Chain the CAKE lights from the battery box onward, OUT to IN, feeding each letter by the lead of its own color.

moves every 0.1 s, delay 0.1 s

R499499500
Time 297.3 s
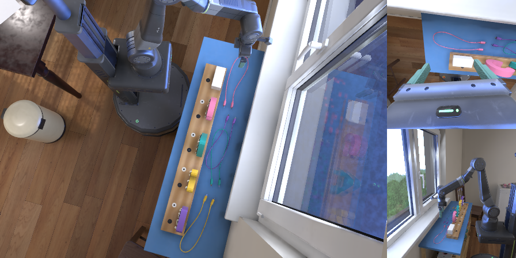C580 R551811393500600500491500400110e477697401

R499501500
R499507500e500507500
R499514500e500515500
R499520500e500520500
R499524500e502522500
R499525500e502522500
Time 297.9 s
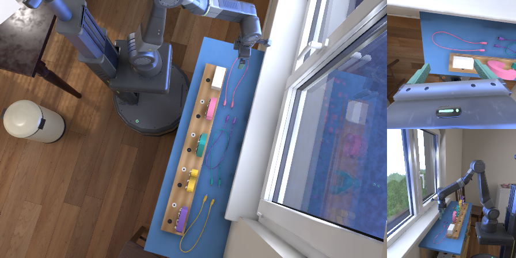C580 R551819393500600500491500400110e477705401

R499523500e502522500
R499521500e500521500
R499520500e500521500
R500519500e499521500
R500520500e500521500
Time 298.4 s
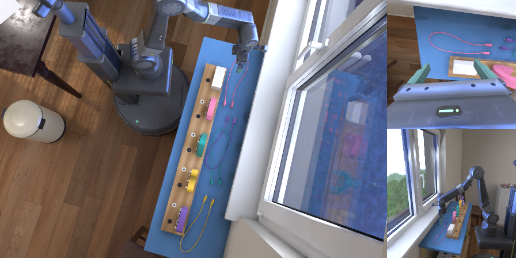C580 R551831393500600500491500400110e478716401

R499519499e499521500
R499520499e499521500
R499521500e500521500
R499519500e499520500
R499514500e496519500
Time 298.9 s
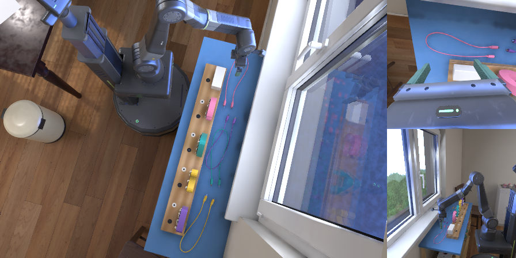C580 R551842393500600500491500400110e478728401

Re496512500
hold
hold
hold
R499501500
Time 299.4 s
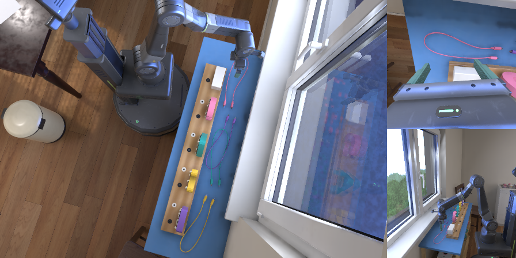C580 R551844393500600500491500400110e477730401

R499500500500500500460
R499499498500499501460
R499498496499497502460
R497499492499493504460
R496499488498489506460
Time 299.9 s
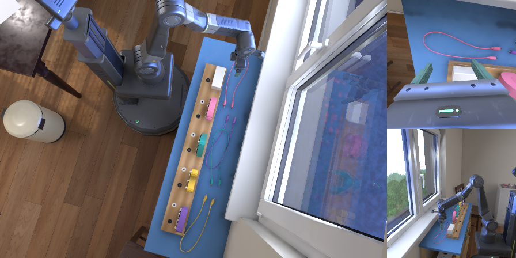C580 R550844391497600499497499400070e478731401

R495501483497486508460
R494503481497485509460
R494504481497486509475
R494505481497486508500
R495505481497485508500
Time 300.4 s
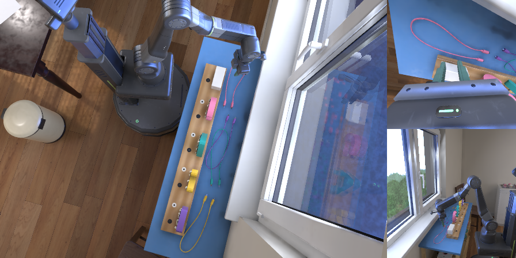C580 R548845383483598492521496402028e484734399

R495506481496485509500
R495506482496485509500
R495507482497485509500
R495507482497485509500
R495507481497486508500
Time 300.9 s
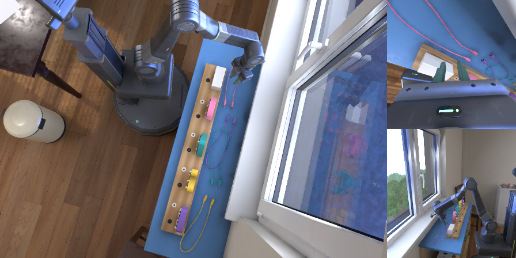C580 R545849372470593479550497414028e492737398

R495507481497486508500
R495507482496485509500
R496508483496485509500
R496508483497485508500
R496510483497486508500
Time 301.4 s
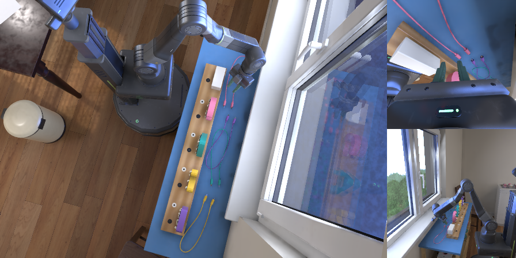C580 R543854362463586465572503431028e498741397

R497511485497486508500
R498512489497489507500
R498512493498492504500
R499510497499495502500
R499506499
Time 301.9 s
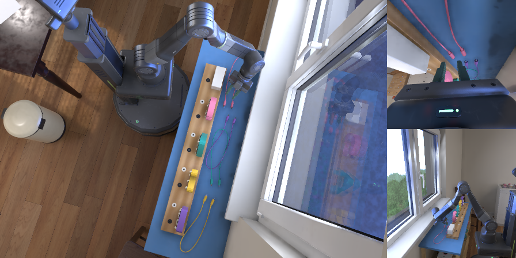C580 R542860357461581455583509444028e504745397

R499503500
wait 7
R499499500
hold
hold
R497502498500499500500
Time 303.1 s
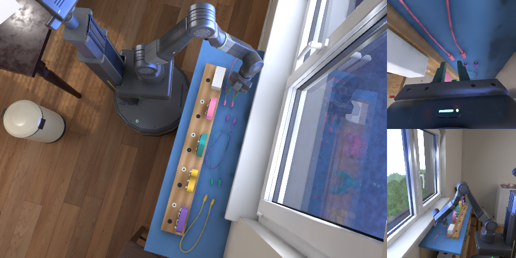C580 R542861356462581455583509445028e504746397

R495505495500498500500
R492510491500497500500
R490513488500496500500
R492513489500496500500
R494513493
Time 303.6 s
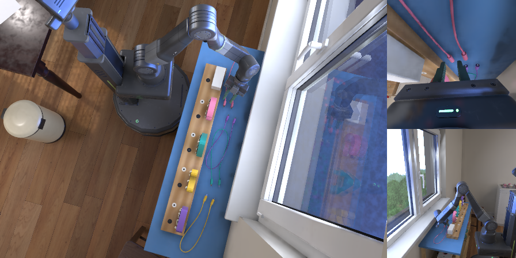C580 R538866352464581453586509449028e505747395

R496512495500499500500
R497510497
R498507498
R499504499
R499502499
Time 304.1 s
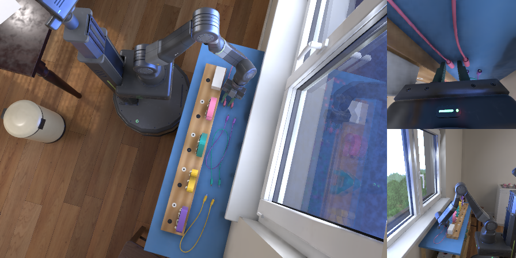C580 R537871350464581453586509450028e508749394

hold
hold
R499502499500500500472
hold
hold
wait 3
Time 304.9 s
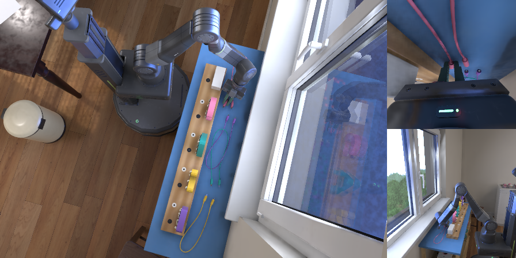C580 R538871350465581452586508450012e508749394

hold
hold
R498498500502501499500
R498494501504503497500
R499486502507505494500
R500480503510506491500
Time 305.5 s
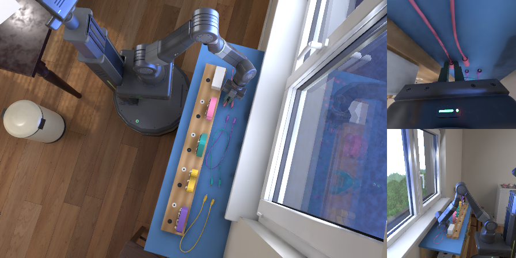C580 R537868351467585458585507447012e504746393

R501477504511507489500
R502476504512508489500
R501476504512508489500
R500476504512508488500
R499476505511507487500
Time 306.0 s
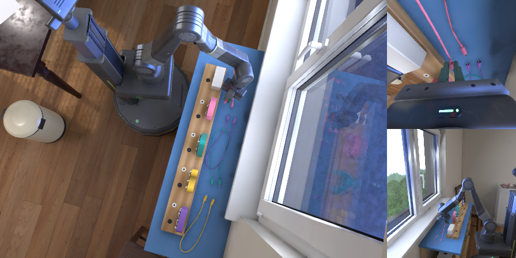C580 R538857352480596479578503438012e487735389

R498475506511507487500
R495476508511508487500
R492478510511508487500
R489482512510507487500
R487485513510507487500
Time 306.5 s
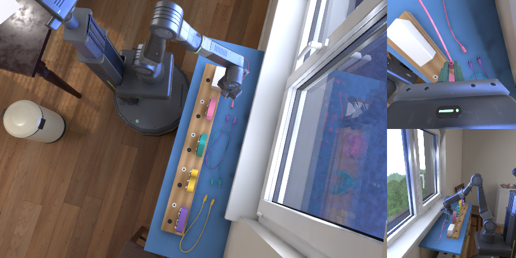C580 R535844357506600502568497427012e468728390

R486487514510508487500
R484490515510508486500
R483493517509508486500
R483495517509508486500
R484496517509508486500
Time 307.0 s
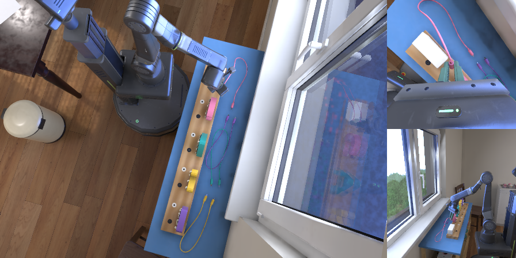C580 R528840365530594514556494418012e448724394

R484497517508508486500
R484499518508508487500
R484501518508508486500
R485504516508508486500
R486506515508508487500
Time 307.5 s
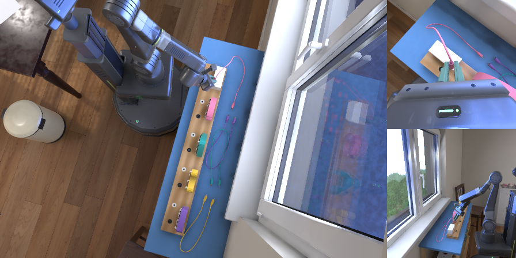C580 R520839374557580520541494409012e434724399

R489508513507508488500
R492509511506507488500
R495511508506506490500
R497512504505505491500
R499513502503504493500
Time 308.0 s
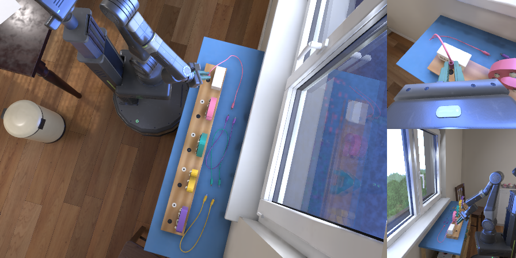C580 R515845380576562520527498404012e440724396

R500513501502503496500
R500510501
R500507500
hold
hold
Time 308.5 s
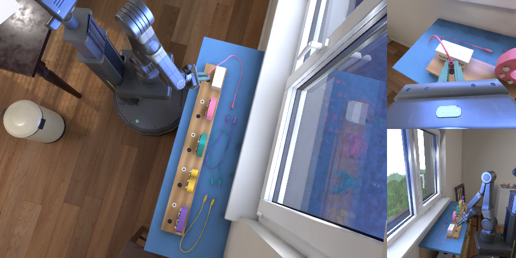C580 R515850380578559519524499403012e449724387

hold
hold
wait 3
R501501501
hold
hold
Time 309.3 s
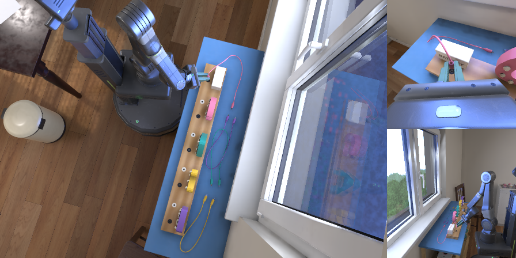C580 R515850380578559519524499403012e449725387

hold
hold
R500503501500500499500
R501508501
R501513501
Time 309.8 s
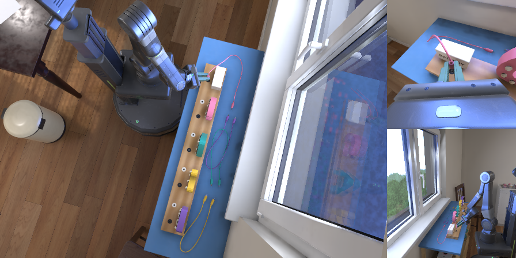C580 R515853380579559519524498403012e452725383

R501516501499499499500
R501514501
R501511501500500500500
R500510501
R500510501
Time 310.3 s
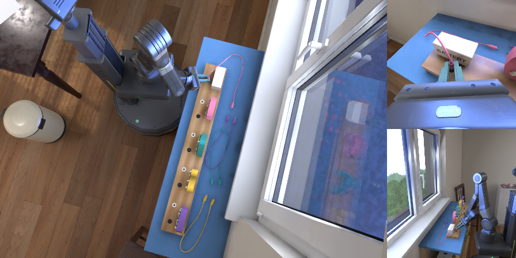C580 R516859381579558519525498403012e464730370

R499509500
R500508500
hold
hold
hold
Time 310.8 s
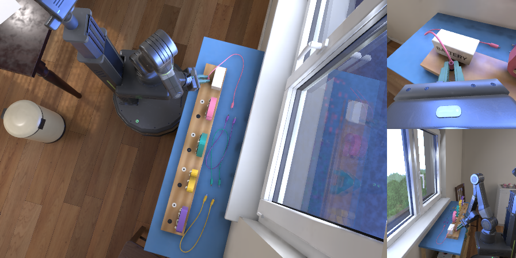C580 R515860381580557519525498403012e467732364

R500505500
hold
hold
R501505500
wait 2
R501504500
R501502500
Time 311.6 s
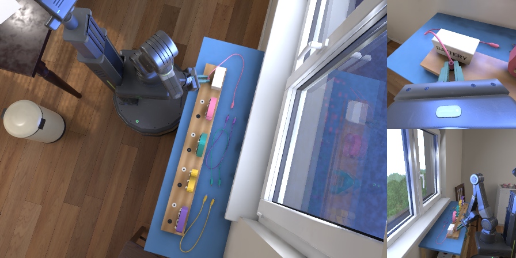C580 R515861381580557519525498403012e467733364

R501501500
R500499500
hold
hold
hold
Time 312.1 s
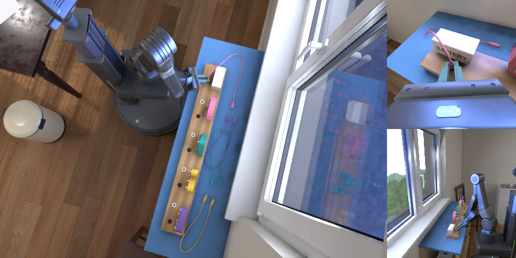C580 R515861381579559519525498403012e466732366

R500499500500500500516
hold
hold
hold
hold
R500500501
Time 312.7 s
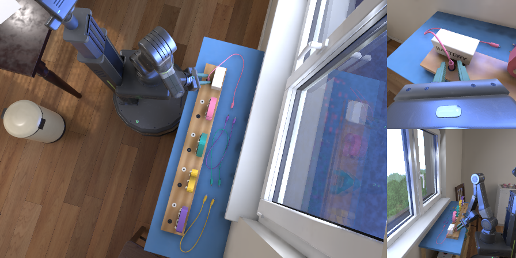C580 R515860381579559519525498403028e466732367

hold
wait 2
R497498500499498501500
R493496500497496503500
R489493499495493505500
R487489498493491507500
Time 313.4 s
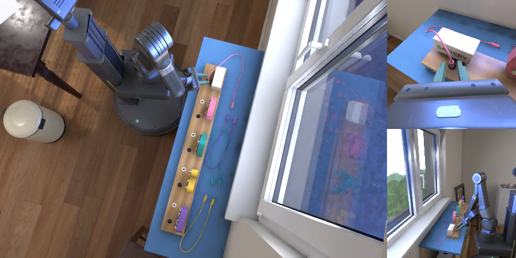C580 R513859381575562521531496405028e460728374

R488486497492490509500
R491484496492489509500
R496482495492489509500
R500482495491490510500
R505482494490490510500
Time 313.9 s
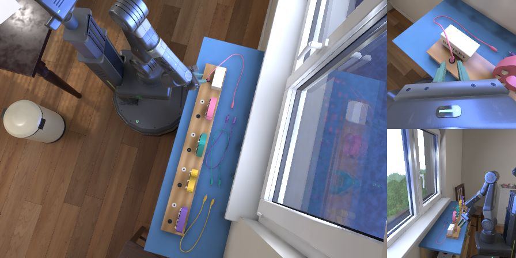C580 R509850378559577524550489414028e439724397

R509483493490489510500
R513485491489489511500
R516488491489489511500
R519491491489489511500
R520494490489489510500
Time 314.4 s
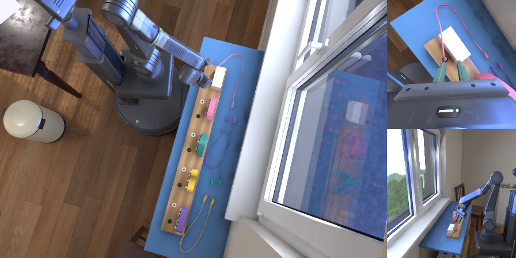C580 R517842373535592517571486431028e437724397

R520497490488490510500
R520500489488490510500
R521502489488490510500
R521504489487490509500
R521505490487490509500
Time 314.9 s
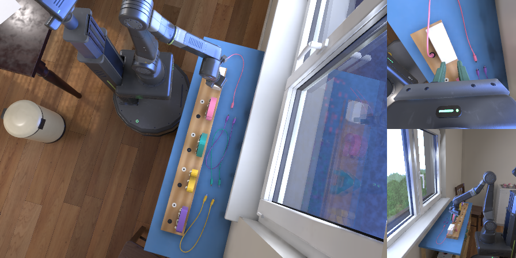C580 R529843367516599500585486449028e452724395

R521506490487490509500
R521508490487490508500
R520510490487490508500
R519511490486490508500
R519512490486490507500
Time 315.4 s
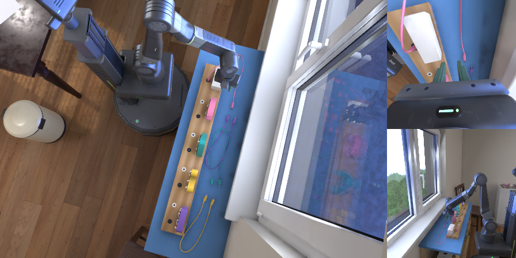C580 R540848362501597477595491469028e471729395

R517514490486490507500
R516515490486489507500
R513517491486490506500
R510518493487490505500
R506518496490492504500
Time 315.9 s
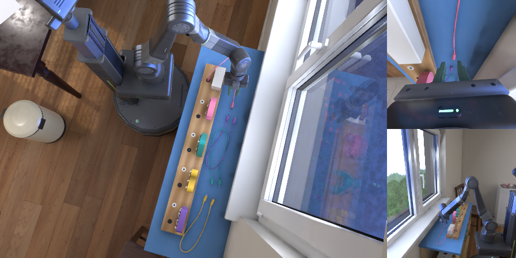C580 R547857357496589454599499489028e489736397

R503515498493495503500
R501511499
R500506499
R499502499
hold
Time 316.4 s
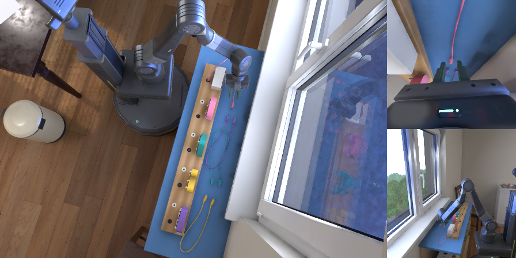C580 R548861356496587450600500492028e495739398

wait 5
R499499500
R498499500
hold
R499499500
hold
hold
R499502497499502500500
R499504493497505500500
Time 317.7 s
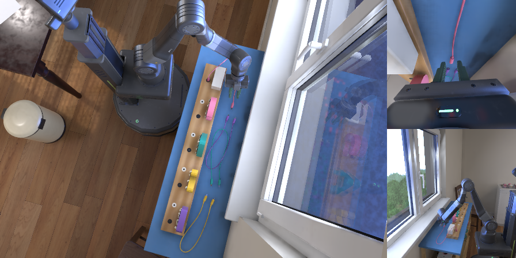C580 R548861356496586450600500491028e495739397

R499508489495510501500
R498512486494513501500
R498513486495512501500
R498512488496509501500
R498511492497505500500
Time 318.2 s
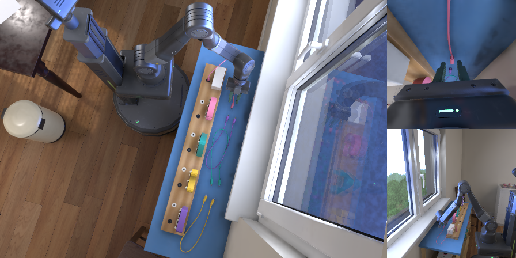C580 R547867349483581444596500472028e505746395

R498511495
R498508497
R499505498
R499502499
hold
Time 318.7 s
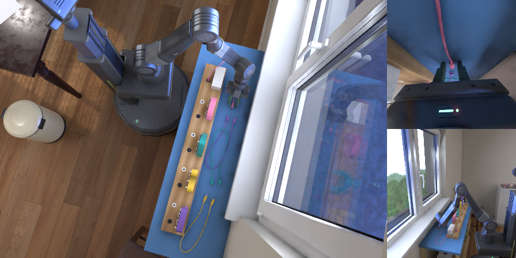C580 R547871348483581443595500470028e507748394

hold
R499501500500500500472
hold
hold
hold
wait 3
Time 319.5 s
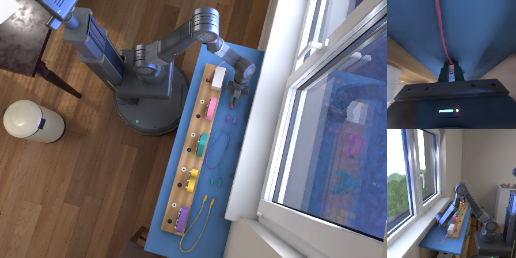C580 R546871348482580443595500470012e508748394

hold
R499494499
R499485500
R497470501
R495458501
R492452502
R490451502501501500500
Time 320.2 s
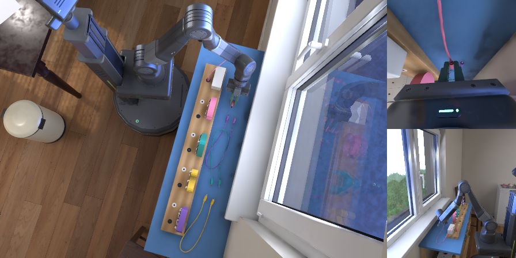C580 R545857348483581444596500470012e495739395

R488454503504504501500
R486460503507507502500
R485467504510509502500
R485472504512511501500
R485475504513512500500
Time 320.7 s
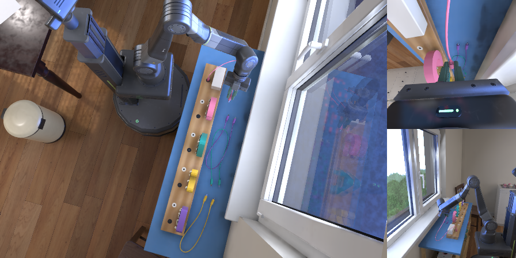C580 R538836350476587456592505461012e479731394

R485477504514512500500
R484478505515512499500
R483478505515512498500
R483479504514511497500
R483480504514511496500
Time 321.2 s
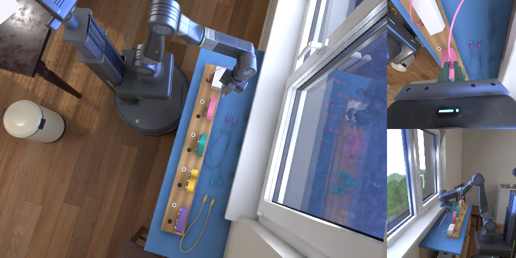C580 R529823353473596489581516443012e468728391

R482481504514511494500
R481482503513510493500
R479485502513510492500
R478487502513510491500
R478491501512510491500
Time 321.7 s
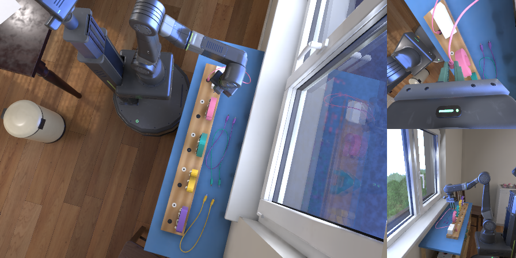C580 R520815354485598515572521434012e453725391

R478495500511510490500
R479502499510511489500
R481508499510511488500
R485514499509510488500
R488518499508510488500
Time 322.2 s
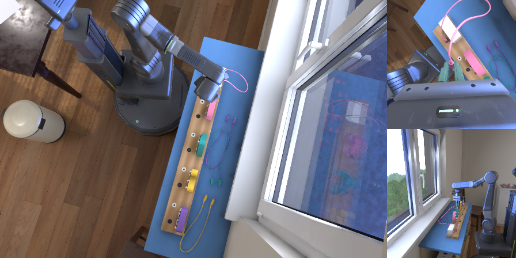C580 R509816354513592536562521424012e442724394

R492521499506510487500
R494523499506511486500
R497524500505511486500
R499525499504511486500
R500525499503511486500
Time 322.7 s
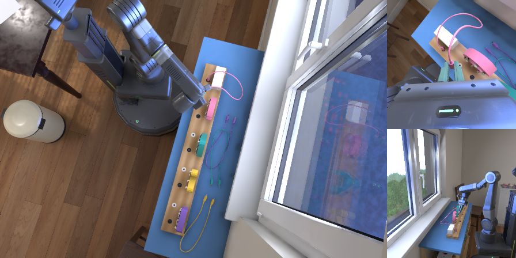C580 R506829353544581539550514415012e442724393

R500524499502511486500
R501524499501512486500
R502524498500512486500
R502525498500512487500
R502524498499511488500
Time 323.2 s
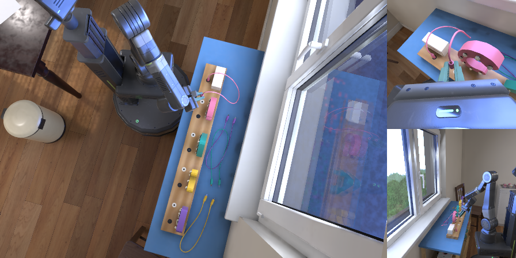C580 R507842352571565528533505406012e447725383

R501521498499509491500
R501518499499506495500
R501512500
R500507501499500499500
R500503501
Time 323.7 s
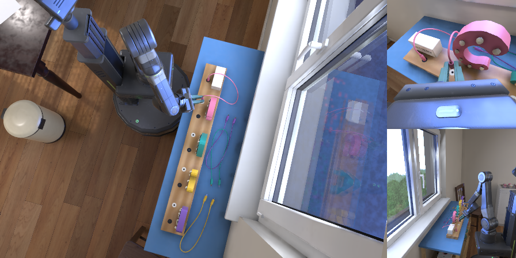C580 R507850351578559520524501403012e451728371

hold
hold
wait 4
R501500501
hold
hold
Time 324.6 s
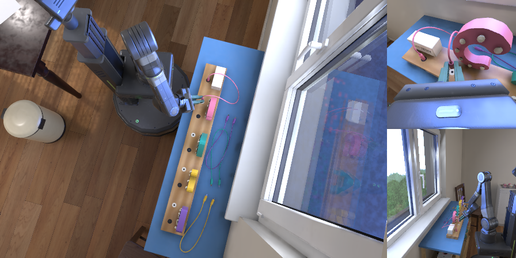C580 R507851351579558520524501403012e452728370

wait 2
R500504501
R500508502
R500512502
R499515502499501500500
R499514501
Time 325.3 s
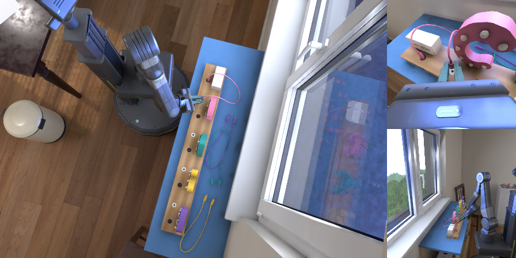C580 R507856352579558520524500403012e454730363

R500511501
R500509500
R500509500
R500509500
R501507501
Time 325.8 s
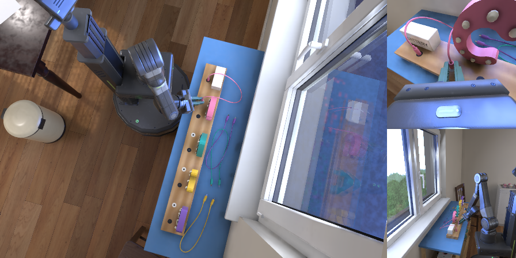C580 R507860352579558519524500403012e457733356

R501507501
hold
hold
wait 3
R501505501
hold
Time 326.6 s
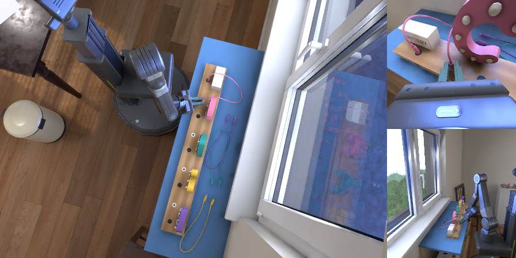C580 R507861352580557519524499403012e457734354

hold
R501503501
R501502501
R501501501
R501500501
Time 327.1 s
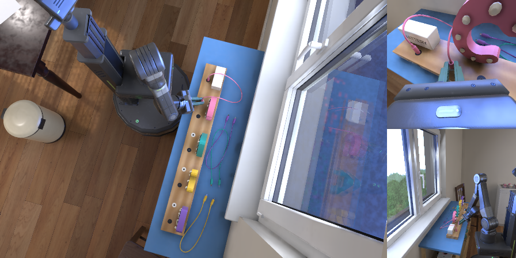C580 R507861352579558519524500403012e457734355

hold
hold
hold
R501500501500500500517
hold
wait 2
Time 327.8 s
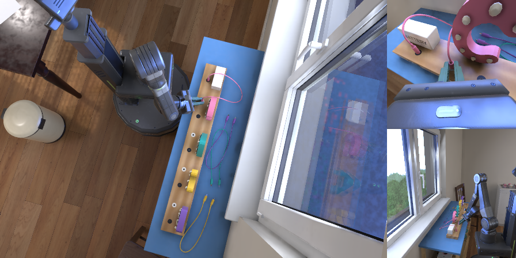C580 R507861352579559519524500403014e457733356

hold
hold
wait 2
R495495499498498502500
R491488498496496504500
R487477495493494506500
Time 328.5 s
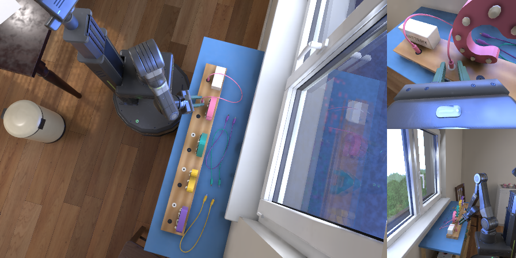C580 R505858351576562520528497404029e455731361

R485469491490491508500
R487463487488489510500
R491460483488489511500
R496460480488489511500
R500461476487489510500
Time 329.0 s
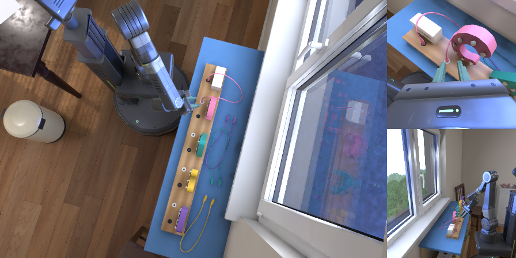C580 R500839344560577519546486412029e442724391

R503464471487489510500
R504467468488489511500
R506472464488489511500
R508475462488489510500
R510480459488489510500
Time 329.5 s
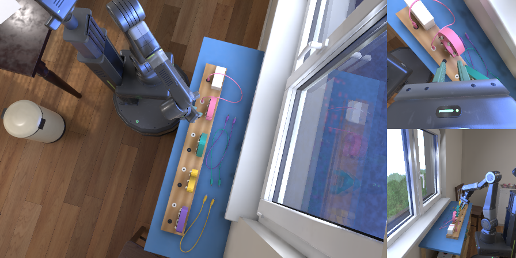C580 R502821323539592509568478430029e442724393

R511484457488489510500
R511489455487489510500
R511494454487489510500
R512499453487489510500
R512504453488489510500
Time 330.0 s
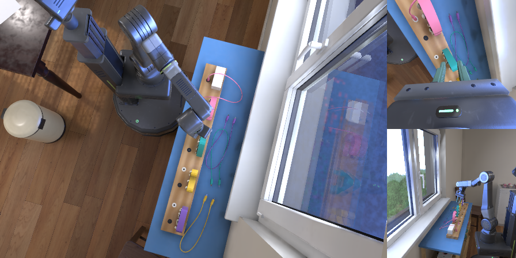C580 R507817301521598495583479449029e453726379

R512509454488489510500
R512513455487489510500
R511518457487489510500
R510523459487489510500
R509528461487489510500
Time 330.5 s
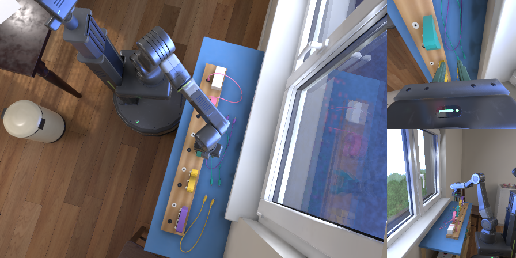C580 R513825276505597476595488471029e468733364

R509531465487490510500
R508536470488491509500
R506542474490492507500
R504547480494494505500
R503548486497497502500
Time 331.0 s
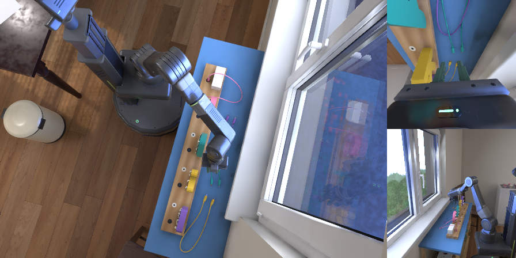C580 R517849259495591459599501488029e480743350

R502542493498499500500
R500532497
R499519500
R499509501
R499503501
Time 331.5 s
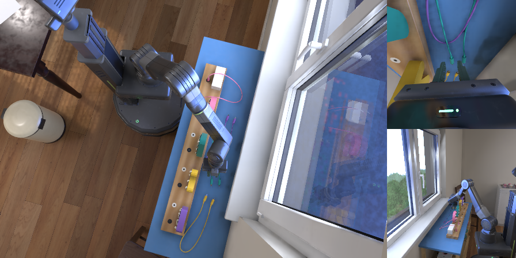C580 R518861257495591458599500488029e485750344

hold
hold
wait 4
R499498501
hold
hold
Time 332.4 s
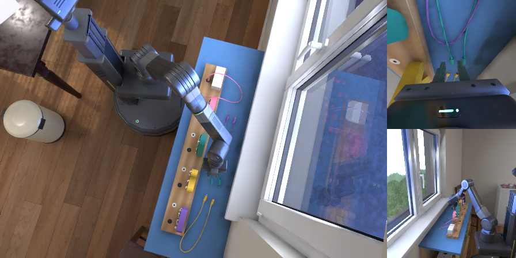C580 R518861257495591458599500488029e485750344

hold
R499502498
R499505495
R498510490500499500500
R498513487
R498513487
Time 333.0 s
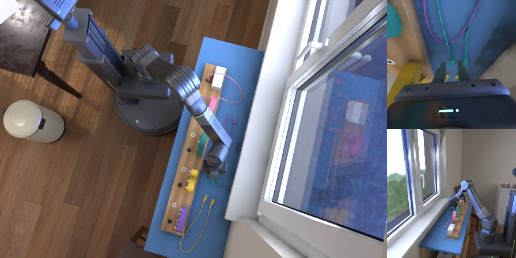C580 R517866253495591458599500489029e487753340

R499512491
R499510494
R499509497
R499506498
R499504499
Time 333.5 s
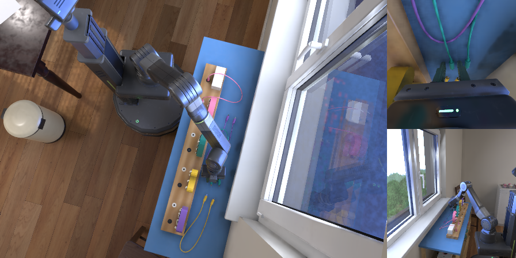C580 R517872250495591458599500489029e488758336

hold
hold
R499501501500500500472
hold
hold
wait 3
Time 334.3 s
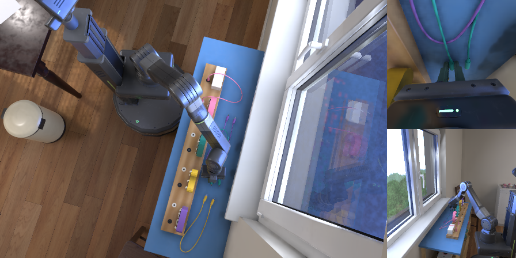C580 R517871250496591458599500490012e488758336

hold
hold
R499494500500502501500
R498486500499504502500
R498472501498506504500
R498462502497508505500
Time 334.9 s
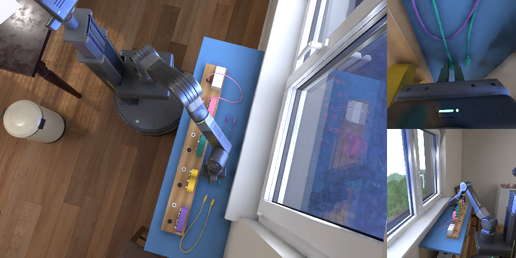C580 R516864250489590457598504483012e488756338

R499455502497510505500
R499454503497510505500
R499452502497508504500
R499453503497507503500
R499453503497506501500
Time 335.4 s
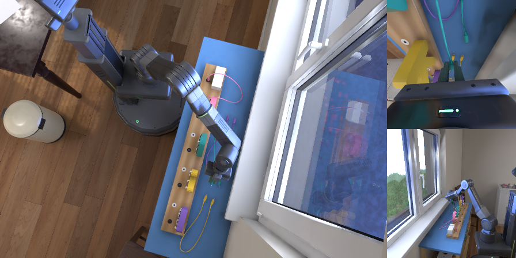C580 R516841250477586455594509468012e486749345

R500454503498505499500
R500453504499503497500
R501453505499502496500
R502454505499501494500
R502455505500500492500
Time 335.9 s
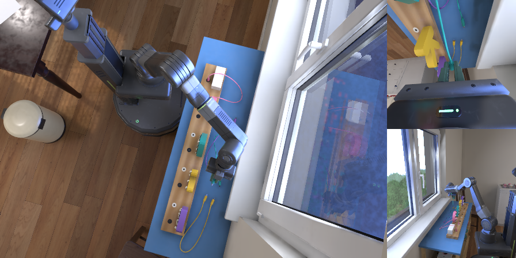C580 R517817252479586454593503463012e480742353

R502454506500500490500
R503454507500500489500
R503455508500500488500
R504455507500500486500
R504454508500500485500
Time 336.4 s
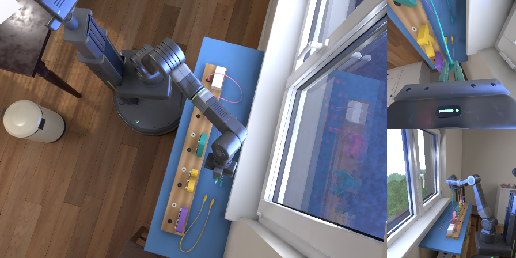C580 R519793255498589454591483463012e471735360

R504454509500501484500
R504454509500502484500
R504453509500503484500
R504454511499503483500
R504454513499504483500
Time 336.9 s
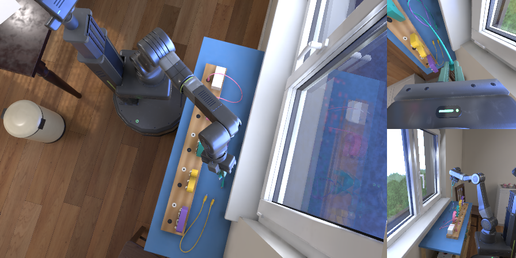C580 R522766261525584452579454460012e463731368

R503454515499505484500
R503455516500505485500
R504457519500504486500
R504458522500504487500
R503459524500503488500
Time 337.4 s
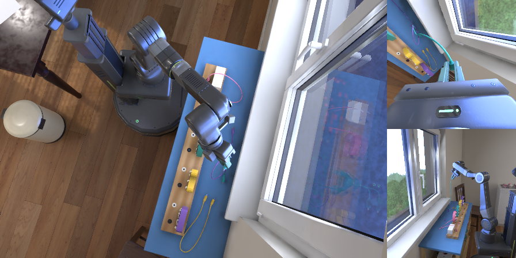C580 R524743270542575449560435454012e456727376

R503460525500502490500
R503461526501501491500
R503461528502500492500
R503462529503498493500
R503462529504497495500
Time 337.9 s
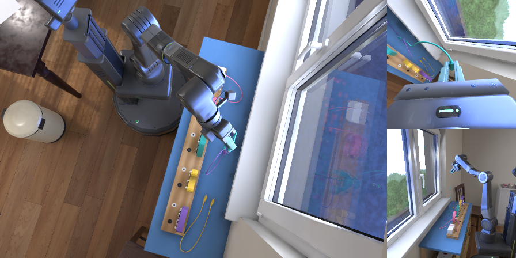C580 R526724283552570450550428452012e452725382

R503463530504495496500
R504466530505494496500
R503475528505492497500
R502486524506492498500
R501497517505494499500
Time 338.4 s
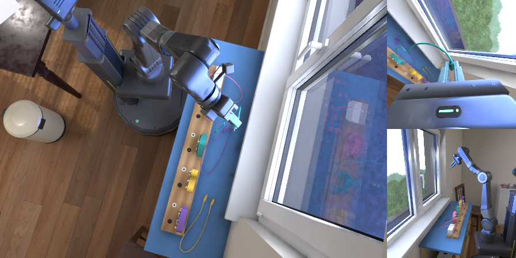C580 R528709298561570463552430451012e454726381

R500504509503496499500
R500505504
hold
hold
R500500501
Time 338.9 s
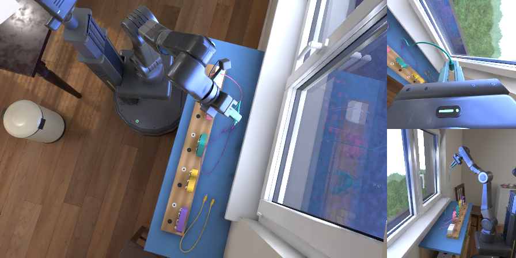C580 R528710300563571467553430451012e453726382

hold
hold
hold
hold
hold
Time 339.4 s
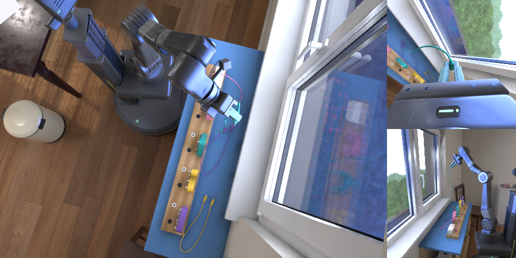C580 R528711300563571467553430451012e453725382

hold
hold
hold
hold
hold
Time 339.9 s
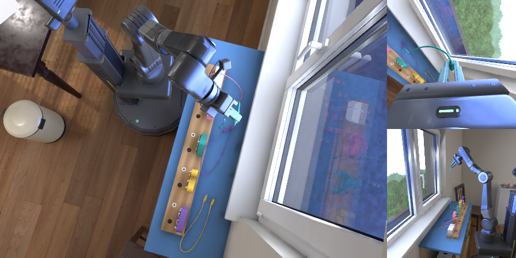C580 R528711300563571467553430451012e453725382

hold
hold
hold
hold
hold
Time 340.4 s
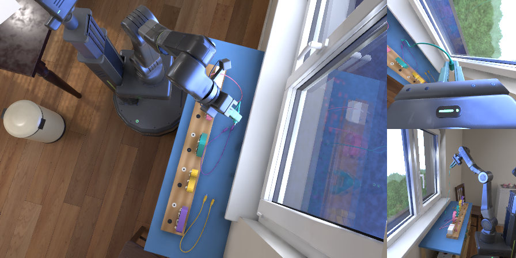C580 R528711300563571467553430451012e453725382

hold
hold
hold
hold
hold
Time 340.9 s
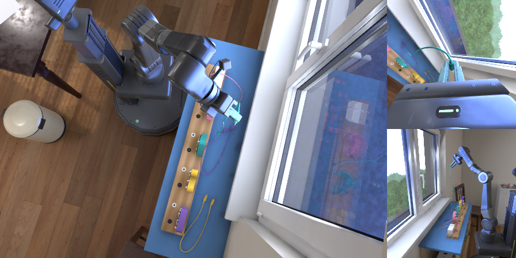C580 R528711300563571467553430451012e453725382

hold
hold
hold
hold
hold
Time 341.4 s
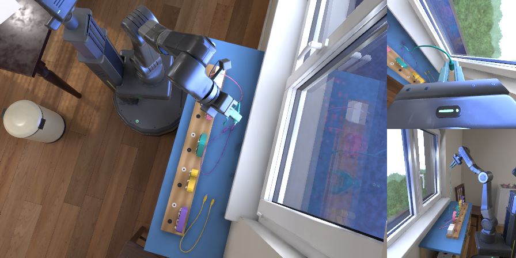C580 R528711300563571467553430451012e453725382

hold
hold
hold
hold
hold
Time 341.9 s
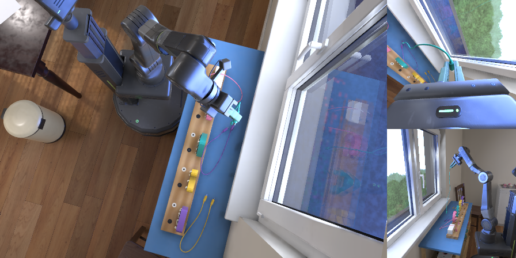C580 R528711300563571467553430451012e453725382

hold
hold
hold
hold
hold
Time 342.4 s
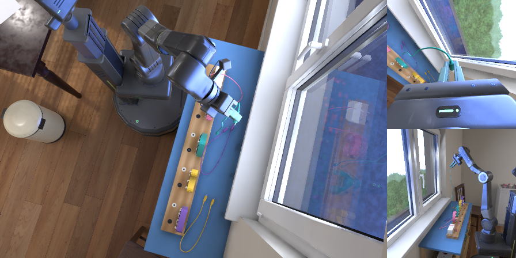C580 R528711300563571467553430451012e453725382

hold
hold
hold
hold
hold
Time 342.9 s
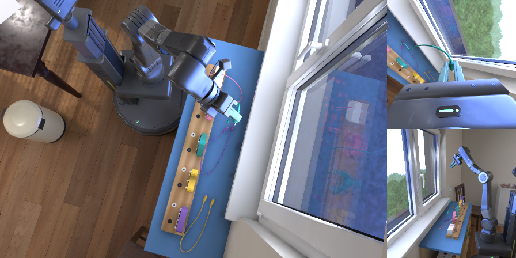C580 R528711300563571467553430451012e453725382

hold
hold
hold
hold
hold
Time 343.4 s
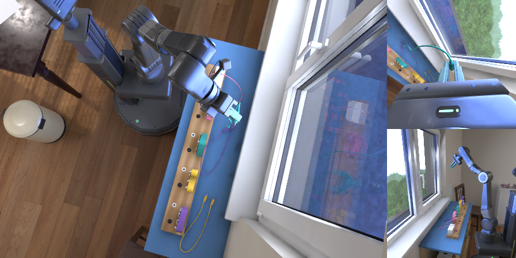C580 R528711300563571467553430451012e453725382

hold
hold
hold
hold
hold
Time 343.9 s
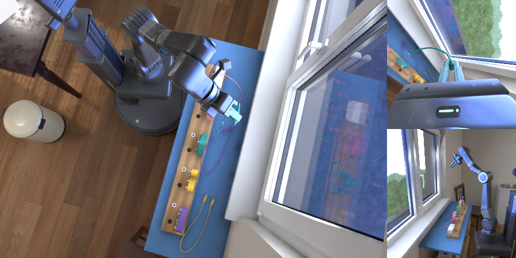C580 R528711300563571467553430451012e453725382

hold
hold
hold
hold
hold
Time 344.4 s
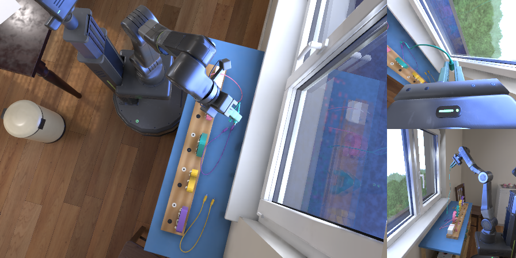C580 R528711300563571467553430451012e453725382

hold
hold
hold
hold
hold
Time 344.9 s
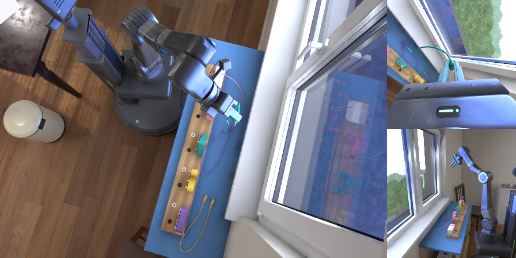C580 R528711300563571467553430451012e453725382

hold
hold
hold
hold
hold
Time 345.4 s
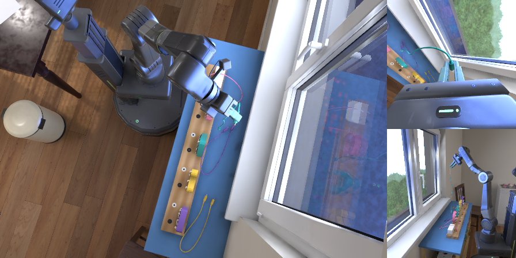C580 R528711300563571467553430451012e453725382

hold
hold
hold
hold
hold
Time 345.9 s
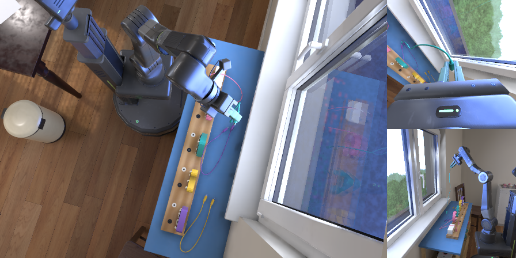C580 R528711300563571467553430451012e453725382

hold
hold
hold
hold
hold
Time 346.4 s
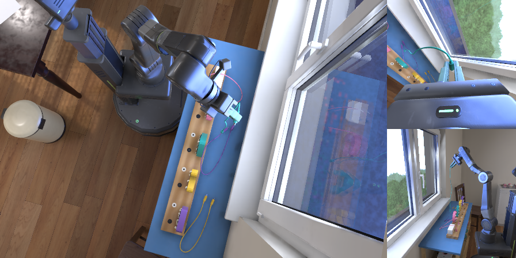C580 R528711300563571467553430451012e453725382

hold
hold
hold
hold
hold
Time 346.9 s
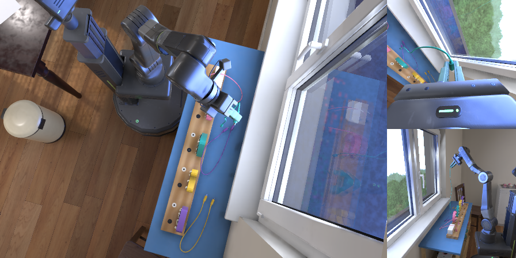C580 R528711300563571467553430451012e453725382

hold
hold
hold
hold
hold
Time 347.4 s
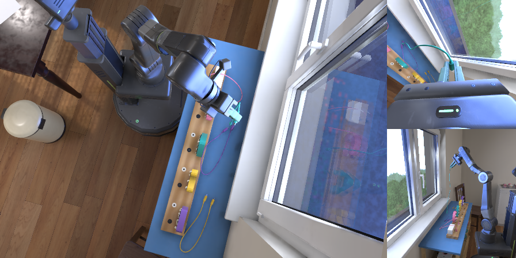C580 R528711300563571467553430451012e453725382

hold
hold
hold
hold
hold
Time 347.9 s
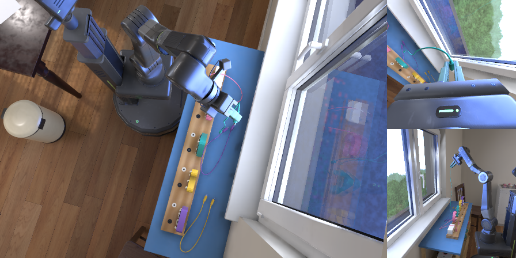C580 R528711300563571467553430451012e453725382

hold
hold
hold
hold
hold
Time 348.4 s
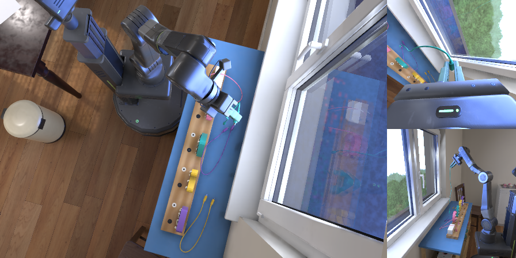C580 R528711300563571467553430451012e453725382

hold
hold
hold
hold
R499499494500500499500
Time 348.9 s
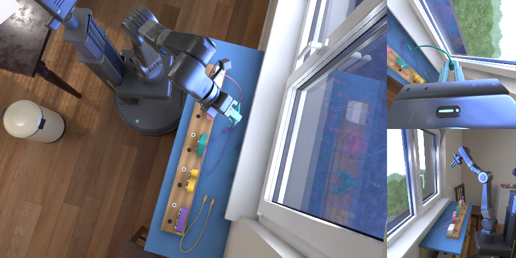C580 R528711300563571467553430451012e453725382

R498500485500501497500
R496501471500503493500
R494501461499505490500
R492502454498506489500
R492502452498506489500
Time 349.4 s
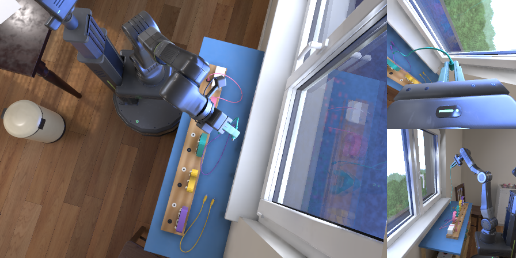C580 R526711283569562462540424449012e453727376

R492503451499505489500
R492504451499505489500
R491505451498506489500
R491504452498506489500
R491505452498505490500
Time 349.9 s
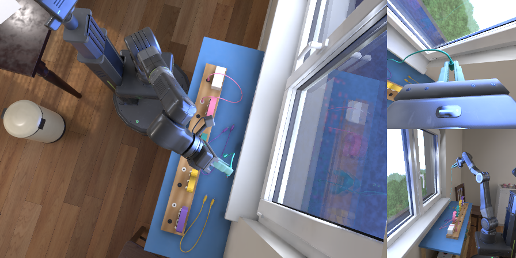C580 R521714256576546454519417448012e454730363

R490507452499505491500
R490508452499505492500
R490510454500504492500
R491517462502504492500
R494524474504504493500
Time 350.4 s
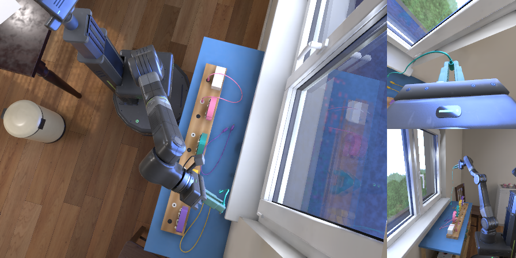C580 R515720231578534448502415447012e455737347

R499530497507503495500
R504535518509501497500
R506537533509500499500
R507538539510499500500
R507538541511499500500
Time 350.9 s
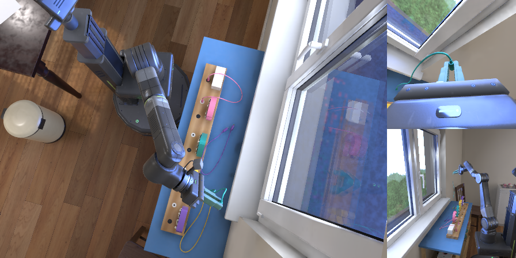C580 R517739239579537451496424435012e452731359

R506538542511499500500
R505537543511499500500
R504537543510498500500
R504537543510498500500
R504537543510499500500
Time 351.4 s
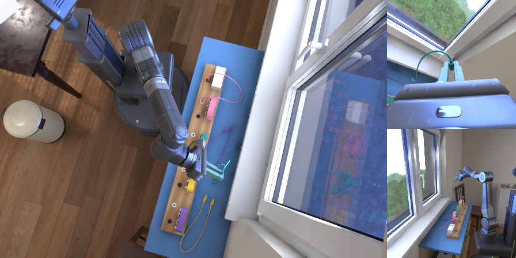C580 R520760261580545461496438422012e448726375

R502536542510499501500
R501536542510498501500
R500537542510498501500
R497537541510498501500
R495536541510497500500
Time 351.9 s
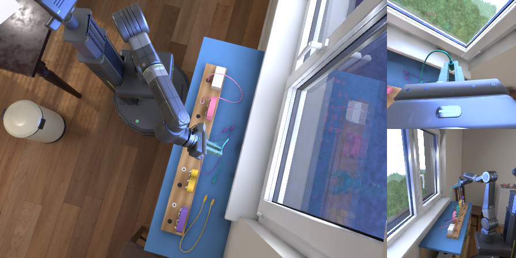C580 R520782286581552473499455411012e444724386

R493536541511497500500
R491537540511497501500
R490538539512496500500
R488537538512495499500
R485537538512495499500
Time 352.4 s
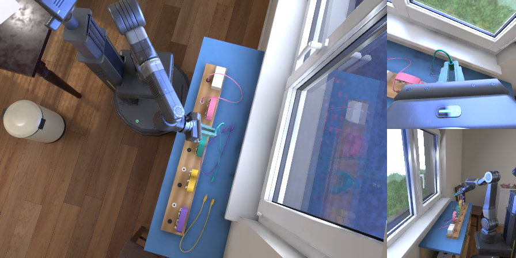C580 R515802307583555490505475403012e441724391

R483537537513495498500
R481538535513495497500
R481539532511494497500
R482540530509494497500
R484542527508494497500
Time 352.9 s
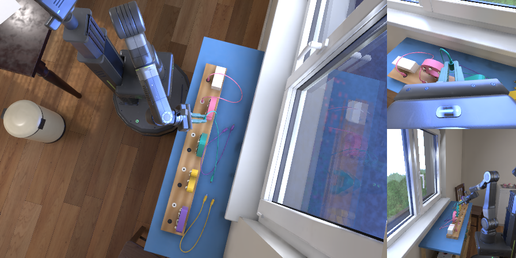C580 R506823324586550509513494401012e443724384

R487545523507493496500
R491547519505493496500
R493546515503494496500
R496539511501495497500
R498530507501497498500
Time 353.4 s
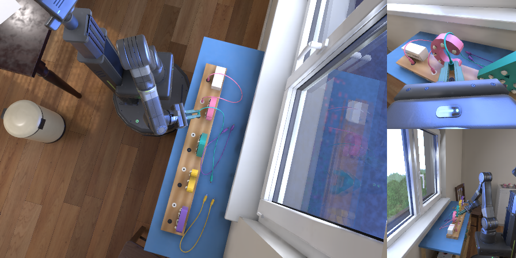C580 R502846332588542521524500403012e448732356

R499518504
R499509502
R500503501
hold
R500500500
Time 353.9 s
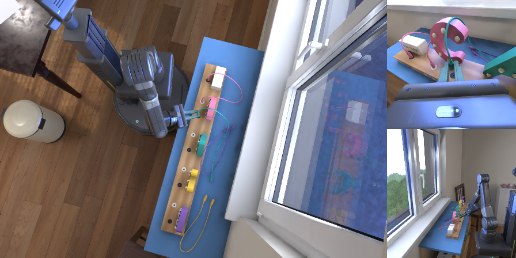C580 R502850333588542522524500403012e449735349

hold
hold
hold
hold
R501500501
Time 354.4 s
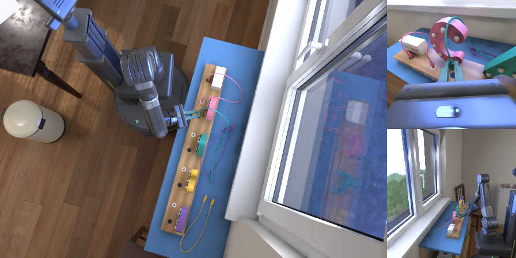C580 R502850333588542522524500403012e449735349

hold
hold
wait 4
R500502500
R500506500
R501511501
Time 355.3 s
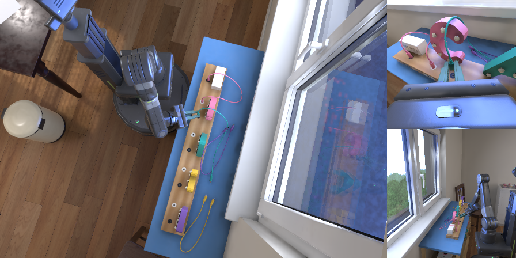C580 R502852333588542522524500403012e449736347

R501514501499499500500
R500513501
R500511501
R500509501
R500508501
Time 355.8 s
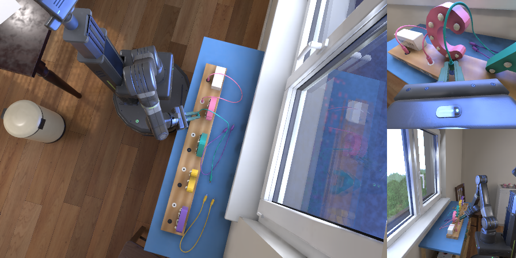C580 R502858333588542522525499403012e451741340

R500507500
R500508500
R500507500
R501506500
R501504501
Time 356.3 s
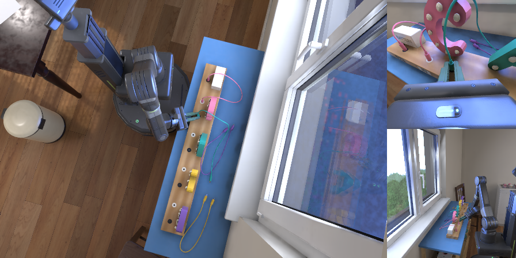C580 R502861333588541523525499403012e451743336

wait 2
R500502501
R500501501
R500500501
R500499501
hold
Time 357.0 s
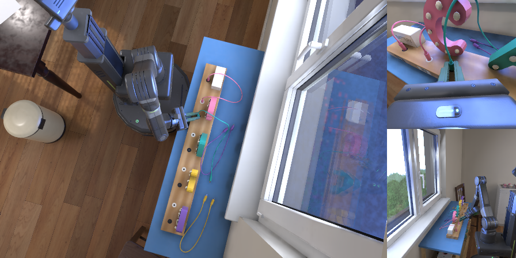C580 R502861333588542522525499403012e451743336

hold
hold
R500499501500500500516
hold
hold
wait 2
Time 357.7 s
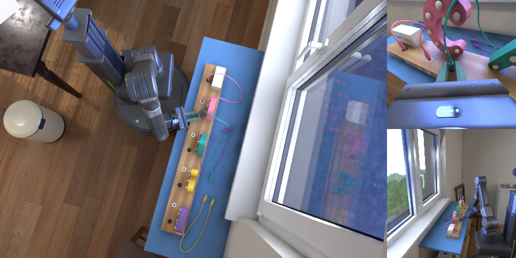C580 R502861333588542522525499403028e451743337

R500500500
hold
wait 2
R496496500498499502500
R492490498496498504500
R488480496493496507500
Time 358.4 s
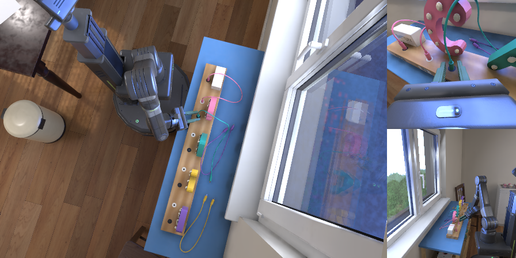C580 R500858332586547522527497404028e450740341

R486472493491494510500
R488466491489493511500
R493463489488493512500
R497462487488492512500
R500463484488492512500
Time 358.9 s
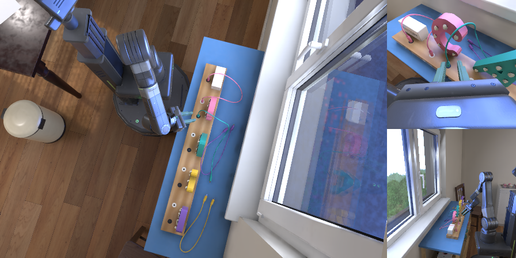C580 R495841327572566521540486409028e446727371

R503465480488493512500
R506466478488493512500
R509469475489493512500
R511472471489493512500
R513477468488492512500
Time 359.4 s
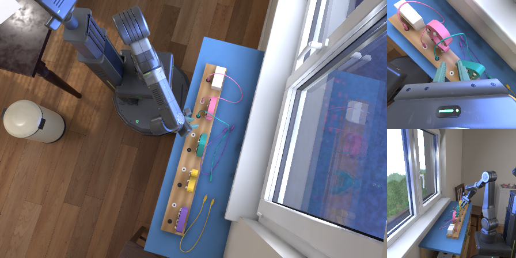C580 R498823313552584514556479420028e446725382

R515482465488492512500
R516488463488493512500
R517493462488493512500
R518500462488493512500
R517506461488493512500
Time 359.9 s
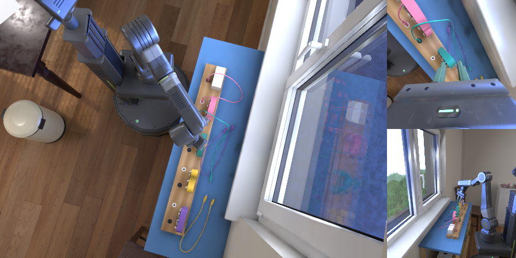C580 R507818293529596500572478434028e455728373

R516513462488492512500
R516518464488492511500
R514524467488493511500
R512528470487493512500
R510532473487493512500
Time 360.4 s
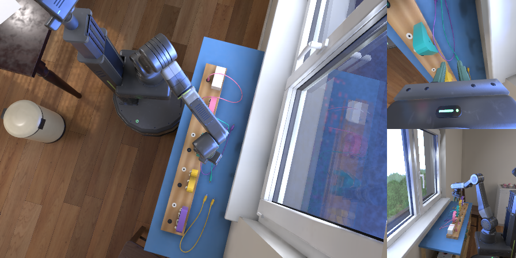C580 R514829274508598482584483449028e469735359

R509535477488492512500
R506537481488492512500
R504539484488493512500
R502540488488493511500
R500539491489493510500
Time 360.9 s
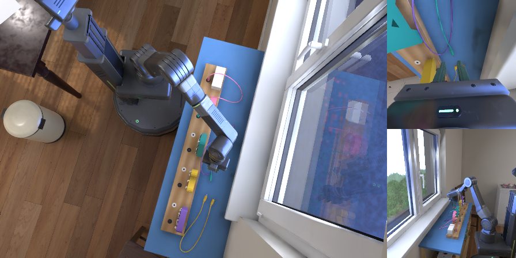C580 R518851262489591460594496465028e483744350

R499533496491494508500
R499526498494496506500
R499516500
R499508500498500501500
R499502501499500500500
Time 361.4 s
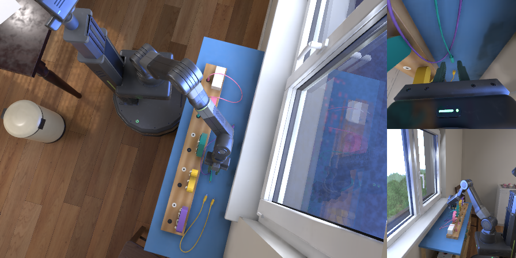C580 R518861261484586452595501470028e489750346

R499500501
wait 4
R499499501
R498499501
hold
hold
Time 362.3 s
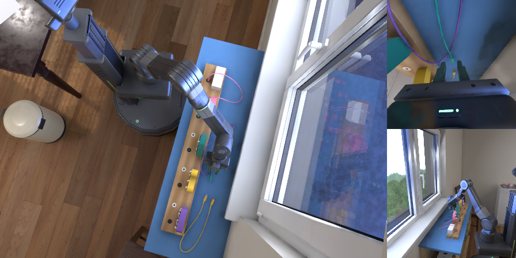C580 R518861261485586452595500470028e488750346

hold
R499501498
R499504494500501500500
R499509489
R499513486500502499500
R499514488
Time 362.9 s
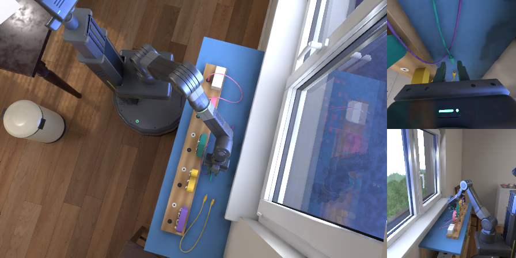C580 R517864258484587453595500469028e490754342

R499512491
R498510494
R498509496
R498506498
R499504500
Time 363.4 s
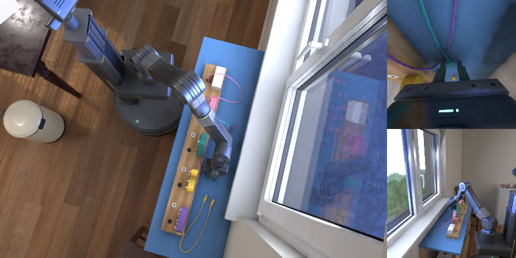C580 R517871253484587453595500468028e491758338

hold
hold
R500500501500500500472
hold
hold
hold
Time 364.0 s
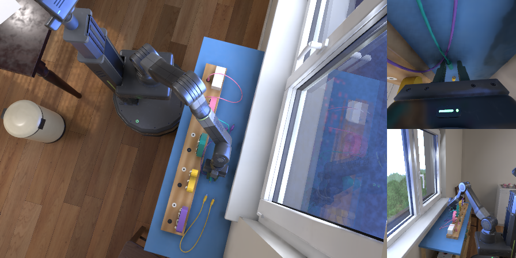C580 R517871253484587453595500468012e492758338

hold
R499500501
hold
hold
hold
R499494502500503499500
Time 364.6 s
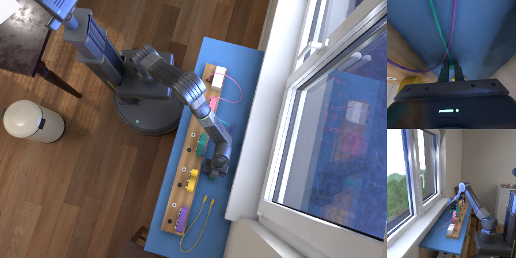C580 R517871253484587453595500468012e492758338

R499487503501505498500
R500475507501509496500
R500466513502513494500
R500461521502515492500
R500460526503515491500
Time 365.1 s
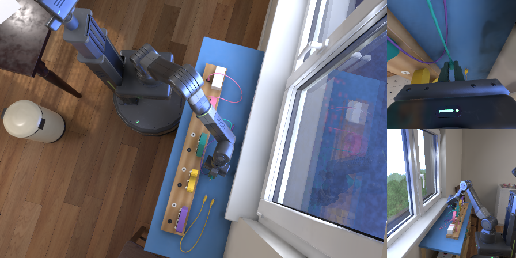C580 R517856260484590458585491448012e487750345

R501460530504515491500
R502459532506514490500
R502460533507512489500
R501460533508510489500
R501461535510509489500
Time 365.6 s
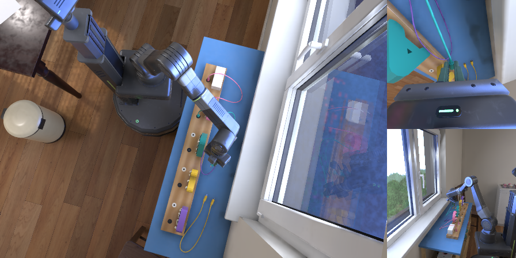C580 R518837275493595470570483430012e477738360

R501462537511508488500
R500464540512506487500
R499465542513504487500
R497468543513504487500
R495471545512504486500
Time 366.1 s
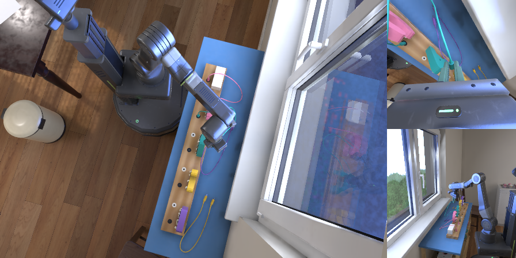C580 R519817298516598493557485419012e462729374

R493474547512504486500
R491477547511504486500
R488482547510504486500
R483488545509505486500
R477499539508506486500
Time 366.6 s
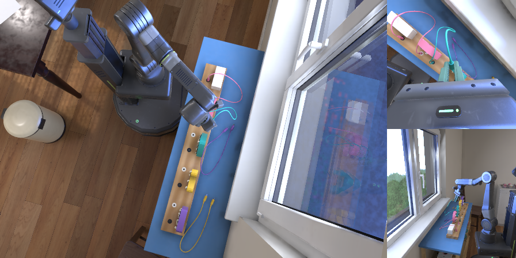C580 R512807323542591507545486412012e443724392

R473511530508507485500
R472522518507508486500
R472529506506509486500
R476534494506510487500
R480535485505511487500
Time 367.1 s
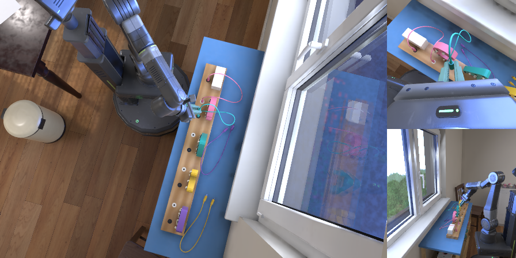C580 R499819328564577508528487405012e438724399

R487534477505512488500
R492531473505512488500
R497530470505512488500
R498529471505513489500
R499530476505512489500
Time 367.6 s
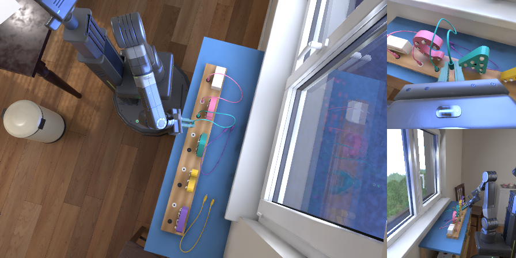C580 R495838313581558497501493400012e444726373

R500530483505511490500
R500528490504509493500
R500523497502506496500
R500515500500503498500
R500508501500501499500
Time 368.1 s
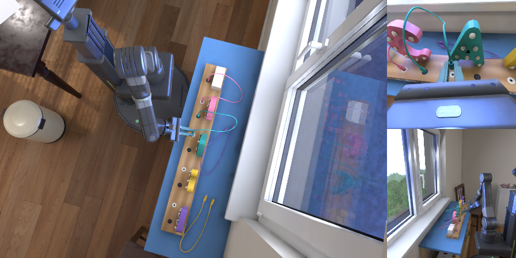C580 R495850309586550489489498401012e444733352

hold
hold
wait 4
R501500501
hold
R501500500
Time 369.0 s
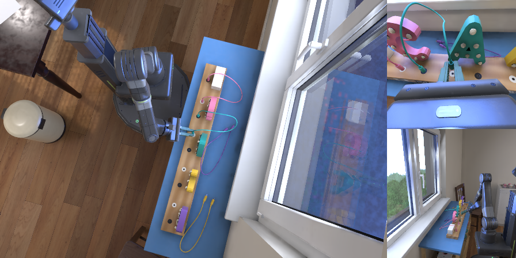C580 R495851309586550490489498401012e444734351

hold
R501500501
hold
R500500501
R500502500
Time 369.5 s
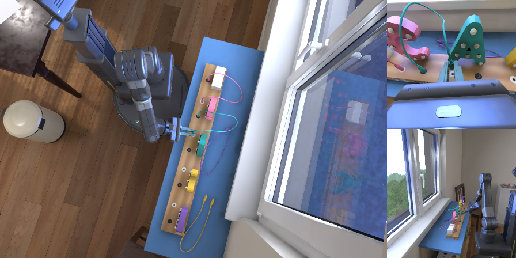C580 R495851309586550490489498401012e444734351

R500506500
R501510500501500500500
R501513501
R500513501
R500511501
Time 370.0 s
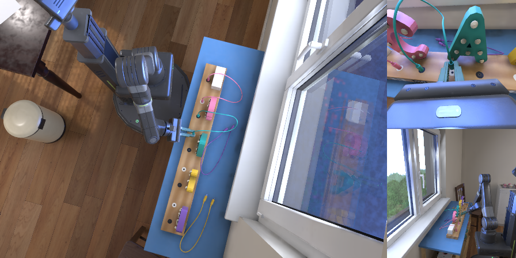C580 R495856308586550490489499401012e444737344

R500509500
R500508500
R500508501500499500500
R500510501
R501510500
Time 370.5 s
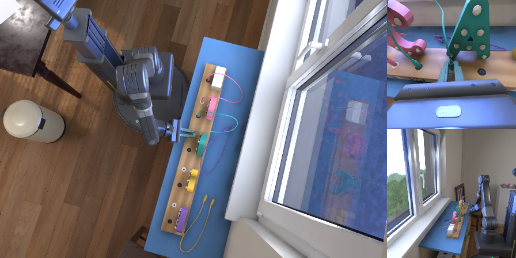C580 R495860308587549491490499401012e444740339

R502509500
hold
hold
R502504500
R501502500
R501501500
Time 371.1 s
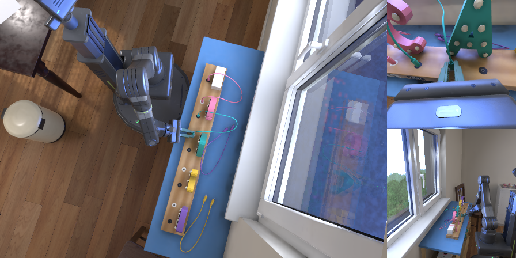C580 R495861308587549491490499400012e444741338

R501500500
R501499500
hold
hold
R501499500500501500516
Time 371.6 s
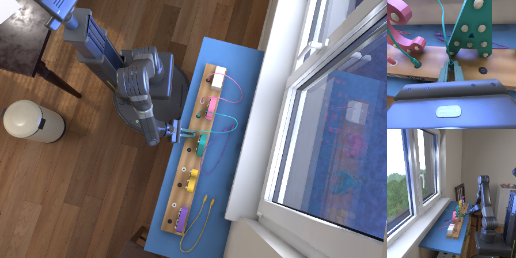C580 R495861308586550491490500400012e444740339

hold
hold
hold
hold
hold
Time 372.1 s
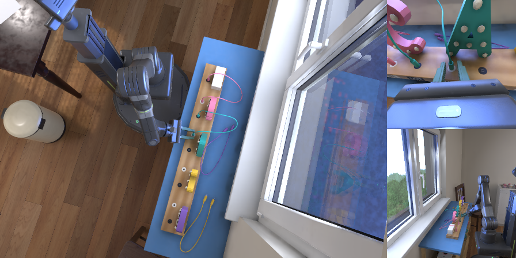C580 R495861308586550490489500401028e445740339

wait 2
R496497502502500501500
R491492502505501502500
R487484502509502504500
R485477501512502506500
R488471499514503507500
R493468497514504508500
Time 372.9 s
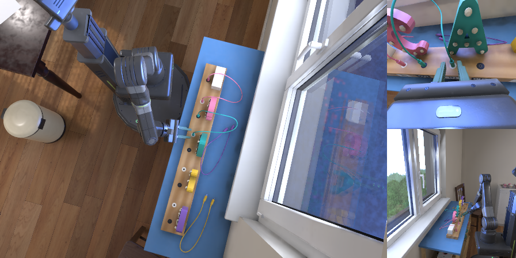C580 R489853309583556496486514402028e443733353

R499467495513505509500
R502467493512506510500
R505467491512507510500
R508467489512508510500
R512468486511510511500
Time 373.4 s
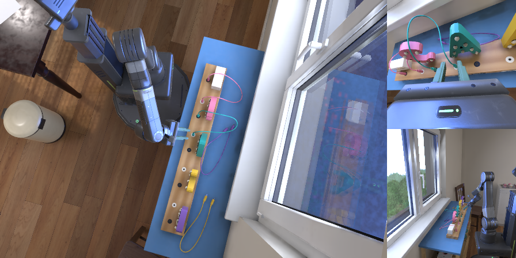C580 R490835305572570503472533410028e444727370

R514470484510511512500
R516472482509511512500
R518473480509512511500
R520476478508514510500
R522479477506515510500
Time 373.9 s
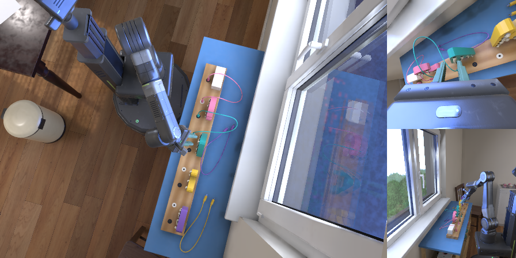C580 R499819293555584503444540427028e448727373

R523485478505514510500
R523491479504514508500
R518496484503511505500
R512499491502507503500
R505500497
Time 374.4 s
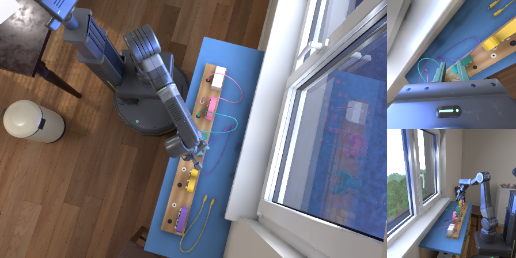C580 R508814284544590500426536443028e455729367

hold
R500499501499500500500
hold
hold
B500499500
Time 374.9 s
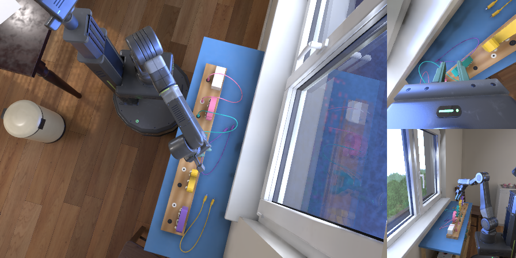C580 R509814283543590499425535445028e455729367

B497492500
B493479500
B488465500
B485453500
B482447500
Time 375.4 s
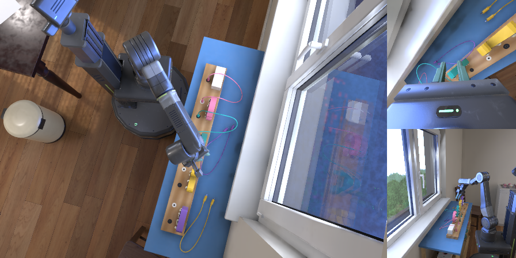C580 R505814273543590499425535445028e450729354

B482445500
B483449500
B485456500
B489468500
B494483500
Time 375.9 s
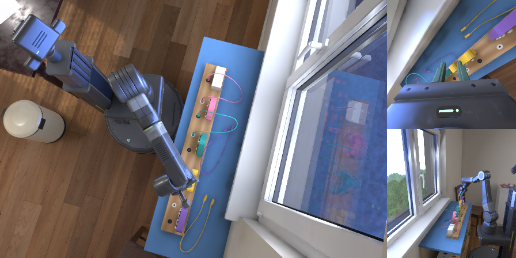C580 R494814247543590499425535445028e439729330

hold
hold
hold
hold
hold
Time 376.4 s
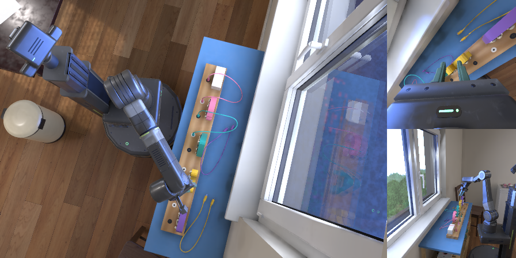C580 R493814245543590499425535445028e439729329

hold
hold
R502498498501501501500
R506498494503503502500
R511500488506506505500
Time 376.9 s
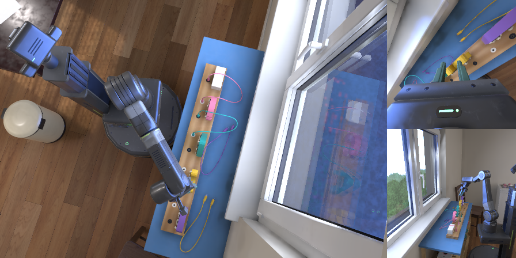C580 R494814242541591500422535448028e440730327

R516503483509508507500
R519508480510509507500
R519512479510510508500
R518516479511511508500
R516519480511510508500
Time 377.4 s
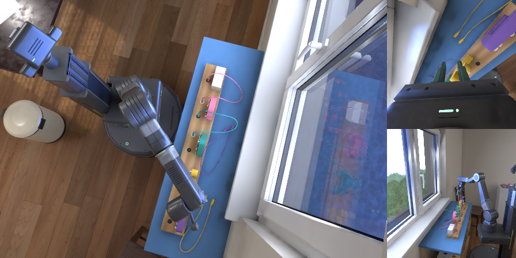C580 R504820231528595513410531470028e452740310

R514523482511510508500
R512525484510510508500
R509527486510510508500
R507529487511511507500
R504531490511511507500
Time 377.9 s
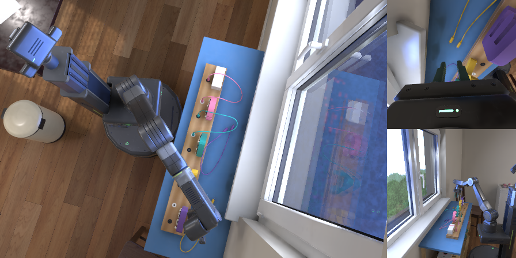C580 R509833223519594527403522492028e464757292

R501532493511510508500
R499532496511510508500
R496533498510510508500
R494533500510510508500
R493531502510509507500
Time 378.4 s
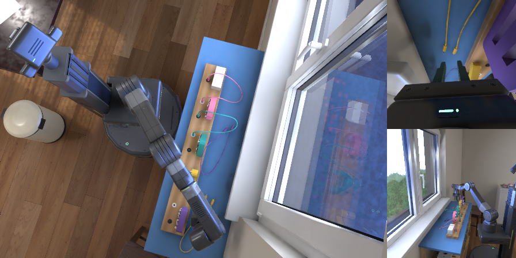C580 R508853221511589544401505515028e469774280

R494526502507507505500
R496519503504504503500
R497511502502502501500
R498506501
R499502500
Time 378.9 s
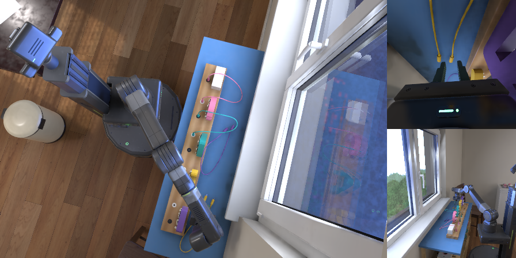C580 R507861221511586549402500521028e470781276

R500500501
hold
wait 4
R498498501
hold
hold
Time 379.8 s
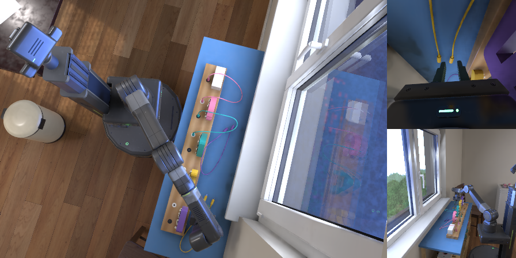C580 R507861221511587549402500521028e470781276

hold
R500502504500501500500
R501505507500503500500
R503509512500505500500
R504512514500507500500
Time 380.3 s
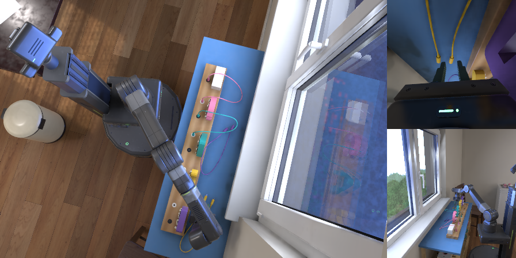C580 R507864224513587548403500525028e470779277

R504514513500506500500
R503512510500504500500
R502511507
R500509505
R500507504
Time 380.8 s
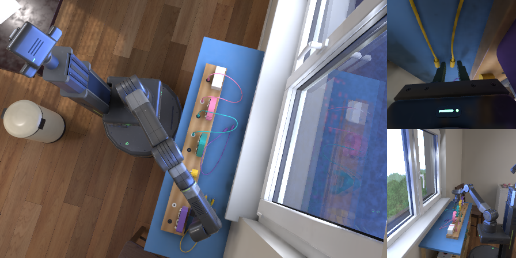C580 R509871228516586548405500531028e470777279

R500503502
R500501501
hold
hold
R499501501500500500473
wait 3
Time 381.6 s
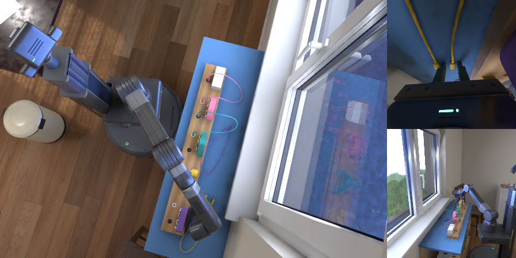C580 R509871229516586548405500531014e471778278

hold
hold
hold
hold
R500495501
R500488501
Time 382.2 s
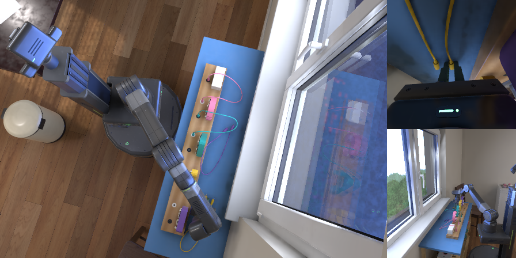C580 R509870229516586548405500531012e470777279

R500475501
R499466501
R499460501
R499459502
R499461505499498498500
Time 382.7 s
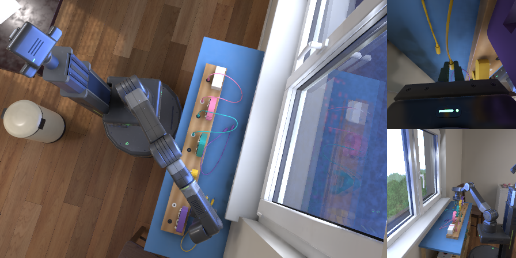C580 R509852229516587548405500531012e468770283

R499464510498495495500
R500468516497492491500
R501472522496490488500
R502474525495489486500
R503474527495489486500
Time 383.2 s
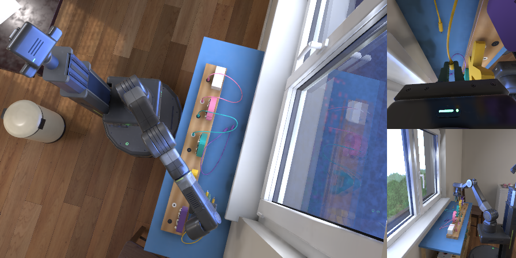C580 R510838238524586545403518516012e462755293

R503475527494489486500
R503476527493489485500
R502476528492490485500
R501476528492491486500
R500476528491491486500
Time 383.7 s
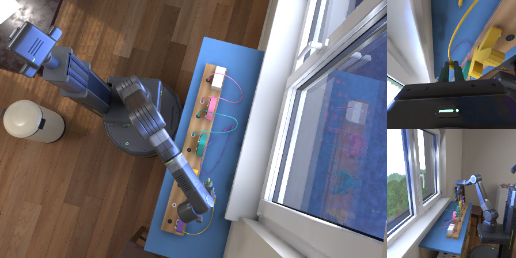C580 R512825252539584539411544493012e454741309

R499476527491491486500
R497476527490491486500
R495477527489492487500
R492478528489493487500
R489479527488493487500
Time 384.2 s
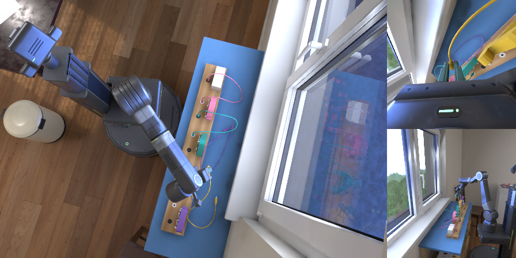C580 R510812268556578528429562468012e442730328

R487481526487493487500
R485483526487494488500
R482488526487495489500
R480493525486495489500
R479501523485495490500
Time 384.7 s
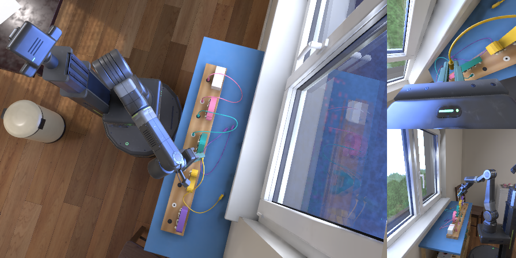C580 R502805280568571517446565446012e428724349

R479509521484495491500
R482518517484495491500
R484524513484496492500
R488528509483496493500
R491530507482497493500
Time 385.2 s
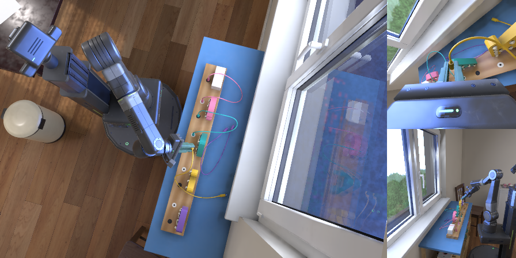C580 R492817289579561501462550422012e422724359

R493532505482497494500
R495532503483497496500
R496531501483497497500
R497530501484497497500
R498528501484497498500
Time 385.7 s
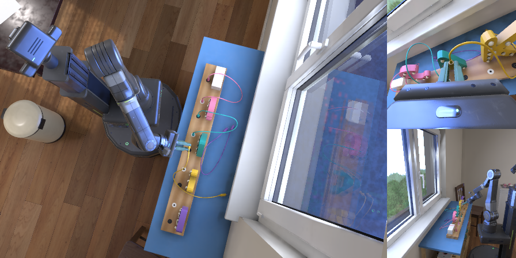C580 R490832290583554488468529410012e425724350

R499528500484497500500
R499527500485497501500
R499526499487498501500
R500523500490498500500
R500519500493498500500
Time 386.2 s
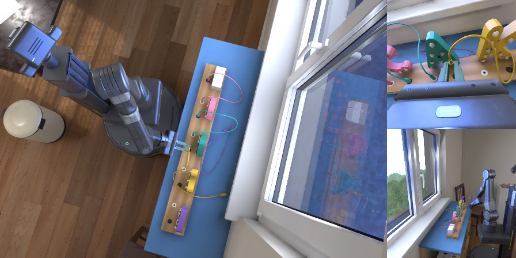C580 R490847290584551478472506404012e430727331

R500513500
R500508501
hold
hold
hold
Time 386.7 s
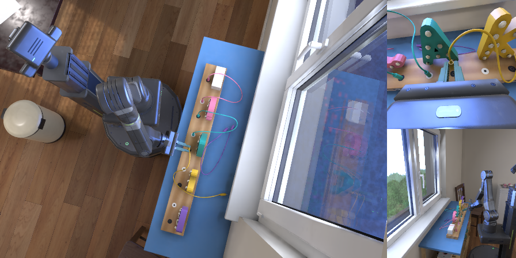C580 R490851289584550478473503404012e432730324

hold
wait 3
R501501501
hold
hold
hold
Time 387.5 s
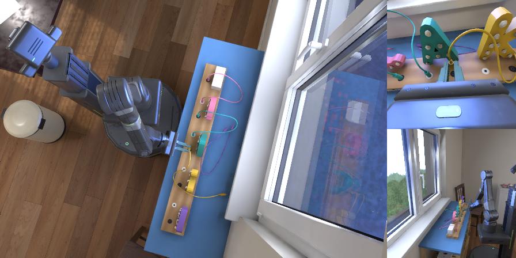C580 R490851289584550478473503404012e432730323

hold
R500502500
R500505500499500500500
R500510500
R500513500499501500500
R500513500
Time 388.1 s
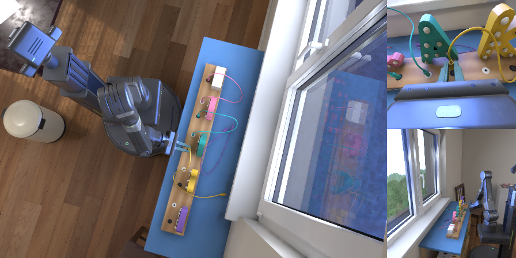C580 R490854289584550477473502404012e433733317

R500510500
R500508501
R501508501
R500508501
R500508500
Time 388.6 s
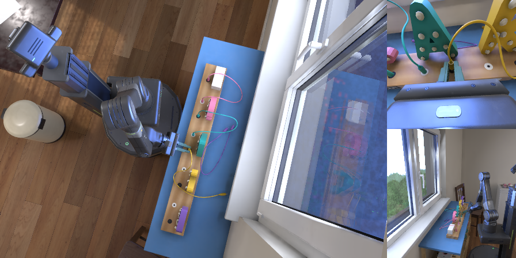C580 R490860289584549476472501404012e435737309

R501508501500500501500
R501507501
hold
hold
R501503500
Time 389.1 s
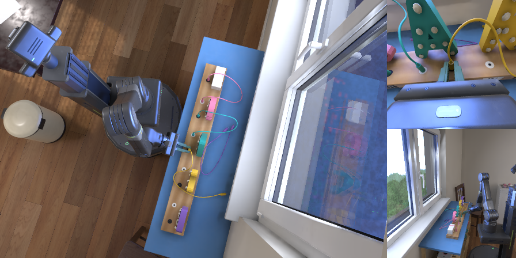C580 R490861289584549476472501404012e435738306

R501502500
R501500500
R501499501
hold
hold
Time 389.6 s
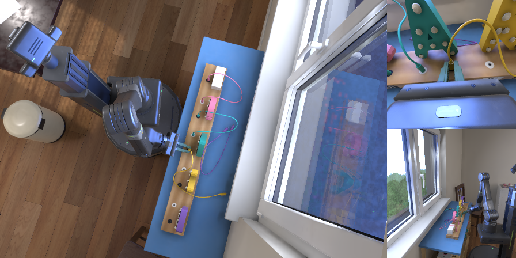C580 R490861289583550476472501404012e435737307

hold
hold
hold
hold
hold
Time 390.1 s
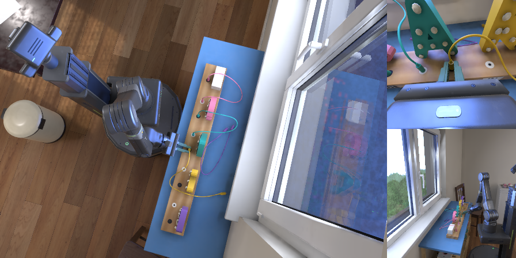C580 R490861289583550476472501404012e435737308

R500499500500500500516
hold
hold
hold
R500499501
hold
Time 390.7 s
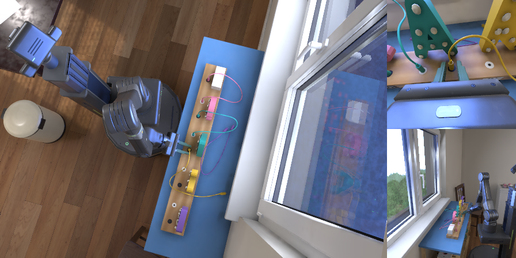C580 R490861289583550476472501404028e435737308

hold
hold
R496494502505501498500
R491488504511503497500
R489483504515505497500
R491480503517506498500
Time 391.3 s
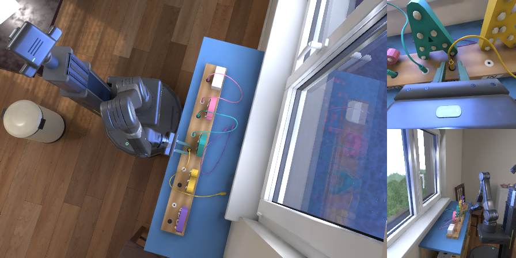C580 R487857290584550480468515406028e432733315

R494478502517506498500
R496477501517507498500
R498477500518507499500
R499477499518506499500
R500477498518507499500
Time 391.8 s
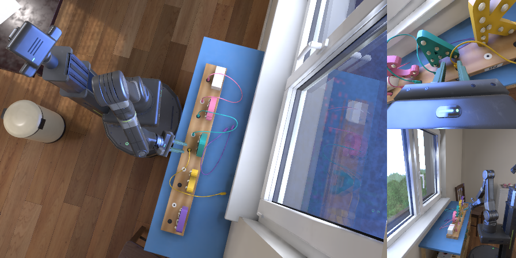C580 R484844290584553487459545421028e428726335

R501477497518507500500
R503477496517507501500
R504477495517508501500
R505478494517508501500
R506479492517508502500
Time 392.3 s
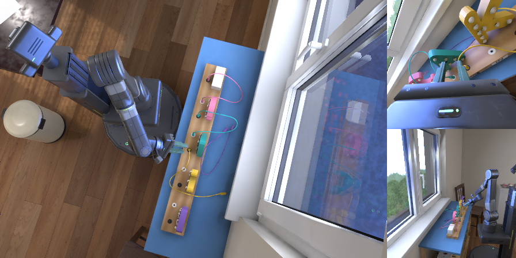C580 R486833288582557492450565443028e425724348

R507480491517508502500
R508481491517508503500
R509483489517509503500
R511484488517509503500
R512486487516509504500
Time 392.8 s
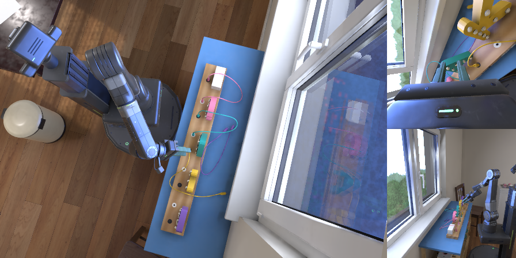C580 R490822281578562499439576477028e425724350

R513488486516510504500
R513491484515510504500
R514492484515510505500
R514494484515511505500
R515497484515511505500
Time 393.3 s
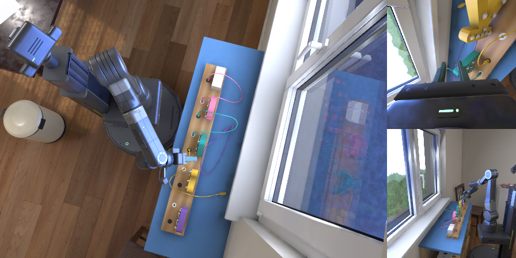C580 R497818273573568504432572511028e429725344

R514499483514511505500
R515501483513511505500
R515503483513512506500
R514505483513513506500
R514506483513513506500
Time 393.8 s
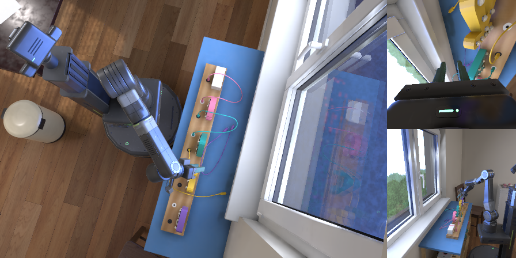C580 R504818264568573507431560540028e436727334

R513507484512513506500
R513509484512513506500
R513510485511513505500
R513511485511514505500
R512512485510515506500
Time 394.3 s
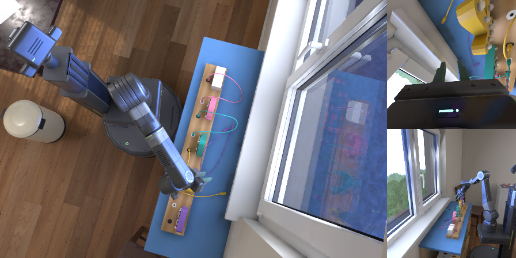C580 R511823255562578509439540568028e444732324

R512513485510515506500
R511514486510515505500
R510515486509515505500
R510515486509515505500
R510516487509516505500
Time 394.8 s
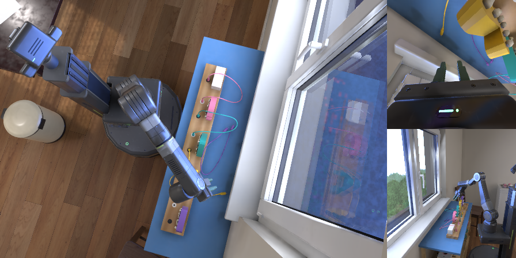C580 R518832245555583508460518590028e451737315

R509517487508516505500
R508518488508516504500
R508520488507516504500
R508526486505513503500
R508533486503509502500
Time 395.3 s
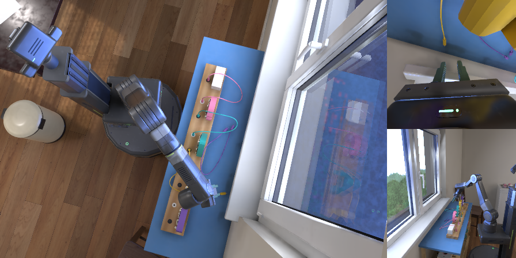C580 R523843238550586505486502599028e459744307

R504539489502504501500
R500540493
R498530496
R499516499
R499505501
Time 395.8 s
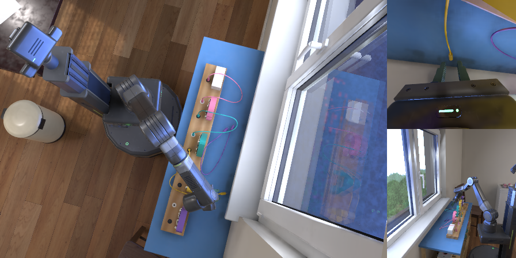C580 R524861234550587505490500599028e464752299

hold
hold
hold
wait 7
R502501500500501500508
R505505499
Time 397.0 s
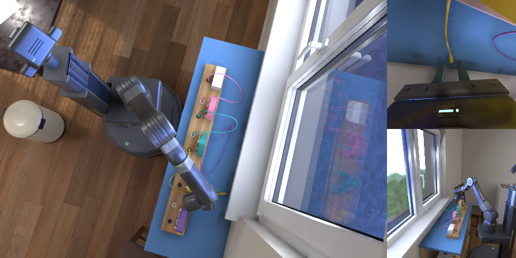C580 R524862234550587505490500600028e464752298

R510510498500502500500
R513513497500503500500
R511513498
R508512499500501499500
R506510500
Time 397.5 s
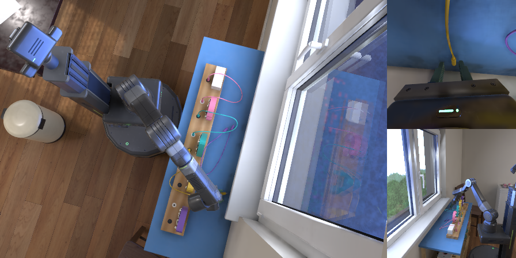C580 R530868232550586504493500600036e469757296

R504509500
R502506501
R501503501
R500501501
hold
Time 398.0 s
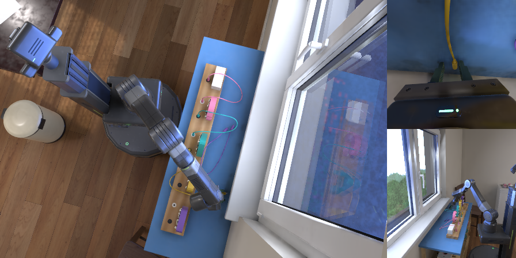C580 R531871232551586503493500600036e470759294

hold
R499500501500500500465
hold
hold
hold
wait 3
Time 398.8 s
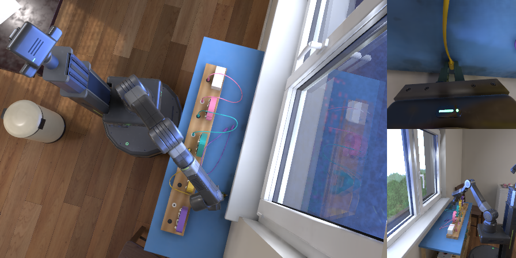C580 R531871232551586503494500600012e470759294

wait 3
R499493501498499501500
R498485502497497502500
R495471505494495503500
R490461509491493503500
R486456514489491504500
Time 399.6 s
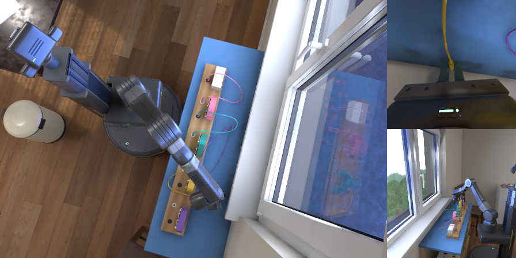C580 R529861234547588499486508599012e467752301

R484456518489490505500
R484457520489489505500
R484458522488489505500
R486461525488488504500
R488464526489486503500
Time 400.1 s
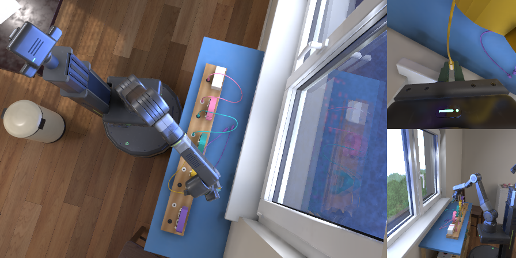C580 R521838245540591488466527590012e456737320

R490468526490485503500
R491471525490485502500
R492474525491485501500
R493477524491485500500
R493480524492484499500
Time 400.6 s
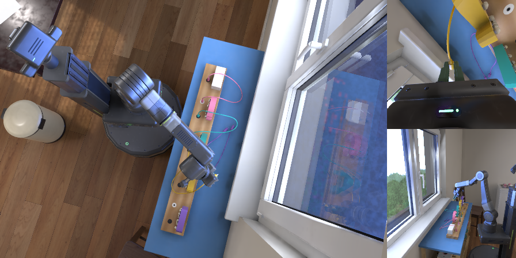C580 R517824258542589483442541571012e445728336

R493481523492484499500
R492483522492484498500
R491486522492484497500
R489488521491484497500
R488490519491484497500
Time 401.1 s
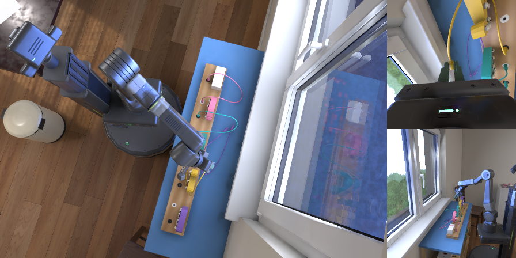C580 R512815271551584483425553540012e433725348

R486493518491484497500
R484495516491484497500
R483498514491484497500
R483501512490485496500
R482504510490485496500
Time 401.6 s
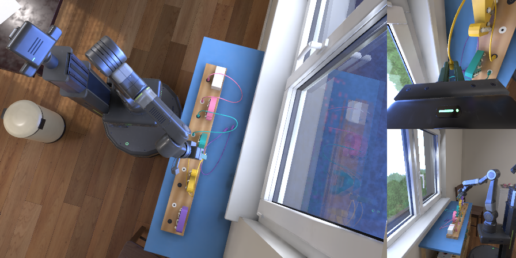C580 R503814279561578485422563507012e424724356

R482506508489485497500
R482508505488486497500
R482510503488486497500
R483512500488487497500
R485513498487487497500
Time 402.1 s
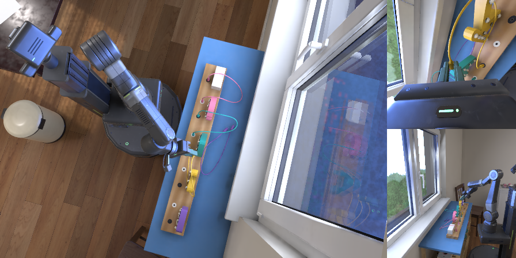C580 R494819280569570485429565473012e421724359

R487514495486487498500
R489515493485488498500
R490516491485489498500
R491517489484490499500
R493517488483491499500
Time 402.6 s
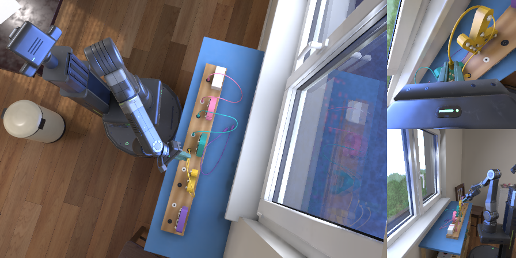C580 R488828275575564481439555442012e425724352

R493516488483491500500
R493516488483492501500
R493516488483493501500
R494516489482493501500
R494516489482493501500
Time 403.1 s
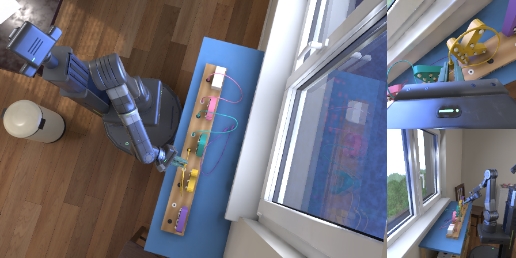C580 R484836269577557472448532420012e428725340

R495516491482494502500
R496517493482495503500
R498518495483495503500
R499518497485496502500
R499517499489497502500
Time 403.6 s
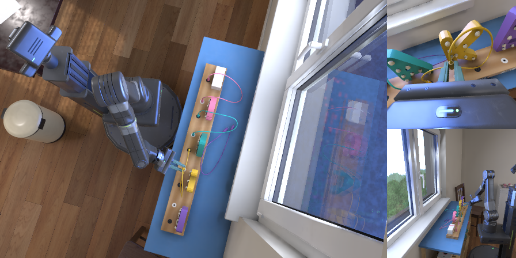C580 R483845265578552464454506411012e429729326

R499515500492498502500
R500511501
R500507501
R500503501
hold
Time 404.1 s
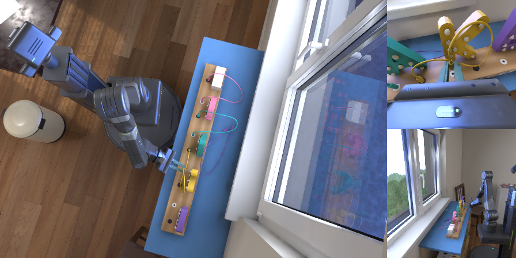C580 R483851265577551462456499410012e429732318

hold
hold
hold
R501500501
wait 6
R500499501499497500500
R501499501499494500500
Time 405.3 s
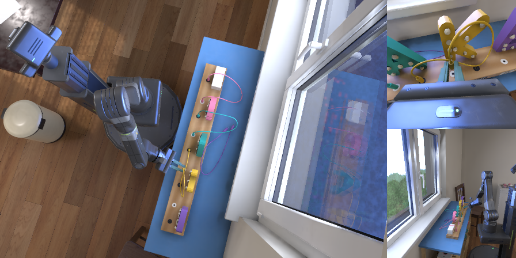C580 R483851265578550463457499410012e429732318

R501500501500489499500
R501500501500485500500
R500500500500482500500
R501499501500481500500
R500500501500481500500
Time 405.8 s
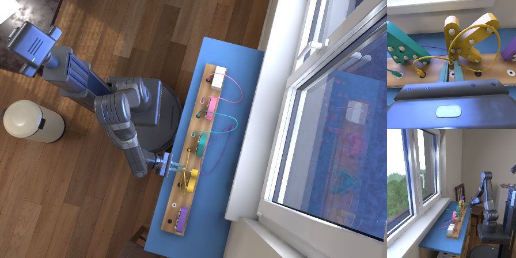C580 R483851265585550486484499401012e429735312

R500499501500481500500
R500499501500482500500
R500499501500484500500
R500500501500488500500
R500500501500492500500
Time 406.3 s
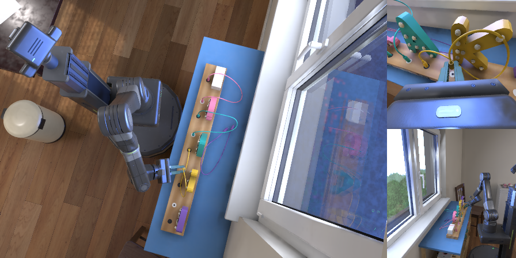C580 R483851265586550512514499401012e431738304

hold
hold
hold
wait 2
R500502501
R500506501500499499500
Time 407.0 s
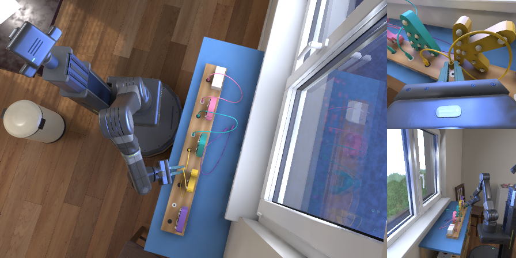C580 R483851265585550515517499402012e431739303

R500511500
R500514500
R501513501
R501511501
R500509501
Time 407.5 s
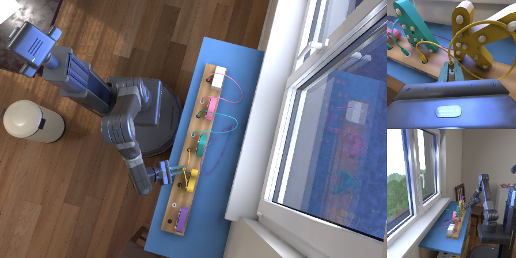C580 R483858265586549516518499402012e432743297

R500508500
R500508500
R500509501
R501510501
R501508501
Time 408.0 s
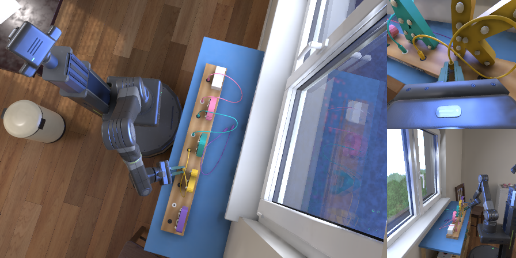C580 R483861265586548515518499402012e432746294

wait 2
R501503501
R501501501
R501500501
R501499501
R501498501
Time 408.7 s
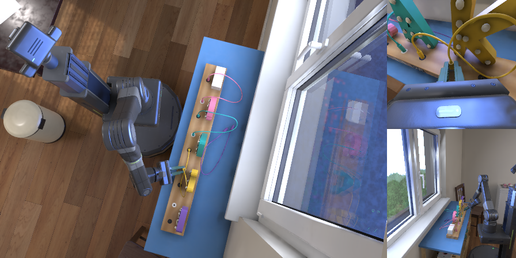C580 R483861265586549515518499402012e432745294

hold
hold
R501498501500500500516
hold
hold
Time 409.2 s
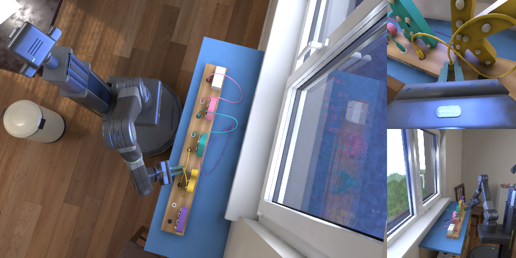C580 R483861265585551515518499402012e433745295

hold
hold
hold
hold
hold
R497497500501502501494
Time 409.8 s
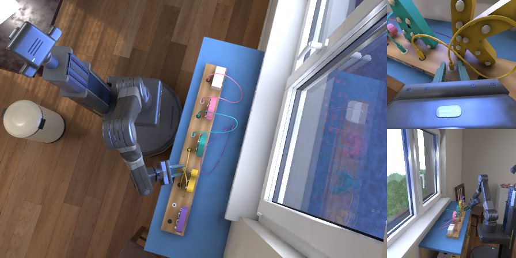C580 R483861265585550515518500402028e433745295

R494494499503504503500
R490488499506506506500
R488483499509508508500
R490477500510510509500
R494475501511510510500
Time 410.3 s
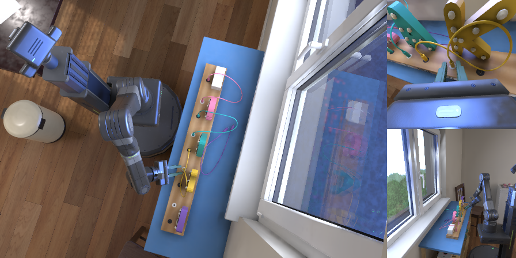C580 R478854265581557512505513401022e430738305

R498473503511510511500
R501473503511510511500
R504473504511511510500
R506474506512511510500
R508475507512510510500
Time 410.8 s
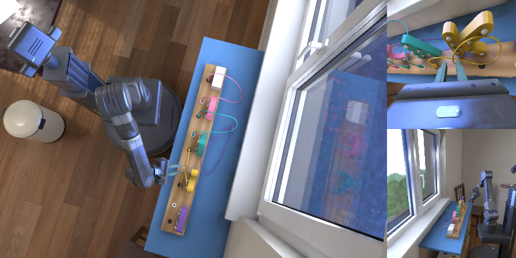C580 R479839266571570510481533407022e431729324

R510476508511510510500
R511476508511511510500
R513477509511511510500
R514479510512511510500
R516479511512511510500
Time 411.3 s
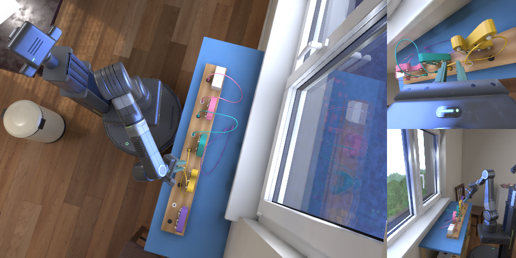C580 R485827270559579514457545422022e431726337

R517480511511511510500
R518482512511510510500
R519484513512510510500
R520485513512511510500
R521487514511511510500
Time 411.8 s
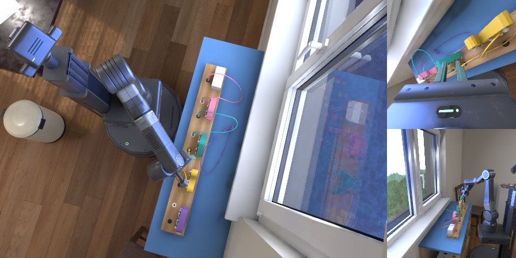C580 R495818276547586521434550443022e434726341

R522489515511510510500
R523492515512510510500
R524495515512511510500
R524498515511511510500
R524500515511511510500
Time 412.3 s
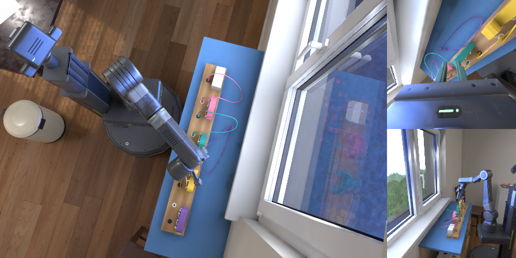C580 R508814284535588531416545468022e440727339

R523504515512510510500
R523508515512510510500
R522511514511511510500
R520514514511511510500
R518517513511510509500
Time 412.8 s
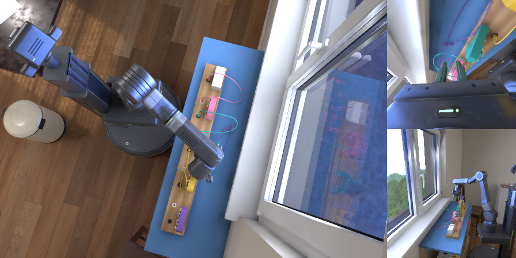C580 R520819291526586544405532495022e451731332

R516519511511510509500
R514521510511511510500
R512523509511511510500
R511524508511511510500
R509526507511510509500
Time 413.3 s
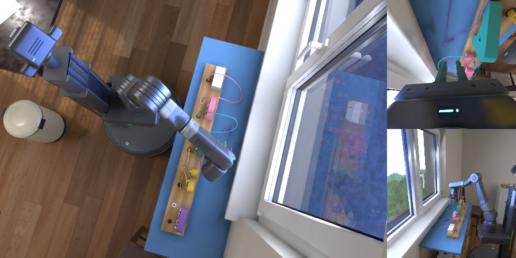C580 R529832296521579558403510521022e463738324

R507532507509508508500
R507537506507507506500
R506541506504505503500
R506541507501504501500
R508534511500506500500
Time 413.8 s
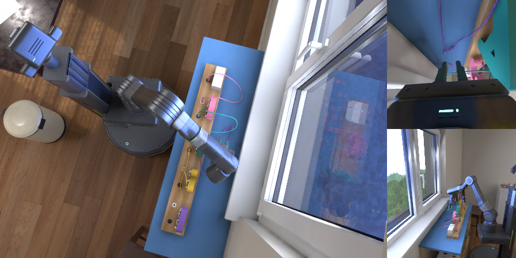C580 R532851299521574564405500531022e474747316

R511526516500509500500
R512517518500511499500
R512510518499511499500
R512504517499511500500
R511502515500510500500
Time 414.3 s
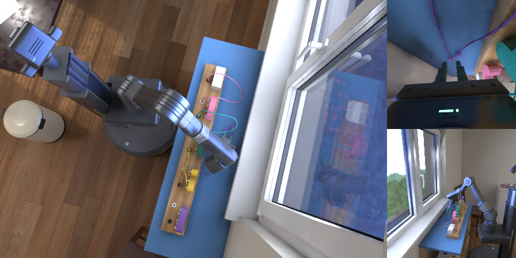C580 R540861308534574558413500550022e476747319

R507501511500507500500
R504500507500504500500
R502499504
hold
hold
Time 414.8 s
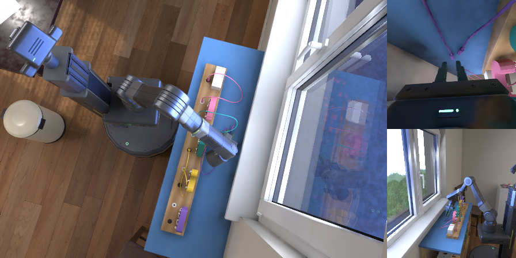C580 R542861311537574556416500554022e476746321

hold
hold
hold
R498499501
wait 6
R499502500500499500500
R499506500500498500500
R499512501500496500500
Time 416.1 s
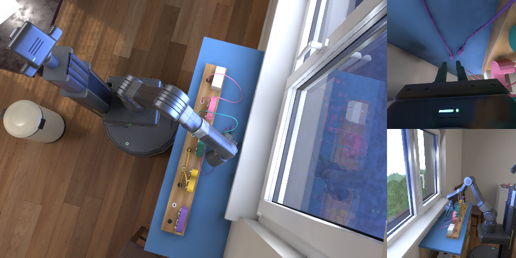C580 R541862311536574557415500553022e477747321

R499515502500494500500
R500515504500494500500
R502512506499496499500
R506507510
R509502513500499500500
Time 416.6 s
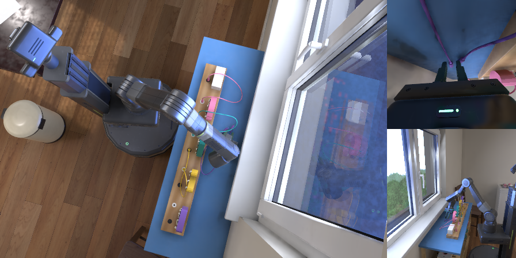C580 R542869312531574559411501546022e483751319

R508502513
R506503511
R504504508
R502502505
R500501502
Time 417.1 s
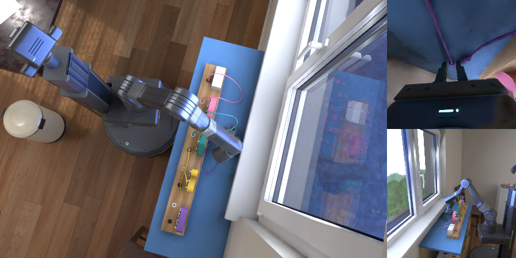C580 R546871317531574559411500546022e485752321

hold
hold
R499500501500500500478
hold
hold
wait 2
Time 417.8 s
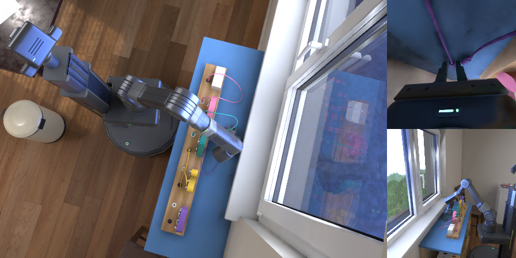C580 R546871318531574560411500546012e485752321

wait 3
R498499500
R496497499
R492495494
R489494488
R489492486
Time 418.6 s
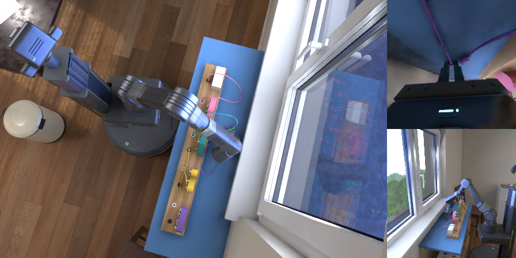C580 R544870316531574559411500546011e483751320

R489488488
R490480492499499500500
R490474495497498501500
R488475490494494503500
R485480481492491504500
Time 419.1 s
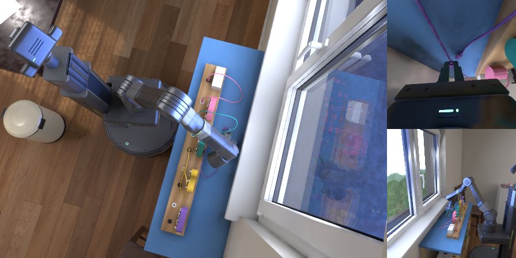C580 R538859309527577557409501542011e476746322

R483489468490489504500
R480495458489488503500
R480495452488487502500
R482491451487487501500
R484487452487487499500
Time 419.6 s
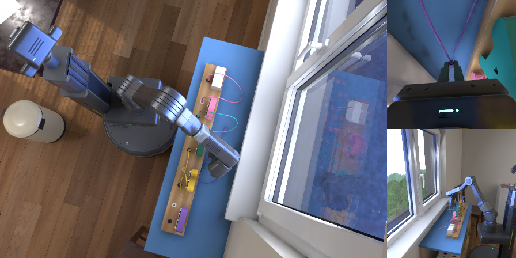C580 R528855287512589545402502521011e473745318

R485485453487487497500
R487483454487487496500
R487482456487488495500
R488481458487489494500
R488479459486489492500
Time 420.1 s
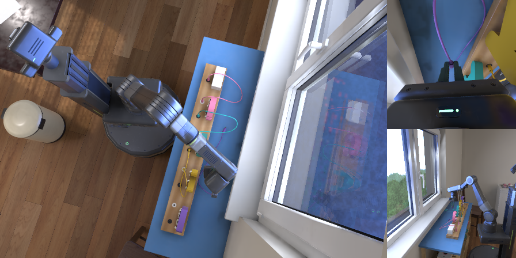C580 R520846262511596525401512496011e467744315

R488478460487489492500
R488477461487489491500
R487476462488490491500
R484475465488490491500
R481474466488490491500
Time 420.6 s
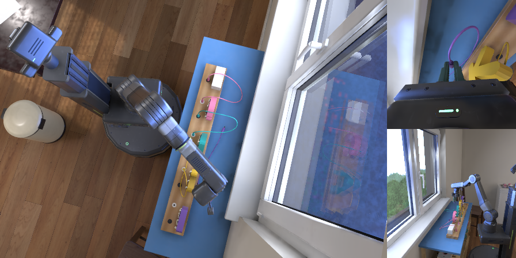C580 R513834241523597506407524472011e459740314

R477473469488490491500
R470475474488489491500
R464477481488489491500
R458483489488489491500
R455490497487489492500
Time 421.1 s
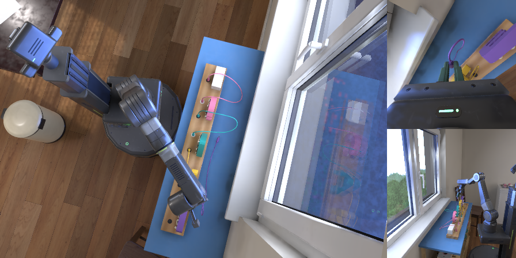C580 R496822229540591491420530449011e445734317

R455499506487489493500
R458507512487489494500
R463515517487489494500
R469520520486489495500
R478524522486490495500
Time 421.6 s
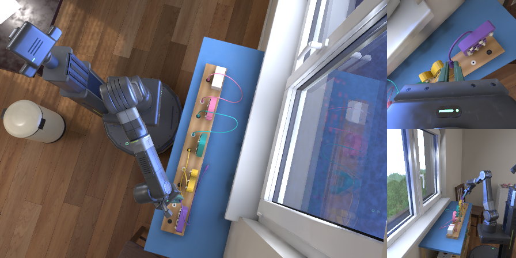C580 R475827235553582478436523427011e432729327

R487527523486490496500
R499528521486490496500
R509526519486490496500
R512526514487491497500
R510525509489492498500
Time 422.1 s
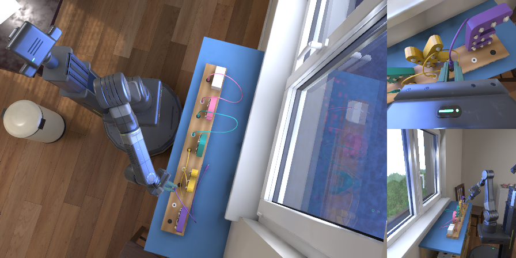C580 R474840245563572469449508414011e431729326

R506523505492494498500
R502519502495496498500
R500513501
R500507501
hold
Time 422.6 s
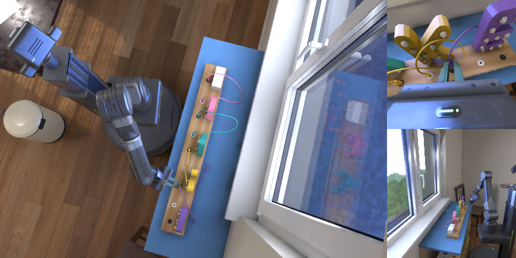C580 R477850246567567467456500410011e431732317

hold
hold
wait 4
R501500501
hold
R501500501
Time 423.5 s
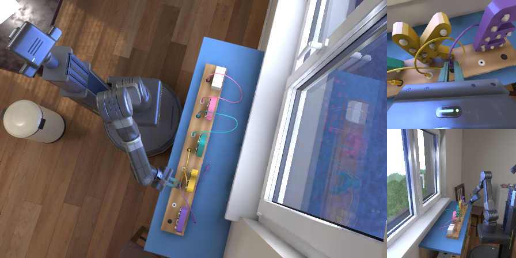C580 R477851246567567467456500410011e431732317

hold
hold
R499503501501500505500
R498507501503500511500
R497510501504500515500
R497511501504500517500
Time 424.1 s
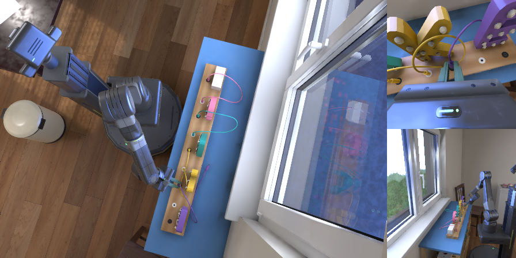C580 R476854247555578471457498410011e435732318

R499512500504500517500
R502512499504500515500
R505508499502500509500
R506504499
R505501499
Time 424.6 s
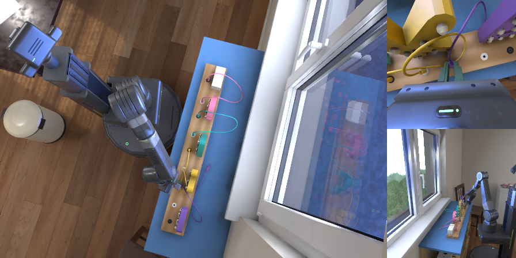C580 R478859246541588475457494410011e442734318

R505501499499500499500
R503501501499500495500
R500501501498500492500
R498500501498500491500
R498500501497500491500
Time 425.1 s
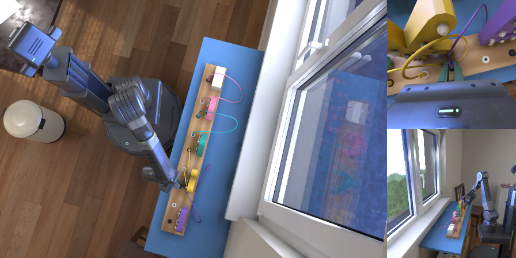C580 R479859246550582472457496410011e440734316

R498500501497500490500
R498501501498500490500
R498501501498500491500
R498501502498500491500
R499501502498500492500
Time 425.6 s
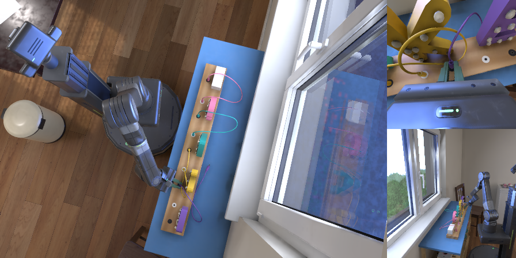C580 R478859246563571468456499410011e435735311

R499501502498499494500
R499501501
hold
R500501501
hold
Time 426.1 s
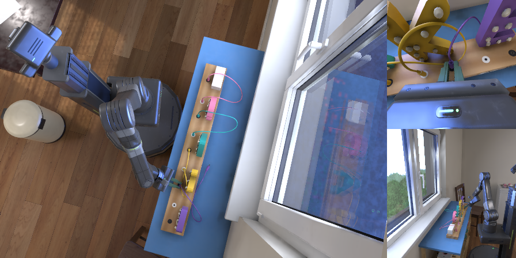C580 R477859246567567468457500410011e433736309

hold
R500502501
R500504501
R500508501
R500511501
R500511501
R500511501
hold
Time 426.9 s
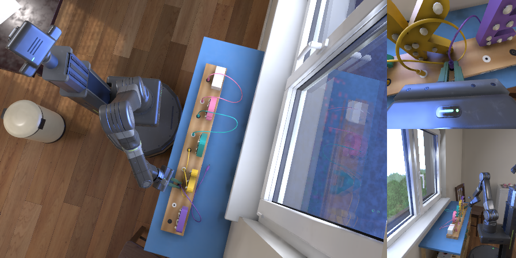C580 R477861246568565467457500410011e432738306

hold
R501505501
R501503501
R501501501
R501499501
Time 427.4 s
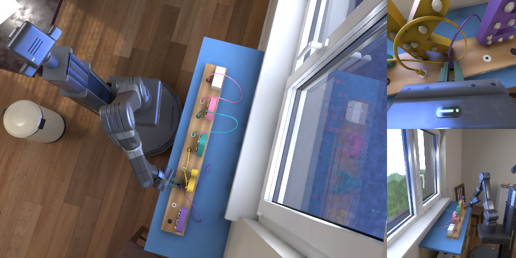C580 R477861246567566467457500410011e433737307

R501498501
R501498501500500500500
hold
hold
R501498501500500499517
hold
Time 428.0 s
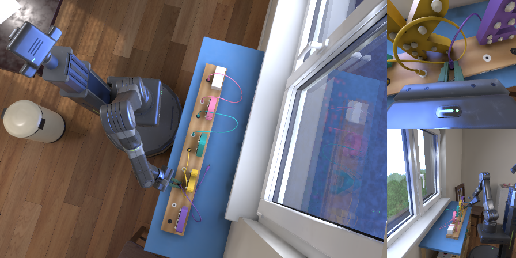C580 R477861246567567468456500410011e433737307

hold
R500499500500500500500
hold
R500500501
hold
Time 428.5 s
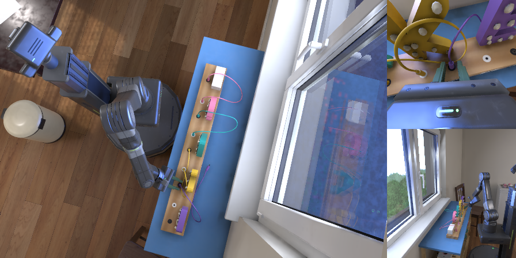C580 R477861246567567468457500410028e433737307

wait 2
R497496502502501500536
R494492504505502499500
R491483507509502499500
R490476508513503499500
R492470508516504499500
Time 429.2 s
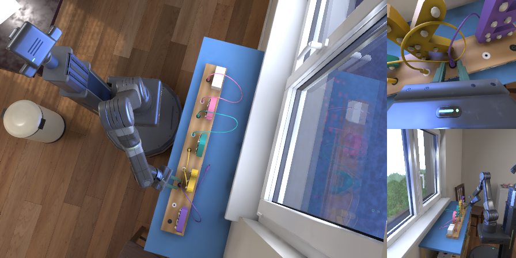C580 R474856248567569473454510412043e431733314

R497467508517504500500
R502465507518504501500
R505464506518505502500
R508465504517505503500
R512466504517505504500
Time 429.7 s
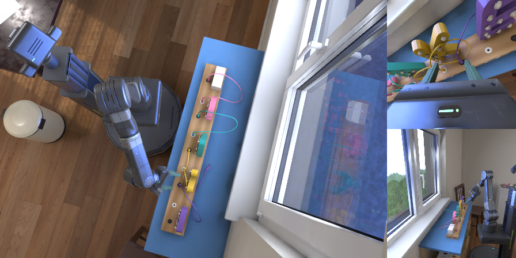C580 R474838251565576490447536423064e430729326

R515467504517505504500
R517469504517505505500
R521471503517505506500
R524473503516505507500
R526476503516505508500
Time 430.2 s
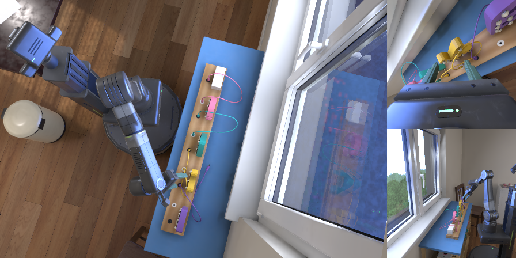C580 R485820252556582512435552445064e434729328

R528479503515506508500
R531485502515506509500
R533490503515506509500
R534497503514506510500
R534503503513506511500
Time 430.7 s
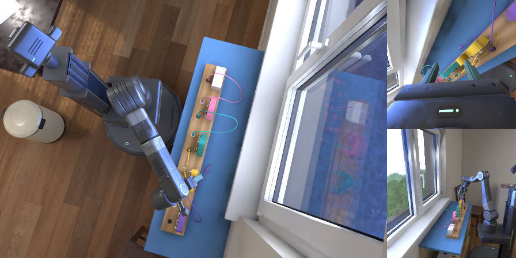C580 R500812253545585528422553465064e444733319

R532511503512506511500
R529517503512507511500
R524523503511507512500
R519528503510507513500
R513531504510508513500
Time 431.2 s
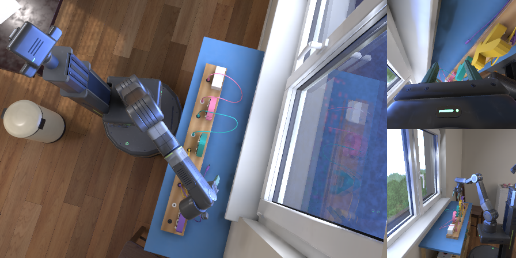C580 R515821254530585543409539486064e459744308

R508533504509508513500
R503535504508508513500
R500536505508508514500
R496535505507508514500
R494535504506508513500
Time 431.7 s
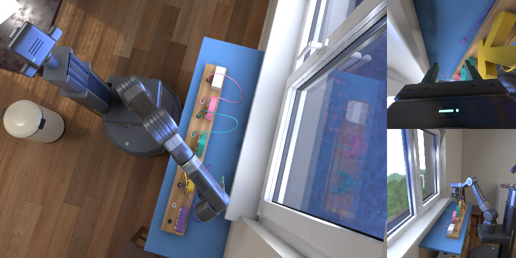C580 R518842256514583554401513507064e469754299

R493535503505506511500
R494534503503504508500
R497529502501502504500
R498522501500501501500
R499514501
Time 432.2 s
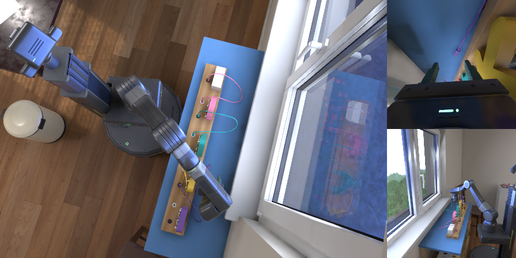C580 R516859257508581558401500515064e474762294

R499507501
R500502501
hold
hold
hold
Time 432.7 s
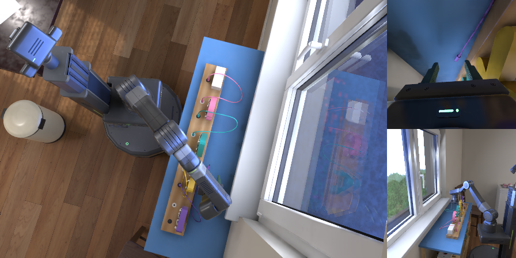C580 R516861257508581558401500515064e474763293

hold
hold
hold
R498499500
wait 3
R500501505
R500504508500499500500
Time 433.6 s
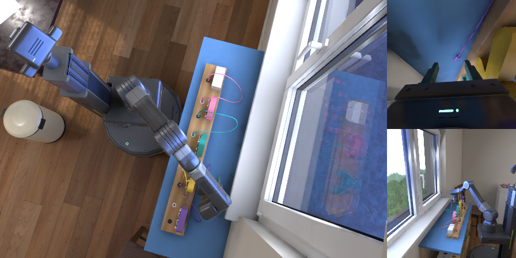C580 R516862257508581558401500515064e474763293

R500508513500497500500
R501512516500497500500
R501513515500498500500
R500512512
R500511508500499499500
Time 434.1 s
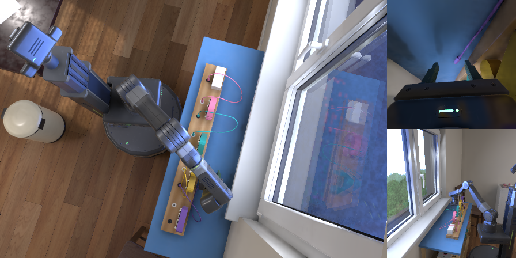C580 R516868264506581559401500511064e477763295

R500510506
R500507503
R499503502
R499501501
hold
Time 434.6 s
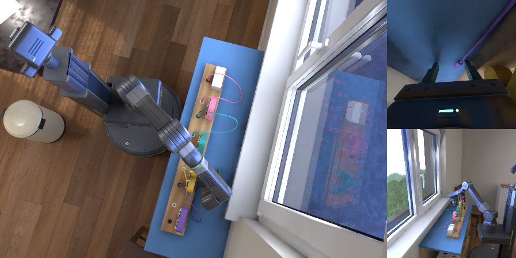C580 R517871265506581559401500510064e477764295

hold
R500500501500500500460
R500500501500500500460
R499500501500500500460
hold
R499500501499500500460
R499500501499500500461
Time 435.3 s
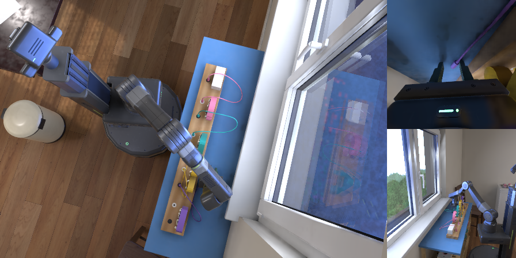C580 R517871265506581558401500510025e478764295

hold
hold
hold
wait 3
R500494501
R500487501
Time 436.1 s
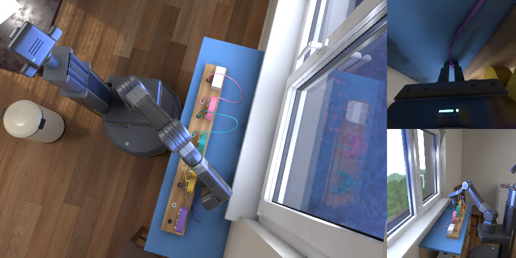C580 R517871265506581558401500510012e477764295

R499476501
R499466501
R499461500
R499460499500499498500
R498462495499498495500
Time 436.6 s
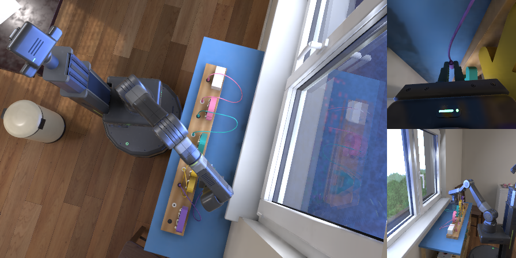C580 R517854265507581558400501510012e473756300

R497465490498497491500
R495468484497495487500
R494470480495494485500
R493472478494494484500
R492472477493494484500
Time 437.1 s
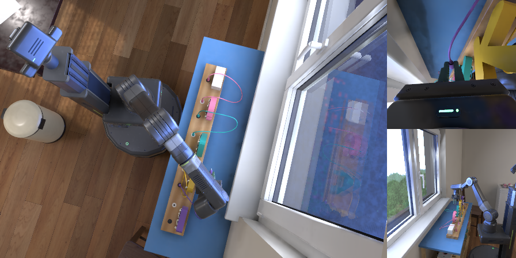C580 R514837256521582553403524500012e464750302

R490473477492495484500
R488473477491495484500
R487473478490495485500
R486474478489496485500
R484474479488496486500
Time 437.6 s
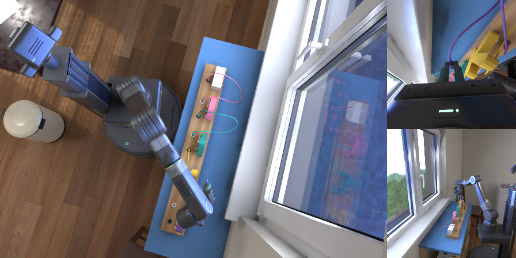C580 R508823243540582541415550484012e453744303

R481474480488496487500
R480475481487496487500
R478476482486496488500
R476478484485497489500
R473481486485497490500
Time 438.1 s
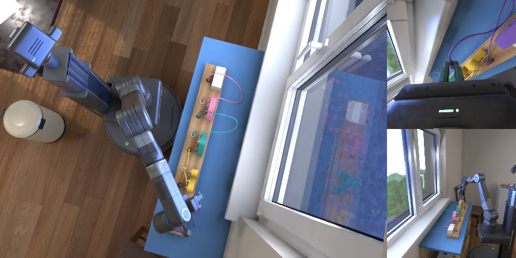C580 R498811234555580526428561466012e442739307

R471486487484498490500
R469492488484498491500
R469501490483498492500
R471510491483498493500
R475519493483499495500
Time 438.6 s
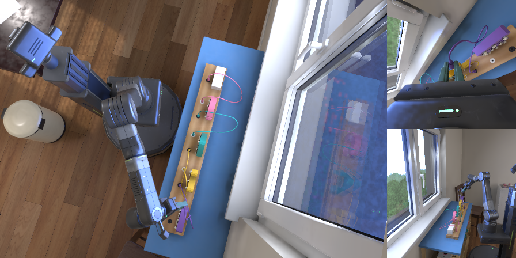C580 R481808227568573503441557443012e432734313

R479525495482500496500
R484530496481500497500
R489532496481499498500
R492534497481500499500
R494535498482500500500
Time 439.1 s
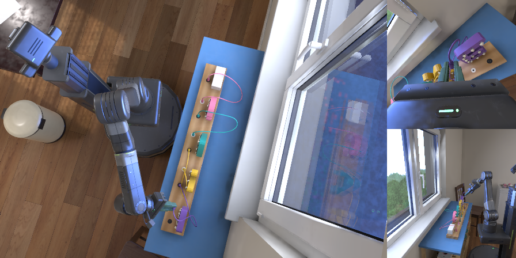C580 R473823224572567482444540427012e429733315

R495535498482500501500
R496535497482501502500
R497534497482501504500
R498532498483501505500
R499528499488501504500
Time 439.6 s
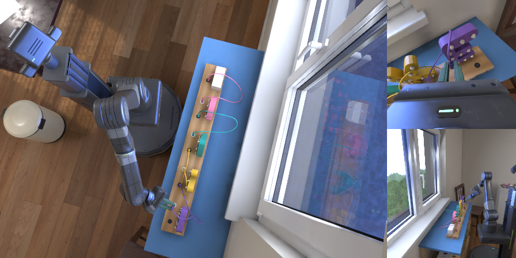C580 R470841222568561460442512419012e428736309

R499523500492501503500
R500515501
R500508501
hold
hold
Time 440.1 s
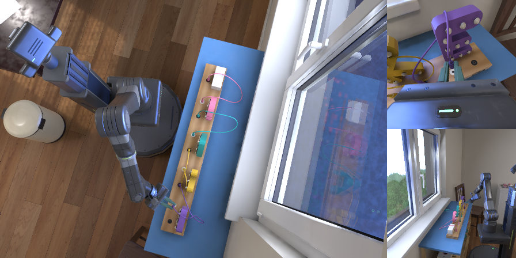C580 R470851222566559453441502419012e429739304

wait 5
R501500501
hold
hold
hold
R500503500
R501507500
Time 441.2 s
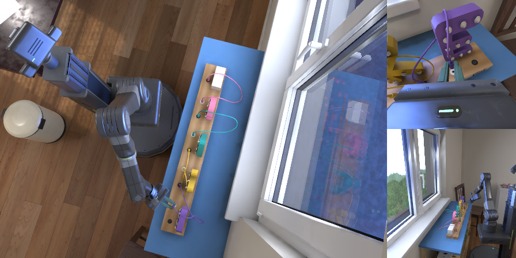C580 R470852222566559453441502419012e429739303

R501512500
R501514500499499500500
R500514500
R500511500
R500509501
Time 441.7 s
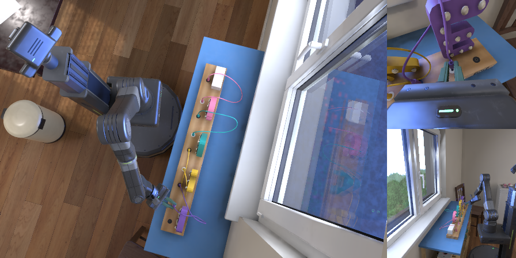C580 R471858222566559453442501419012e429743298

R500509501
R500511501
R501515501
R502513501
R502511501
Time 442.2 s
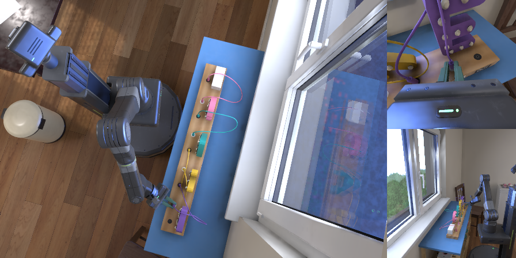C580 R470861222567557452442501419012e428745295

hold
hold
R502508500
R502505500
R502502500
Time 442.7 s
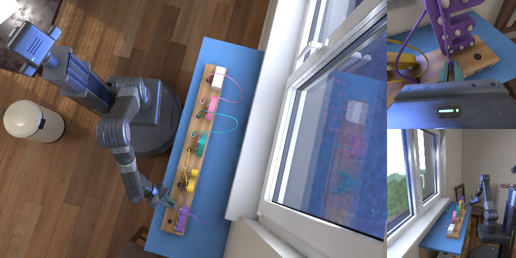C580 R470861222567557453442501419012e428745295

R502499501
hold
R501499501501500500500
hold
hold
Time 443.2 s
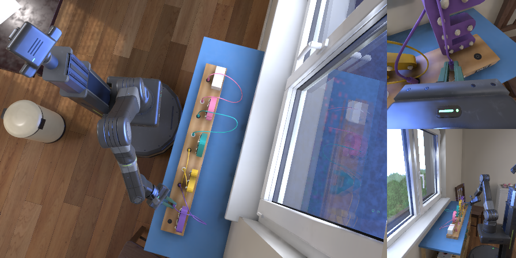C580 R470861222566559453442502419012e429744296

R501499501500500500516
hold
hold
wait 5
R497498503500500500527
R493497505
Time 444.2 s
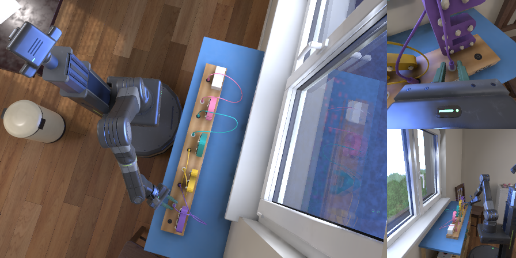C580 R471861222566559454442502419028e428744296

R487495509
R482494513
R479491516
R479488515
R481480513
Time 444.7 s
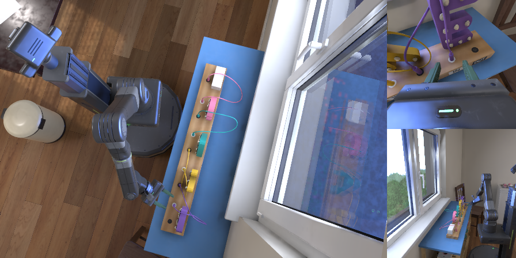C580 R462858228566559454442502419055e423739302

R485471511
R488463510
R490458508
R491457507
R492461506
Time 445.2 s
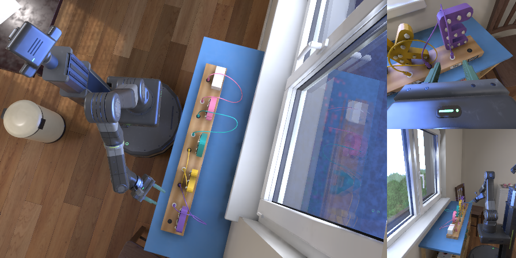C580 R454837233566559454442502419055e421730321

R494471505
R497481503
R499491501
hold
hold
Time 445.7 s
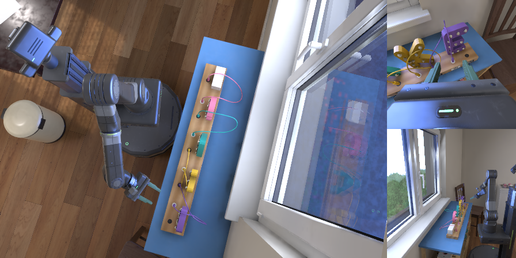C580 R452828235566559454442502419055e421728329

hold
hold
hold
hold
hold
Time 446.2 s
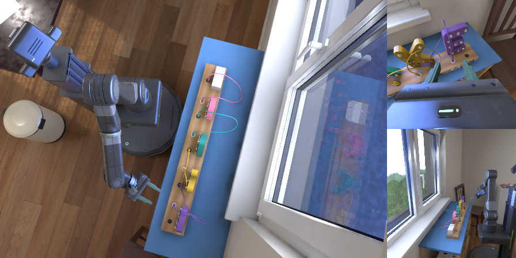C580 R452828235566559454442502419055e421728329

hold
hold
hold
hold
hold
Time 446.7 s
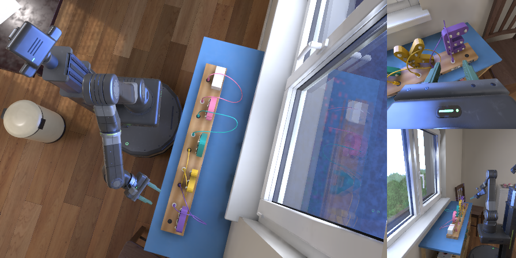C580 R452828235566559454442502419055e421728329

done
